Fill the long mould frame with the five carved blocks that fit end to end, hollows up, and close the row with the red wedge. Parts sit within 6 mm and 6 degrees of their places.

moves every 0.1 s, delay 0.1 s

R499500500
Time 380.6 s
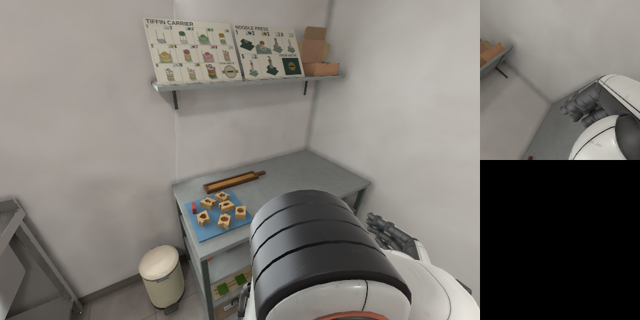C528 R585609350446515583583498555136t521485675i530648677m506649678r482650673l460647646e515537276 E455528

B501496495
B503488481
B506476463
B508466449
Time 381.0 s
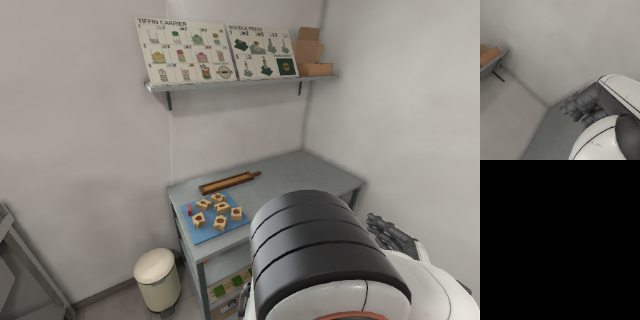C527 R585609351446515583584498555136t521484675i530648677m506649678r482650673l460647646e515537276 E455528

R500500503 B509460441
B508459440
B508463444
B507470454
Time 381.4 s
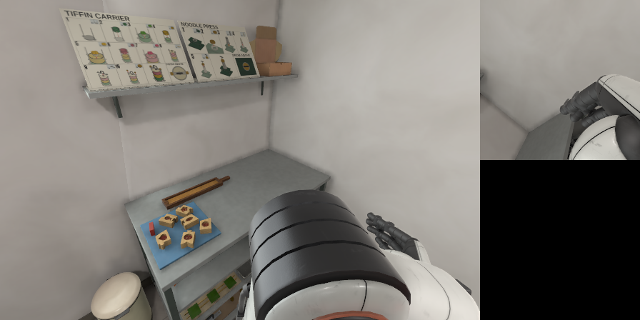C528 R585609350446515583583498555136t521484675i530648677m506649678r482650673l460647646e514537274 E455528

B504481469
B502491486
B503494498
B507488501
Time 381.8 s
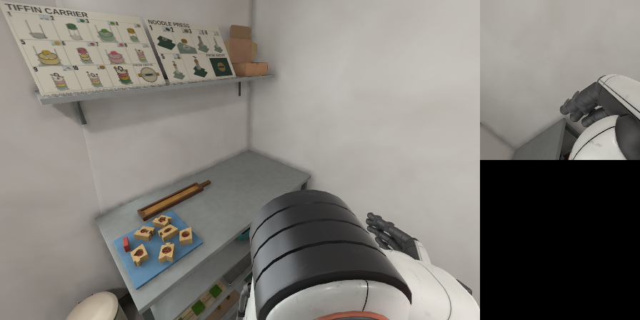C528 R584609350445515582583498555136t521484675i530648677m506649678r482650673l460647646e515537276 E455528

B512477501
B517466501
B521458500
B524452500
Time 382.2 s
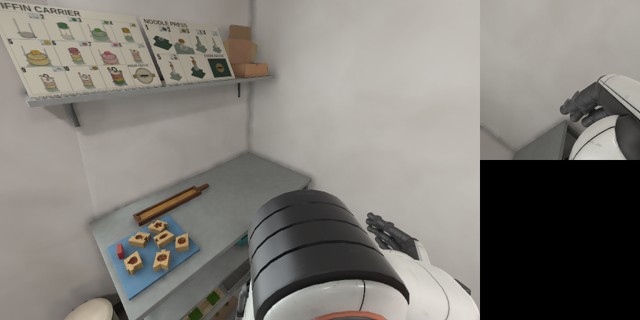C527 R584609351446515583584498555136t521484675i530648677m506649678r482650673l460647646e514537274 E455528

B527448501
B529445501
B529443500
B529442500
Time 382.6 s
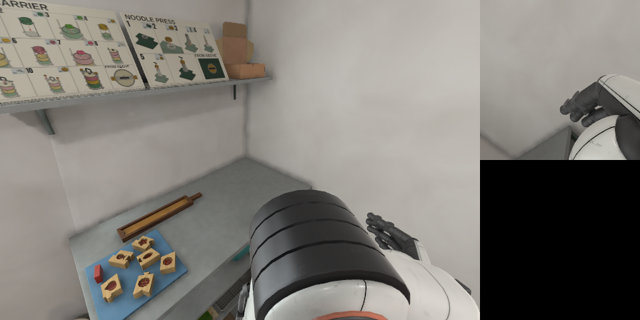C528 R585609351446515583583498555136t521484675i530648677m506649678r482650673l460647646e514537273 E455528

B529444500
B528447501
B525451501
B521458500
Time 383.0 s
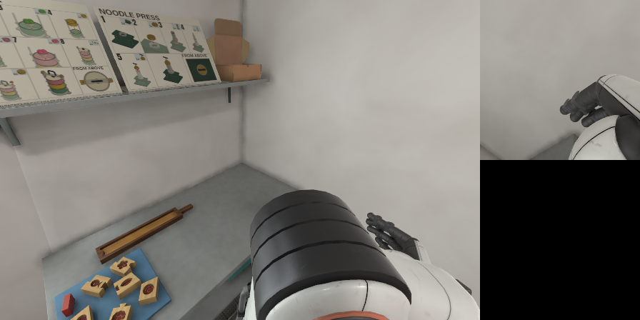C528 R585609350446515583583498555136t521484675i530648677m506649678r482650673l460647646e514537273 E455528

B517466500
B514474500
B509483500
hold
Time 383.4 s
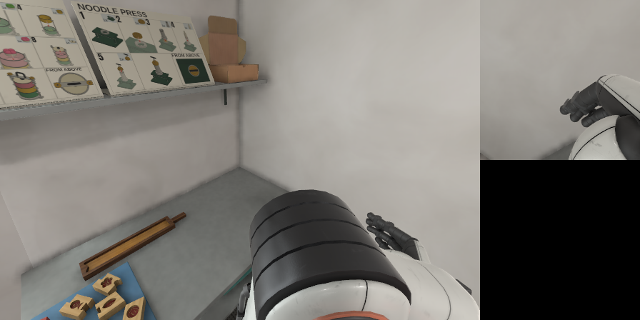C528 R584610350445515582583498555136t521484675i530648677m506649678r482650673l460647646e515537275 E455528

hold
hold
hold
hold
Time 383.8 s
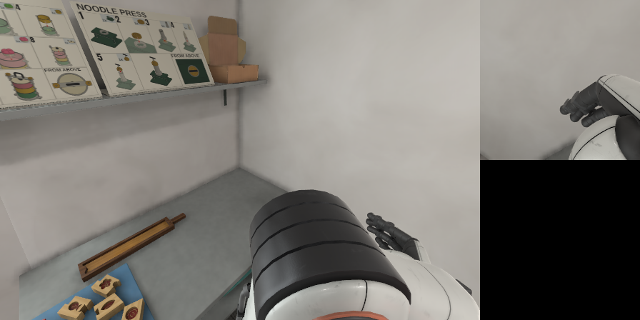C528 R585609350446515583583498555136t521484675i530648677m506649678r482650673l460647646e515537277 E455528

hold
hold
E507503
E529514
E561530
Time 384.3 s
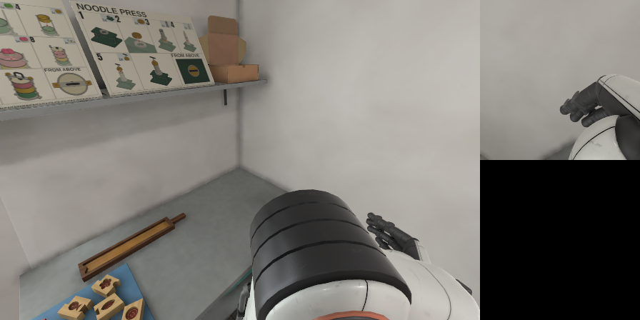C528 R585609350446515583584498555136t521484675i530648677m506649678r482650673l460647646e516537276 E455528

E593545
E614555
E617557
E602550
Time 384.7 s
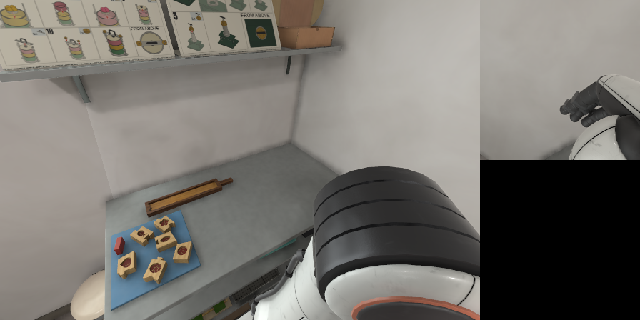C537 R621606316477515596597498524136t521484675i530648677m506649678r482650673l460647646e531533270 E474537

E571535
hold
hold
hold
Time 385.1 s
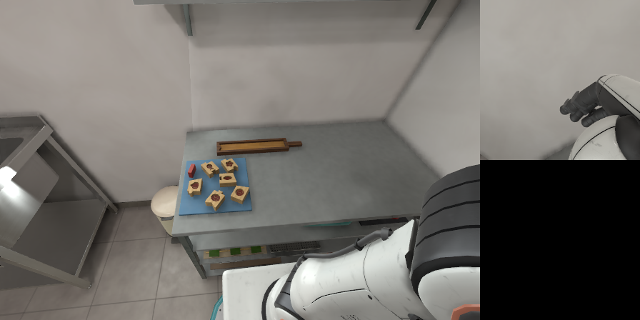C547 R644602270512515598599498488136t521484675i530648677m506649678r482650673l460647646e544530259 E495548

hold
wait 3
Ri499500500m500497500
Ri497500500m500473498r500485502l500497502
Ri494500500m501438479r501441491l502469509
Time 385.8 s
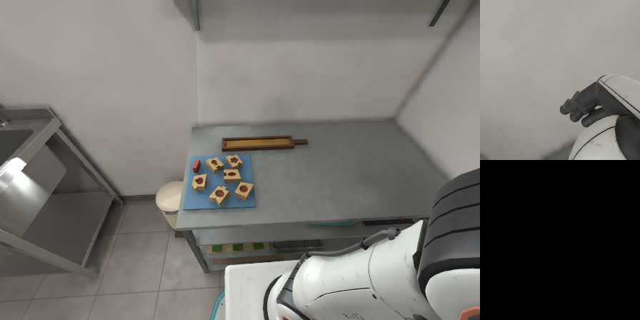C548 R645602268514515598599498486136t521484675i530649677m506649678r482650673l460647646e544529258 E496548

Ri493500499m502423446r502416458l509424494
Rm503444439r503429424l511413455
Rm502476456r501467433l506445432
Rm501495483r501494464l502484451
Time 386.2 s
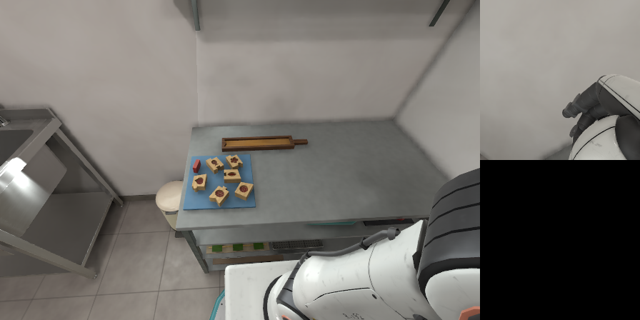C548 R645602268514515598599498486100t521484675i523644678m507567629r484563631l468571639e544529258 E496548

Rm500498491l501501481
Ri499501500m500500493r501500498l501501494
R499500506500498501500t500506501i499496500l501501495
R499501515500495502500t500511501i500490500l500501496
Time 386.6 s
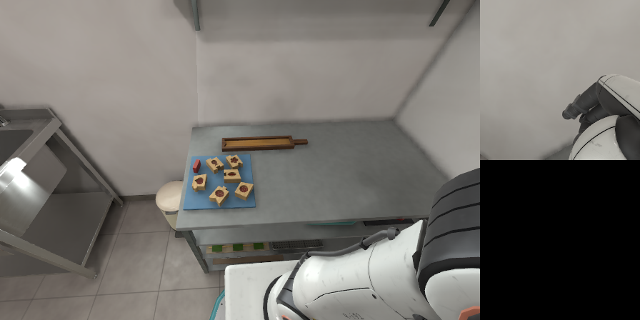C548 R645602268514515598599498486097t521484675i522643678m508562607r485557595l470554589e544529258 E496548

R498502528499491504500t500514501i500488500
R497502540498486506500t500513500i500489500
R494502547497484507500t500512500i500488500
R491504549497483508500t500513500i500489500
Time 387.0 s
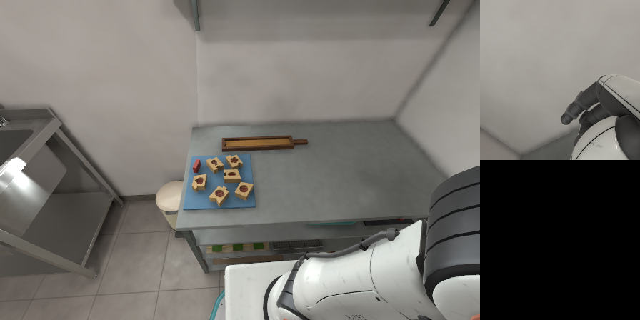C548 R643603279499516599600504500076t522499677i521630678m509562605r486557594l470555585e545529258 E496548

R488504548496483508500t500505500i500496500r500500499
R487504547495483507500t500517500i501486500m500500497r500501496l501501497
R484504546495484507500t500503500i500499500m500499500r500501500l501500500
R482504546494484507500t500508500i500492500m500499500r500500499l501500499
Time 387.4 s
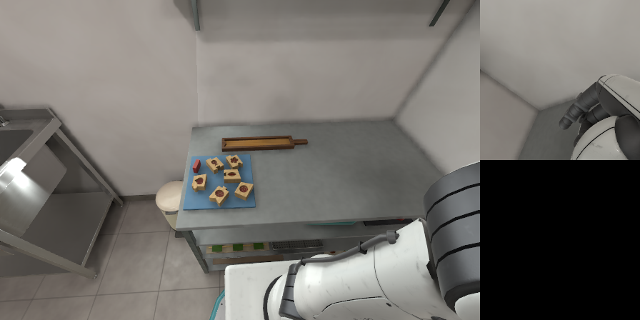C548 R637605300472520594595517525058t522511677i522619678m509562605r486557593l470556584e547530260 E496548

R480504545493484507500t500496500i500506500m500500502r500500502l500499501
R478505543493484506500
R475505542492484506500i500505500r500500501l500500501
R473505542491484505500
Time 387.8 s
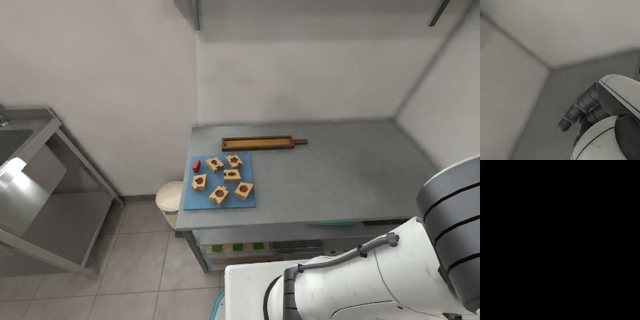C548 R627607318447524581584530546054t522515677i522618678m509562605r486557593l470555584e548530262 E496548

R472504540491484504500
R470505538490485504500
R468505537490485503500
R466504537489485502500
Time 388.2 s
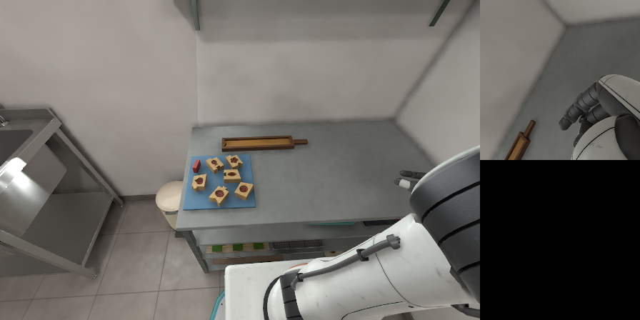C548 R614610335427529562568543560056t522514677i522620678m509562605r486557594l470555585e549530265 E496548

R465504535489485501500
R464504533489485500500
R462504532488486499500
R460504531488486498500
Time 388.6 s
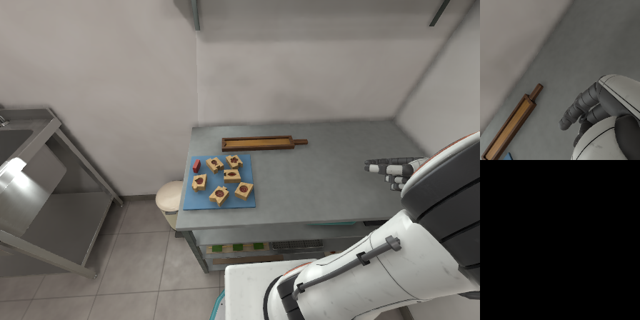C548 R597613349414535537551555566056t522514677i522620678m509562605r486557594l470555585e549530268 E496548

R458503530488486497500
R457503528489486495500
R455502527490486494500
R455502526490487493500
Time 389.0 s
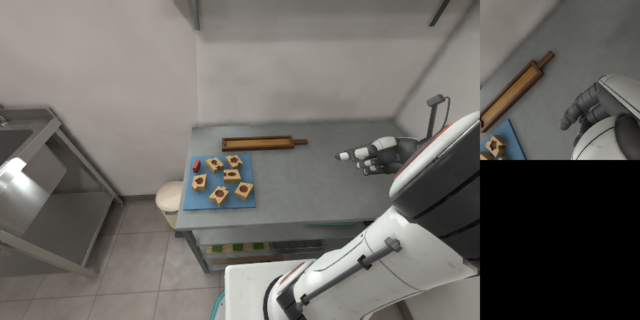C548 R579615360411544510539566565056t522514677i522620678m509562605r486557594l470555585e548530271 E496548

R452501525490487491500
R450499524492487490500
R448498523493487489500
R446497521494487488500
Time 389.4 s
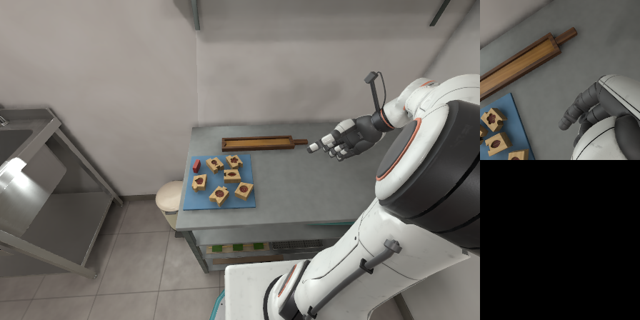C548 R558616369417554484534571562056t522514677i522620678m509562605r486557594l470555585e545530275 E496548

R445496519497488488500
R444494518499489488500
R444492515500489488500
R445491513502490489500
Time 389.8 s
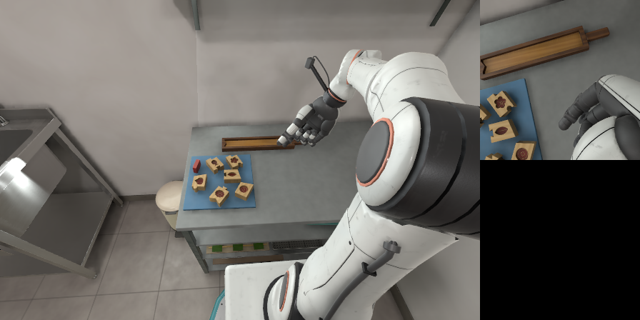C548 R535616377434567465536568564056t522514677i522620678m509562605r486557594l470555585e541530278 E496548

R449491510503492491500
R456492507503494493500
R468493504503495495500
R480495502502497497500
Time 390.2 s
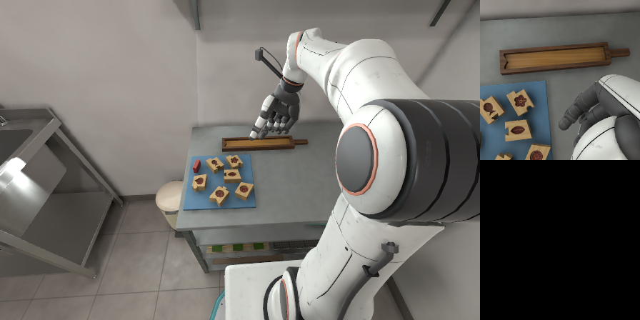C548 R514613381451577459537561570056t522514677i522620678m509562605r486557594l470555585e537530279 E496548

R491497500
R498499499501500501500
hold
hold
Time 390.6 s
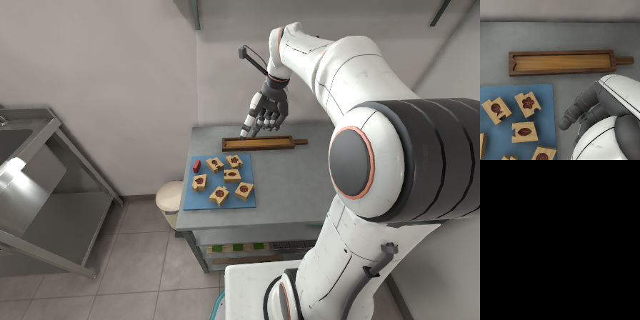C548 R508612382455579459537558573056t522514677i522620678m509562605r486557594l470555585e536530279 E496548

hold
hold
hold
R501499498
hold
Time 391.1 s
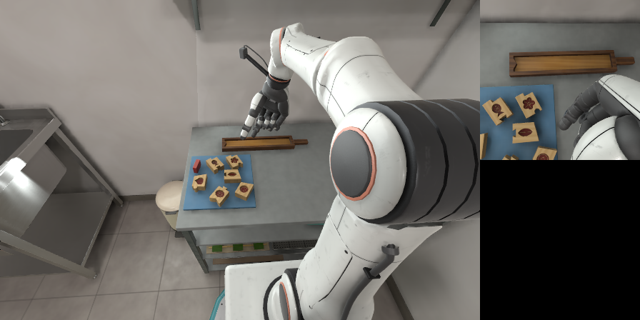C548 R508612382455579459536558573056t522514677i522620678m509562605r486557594l470555585e536530279 E496548

hold
hold
R499501498501497500500t500504500i500497500
R496503497502493500500t500506500i500496500
R493507496503489500500i500496500
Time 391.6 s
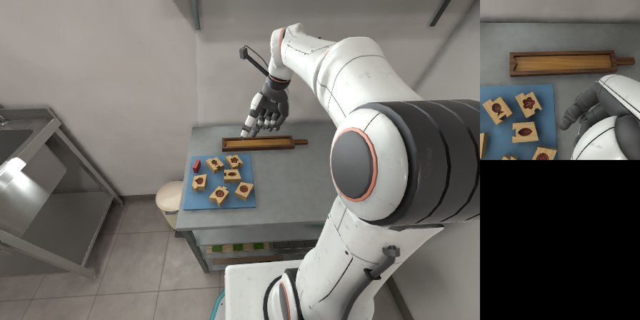C548 R508612382455579459535558574055t522514677i522619678m509562605r486557594l470555585e536530278 E496548

R492509495505485501500t500504500i500496500
R491510493505483502500
R491510493505483502500t500512499i501487499m500500497r500500497l501500498
R491511493506484502500t500501500i500498500m501500500r500499500l501500500
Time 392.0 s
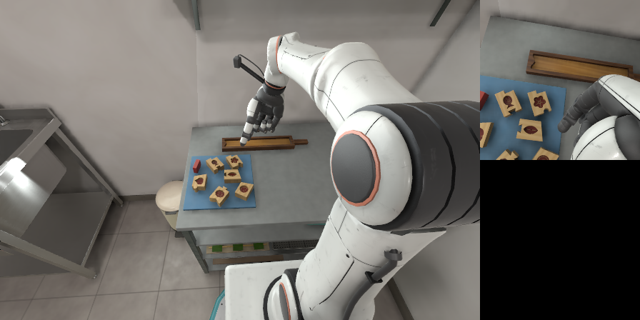C548 R505616379464582455517553583047t522520677i522614678m509562605r486557594l470555585e536530278 E496548

R491511493506484503500t500511499i500488499m500500498r500500498l500500498
R490511492506483504500t500495500i499505500m500500502r500500502l500500501
R490512492506483504500
R489513492506484504500
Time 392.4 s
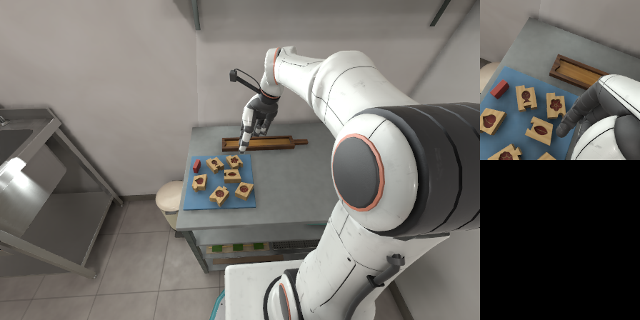C548 R501622377472584454493546588034t522528676i522604678m509562604r486557592l470555583e536530276 E496548

R489513491506484505500
R489513491506484506500
R489514491506484506500
R489515491505484507500
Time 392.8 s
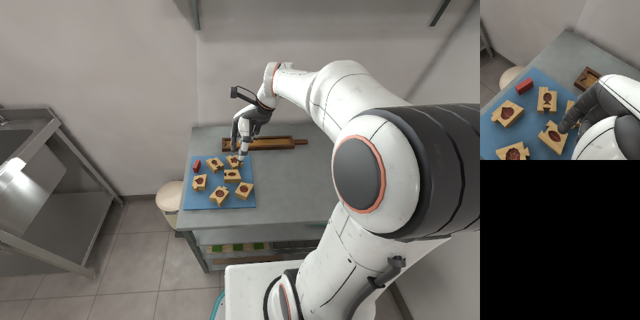C548 R497628373478587455467537587044t522522676i521612678m509562606r486557594l470555585e536530276 E496548

R489516490505484507500
R489517490505485508500
R488517489504485509500
R488518489504485510500
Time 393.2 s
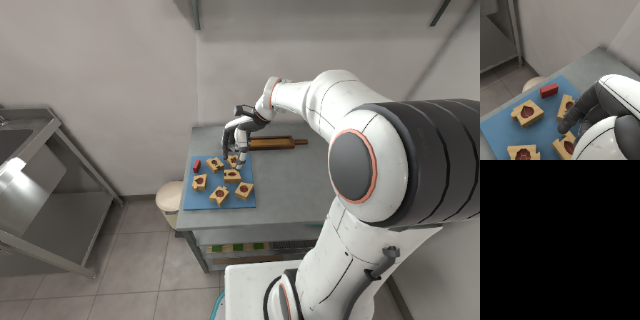C548 R491635369481588457444526579044t522522676i521612678m509562606r486557594l470555585e536530279 E496548

R487520489504486510500
R487521488503486511500
R487523488503487511500
R488523489503490511500
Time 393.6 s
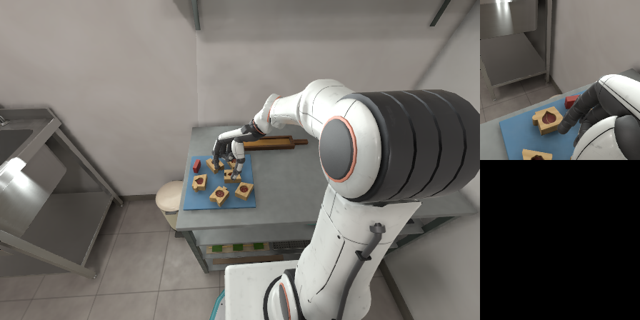C548 R485643365478588458424512564044t522522676i521612678m509562606r486557594l470555585e536532286 E496548

R489520490502492509500
R493516493501495507500
R496511496500497504500
R499505498
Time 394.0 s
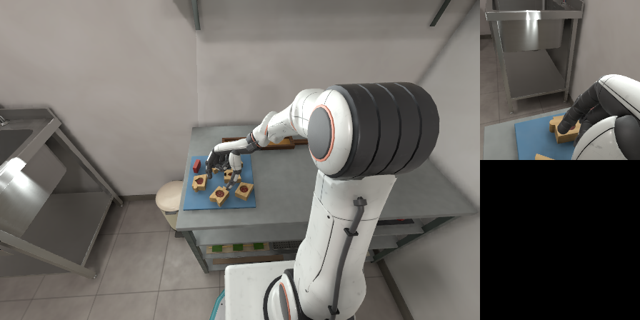C548 R480652361472586458416499554044t522522676i521612678m509562606r486557594l470555585e535535294 E496548

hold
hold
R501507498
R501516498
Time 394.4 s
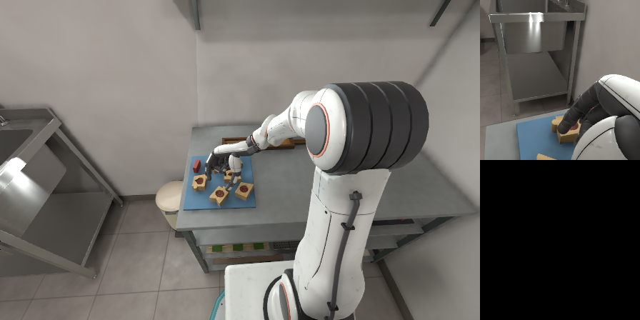C548 R480654361471586457415498553044t522522676i521612678m509562606r486557594l470555585e535535296 E496548

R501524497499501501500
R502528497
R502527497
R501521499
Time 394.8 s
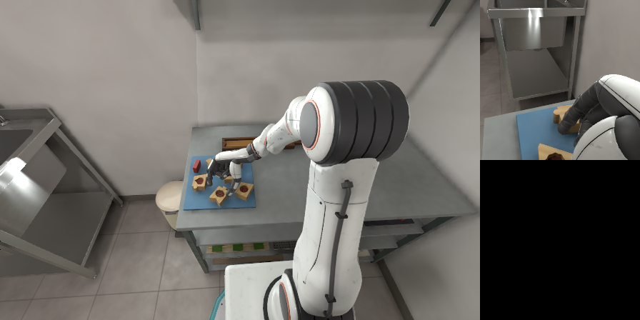C548 R480664360471585457416498554044t522522676i521612678m509562606r486557594l470555585e535538302 E496548

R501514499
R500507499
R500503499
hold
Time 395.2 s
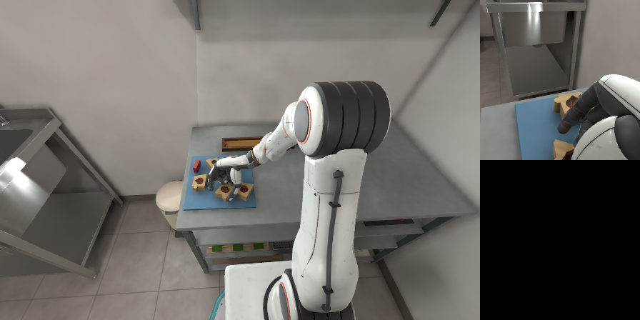C548 R480671359470585457416498554044t522522676i521612678m509562606r486557594l470555585e535541307 E496548

hold
hold
R501489499
R502480500
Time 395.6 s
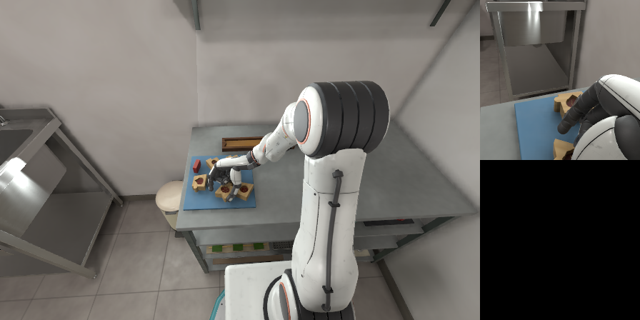C548 R480671359471585457416498554044t522522676i521612678m509562606r486557594l470555585e534541307 E496548

R504473502501501500500
R506471505
R507481507500499500500
R507494508500498500500
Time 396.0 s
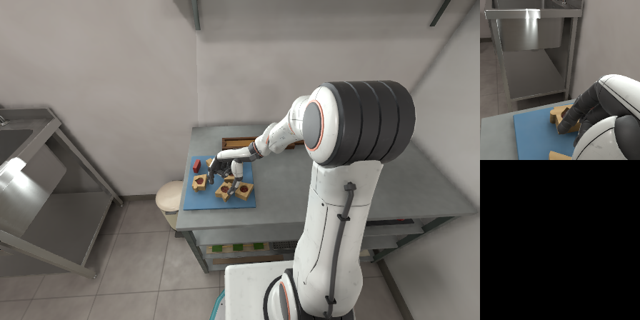C548 R482660361470586458416497555044t522522676i521612678m509562606r486557594l470555585e535537300 E496548

R504500505
hold
hold
hold
R502508498
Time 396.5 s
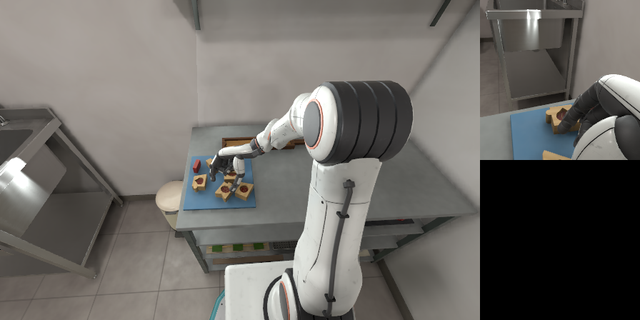C548 R483659363471586458415497553044t522522676i521612678m509562606r486557594l470555585e536537301 E496548

R503517496499500500500
R503522496
R502522498
R501517499
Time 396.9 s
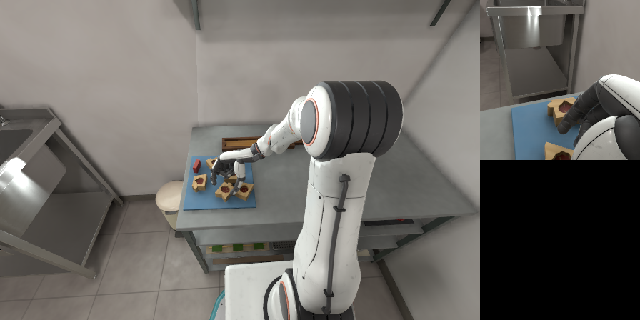C548 R484666362471585457415498553044t522522676i521612678m509562606r486557594l470555585e536540305 E496548

R500510499
R500503499
hold
hold
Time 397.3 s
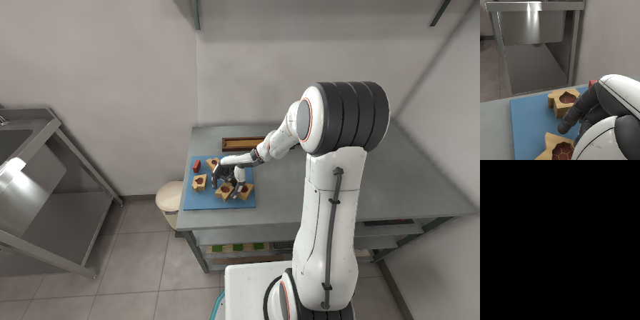C548 R484671362471585457415498553044t522522676i521612678m509562606r486557594l470555585e536542309 E496548

hold
Rt500507500i500495500
Rt500513500i500489500
Rt500513500i500488500
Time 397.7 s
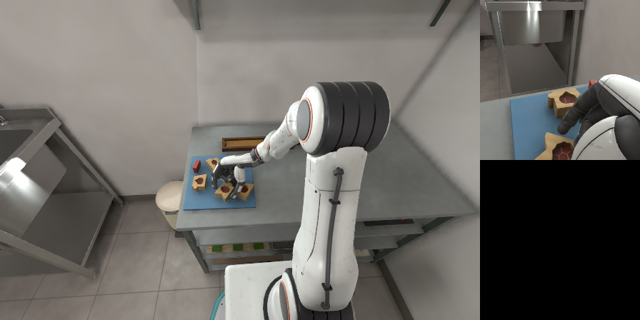C548 R484671362471585457415498553040t522525676i521609678m509562606r486557594l470555585e536541309 E496548

Rt500511500i500488500
Rt500503499i501495499m500500499r500500499
R501500500t501516496i502483496m500500496r500500496l501501497
Rt502529492i504471492m500499495l501501496
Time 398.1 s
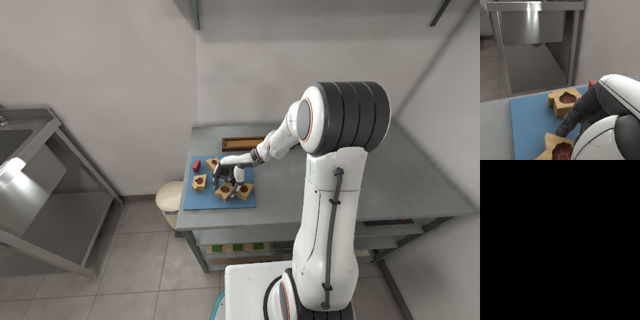C548 R484671362471585457415498553030t522531677i522603678m509562605r486557594l470555585e536541309 E496548

Rt503533491i504469491m500500495r500500496
Rt502534490i504466490m500500495r500500496l501501496
Rt503534490m500500496r500500496
Rm500500496r500501496l501501497
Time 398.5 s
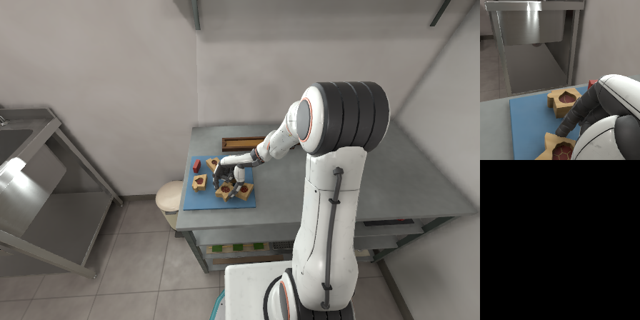C548 R484671362471585457415498553028t522533676i521601678m509562598r486557588l470557579e536542309 E496548

Rm500500496r500501496l500501497
R500495499
R500487499m500500496r499501496l500501497
R501477505500502500500m500501496r499501496l500501497
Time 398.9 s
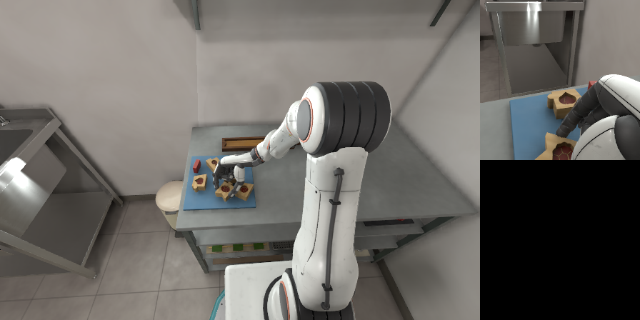C548 R484670362471585457415498553027t522533676i521601678m509562594r486558584l470558576e536541308 E496548

R503468515500506500500
R505469526501510501500m500502498r500502498l500501498
R506479535501514501500
R507489542500517501500
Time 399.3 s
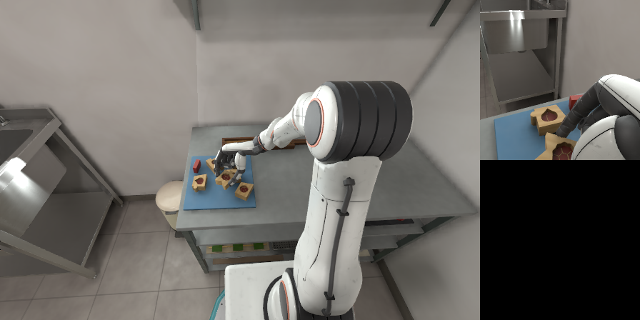C548 R485658371466586461422497563028t522533676i521601678m509564590r486559580l469560573e537538302 E496548

R506494546500518500500m500500499r499502499
R506496548501518500500
R507497548501518500500
R507498549501518500500
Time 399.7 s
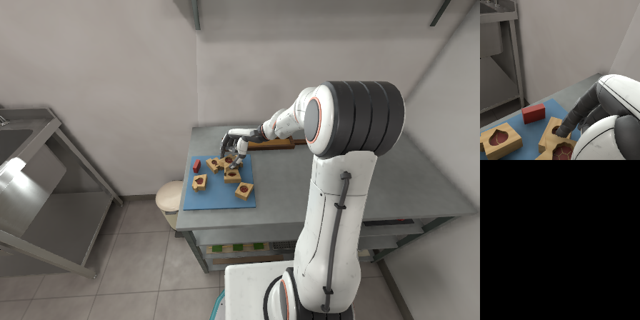C548 R487656392456585471441498581028t522533676i521601678m509564589r485561579l469560572e538540306 E496548

R506499549501518500500
R506500549502519500500
R506501548502519499500
R506503548502518499500
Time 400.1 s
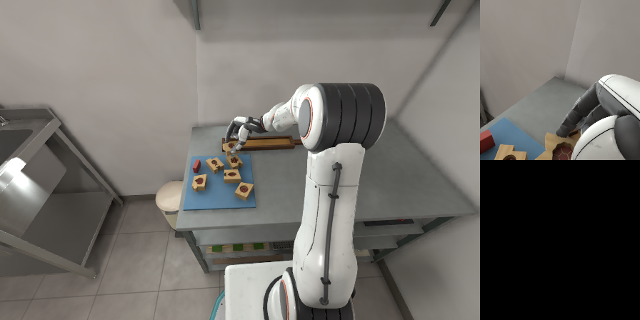C548 R489656415450585482464498593028t522533676i521601678m509564589r485561579l469560572e538544312 E496548

R505505548502517500500
R505509542501515500500
R504513533501513499500
R502514521501509499500
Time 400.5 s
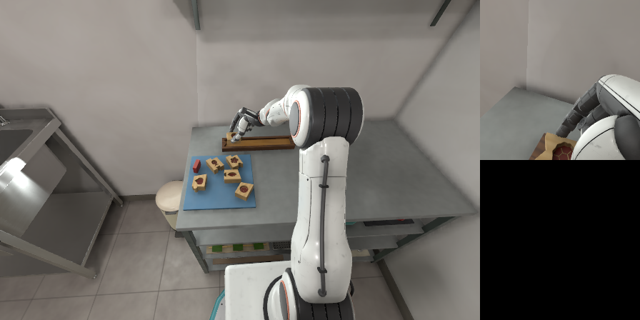C548 R491659435448585493486499599028t522533676i521601678m509564589r485561579l469560572e537549320 E496548

R501512509
R501509502
hold
R500500499501501500500
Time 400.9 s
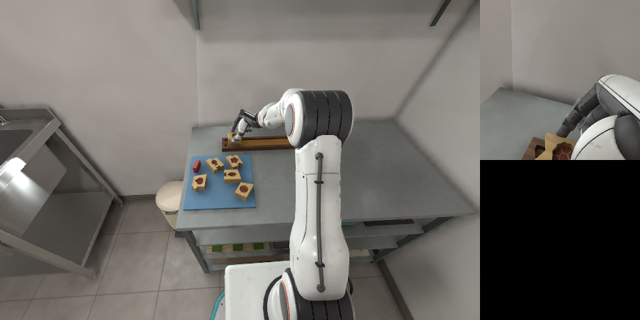C548 R492664439448585497492499600028t522533676i521601678m509564589r485561579l469560572e536553324 E496548

hold
Rt502534490
R498501499
R495503499500501500500
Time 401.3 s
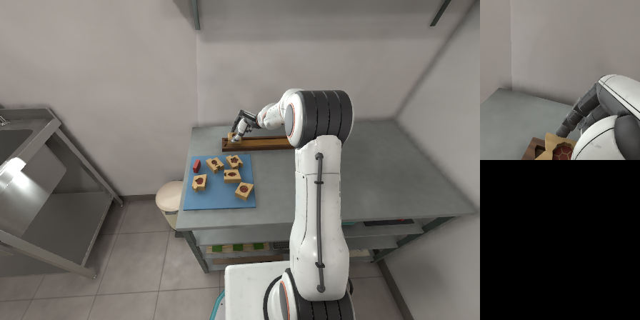C548 R492664439448585498493498600028t521533676i521601678m509564589r485561579l469560572e536553324 E496548

R492505498500501499500
R492505498
R494504499
R498504499
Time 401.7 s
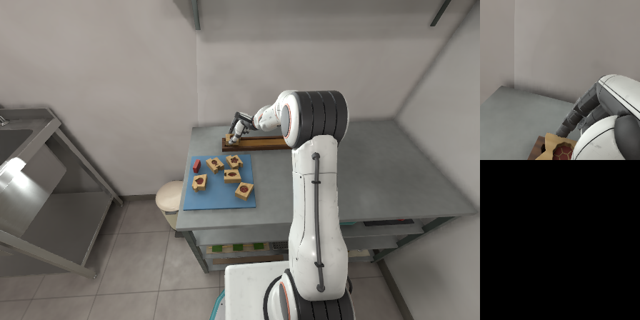C548 R488667439449586498493498600028t521533676i521601678m509564589r485561579l469560572e534553324 E496548

R500503499
R501503499
R499504499
R497505499
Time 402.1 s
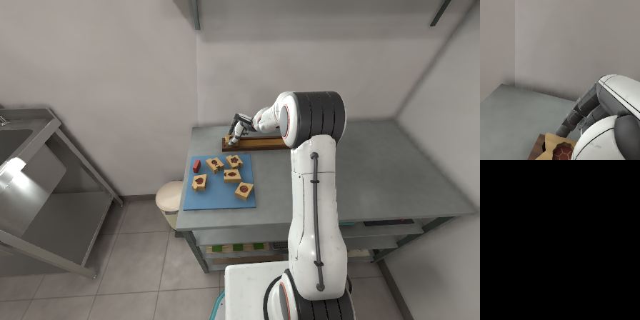C548 R488669439449586498493498600028t521533676i521601678m509564589r485561579l469560572e534554325 E496548

R496506499
R498504499
R500502499
R500501499
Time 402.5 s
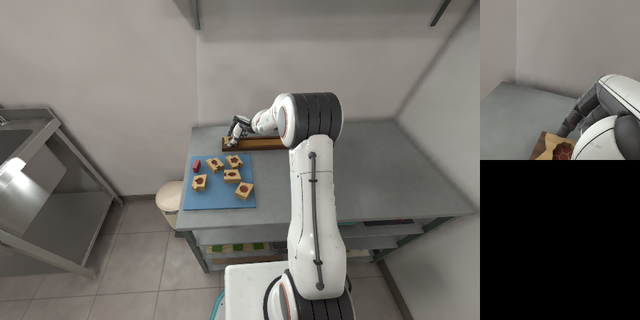C548 R487671439449586498493498600028t521533676i521601678m509564589r485561579l469560572e533555326 E496548

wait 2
Rt501517496i503482496
Rt500499500i500499500
Ri500501500
Rt500499500i500502500
Rt500499500i500502500
Rt500498500i500502500
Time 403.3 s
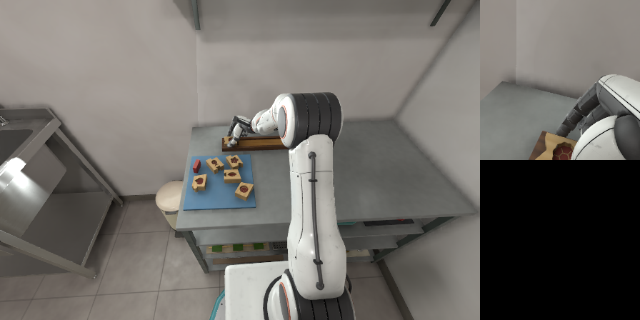C548 R487671439449586498493498600032t521531676i520604678m509564589r485561579l469560572e533555326 E496548

Rt500490500i500508500m500499506r500498505l501497503
Rt500492500i500507500m500499508l500498504
Ri501504500m500499508r500497510l501497508
Rm500500509r500500506l501499505
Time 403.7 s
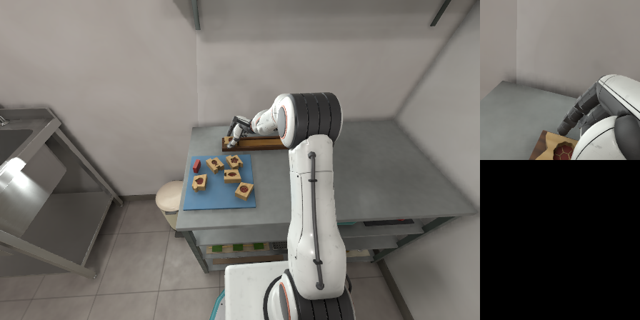C548 R487671439449586498493498600042t521523676i521611678m509563594r486559583l469558575e533556326 E496548

Rm500500508r500500505
Rm500499507r500500503l500500502
R501494499r500500503l500500502
R501485499r500500503l500500502
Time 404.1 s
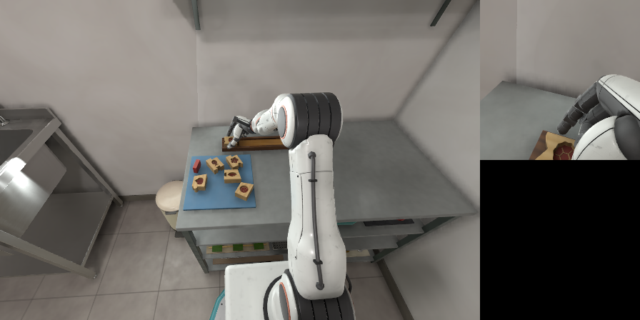C548 R487671439449586498493498600043t521522676i521611678m509562604r486558590l469556580e533556326 E496548

R500478497500495500500r500499502l501500502
R498477494501488500500l501500502
R497481492502483499500r500499501
R496486491503481499500l501499501
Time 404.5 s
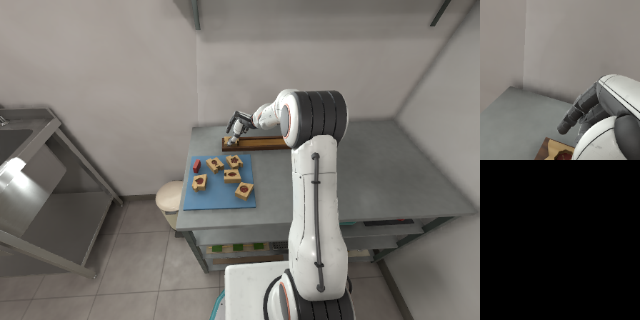C548 R486664438449586495485497599043t521522676i521611678m509561605r486557593l470556583e534553324 E496548

R496491490503481500500
R496493490502481500500
R496494490501481499500
R496496491501481499500
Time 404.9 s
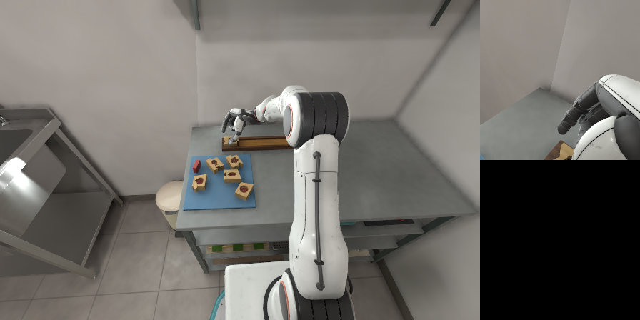C548 R484659433453587485458493590043t521522676i521611678m509561605r486557594l470555584e536555326 E496548

R495496491501481499500
R495497491501480498500
R495497491500480498500
R495498490500481499500
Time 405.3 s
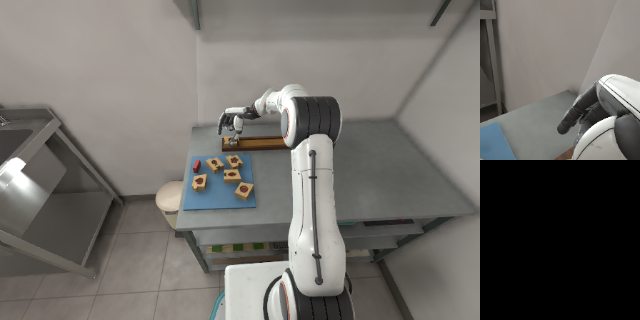C548 R482657429462589474433493574043t521522676i521611678m509561605r486557594l470555584e536560331 E496548

R495498490501481499500
R494498490501481499500
R494499490501481499500
R494500490501481498500
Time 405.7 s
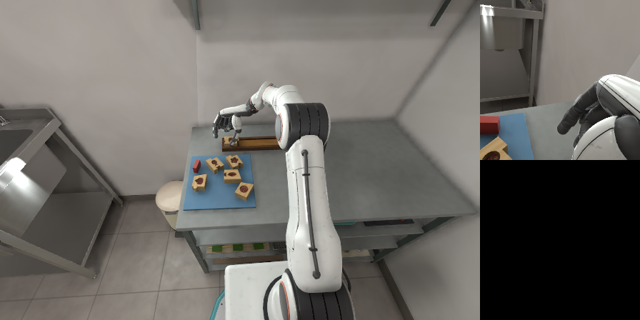C548 R480657425473590466415494552043t521522676i521611678m509561605r486557594l470555584e534567336 E496548

R494499489501481498500
R493499488500481499500
R493499488500481499500
R494500488501481499500
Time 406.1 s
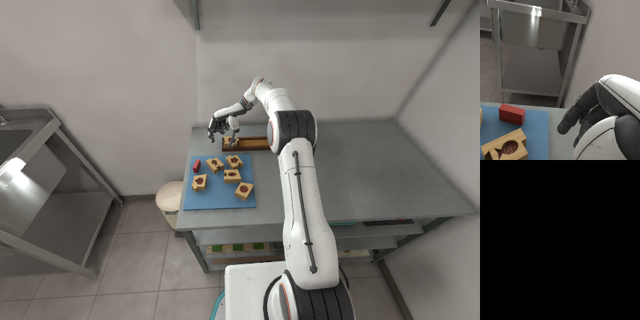C548 R478657420485592463403495525043t521522676i521611678m509561605r486557594l470555584e531575341 E496548

R493499487501481499500
R493499486501481499500
R492500486501481499500
R492500485501481499500
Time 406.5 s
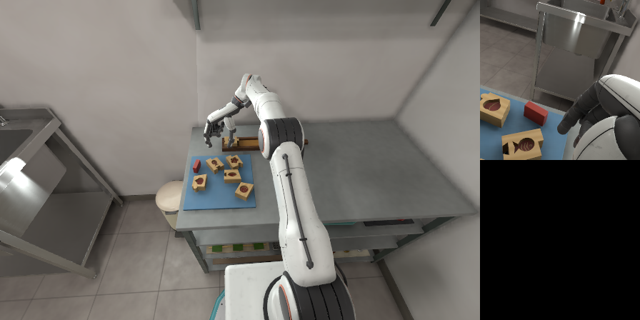C548 R476657415498593463400496497043t521522676i521611678m509561605r486557594l470555584e526583344 E496548

R492500484501481499500
R493500484501481499500
R493501484500481499500
R493502483500481500500
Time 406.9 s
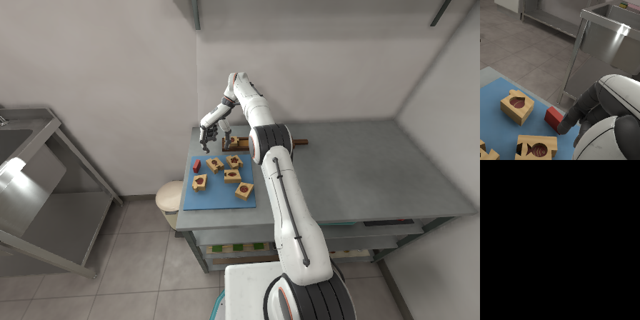C548 R473657409509594467405498468043t521522676i521611678m509561605r486557594l470555584e520589345 E496548

R493502484500483500500
R494502486499485499500
R495504488498489499500
R497506490499493500500
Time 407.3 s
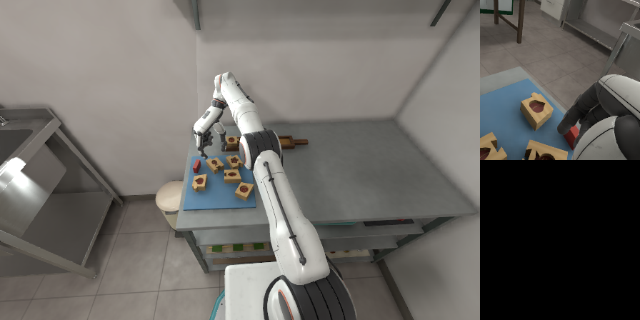C548 R470658404517594471417498445043t521522676i521611678m509561605r486557594l470555584e514596346 E496548

R499504492500496500500
R501501495500498500500
hold
hold
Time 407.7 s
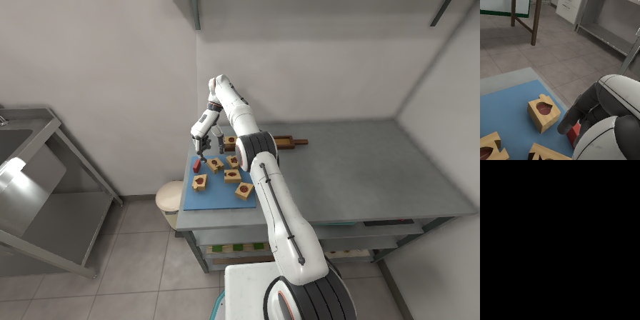C548 R469660401519594472421498439043t521522676i521611678m509561605r486557594l470555584e512595345 E496548

hold
R502508498
R502517498499500501500
R502522498
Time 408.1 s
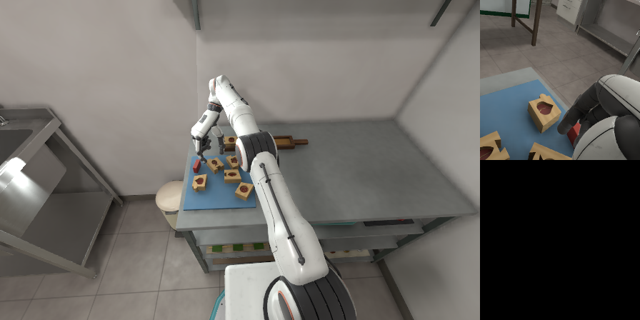C548 R469661401519594472421498439043t521522676i521611678m509561605r486557594l470555584e512595345 E496548

R502521499
R501515499
R501510499
hold
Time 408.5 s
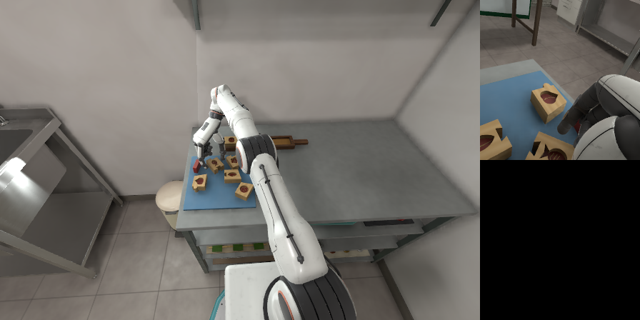C548 R470670401519594471421497439043t521522676i521611678m509561605r486557594l470555584e512599346 E496548

hold
R501498500
hold
hold
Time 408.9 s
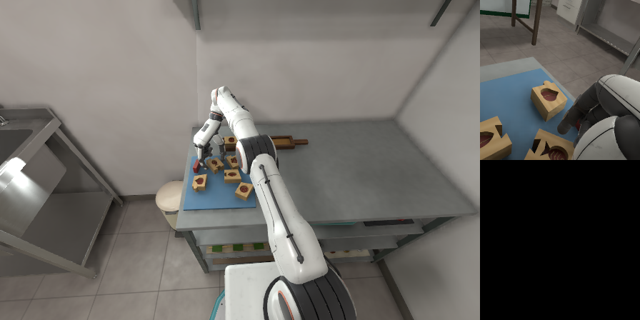C548 R470671401518594471421497439043t521522676i521611678m509561605r486557594l470555584e512599346 E496548

Rt500503500i500497500
R502499499t500509500i500492500
R503499500t500512500i500488500
Rt500511500i500489500
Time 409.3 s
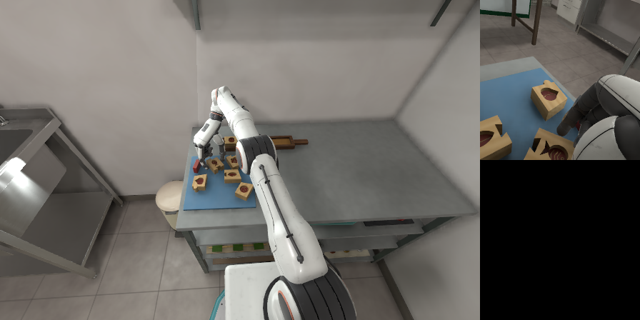C548 R470672401518594471421497439035t521527676i521606678m509561605r486557594l470555584e512599346 E496548

Rt500500501i500498500
R501497499t501509498i501489498m500500498r500500498l500500499
R501490499t502523494i503477494m500500495r500500496l500500496
R502482499500501500500t503534490i504468490r500500496l501501496
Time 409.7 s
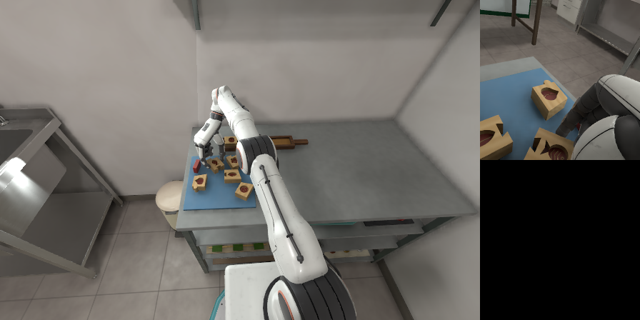C548 R470671401519594471421497439029t521531677i522601678m509561604r486557593l470555584e512600346 E496548

R507473503501505500500m500500495r500500496l501501496
R513470508501510500500t503534491i505466490m500500495r500500496l501501496
R515476511500515501500i505466490r500501496
R516487512500518501500m500500496r500501496l500501497
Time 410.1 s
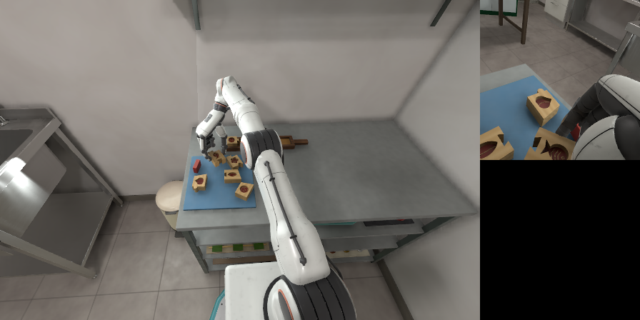C548 R473660404515594470415497448028t522532676i522601678m509561597r486557587l470556578e515594346 E496548

R516494512501518500500m500500496r500501496l500501497
R517494513501518500500
R517495513501518500500m500501496r500501496l500501497
R517496513501518500500
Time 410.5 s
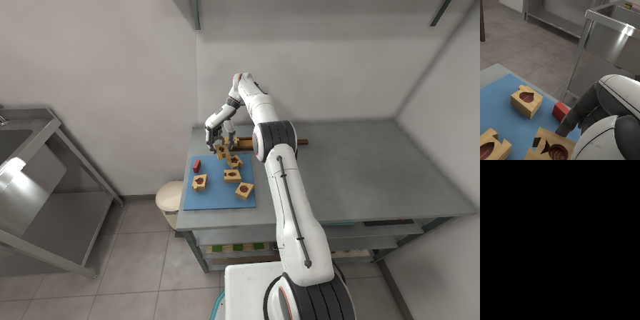C548 R480657410507594467404498473028t521532676i522600678m509562593r486558583l470558575e523585344 E496548

R516497512501518501500
R517498512501519501500m500502498r499502498l500501499
R516498511501519500500
R515498511501518500500
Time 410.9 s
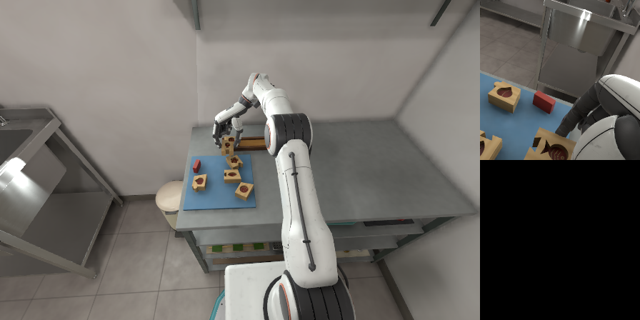C548 R486656416497594465400498501029t521532676i522600678m509564590r486559580l469559572e530578342 E496548

R514499511501518500500
R514500511501519500500
R515499510501519500500
R514499509501518500500
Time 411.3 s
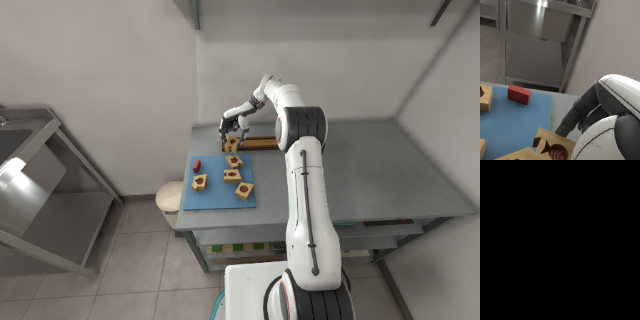C548 R492656421488594467404498529029t521532676i522600678m509564589r486560580l469559572e535571338 E496548

R514499510502518499500
R513499509501518499500
R512499509501518500500
R513500509501518500500
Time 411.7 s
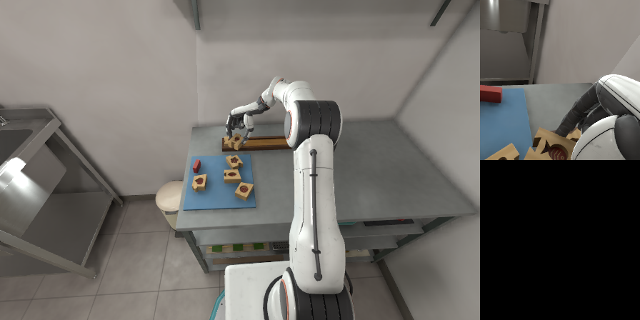C548 R497656426480594471416499554029t521532676i522600678m509564589r486560580l469559572e539564333 E496548

R512500508501518499500
R512500508501519499500
R512499508501519500500
R512499508501518500500
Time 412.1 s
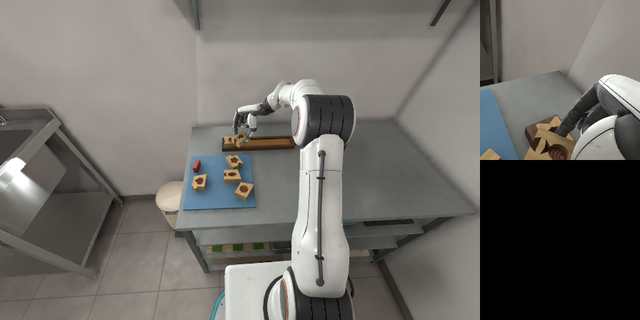C548 R502656430473594478435500576029t521532676i522600678m509564589r486560580l469559572e540558328 E496548

R511500508501518499500
R511501508502518499500
R512501508502518500500
R512501508501518500500
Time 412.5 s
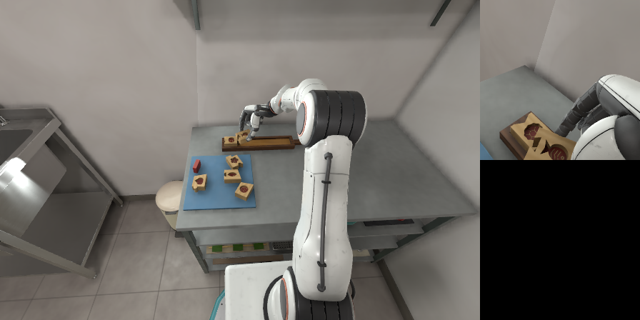C548 R507657435468594486458499591029t521532676i522600678m509564589r486560580l469559572e541553323 E496548

R511501508501518500500
R510502508501517500500
R508504506501515499500
R506504504501512499500
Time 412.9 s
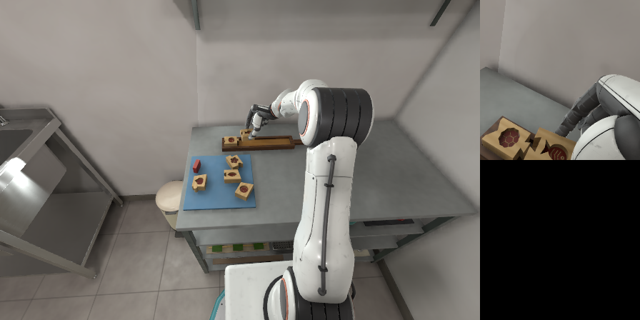C548 R512658439465594496484499599029t521532676i522600678m509564589r486560580l469559572e541550320 E496548

R503506502501508499500
R502506501501504499500
R501504500
hold
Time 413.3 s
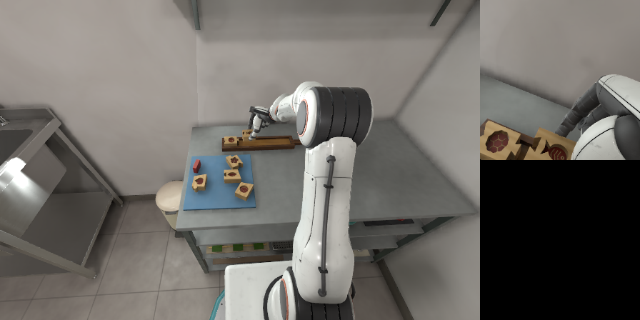C548 R513661440466594500494498600029t521532676i522600678m509564589r486560580l469559572e540549319 E496548

hold
hold
R500499499
hold
R499499499
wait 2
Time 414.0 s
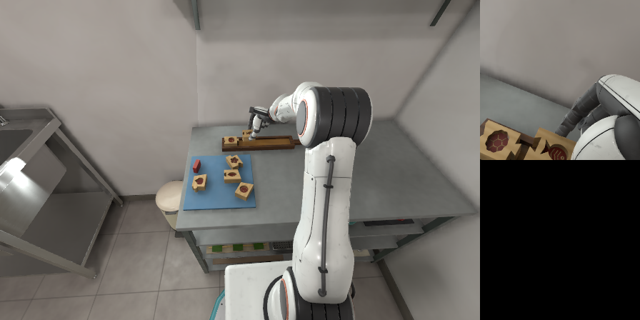C548 R513661440466594500494498600029t521532676i522600678m509564589r486560580l469559572e539549319 E496548

hold
R494500499
R487502499
R484503499499500501500
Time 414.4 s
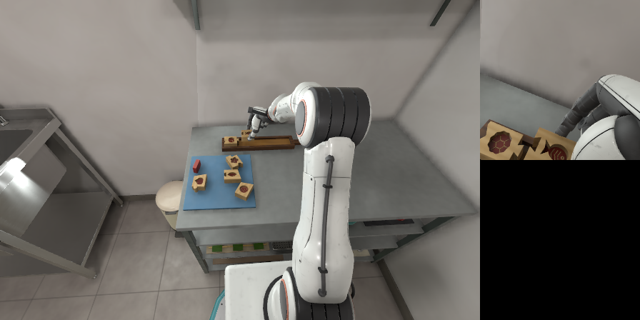C548 R511661440466594500494498600029t521532676i522600678m509564589r486560580l469559572e539549319 E496548

R485503499
R491502499500501500500
R496502499
R500502499
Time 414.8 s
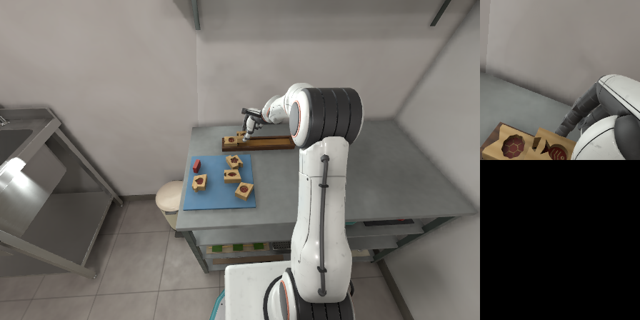C548 R506663440466594499495499600029t521532676i522600678m509564589r486560580l469559572e537550320 E496548

R501502499
R500501499
R499501499
R499502499
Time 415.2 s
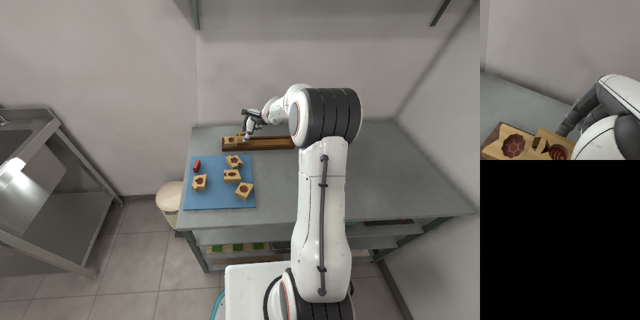C548 R506664440465594500495499600029t521532676i522600678m509564589r486560580l469559572e536550321 E496548

R500503499
hold
R500502499
hold
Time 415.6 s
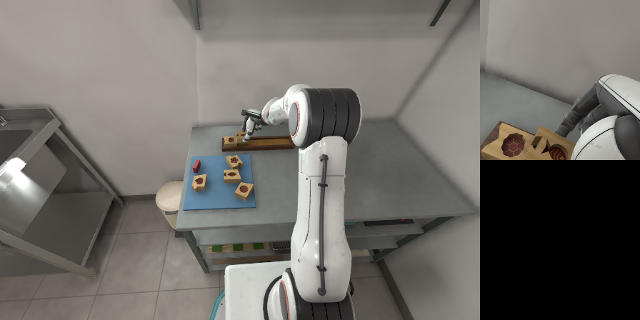C548 R506665440465594500495499600029t521532676i522600678m509564589r486560580l469559572e536550321 E496548

hold
R499500498
R498498498
R499499499
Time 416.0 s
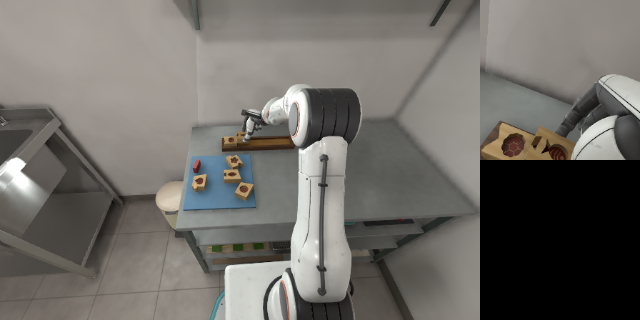C548 R506664440465594500495499600029t521532676i522600678m509564589r486560580l469559572e537550321 E496548

R500500500
R501500500
hold
R501500499
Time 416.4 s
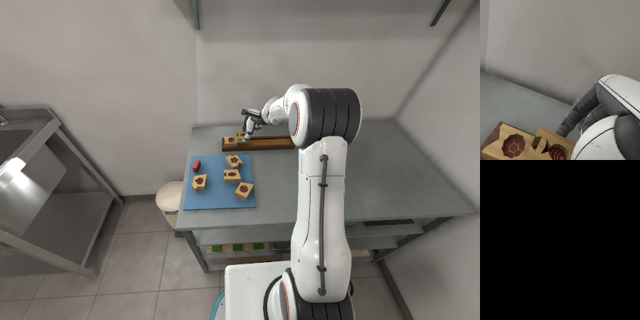C548 R506664440465594499495499600029t521532676i522600678m509564589r486560580l469559572e536550321 E496548

R501499498
hold
R500499498
R499500498
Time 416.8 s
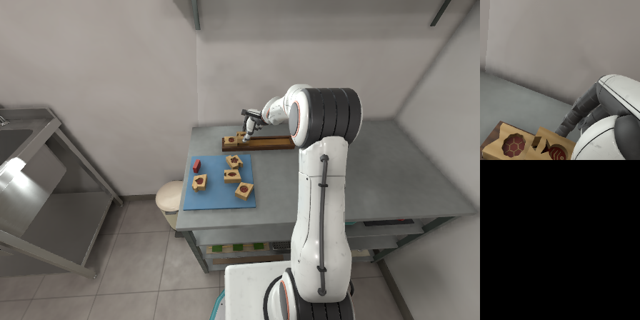C548 R506664440465594500495499600029t522532676i522600678m509564589r486560580l469559572e537550321 E496548

hold
R500501499
R500503500
hold
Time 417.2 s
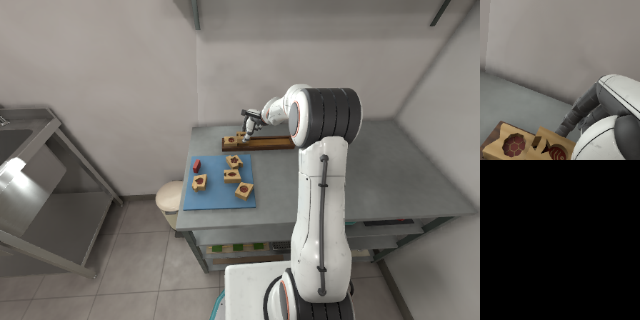C548 R506664440465594500495499600029t521532676i522600678m509564589r486560580l469559572e536550321 E496548

R500502499t504535490i504467490r500502499
hold
hold
R498499499
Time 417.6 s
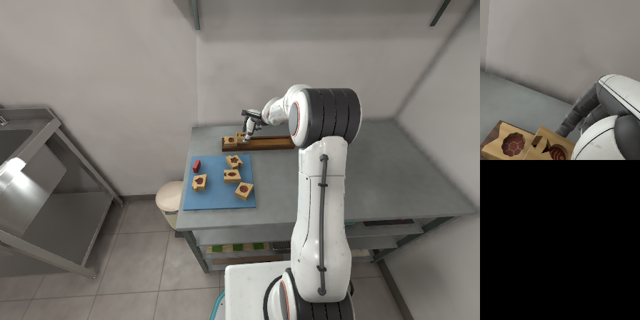C548 R506665440465594499495499600029t521532676i521600678m509564589r486561579l469559572e537550321 E496548

R498498499
R499498500
R500499501
R501500501
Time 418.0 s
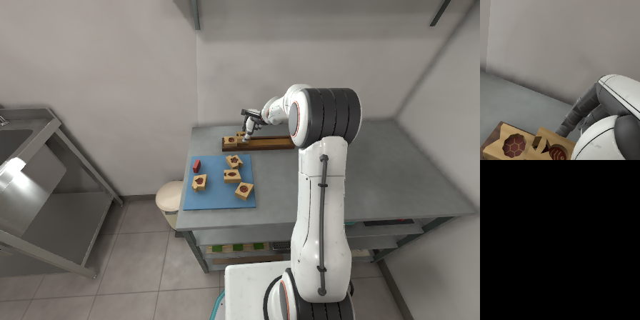C548 R505664440465594499495499600029t522532676i521600678m509564589r486561579l469559572e536550321 E496548

R502500500
R502499498
hold
R500499497
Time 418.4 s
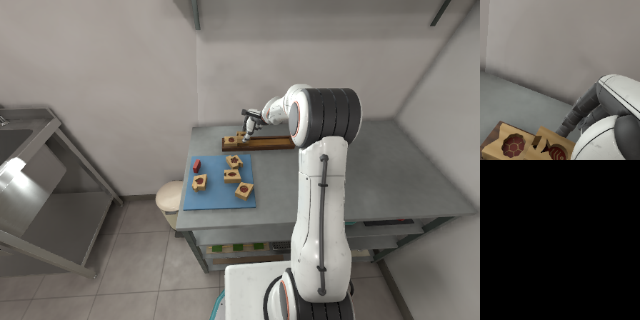C548 R506664440465594499495499600029t522532676i521601678m509564589r486561579l469559572e537550321 E496548

hold
R499499498
R499500499
R499502500
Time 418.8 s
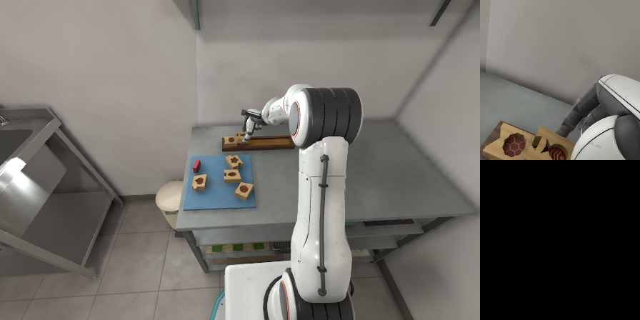C548 R506664440465594500495499600029t522532676i521601678m509564589r486561579l469559572e536550320 E496548

R500503500
hold
hold
hold
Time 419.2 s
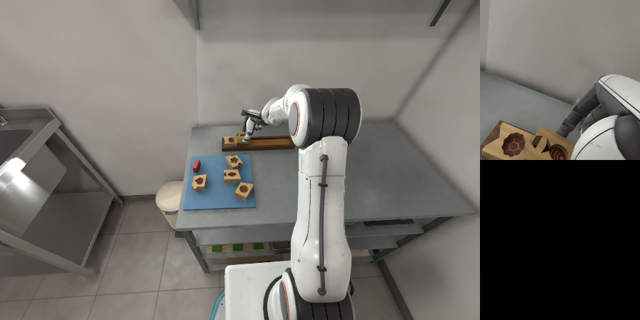C548 R506665440465594500495499600029t522532676i521601678m509564589r486561579l469559572e536550321 E496548

R499498499500500498500
R499494499501499495500t502534490
R499493500501499492500
R500494500501499491500
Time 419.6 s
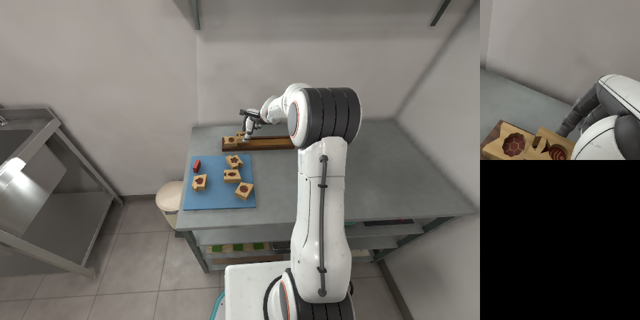C548 R506664440470595500494498600029t522532676i521601678m509564589r486561579l469559572e536550320 E496548

R499496500501499493500
hold
R500498499500500499500
R501498499500500499500
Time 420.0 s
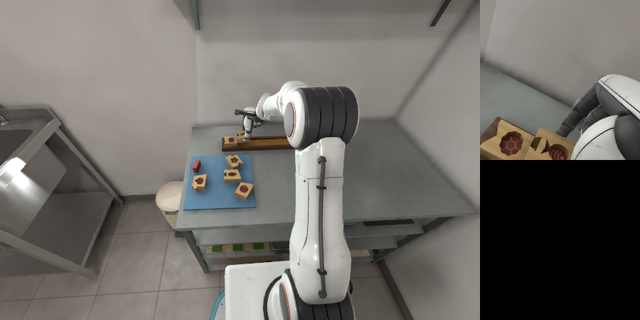C548 R506663440478597500493498600029t522532676i521601678m509564589r486561579l469559572e534549319 E496548

hold
R500499499
R500499499500500501500
R501500499500500504500
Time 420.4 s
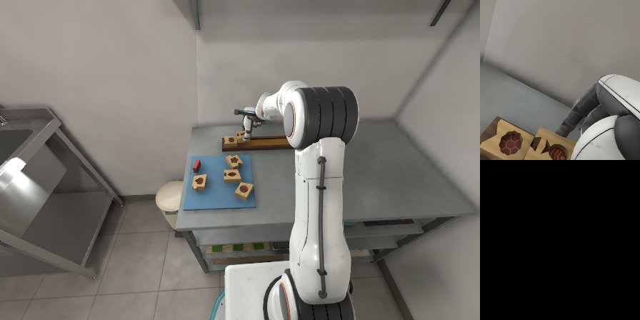C548 R506663440478598500493498600029t522532676i521601678m509564589r486561579l469559572e534549319 E496548

R503501499499500507500
R504501499499500508500
R503500499500500507500
R501501499
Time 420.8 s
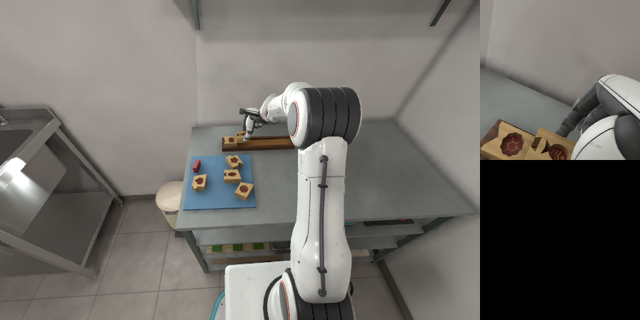C548 R506663440469595499493499600029t522532676i521601678m509564589r486561579l469559572e536550320 E496548

R501502499
R501501499500500501500
R501501499
R500501499
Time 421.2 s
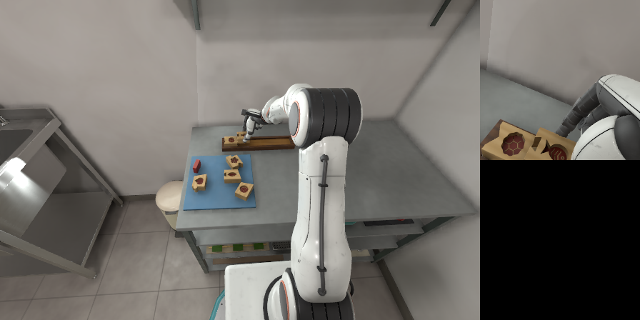C548 R506664440467594499493499600029t522532676i521601678m509564589r486561579l469559572e537550321 E496548

R500501499
hold
hold
Rt501534490
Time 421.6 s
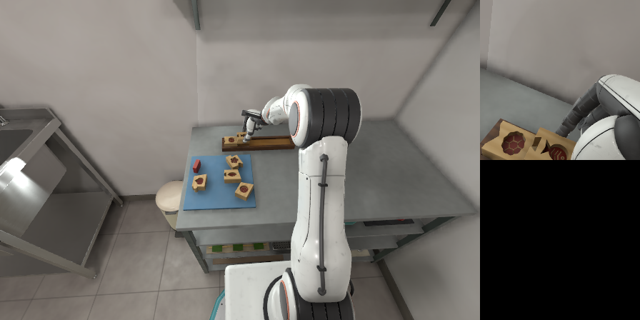C548 R506665440467594499493499600029t522532676i521601678m509564589r486561579l469559572e537550321 E496548

hold
R500499499
R500502499
R500506499
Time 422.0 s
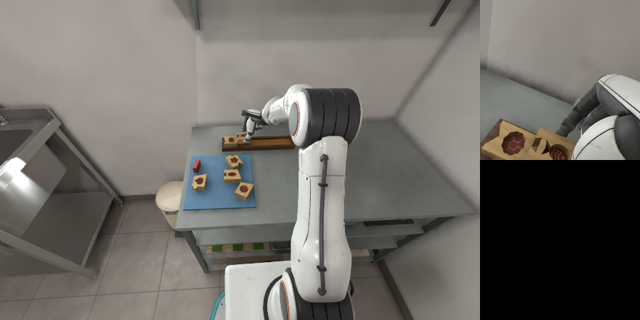C548 R506665440467594499493498600029t520532676i521601678m509564589r486561579l469559572e537550321 E496548

R500508499500500501500
R500508499
R500507499
R500505499
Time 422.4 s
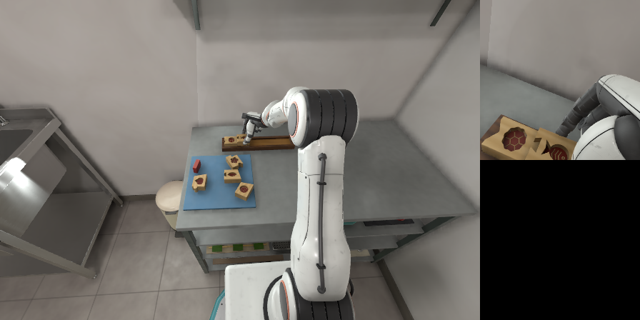C548 R506669440466594499493499600029t520532676i521601678m509564589r486561579l469559572e537552323 E496548

R500504499
R500506499
R500506500
R500504500t504535490
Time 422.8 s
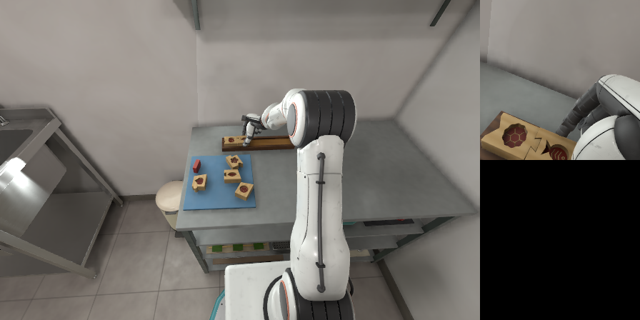C548 R506671440466594499493499600029t520532676i521601678m509564589r486561579l469559572e537553324 E496548

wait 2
Rt502526494i503475494
Rt500509499i501491499
Rt500499500i500501500
Rt500499500i500501500
Rt500498500i500502500
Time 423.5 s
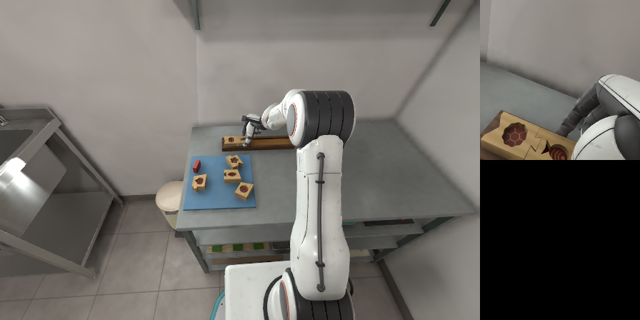C548 R506671440466594499493499600032t521531676i521602678m509564589r486561579l469559572e537553324 E496548

Rt500498500i500502500
Rt500493500i500505500m500499502r500499502l500499502
Rt500488500i500510500m500499508
Rt500487500i500507500m500499508r500497508l501497507
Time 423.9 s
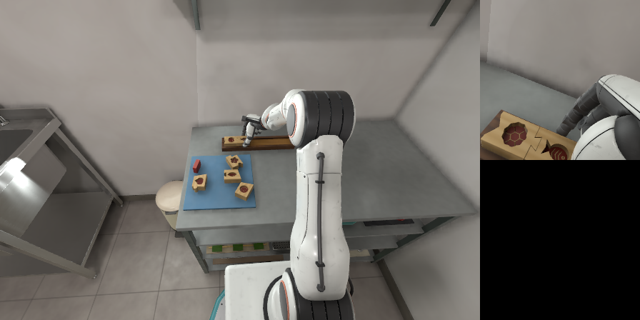C548 R506672440466594499493499600036t521528676i521607678m509564590r486561580l468559573e537553324 E496548

R500500498t500492500m500500509r500498505l501499504
Rt501500500m500499508r500498509l501498508
Rm500499507r500499507l501499506
Rt500503500r500499507
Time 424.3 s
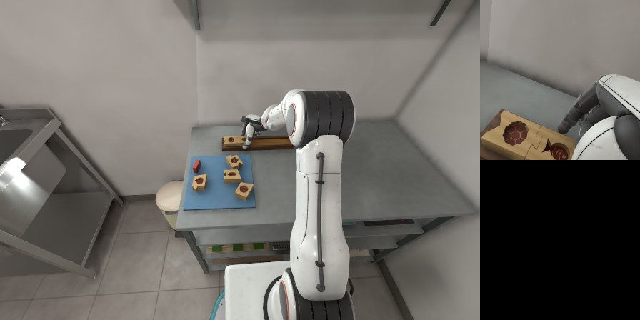C548 R506672440466594499493499600048t521519676i521612678m509562602r486558589l469556580e537553324 E496548

Rm500500502r500500503l501500502
R500498499l501500501
R500490499
R500481498500501500500l500500501
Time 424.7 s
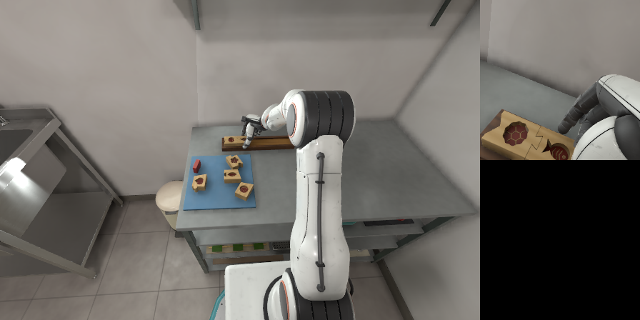C548 R506672440466594499493499600045t521520676i521612678m509562605r486557593l470556584e537553324 E496548

R499474493501507502500
R497472487501512505500
R496478483501515506500
R496486483500516505500
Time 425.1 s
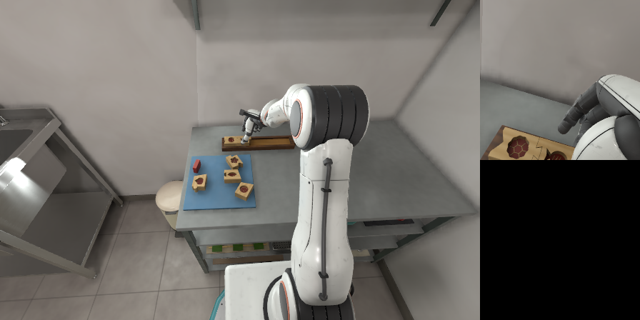C548 R505661437462592505506497600045t521521676i521612678m509562605r486557593l470556585e536547317 E496548

R495493483500517505500
R495495483500517505500
R494497481500517505500
R494498482501517504500
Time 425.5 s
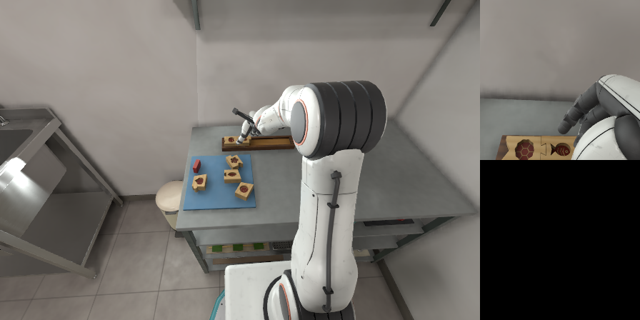C548 R502657430457589516533498595045t521521676i521612678m509562605r486557593l470556585e533540307 E496548

R494501481501517504500
R494502480502517505500
R494502479503517505500
R493502478504516505500
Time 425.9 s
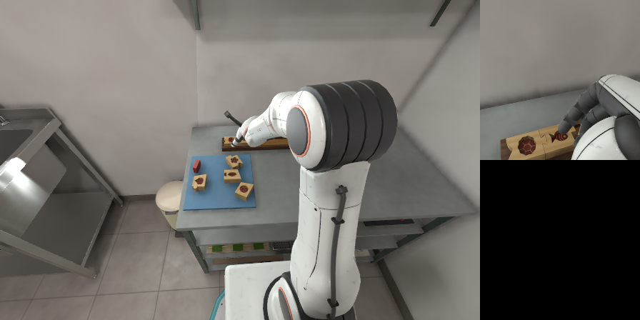C548 R500657423457585530557499582045t521521676i521612678m509562605r486557593l470556585e530537299 E496548

R492503477505516505500
R492503477506515506500
R491503476506515506500
R491504475507514506500
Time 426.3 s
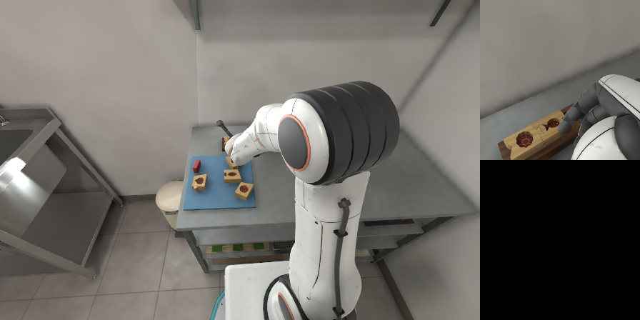C548 R497657414460578548575498566045t521521676i521612678m509562605r486557593l470556585e526535294 E496548

R491505477507512505500
R492506480506510504500
R495506487504506503500
R497507492502503502500
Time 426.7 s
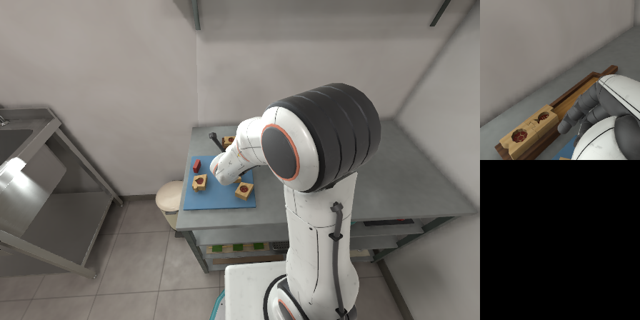C548 R494659405465570562586497551045t521521676i521612678m509562605r486557593l470556585e521535292 E496548

hold
hold
hold
hold
hold
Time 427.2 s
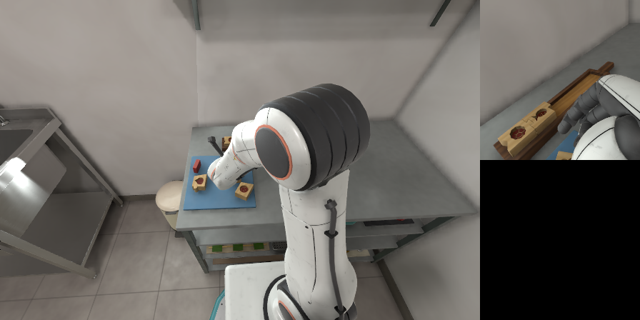C548 R493660405465569563587498550045t521521676i521612678m509562605r486557593l470556585e520536293 E496548

hold
R502500500
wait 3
R504502495499501500500
R507506492
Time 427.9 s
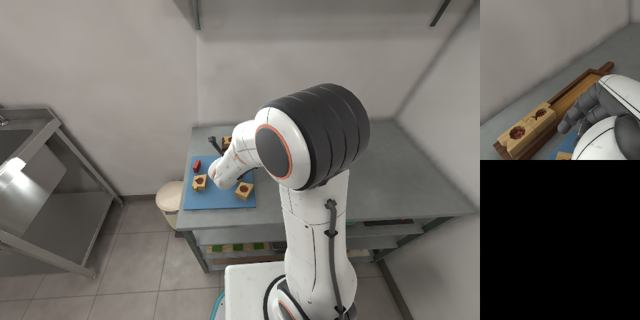C548 R494660404465569563587498550045t521521676i521612678m509562605r486557593l470556585e520536293 E496548

R506515494
R503523497
R501523499
R501517499
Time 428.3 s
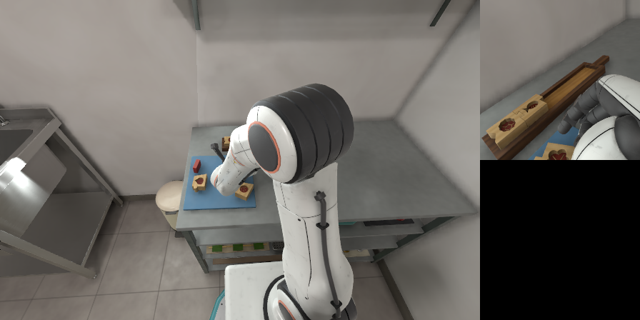C548 R496668402466570563587498549045t521521676i521612678m509562605r486557593l470556585e518538297 E496548

R501511499
R501507499
hold
hold
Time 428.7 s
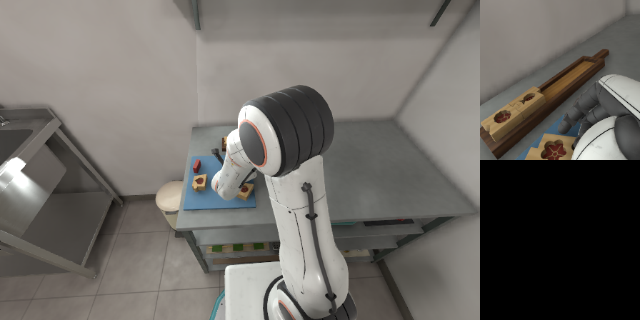C548 R496673402466570563587498549045t521521676i521612678m509562605r486557593l470556585e515541301 E496548

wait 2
Rt500506500i500494500
Rt500512500i500489500
Rt500512500i500488500
Rt500510500i500488500
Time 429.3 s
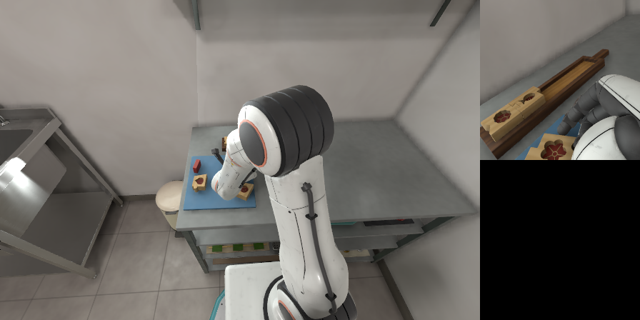C548 R496673402466570563587498549038t521526676i521607678m509562605r486557593l470556585e515541302 E496548

Rt500498500i500499500
Rt501510498i502488497m500500498r500500498l501500498
Rt502524494i504476493m500499495r500500496l501500496
Rt503535491i505467490r500500496
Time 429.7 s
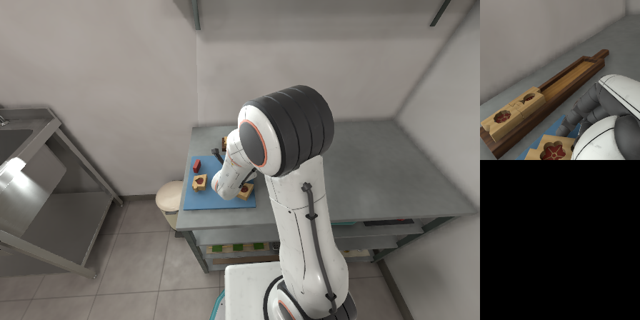C548 R496673402466570563587498549031t521530676i521601678m509562605r486558593l470556584e515541301 E496548

Ri504469491m500500495r500500496l501501496
Rt503535490i504467490m500500495r500500496l501501496
Rr500500496
Rm500500496r500501496l500501497
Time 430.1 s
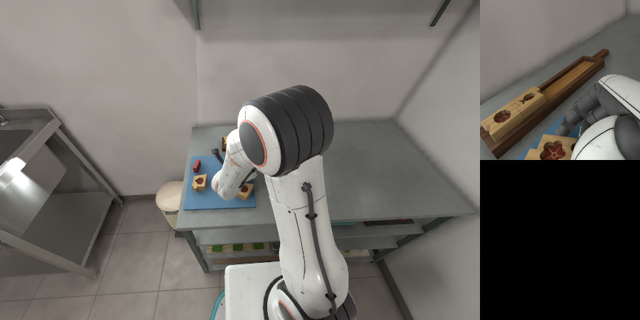C548 R496673402466570563587498549028t521531676i522600677m509562598r486557588l470557579e515541302 E496548

Rm500500496r500501496l500501497
hold
R501494500m500501496r499501496l500501497
R501485500
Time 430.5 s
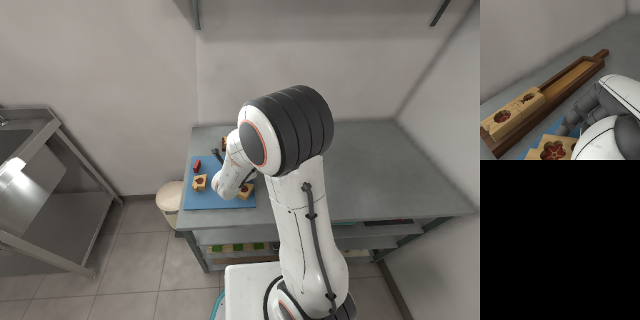C548 R496673402466570563587498549028t521532676i521600678m509562593r487558583l470558575e515541302 E496548

R504476502501497500500
R510470507503493501500m500502498r500502498l500501499
R516473513505489502500
R519483515506488502500
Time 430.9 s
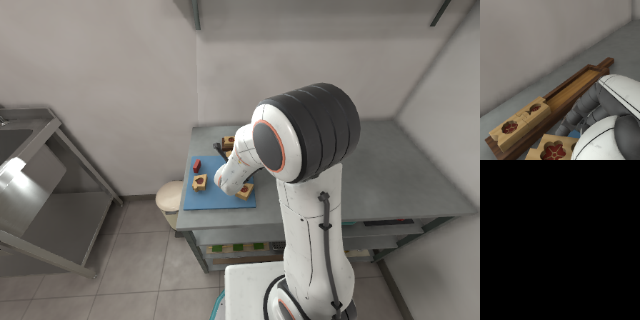C548 R497664404462568563585498553029t521532676i521600678m509563590r486559580l469559573e521537295 E496548

R520491517507488502500
R519494517505488502500
R519496517503488501500
R520497518502487500500
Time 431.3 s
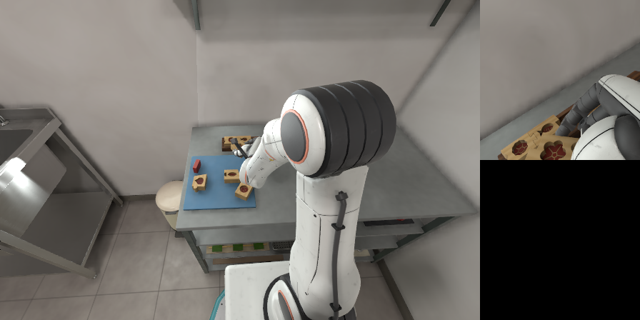C548 R504658412449562560573495568029t521532676i521600678m509564589r486560579l469559573e529536297 E496548

R520498519501486499500
R521498519501486499500
R520499518501486499500
R520500519501486498500
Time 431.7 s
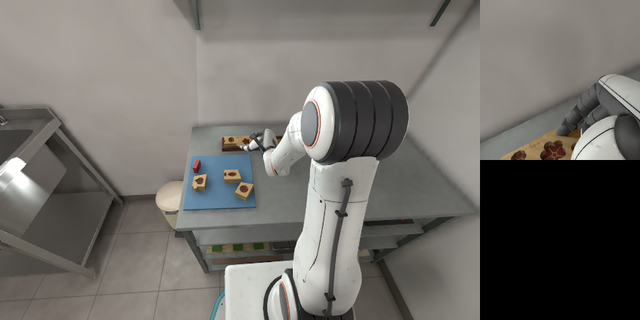C548 R511657420438561549557493582029t521532676i521600678m509564589r486560579l469559573e536538303 E496548

R520500520501485498500
R519500520501483498500
R520501520500482498500
R520502520499482498500
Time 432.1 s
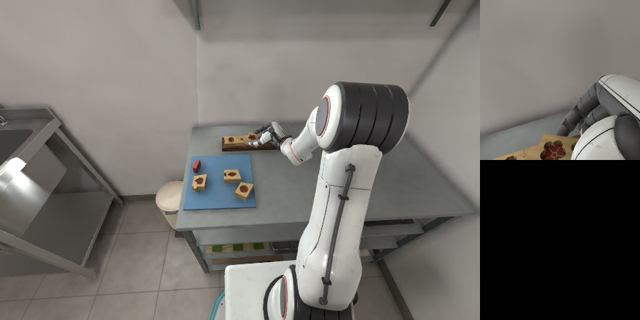C548 R518657428429562533536491593029t521532676i521600678m509564589r486560579l469559573e545544312 E496548

R518503520498482497500
R516504519497483496500
R515506518496485495500
R514511517496489496500
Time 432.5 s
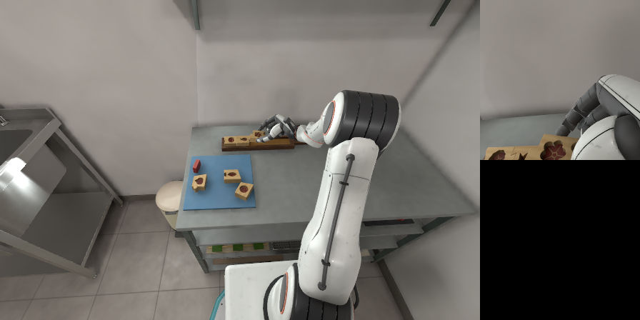C548 R525659436425566510508493599029t521532676i521600678m509564589r486560579l469559573e554554322 E496548

R512515514496492497500
R507514508
R503510502
R500505499
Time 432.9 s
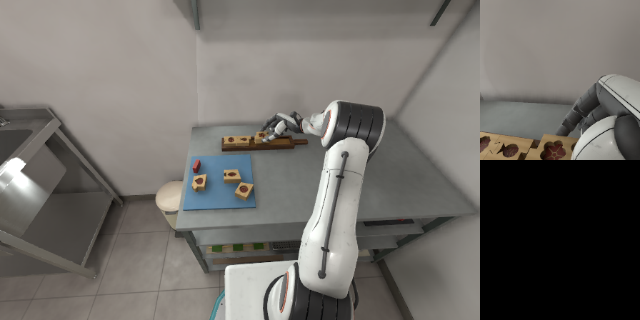C548 R530665441428569496494499600029t521532676i521600678m509564589r486560579l469559573e558564330 E496548

hold
hold
hold
hold
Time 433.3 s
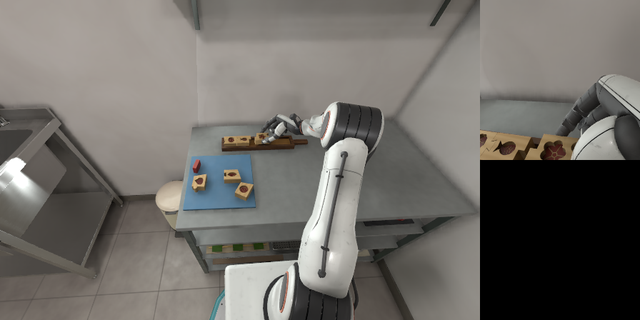C548 R530667441428569497494499600029t521532676i521600678m509564589r486560579l469559573e558565331 E496548

hold
hold
R499498499
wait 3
R496499499
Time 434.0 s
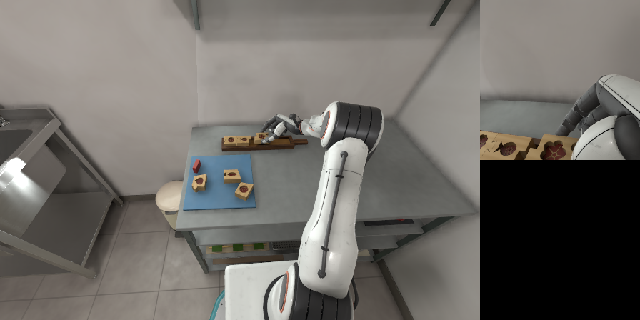C548 R530667441428569497495498600029t521532676i521600678m509564589r486560579l469559573e558564331 E496548

R493499499
R491499499
R492499500
R495501500
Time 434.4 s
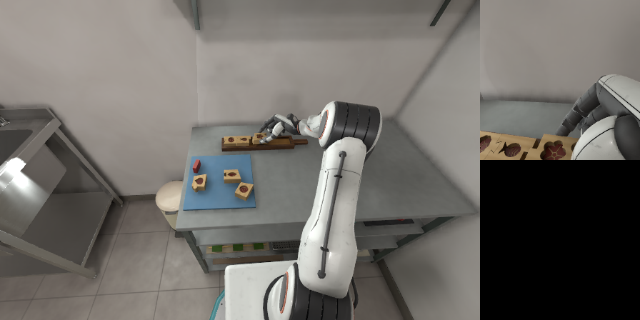C548 R527667441428569497495498600029t521532676i521600678m509564589r486560579l469559573e557564331 E496548

R498503500
R500504499
R500503498
R498503498
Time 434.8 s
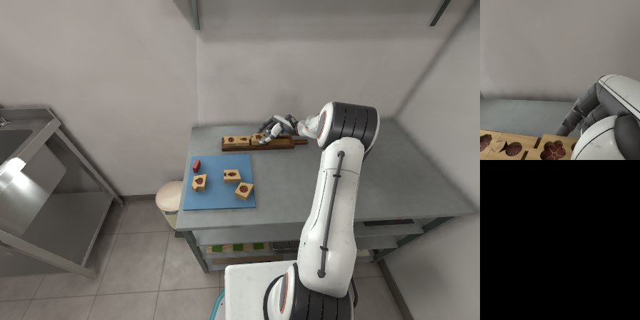C548 R526668442428569497495499600029t521532676i521600678m509564589r486560579l469559573e556565331 E496548

R496503499
R492502499
R491501499
R493502499
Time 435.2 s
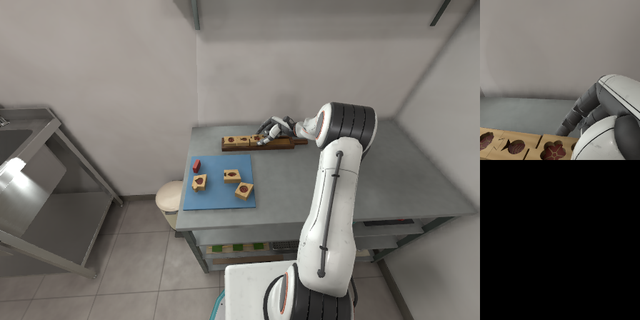C548 R523670441428569497495498600029t521532676i521600678m509564589r486560579l469559573e556565332 E496548

R496503499
R498502499
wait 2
Rt502517496i502483496
Rt500499500i500499500
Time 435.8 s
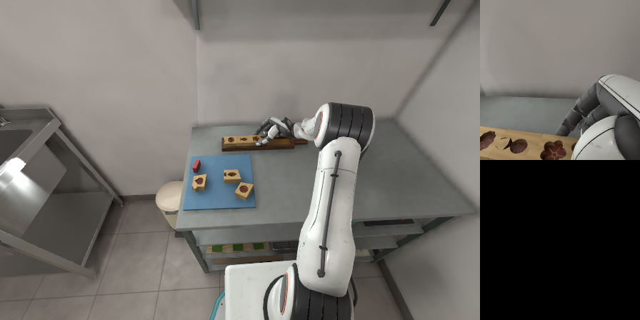C548 R522671441428569497495499600029t521532676i521600678m509564589r486560579l469559573e555565333 E496548

Ri500501500
Rt500499500i500501500
Rt500499500i500501500
Rt500498500i500502500
R500499499t501491500i501509500m500498506r500500504l501498503
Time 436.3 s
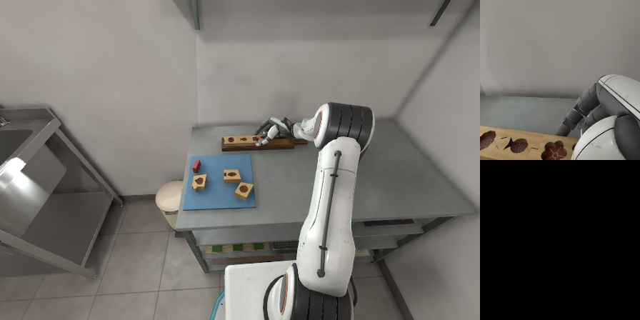C548 R522671441428569497495499600034t521529676i521603678m509564589r486560579l469559573e555565332 E496548

Rt501491500i501510500m500497510r500498505l500498504
Ri500507500m500498512r500498510l501497508
Rt500498500i500502500m499500509r500498508l500499505
Rm499500506r500500505l500500504
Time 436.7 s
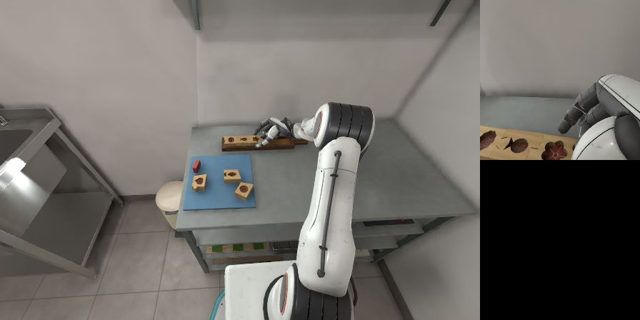C548 R522671441428569497495498600046t521520676i521613678m509561600r486558587l469556579e555565332 E496548

Rm500500504r500500503l500500502
Rr500500503l501500502
Rl501500502
R500494499r500499502l501500502
R500485499l500499502
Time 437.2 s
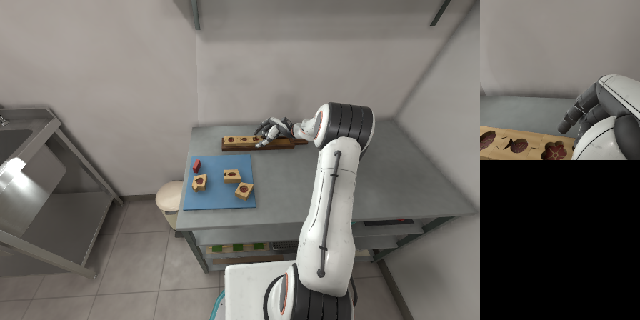C548 R522671441428569497495498600046t521520676i521613678m509562605r486558593l470557582e555565332 E496548

R493476493500496499500
R481469483501490497500l500499501
R471472474502486495500
R467481470503484494500
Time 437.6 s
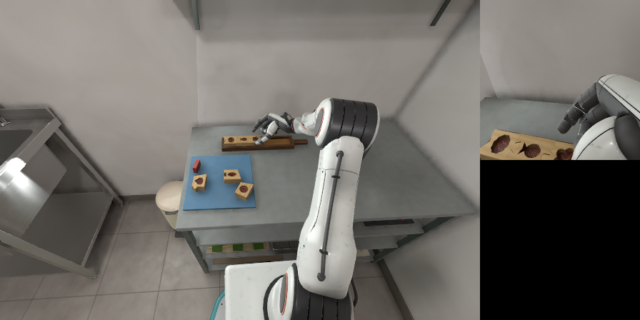C548 R518662438430571493488498599046t521520676i521613678m509562605r486557594l469555584e553560328 E496548

R466490470503482494500
R468494471502481495500
R470496473502482495500
R470498474502482495500
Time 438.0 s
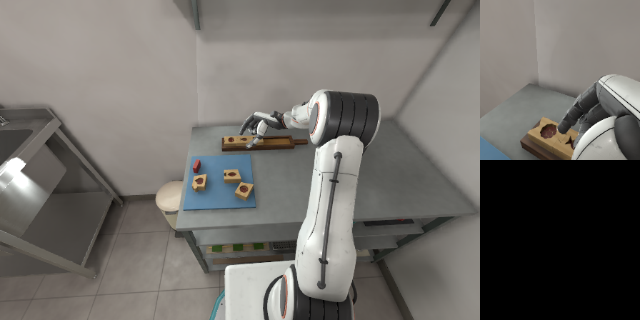C548 R505657424440577480463496593046t521520676i521613678m509562605r486557594l469555585e547554324 E496548

R470499474502481495500
R471499474503481496500
R471498474503481496500
R472498474503482496500
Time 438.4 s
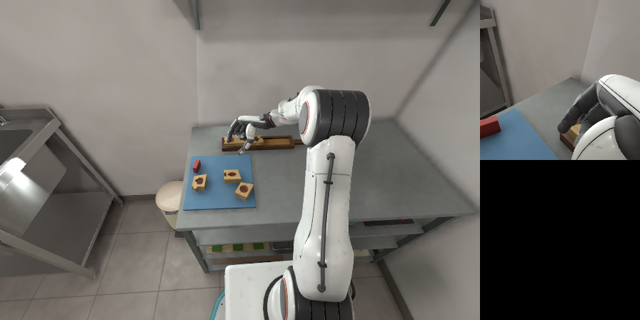C548 R492657412454583468439496579046t521520676i521613678m509562605r486557594l469555585e541552323 E496548

R472498474503482497500
R472499474503482497500
R471499474504482497500
R471499474504482497500
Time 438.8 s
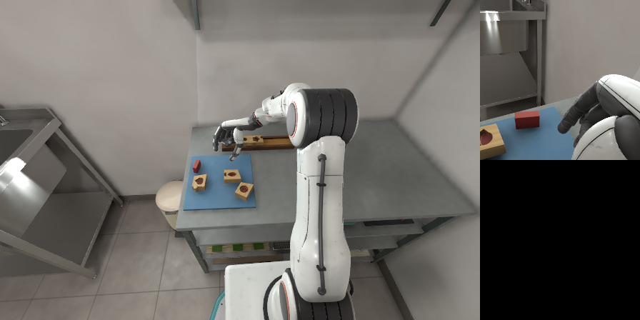C548 R481657401469587462419496559046t521520676i521613678m509562605r486557594l469555585e535551321 E496548

R471498473504481498500
R472499473504482498500
R472500473504482498500
R472500473504482499500
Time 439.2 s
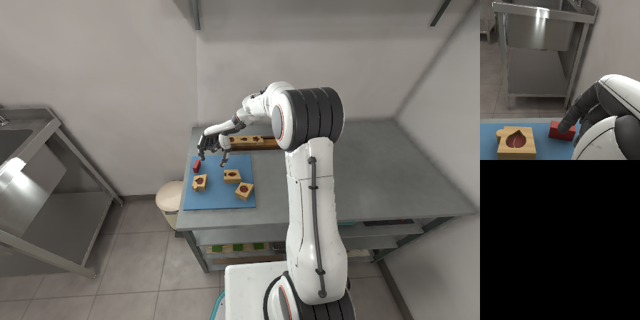C548 R469657389483591461406497534046t521520676i521613678m509562605r486557594l469555585e528550319 E496548

R474501475504483499500
R478502478503486499500
R483503483502490500500
R490504488501494501500
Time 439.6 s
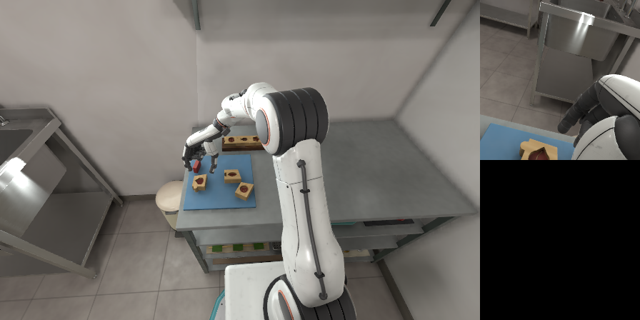C548 R458658379495593465400498509046t521520676i521613678m509562605r486557594l469555585e521549318 E496548

R496503493501497501500
R499501497
hold
hold
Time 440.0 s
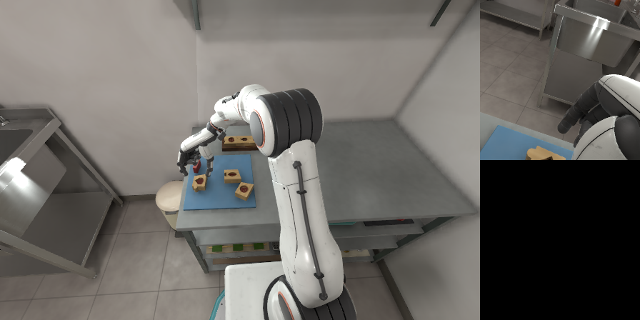C548 R455659375497594466400498502046t521520676i521613678m509562605r486557594l469555585e519549317 E496548

hold
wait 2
R502499499
hold
hold
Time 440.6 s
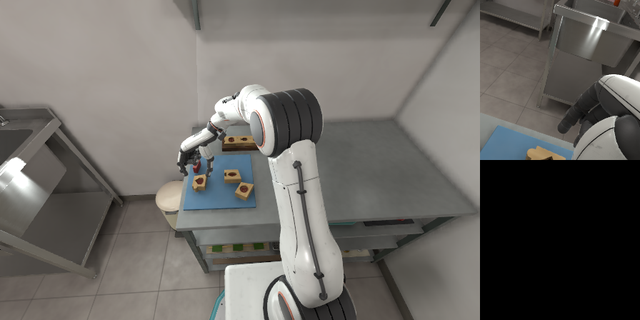C548 R455660376497594466400498502046t521520676i521613678m509562605r486557594l469555585e520550317 E496548

hold
R503508498
R505517497
R504522498
R502520499
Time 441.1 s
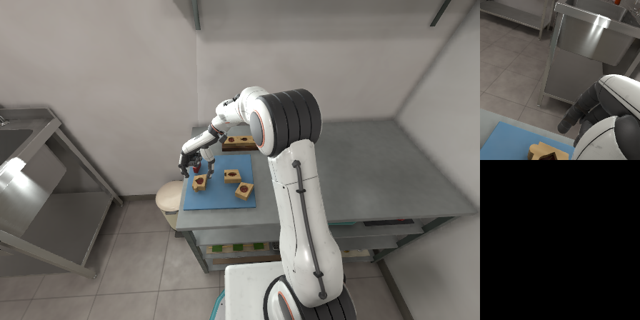C548 R456664375497594466400498502046t521520676i521613678m509562605r486557594l469555585e519551318 E496548

R502516498500500500500
R502509499
R501504499
hold
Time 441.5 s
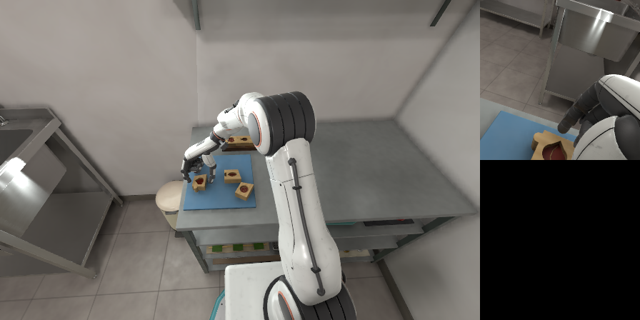C548 R457671375497594466400498502046t521520676i521613678m509562605r486557594l469555585e519553321 E496548

hold
hold
Rt500506500i500495500
Rt500512500i500489500
Rt500512500i500488500
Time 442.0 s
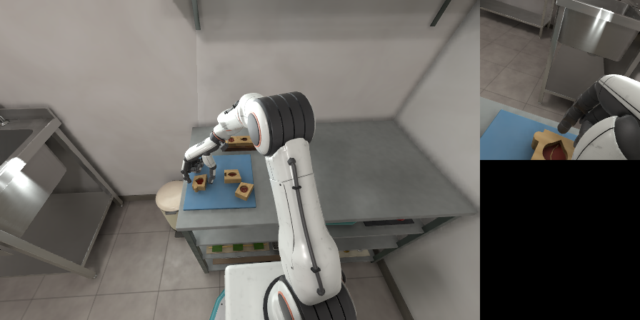C548 R456671375497594466400498502044t521521676i521612678m509562605r486557594l469555585e519553321 E496548

Rt500510500i500488500
Rt500499500i500498500
Rt501510498i501489498m500500498r500500498l501500498
Rt502523495i503477494m500500495r500500496l501501496
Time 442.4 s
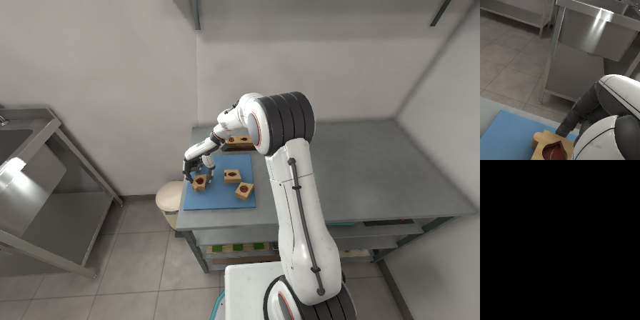C548 R456671375497594466400498503031t521530677i521602678m509562605r486557594l469555585e519553321 E496548

Rt503534491i504468490r500500496
Rm500500495r500500496l501501496
Rt503535490i505467490m500500496r500500496l501501497
Rm500500496r500500496l501501497
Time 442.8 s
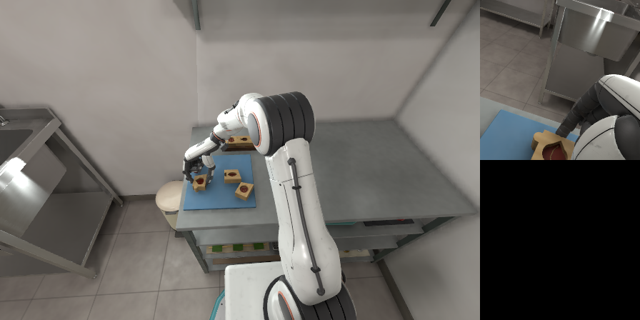C548 R456671375497594466400498503028t521532676i521600677m509562600r486557589l470556580e519553321 E496548

Rm500500496r499501496l500501497
Rm500500496r499501496l500501497
Rm500500496r500501496l500501497
R501493500i503466490m500500496r500501496l500501497
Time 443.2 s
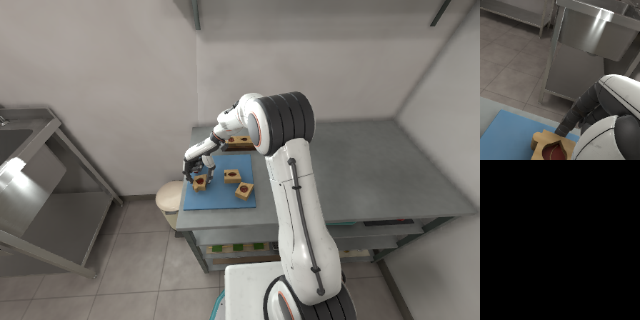C548 R456671375497594466400498503028t521532676i523600678m509562594r486557584l470558576e519553321 E496548

R501484499
R507475503500503500500m500501497r499502498l500501498
R518468511500508500500
R529469520500513501500
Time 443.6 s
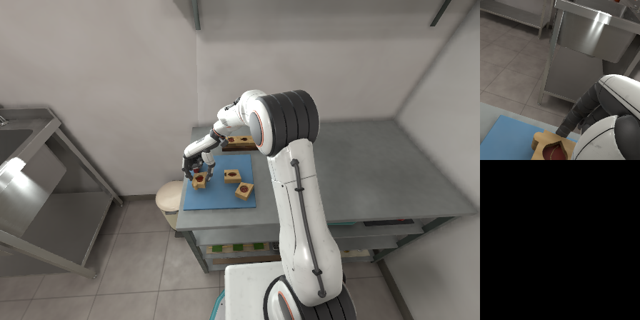C548 R457665375496594466400498504028t521532676i521601678m509562590r486558581l469559573e520551319 E496548

R536479525501516501500m500501500r500502499
R540490526500518500500
R541494527500519499500
R540496528500519499500
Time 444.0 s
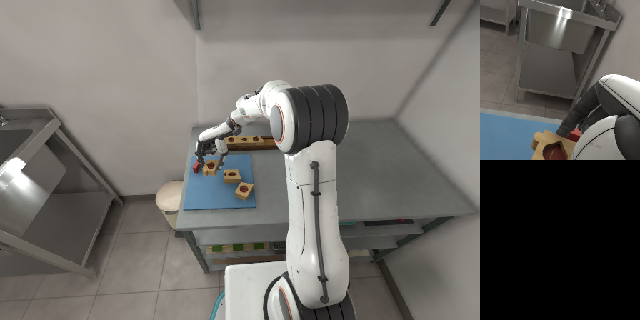C548 R471656386488594468404497527029t521532676i521601678m509563589r486561580l469559572e528546315 E496548

R540498528500519499500
R541499528500519499500
R541499528501519499500
R541499528501519499500
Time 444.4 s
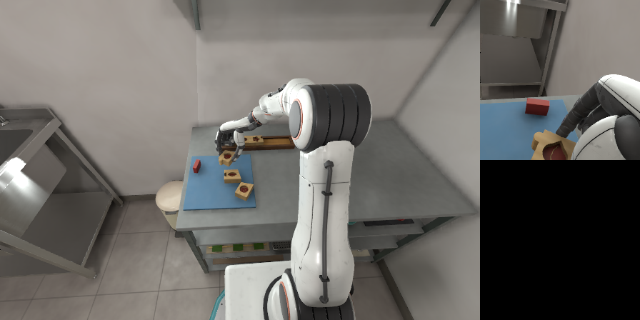C548 R488656399480594472416498554029t521532676i521601678m509564589r486561580l469559572e536545314 E496548

R540499528501518499500
R541499528501519499500
R541499528501519499500
R540499527501519499500
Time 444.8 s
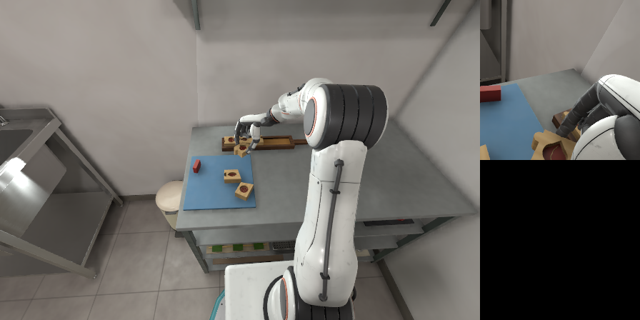C548 R505655412473594478435498576029t521532676i521601678m509564589r486561580l469559572e542546315 E496548

R539500528501519499500
R540500528502519499500
R541500529502519499500
R540502528501518500500
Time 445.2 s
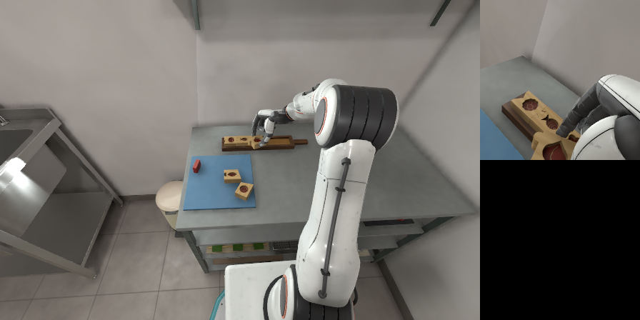C548 R523656425468594487459498591029t521532676i521601678m509564589r486561580l469559572e547547316 E496548

R540506529501518500500
R537510527501518499500
R530514521501515499500
R520516514501510499500
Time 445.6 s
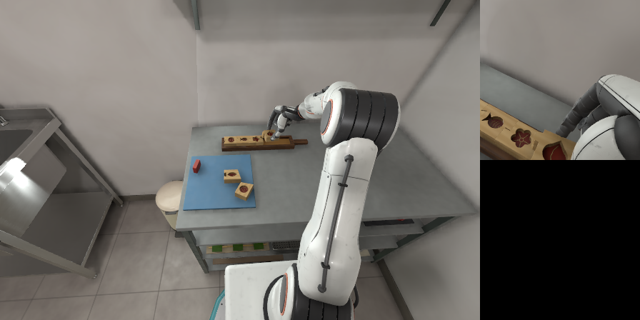C548 R539658438465594496485499599029t521532676i521601678m509564589r486561580l469559572e551551320 E496548

R508515506
R501510502501502499500
hold
hold
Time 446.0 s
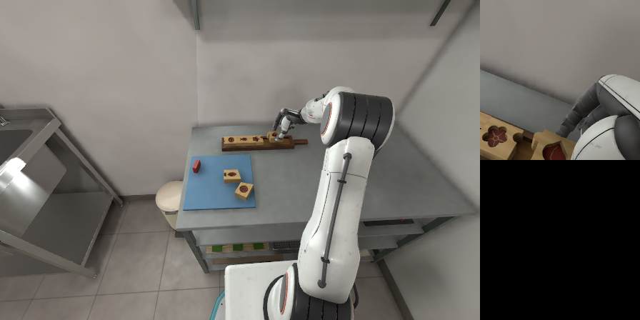C548 R545665442465594500495498600029t521532676i521601678m509564589r486561580l469559572e553554323 E496548

hold
hold
hold
R499499499
R498499499
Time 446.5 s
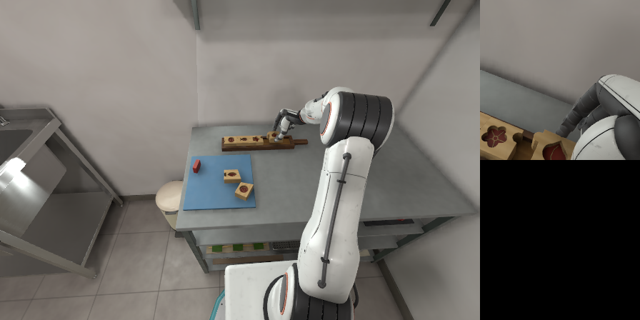C548 R545665442465594500495498600029t521532676i521601678m509564589r486561580l469559572e553554323 E496548

hold
hold
hold
R495501499
R489503499500499500500
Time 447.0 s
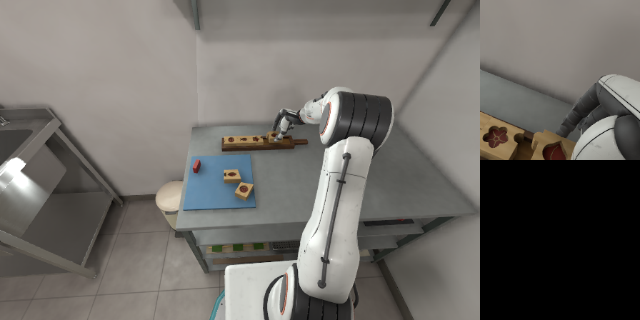C548 R544665442466594500495498600029t521532676i521601678m509564589r486561580l469559572e552554323 E496548

R485504498t502534491
R487504498
R492504499
R497503500
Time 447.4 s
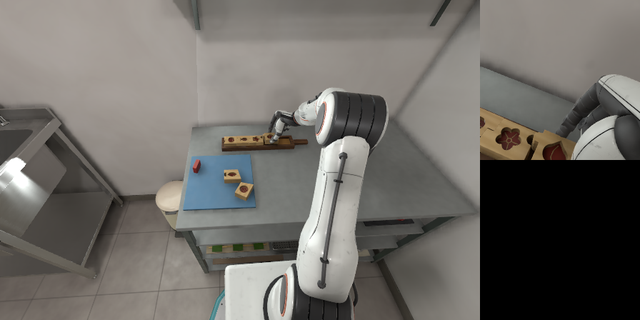C548 R539667442466594500494498600029t521532676i521600678m509564589r486561580l469559572e550554324 E496548

R500503499
R500504499
R497505499
R494504499
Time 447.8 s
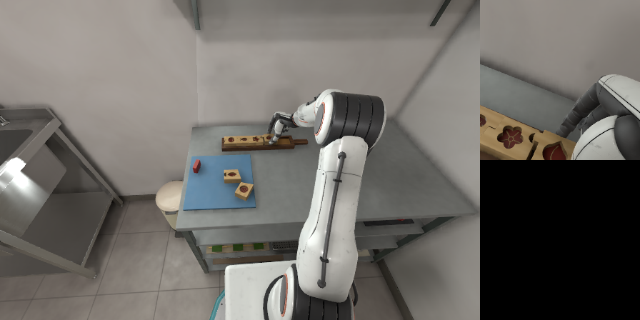C548 R538670442466594500494498600029t520532676i521600678m509564589r486561580l469559572e550555324 E496548

R494504499
R497504499
hold
hold
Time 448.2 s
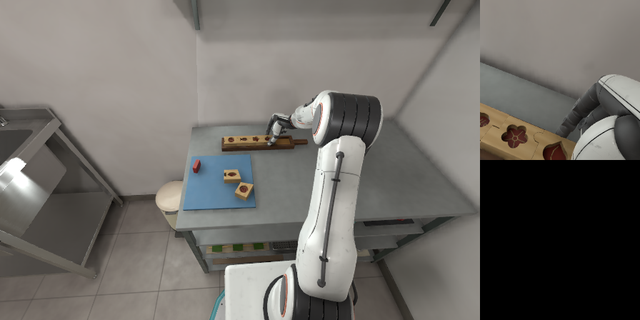C548 R537671442466594500494498600029t520532676i521600678m509564589r486561580l469559572e550555325 E496548

Rt502518496i503483496
Rt501500500i500499500
Rt500499500i500501500
Rt500498500i500501500
Rt500498500i500501500
Rt500498500i500502500
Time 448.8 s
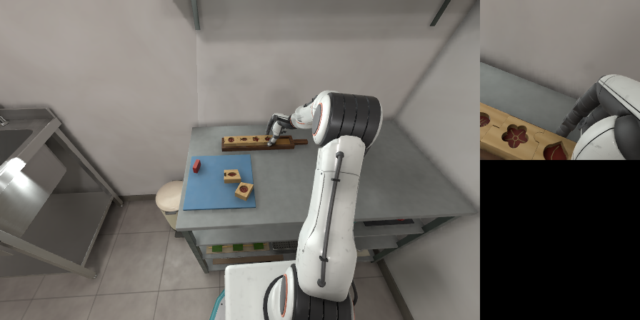C548 R536671442466594500494498600033t520529676i521603678m509564589r486561580l469559572e550556325 E496548

Rt500491500i500509500m500499506r500500504l501498504
Rt501488500i501510500m500498510r500499506l500498504
Rt501487500i501507500m500498511r500495507l501497508
Rt501496500m499500509r500497508l500499505
Rt500501500m499500506r499501505l500500505
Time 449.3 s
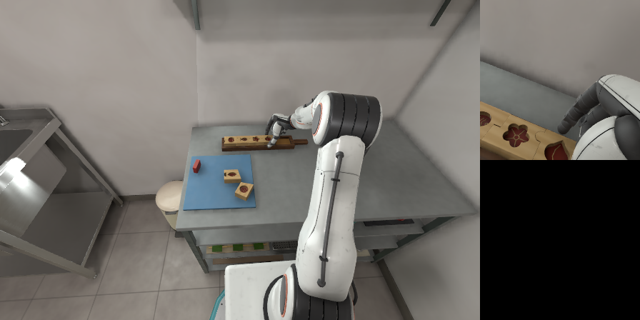C548 R536672442466594500494498600047t521519676i521613678m509561599r486559585l469557577e550556325 E496548

Rt500503500i500499500r500501505l500500502
Rm500500502r500500503l501500502
Rr500499502l501500502
R500494499r500499502l501500502
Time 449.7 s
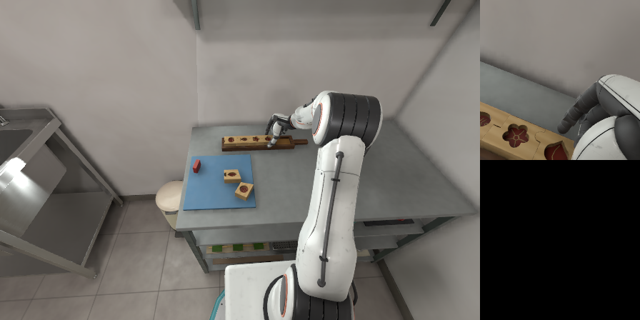C548 R536672442466594500494498600046t521520676i521612678m508561604r486558591l469556582e550556325 E496548

R500486499l500499502
R498477494501504500500
R494473484501510500500t500501500
R490474476502515501500l501500500
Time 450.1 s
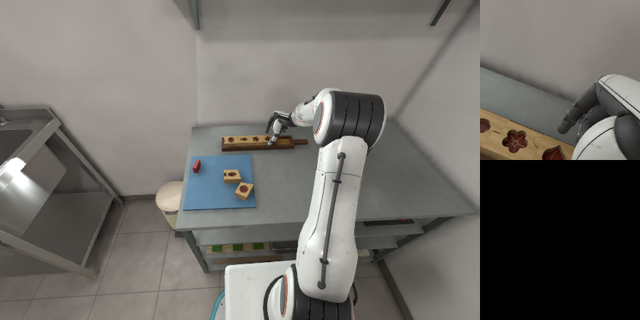C548 R536666441465594501497498600046t521520676i521612678m509562605r486557594l469556584e549552322 E496548

R488482473502517501500
R488490472501518501500
R488494472501518501500
R490496475501516501500
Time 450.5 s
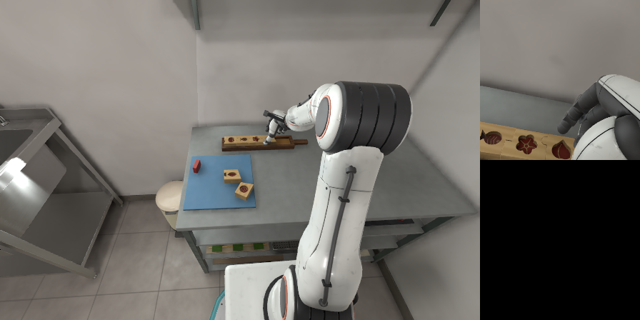C548 R532658431466593513522495597045t521521676i521612678m509562605r486557594l470556584e542541307 E496548

R492499481500512501500
R493501485500510500500
R494501485500509500500
R493500481499511501500
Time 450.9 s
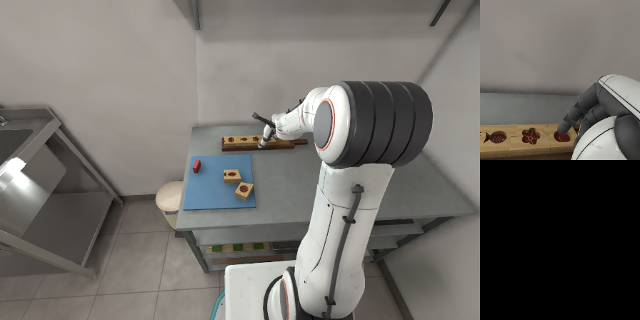C548 R528656423469593521542494590045t521521676i521612678m509562605r486557594l470556584e538536298 E496548

R491500477499516501500
R489501475499518500500
R488501475499518500500
R488501475499518501500
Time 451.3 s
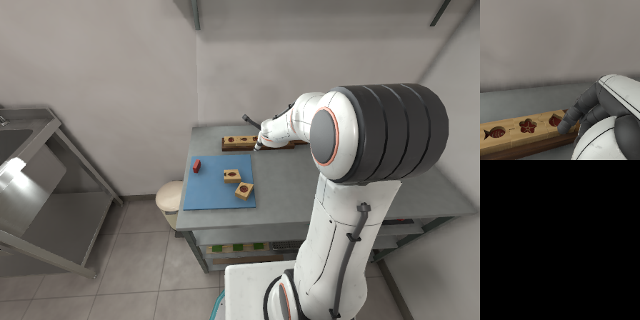C548 R525656415473592527561495579045t521521676i521612678m509562605r486557594l470556584e534533290 E496548

R489501475499518501500
R489501475498518501500
R488501476498518501500
R488501476498518501500
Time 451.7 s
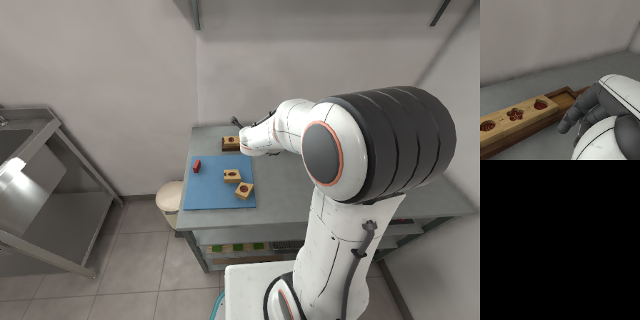C548 R521656404481592533581496558045t521521676i521612678m509562605r486557594l470556584e531532285 E496548

R488501476498518501500
R489501477498518501500
R489501477498518501500
R488501477498517501500
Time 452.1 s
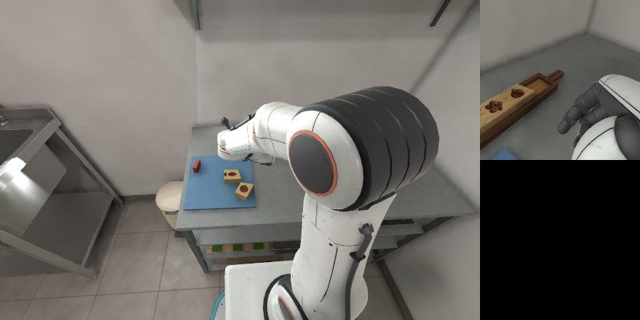C548 R517656394490593536594497533045t521521676i521612678m509562605r486557594l470556584e527532285 E496548

R488501477498518501500
R489501477498518501500
R489502477498518501500
R488502476498518501500
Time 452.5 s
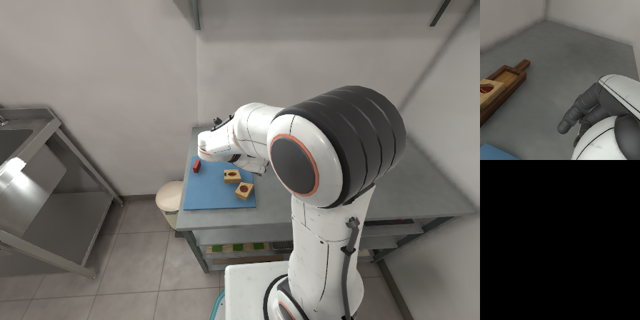C548 R512656384500593537600497506045t521521676i521612678m509562605r486557594l470556584e523533287 E496548

R488502477498518501500
R489503477498518501500
R489503477498518501500
R490504479498516501500
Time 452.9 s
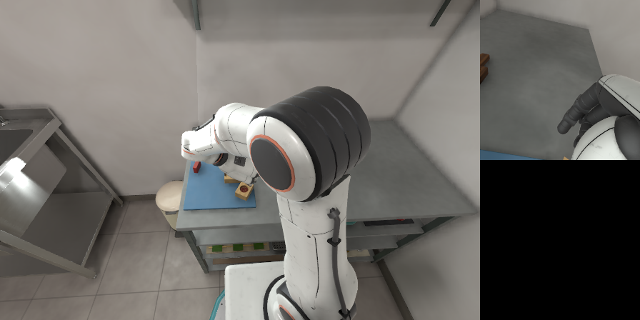C548 R508657374510593534598498479045t521521676i521612678m509562605r486557594l470556584e517535290 E496548

R491504482499513501500
R494505486499510501500
R497505492499506501500
R499504496499503501500
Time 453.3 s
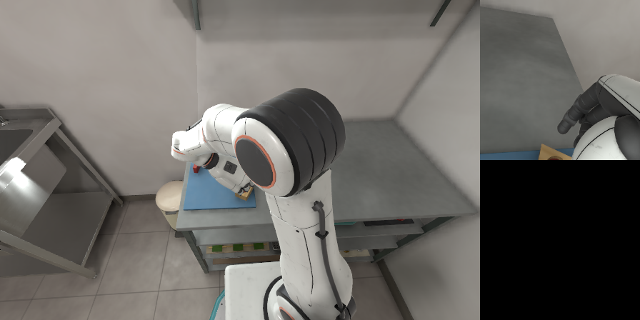C548 R504658366516594531591498459045t521521676i521612678m509562605r486557594l470556584e514537293 E496548

hold
hold
hold
R501499500500500500500
R501501499
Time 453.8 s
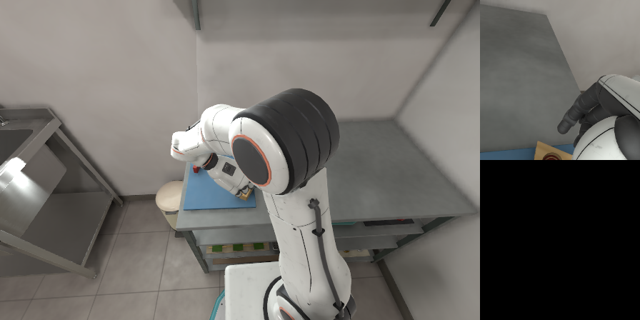C548 R504660365517594530590498456045t521521676i521612678m509562605r486557594l470556584e513538293 E496548

R501506498
R501512497
R502518496
R502521496499499500500
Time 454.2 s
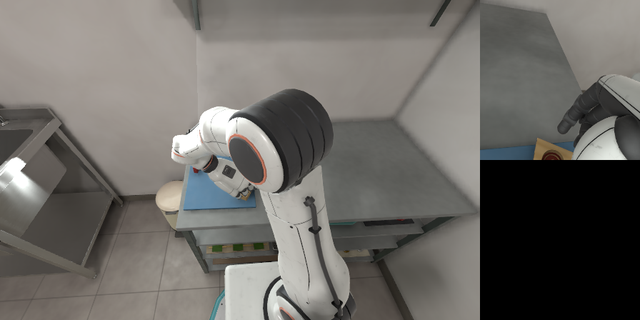C548 R504663364517594530590498456045t521521676i521612678m509562605r486557594l470556584e512539294 E496548

R501519497
R501514499
R501508499
R501504499
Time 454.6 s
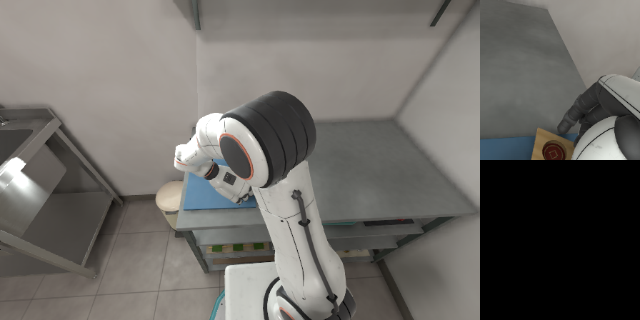C548 R504671363517594529590497457045t521521676i521612678m509562605r486557594l470556584e509541298 E496548

hold
hold
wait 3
R502500500
hold
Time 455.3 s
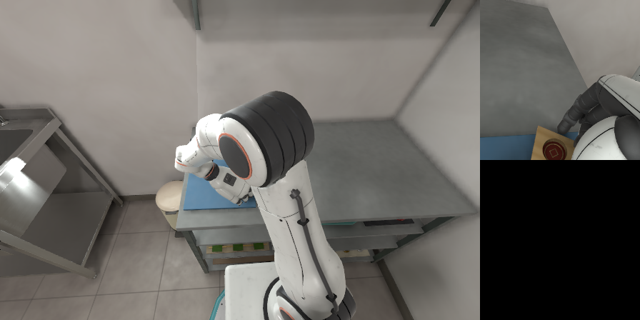C548 R504672363517594529590497457045t521521676i521612678m509562605r486557594l470556584e509541298 E496548

hold
Rt500501500i500499500
R502499499t500507500i500493500
Rt500512500i500488500
Rt500512500i500488500
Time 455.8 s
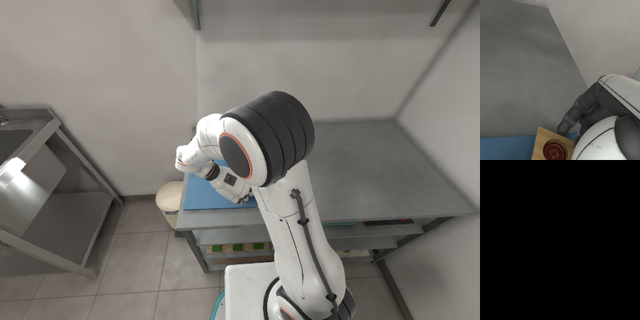C548 R505672363517594529590497457039t521524676i521608678m509562605r486557594l470556584e509541298 E496548

Rt500510500i500489500
Rt500499500i500498500
Rt501512498i502485497m500500498r500501497l500500498
Rt502526493i503473492m500500495r500500496l500500496
Rt503534491i504467490r500500496l501500496
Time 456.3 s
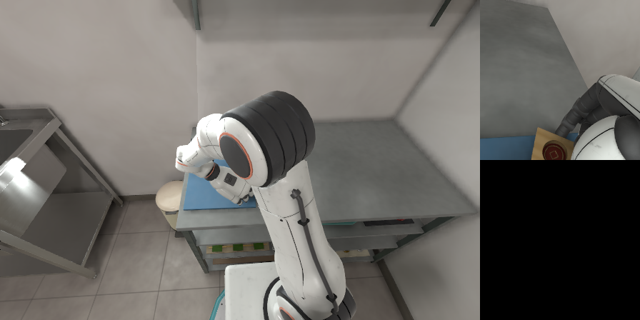C548 R505672363517594529590497457030t521530677i522600678m509562604r486557593l470556583e509541298 E496548

Rm500500495r500500496l501501496
R502499500t503535490i505466489m500500496r500500496l501501496
Rm500500496r500500496
Rm500500496r500501496l500501497
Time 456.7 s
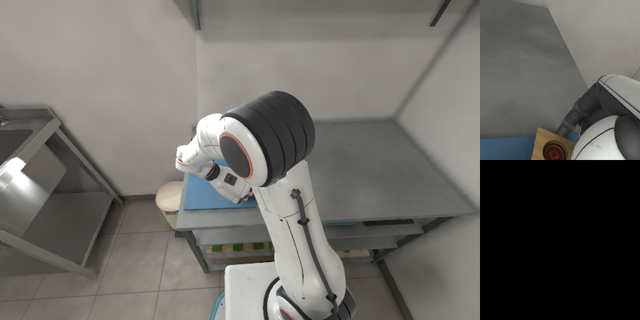C548 R505672363517594529590497457028t521531676i521600678m509562598r486557587l470557578e509541298 E496548

Rm500500496r500501496l500501497
Rm500500496r500501496l500501497
R501492499m500500496r499501496l500501497
R501483499
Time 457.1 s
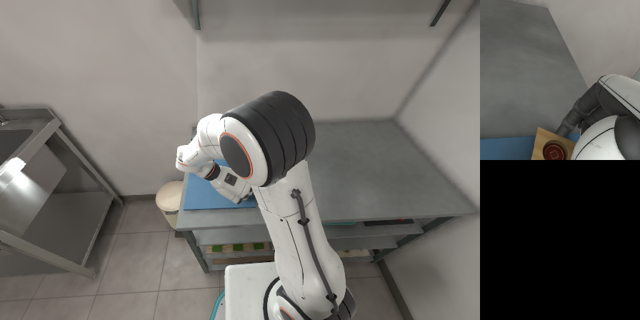C548 R505672363517594529590497457028t521532676i521600678m509562593r486558582l470558574e509541298 E496548

R506474505501496500500m500502498r499502498l500501498
R512469514501490500500
R517474519501486500500
R519483523502483500500m500501499r500502499
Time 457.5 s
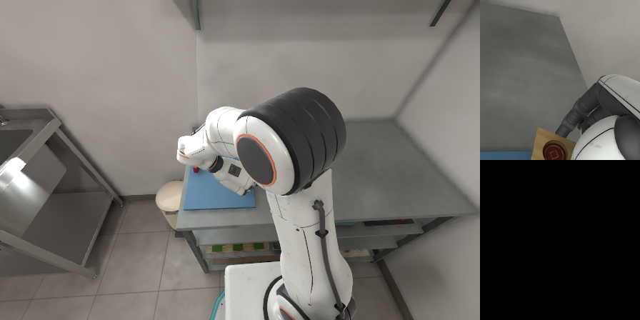C548 R508661368513594531594498467029t521532676i521600678m509564590r486559580l469559572e514537293 E496548

R520491524502482500500
R520494524502482499500
R519495524502482498500
R519496524502481499500
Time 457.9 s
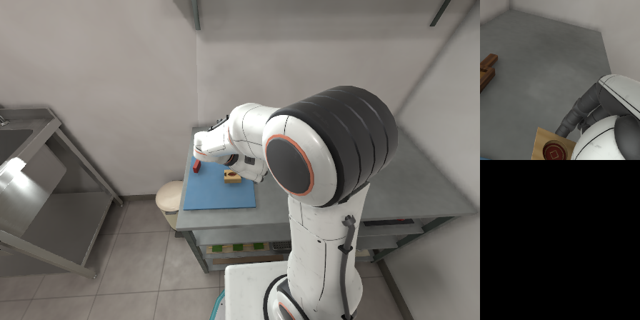C548 R516657378504594535600499494029t521532676i521600678m509564589r486561579l469559572e522534287 E496548

R519498523502481499500
R520498523502481499500
R519499523502482499500
R519499524502482499500
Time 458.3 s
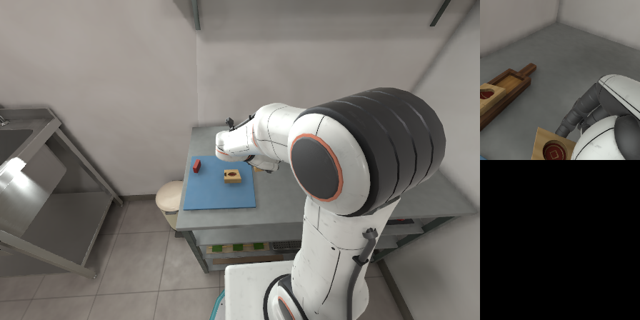C548 R523657389493593536597498522029t521532676i521600678m509564589r486561579l469559572e528532283 E496548

R519499523502482498500
R519498523502481498500
R519499523502481499500
R519500523501482499500
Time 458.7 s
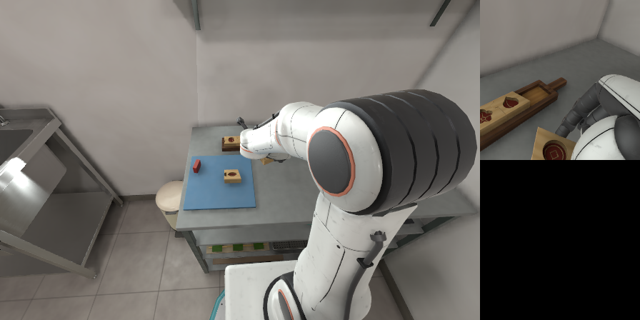C548 R530657400484593534587497549029t521532676i521600678m509564589r486561579l469559572e532531283 E496548

R519500523501482499500
R519499524501482499500
R519499524501482500500
R519499524501482500500
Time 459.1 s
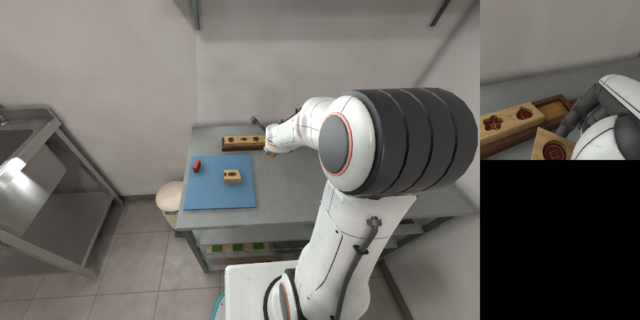C548 R538657410476593528569496572029t521532676i521600678m509564589r486561579l469559572e536532287 E496548

R519498524501482499500
R518497525500482499500
R518497525500482499500
R519497526499483499500
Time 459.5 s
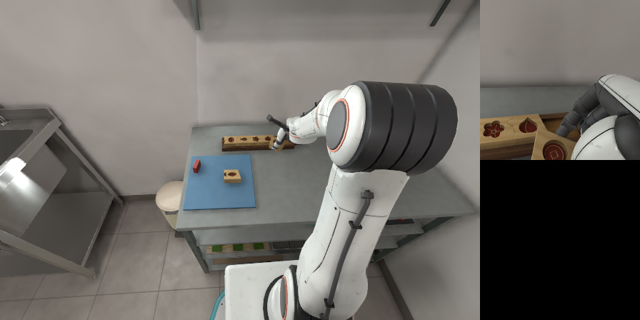C548 R545658420470593520546496588029t521532676i521600678m509564589r486561579l469559572e541535295 E496548

R519498528499482500500
R519501527500482500500
R520503528500482499500
R519505528500482499500
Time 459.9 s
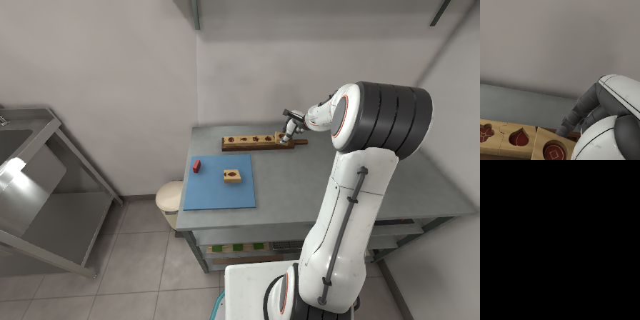C548 R553658432467594510520497598029t521532676i521600678m509564589r486561579l469559572e549542308 E496548

R517510526499484500500
R515514521500487500500
R510515514501491500500
R505513506
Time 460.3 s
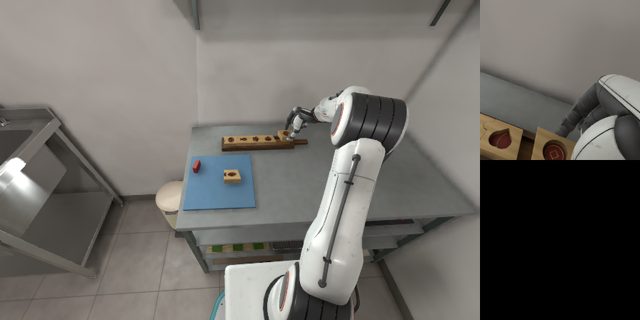C548 R560663442467594500496499600029t521532676i521600678m509564589r486561579l469559572e557554321 E496548

R501508501501499501500
hold
R499500500
hold
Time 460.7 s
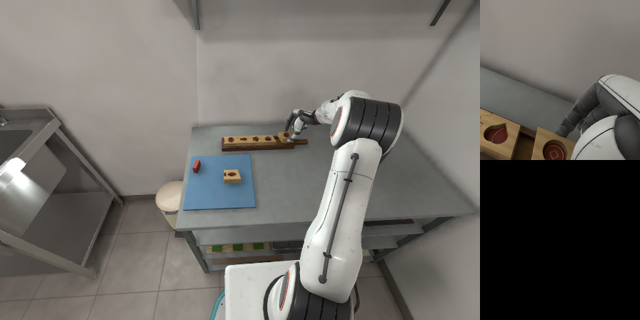C548 R560666443466594500494498600029t521532676i521600678m509564589r486561579l469559572e559558325 E496548

hold
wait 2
R499498499
hold
R499499499
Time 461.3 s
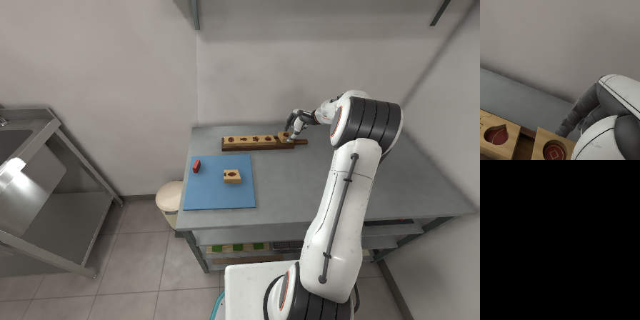C548 R560666443466594500494498600029t521532676i521600678m509564589r486561579l469559572e559558325 E496548

hold
hold
R494500499
R489501499500499500500
R486501499
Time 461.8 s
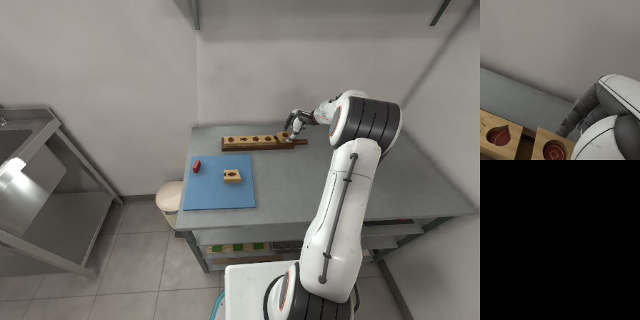C548 R558666443466594500494498600029t521532676i521600678m509564589r486561579l469559572e559558325 E496548

R488501500500499500500
R493502500
R498503500
R500504499
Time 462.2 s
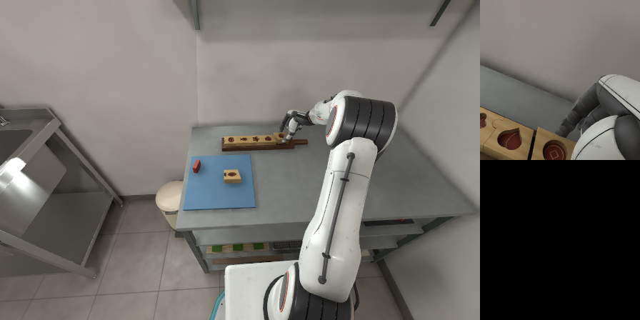C548 R554668443466594499493498600029t521532676i521600678m509564589r486561579l469559572e557558325 E496548

R499504498
R497504498
R495504499
R496504499
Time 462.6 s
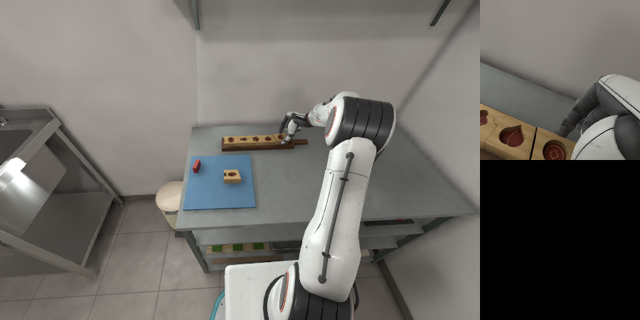C548 R554670443466594499493498600029t521532676i521600678m509564589r486561579l469559572e557558326 E496548

R498504499
hold
hold
hold
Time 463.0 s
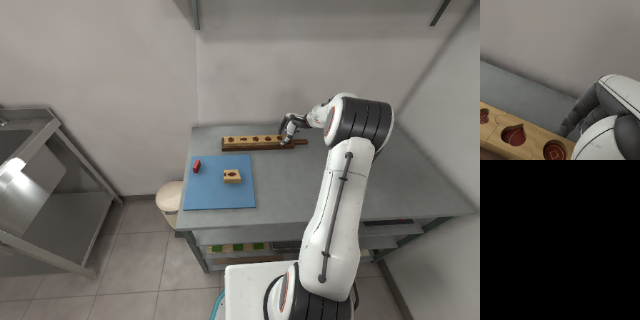C548 R553671443466594499493498600030t521532676i521600678m509564589r486561579l469559572e557559326 E496548

Rt501518496i502482496
Rt500499500i500499500
Ri500501500
Rt500499500i500501500
Rt500499500i500501500
Rt500498500i500502500
Rt501491500i501508500m500498506r500498505l501498505
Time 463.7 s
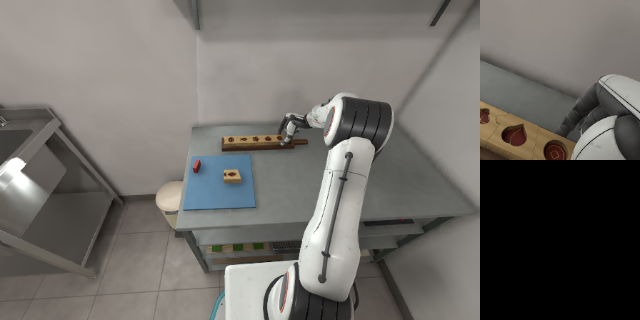C548 R553671443466594499493498600033t521529676i521603678m509564589r486561579l469559572e557559326 E496548

Rt501488500i501511500m500497510l500498504
Ri500507500m500497511r500498510l501497508
Rt500498500m500500509r500498507l500499505
Rm500501506r500500505
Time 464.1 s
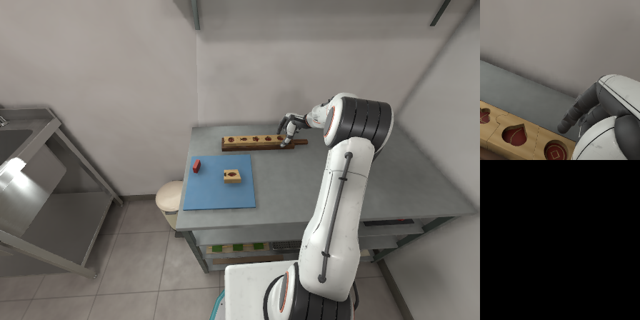C548 R553671443466594499493498600048t522518676i521613678m509561600r486558587l469556578e557559326 E496548

Rm500501504r500500503l501500502
Rr500500503l501500502
Rt500501500l501500502
R500494499m500500501r500499502l500500503
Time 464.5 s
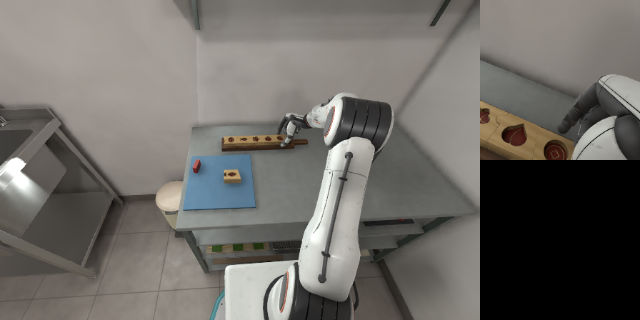C548 R553671443466594499493498600046t521520676i521612678m509562605r486558592l470556582e557559326 E496548

R500485499
R493476496500499501500
R480468490501499503500
R466471484502500505500
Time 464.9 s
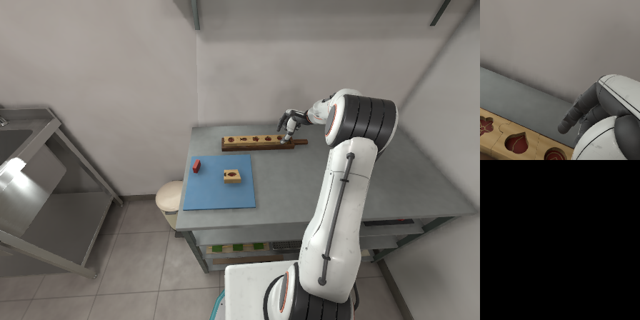C548 R550664442464593499492498600045t521521676i521612678m509562606r486557594l469556584e556556324 E496548

R457479480504502506500
R452490477504504507500
R452495477502506508500
R451497477501507508500
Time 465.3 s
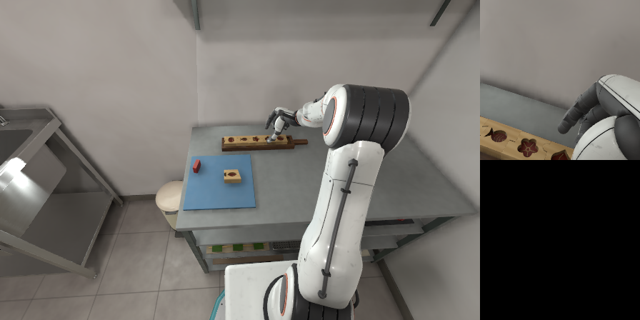C548 R532656434456590507498492600045t521521676i521612678m509562606r486557594l469556584e549546314 E496548

R450499477500507508500
R451500477500507507500
R451501477499506507500
R452500477499505507500
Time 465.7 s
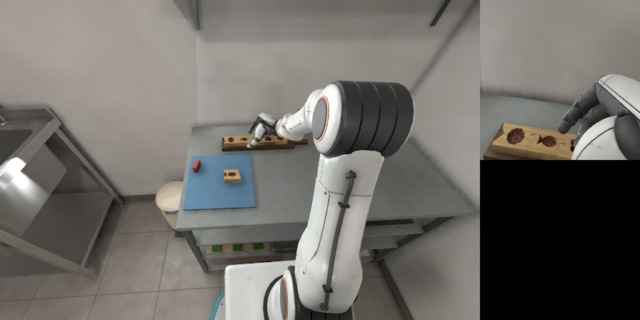C548 R509656424448585513510491599045t521521676i521612678m509562606r486557594l469556584e541540306 E496548

R452500478499504507500
R452500477499502506500
R450500477499501507500
R451500478499501507500
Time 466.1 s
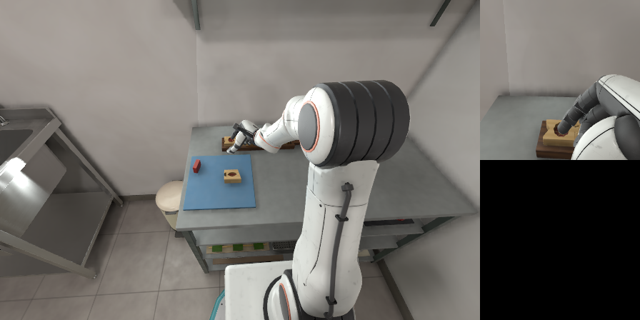C548 R488656414442580515516494598045t521521676i521612678m509562606r486557594l469556584e534537300 E496548

R451500478499500507500
R452500478500499507500
R453502478500499506500
R456503480500499506500
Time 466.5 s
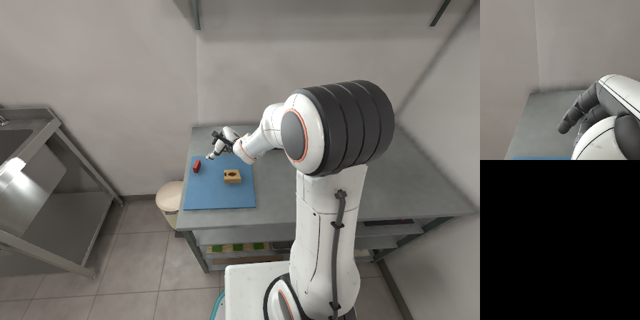C548 R466656405435574514518496598045t521521676i521612678m509562606r486557594l469556584e528536297 E496548

R463504483500499505500
R474504487500499504500
R484504492500500503500
R492504496
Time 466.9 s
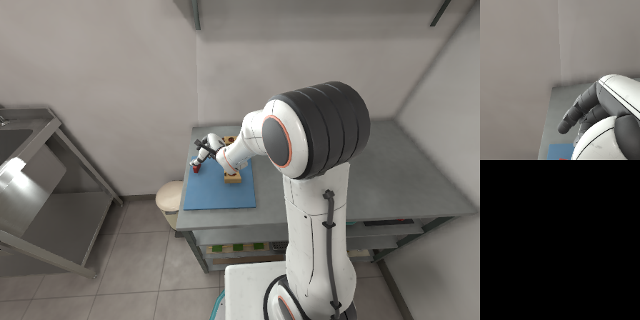C548 R452658399430571514517497598045t521521676i521612678m509562606r486557594l469556584e522537297 E496548

R498501498
R501499499500500501500
hold
hold
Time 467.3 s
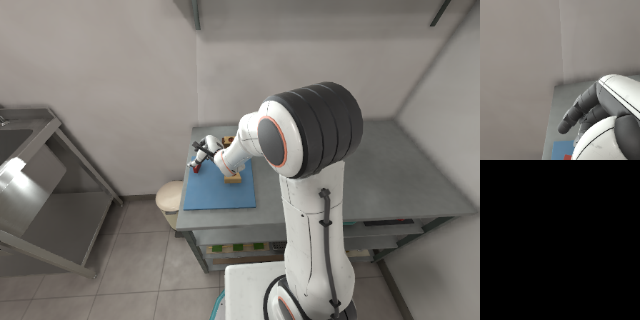C548 R450659398430570514518498598045t521521676i521612678m509562606r486557594l469556584e521538298 E496548

hold
hold
R501498499
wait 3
R505503497500501500500
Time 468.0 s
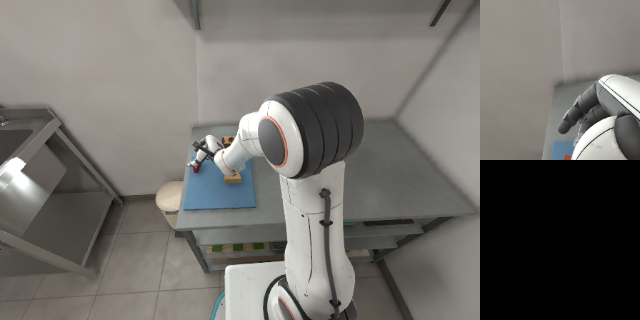C548 R450659398430570514518498598045t521521676i521612678m509562606r486557594l469556584e521538298 E496548

R508508495
R506516496500501500500
R502522498
R501521500
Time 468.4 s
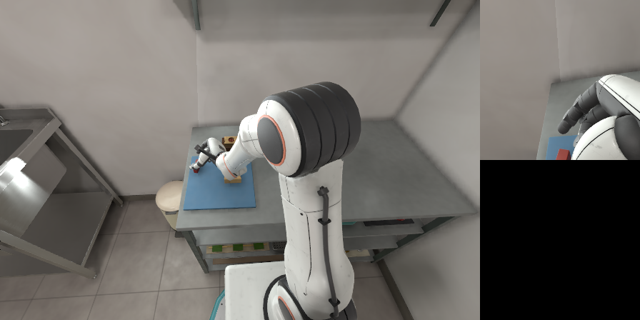C548 R452663397430570515519498598045t521521676i521612678m509562606r486557594l469556584e520539300 E496548

R501516500
R501510499
R501506499
R501502499
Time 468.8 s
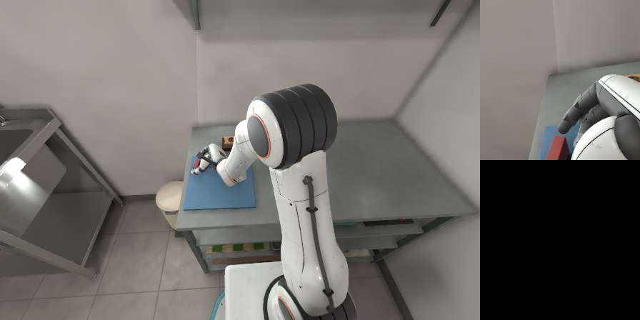C548 R452671397430570515519498598045t521521676i521612678m509562606r486557594l469556584e518542305 E496548

hold
hold
Rt500506500i500494500
R501500500t500511500i500489500
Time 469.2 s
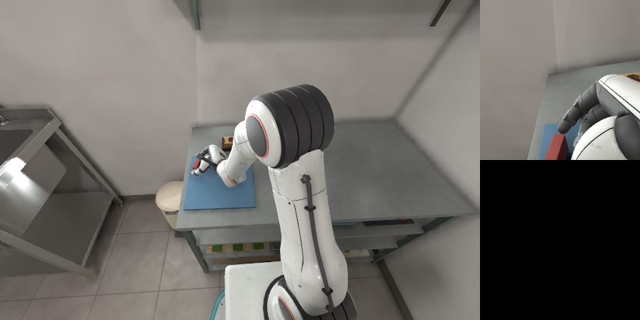C548 R452671397430570515519498598045t521521676i521612678m509562606r486557594l469556584e517543306 E496548

R502500500t500512500i500488500
Rt500510500i500487500
Rt500499500i500499500
Rt501510498i502488497m500500498r500500498l501500499
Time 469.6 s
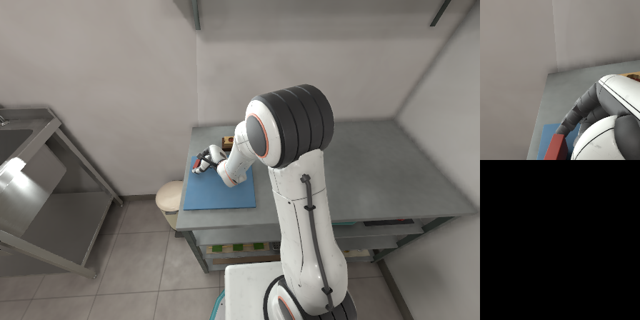C548 R453672397430570515519498598030t521530677i521602679m509562605r486557594l469556584e517543306 E496548

R501500499t502523494i504476493m500499495r500500496l501501496
R501498499t503534491i505467490r500500496
R501490499m500500495r500500496l501501496
R503481500t503534491i504467490m500500495r500500496l501501497
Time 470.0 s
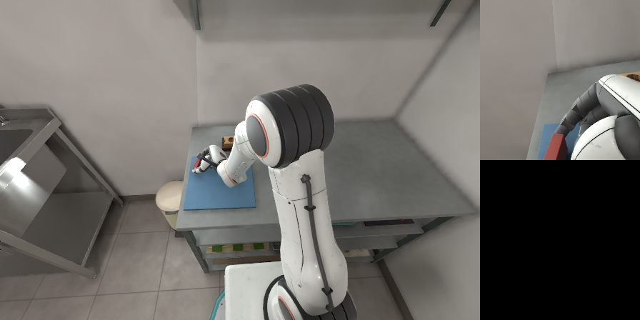C548 R453671397430570515519498598028t522531676i523600678m509561601r486557590l470557581e518543306 E496548

R512471504i503467490r500500496l500501497
R524466508500501500500m500500496r500501496l500500497
R537472513501503501500m500500496r500501496l500501497
R546483516502504501500
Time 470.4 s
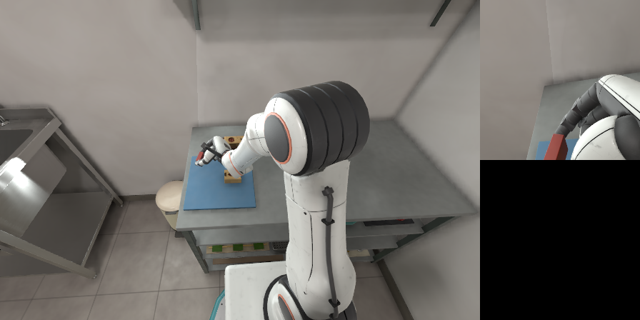C548 R460659400430570517520497598028t522531676i522600678m509561595r486557585l470558577e523538299 E496548

R549492517m500500496r499501496l500501497
R550496518501502500500
R551498519m500501497r499502498l500501497
R551499519501500500500
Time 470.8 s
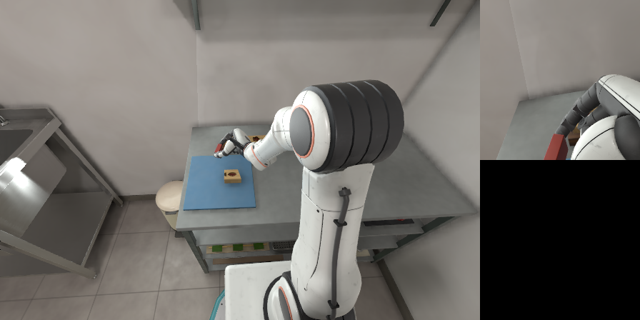C548 R481656408430569520524496597028t522531676i522600678m509561591r486558581l469559574e531536298 E496548

R550499518501499500500m500502499r500502499
R550500518501499500500
R550500518501498500500
R550499518501497500500
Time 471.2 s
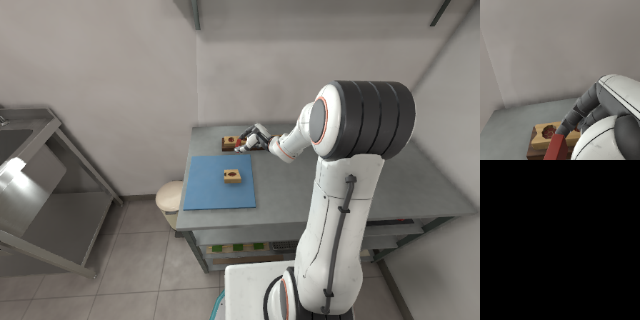C548 R502656416429568520522495597029t522531676i522600678m509563589r486560580l469560572e539539304 E496548

R551499519501496500500
R550499519500495500500
R549499519500494499500
R550499519500493499500
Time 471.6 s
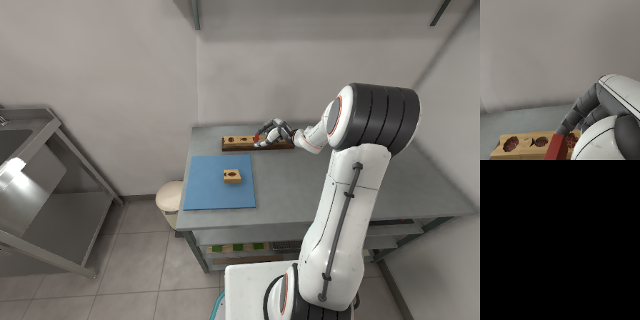C548 R524656425428568514514494599029t522531676i522600678m509564589r486560580l469560572e549544311 E496548

R550499519500492499500
R550499519500493499500
R549500519500493499500
R549502519499494499500
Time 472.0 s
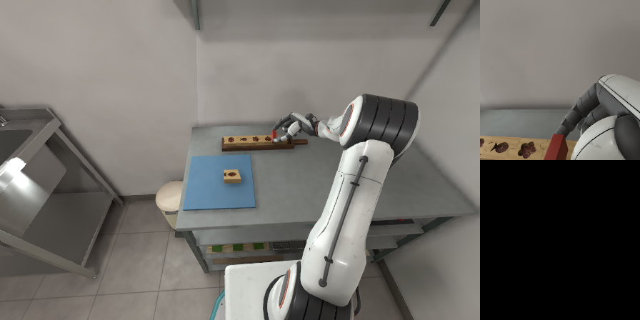C548 R546656433427568505502495600029t522531676i522600678m509564589r486560580l469560572e561554320 E496548

R548505518498495499500
R545507517498497498500
R537511514
R527514511
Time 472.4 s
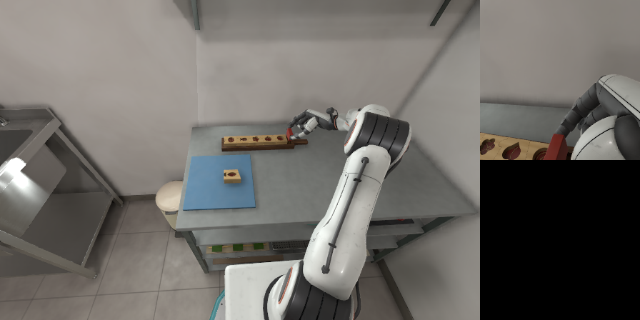C548 R566659441428570497494498600029t522531676i522600678m509564589r486560580l469560572e573570328 E496548

R514514506
R504510502
R500504500
R499500500
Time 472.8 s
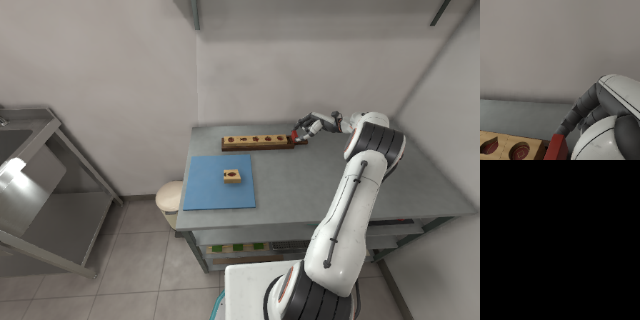C548 R572665443428570497494498600029t522531676i522600678m509564589r486560580l469560572e577579332 E496548

hold
hold
hold
R499499499500499500500
R496499499
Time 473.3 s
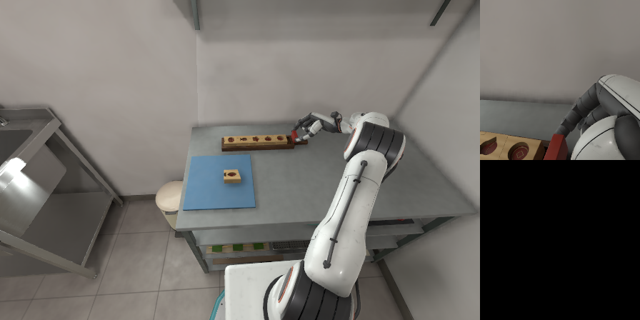C548 R572665444428570498495498600029t522531676i522600678m509564589r486560580l469560572e577578332 E496548

R490499499t504535490r499501499
R485499500500500501500
R483500500
R487502500
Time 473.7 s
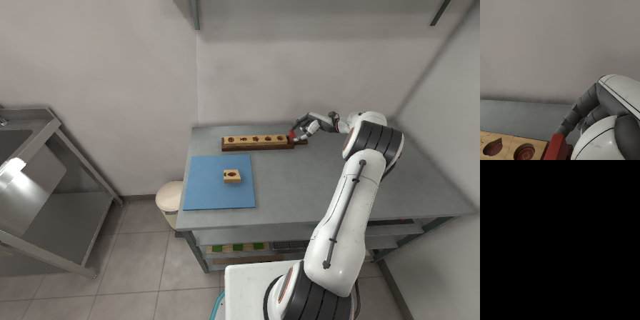C548 R568665444428569497494498600029t522532676i522600678m509564589r485561579l469560572e576578332 E496548

R494502500500499500500
R499503499
R500504498
R500505498
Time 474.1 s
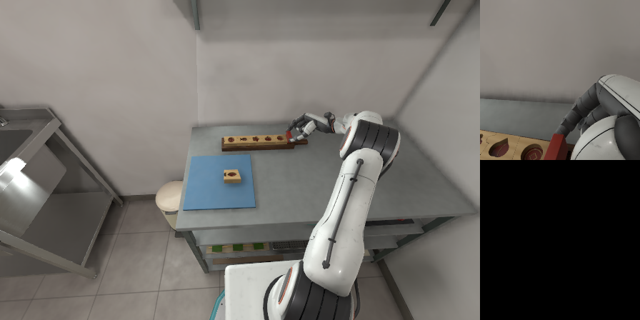C548 R565667444428569496493498600029t522532676i522600678m509564589r485561579l469560572e575578333 E496548

R500505499
R499506500
R498508499
R497508498
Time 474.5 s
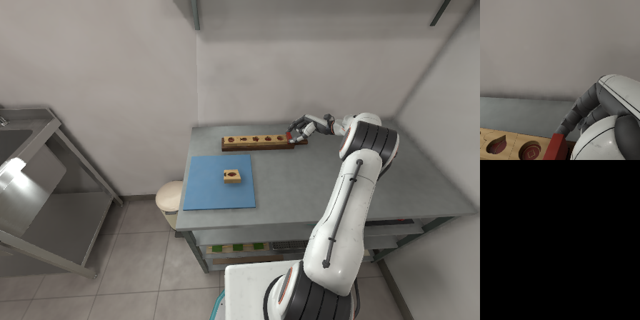C548 R565669444428569496493498600029t524532676i522600678m509564589r485561579l469560572e575579333 E496548

R497507498
R497506498
R497506498t501534490
hold
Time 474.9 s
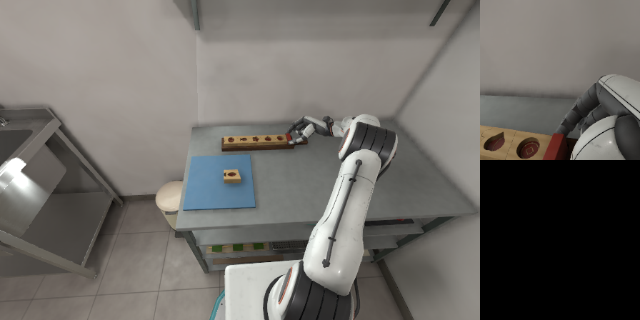C548 R565671444428569497493497600029t524532676i522600678m509564589r485561579l469560572e575580334 E496548

hold
R497503498
R498500498
R498498498
R499497498
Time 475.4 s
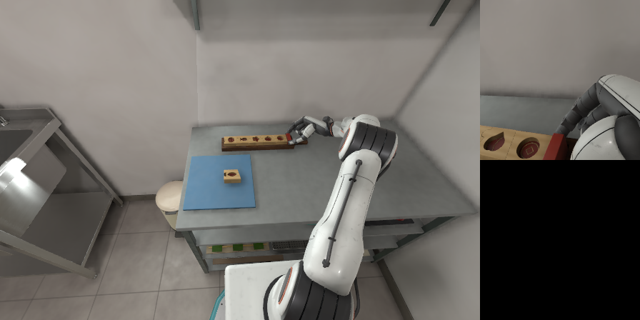C548 R565671444428569497493497600029t523532676i522600678m509564589r485561579l469560572e575580334 E496548

R499496498
hold
R500497499
hold
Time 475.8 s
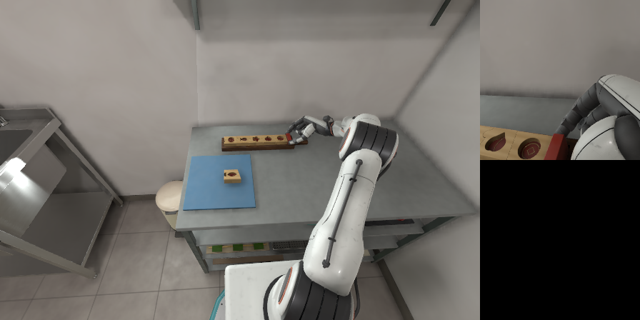C548 R565670444428569497493498600029t521532676i522600678m509564589r485561579l469560572e575579333 E496548

hold
Rt501517496i502482496
Rt500499500i500499500
Ri500501500
Rt500499500i500502500
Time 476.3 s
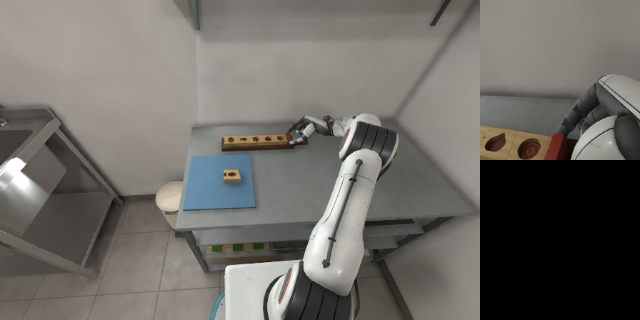C548 R565670444428569496493498600030t521531676i521601678m509564589r485561579l469560572e575579333 E496548

Rt500499500i500502500
Rt500498500i500502500
Rt500491500i500508500m500499506r500500504l501498505
Rt500487500i500513500m500498510r500498505l500498504
Rm500498511r500497510l501497508
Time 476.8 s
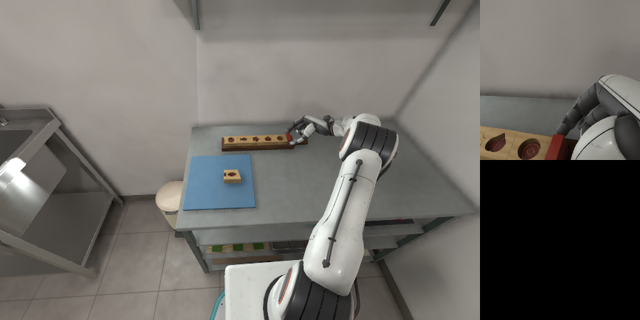C548 R565670444428569496493498600040t521524676i521608678m509563593r485560582l469558574e575579333 E496548

Rm500500508l500499505
Rm500500506r500500505l500500504
Rr500500503l501500502
Rr500500503l501500502
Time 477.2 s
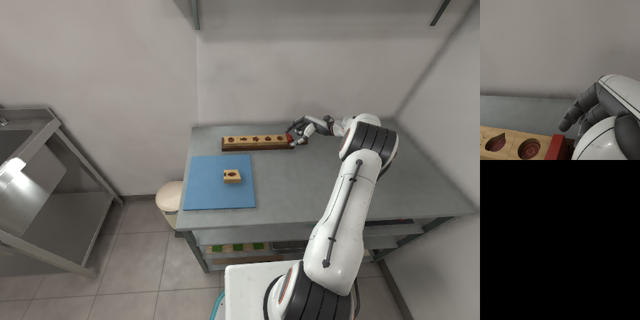C548 R565670444428569496493498600052t521516676i521617678m509562604r485558590l469557581e575579333 E496548

Rl501500502
Rr500499502l500500502
Rm500500501
R499494499l501499501
R499485499l501499501
R500471499
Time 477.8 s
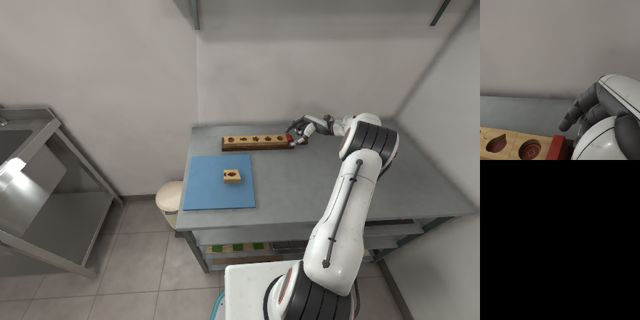C548 R565669444428569496493498600052t521516676i521617678m509561606r486557594l469556584e575579333 E496548

R501457498
R504449494
R508447488
R514458481
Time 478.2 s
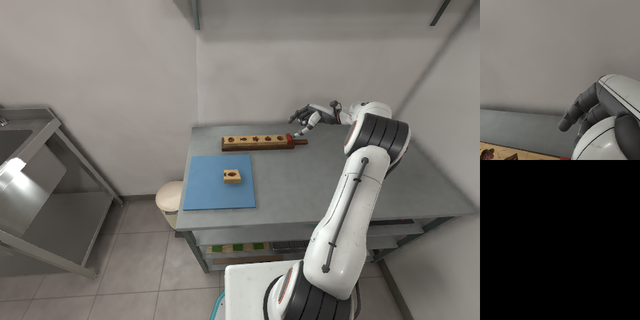C548 R566650442428569497493498600052t521516676i521617678m509561606r486557594l470556584e573571329 E496548

R521478472
R522493472
R516498479
R508500488
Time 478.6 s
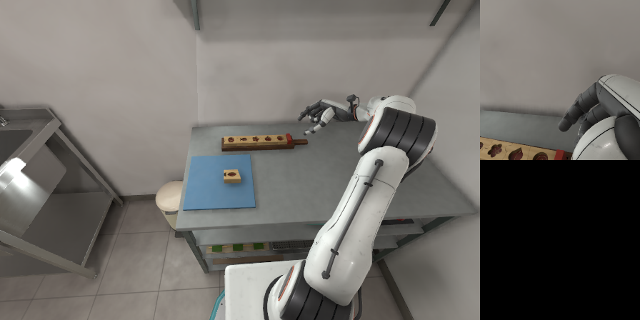C548 R574641432428569497494497600052t521516676i521617678m509561606r486557594l470556584e574562321 E496548

hold
hold
hold
hold
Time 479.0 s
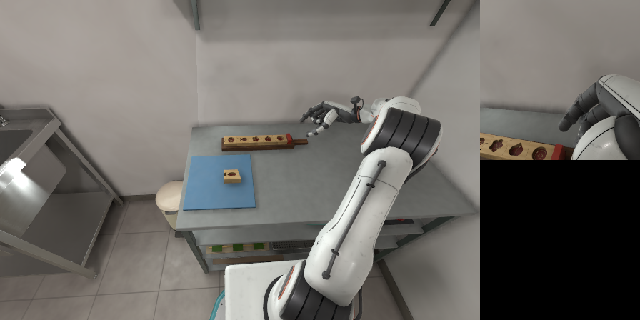C548 R576641430428569497493498600052t521516676i521617678m509561606r486557594l470556584e575562320 E496548

hold
hold
R498499499
hold
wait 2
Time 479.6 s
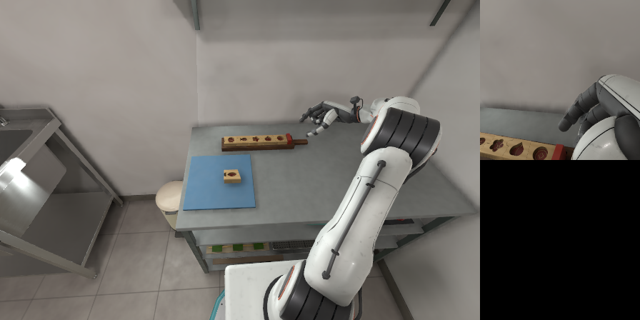C548 R575641430428569496493498600052t521516676i521617678m509561606r486557594l470556584e575562320 E496548

hold
hold
hold
hold
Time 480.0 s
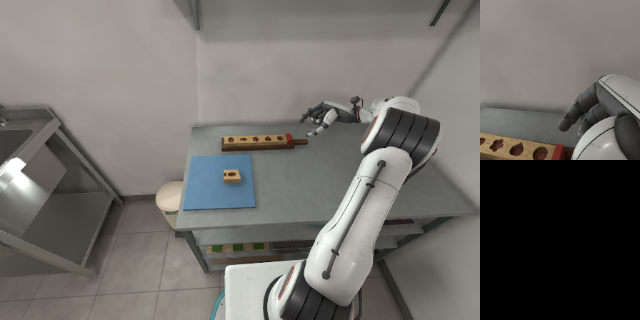C548 R575641430428569496493498600052t521516676i521617678m509561606r486557594l470556584e575562320 E496548

hold
hold
hold
hold
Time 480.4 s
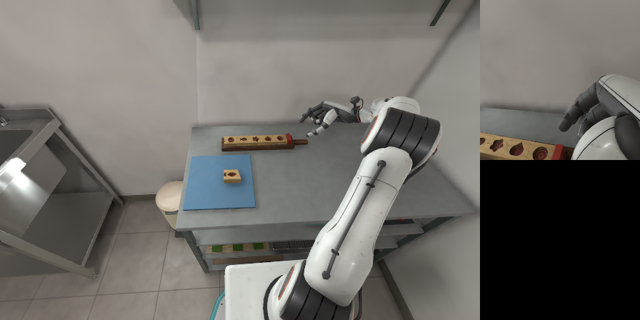C548 R575641430428569496493498600052t521516676i521617678m509561606r486557594l470556584e575562320 E496548

done
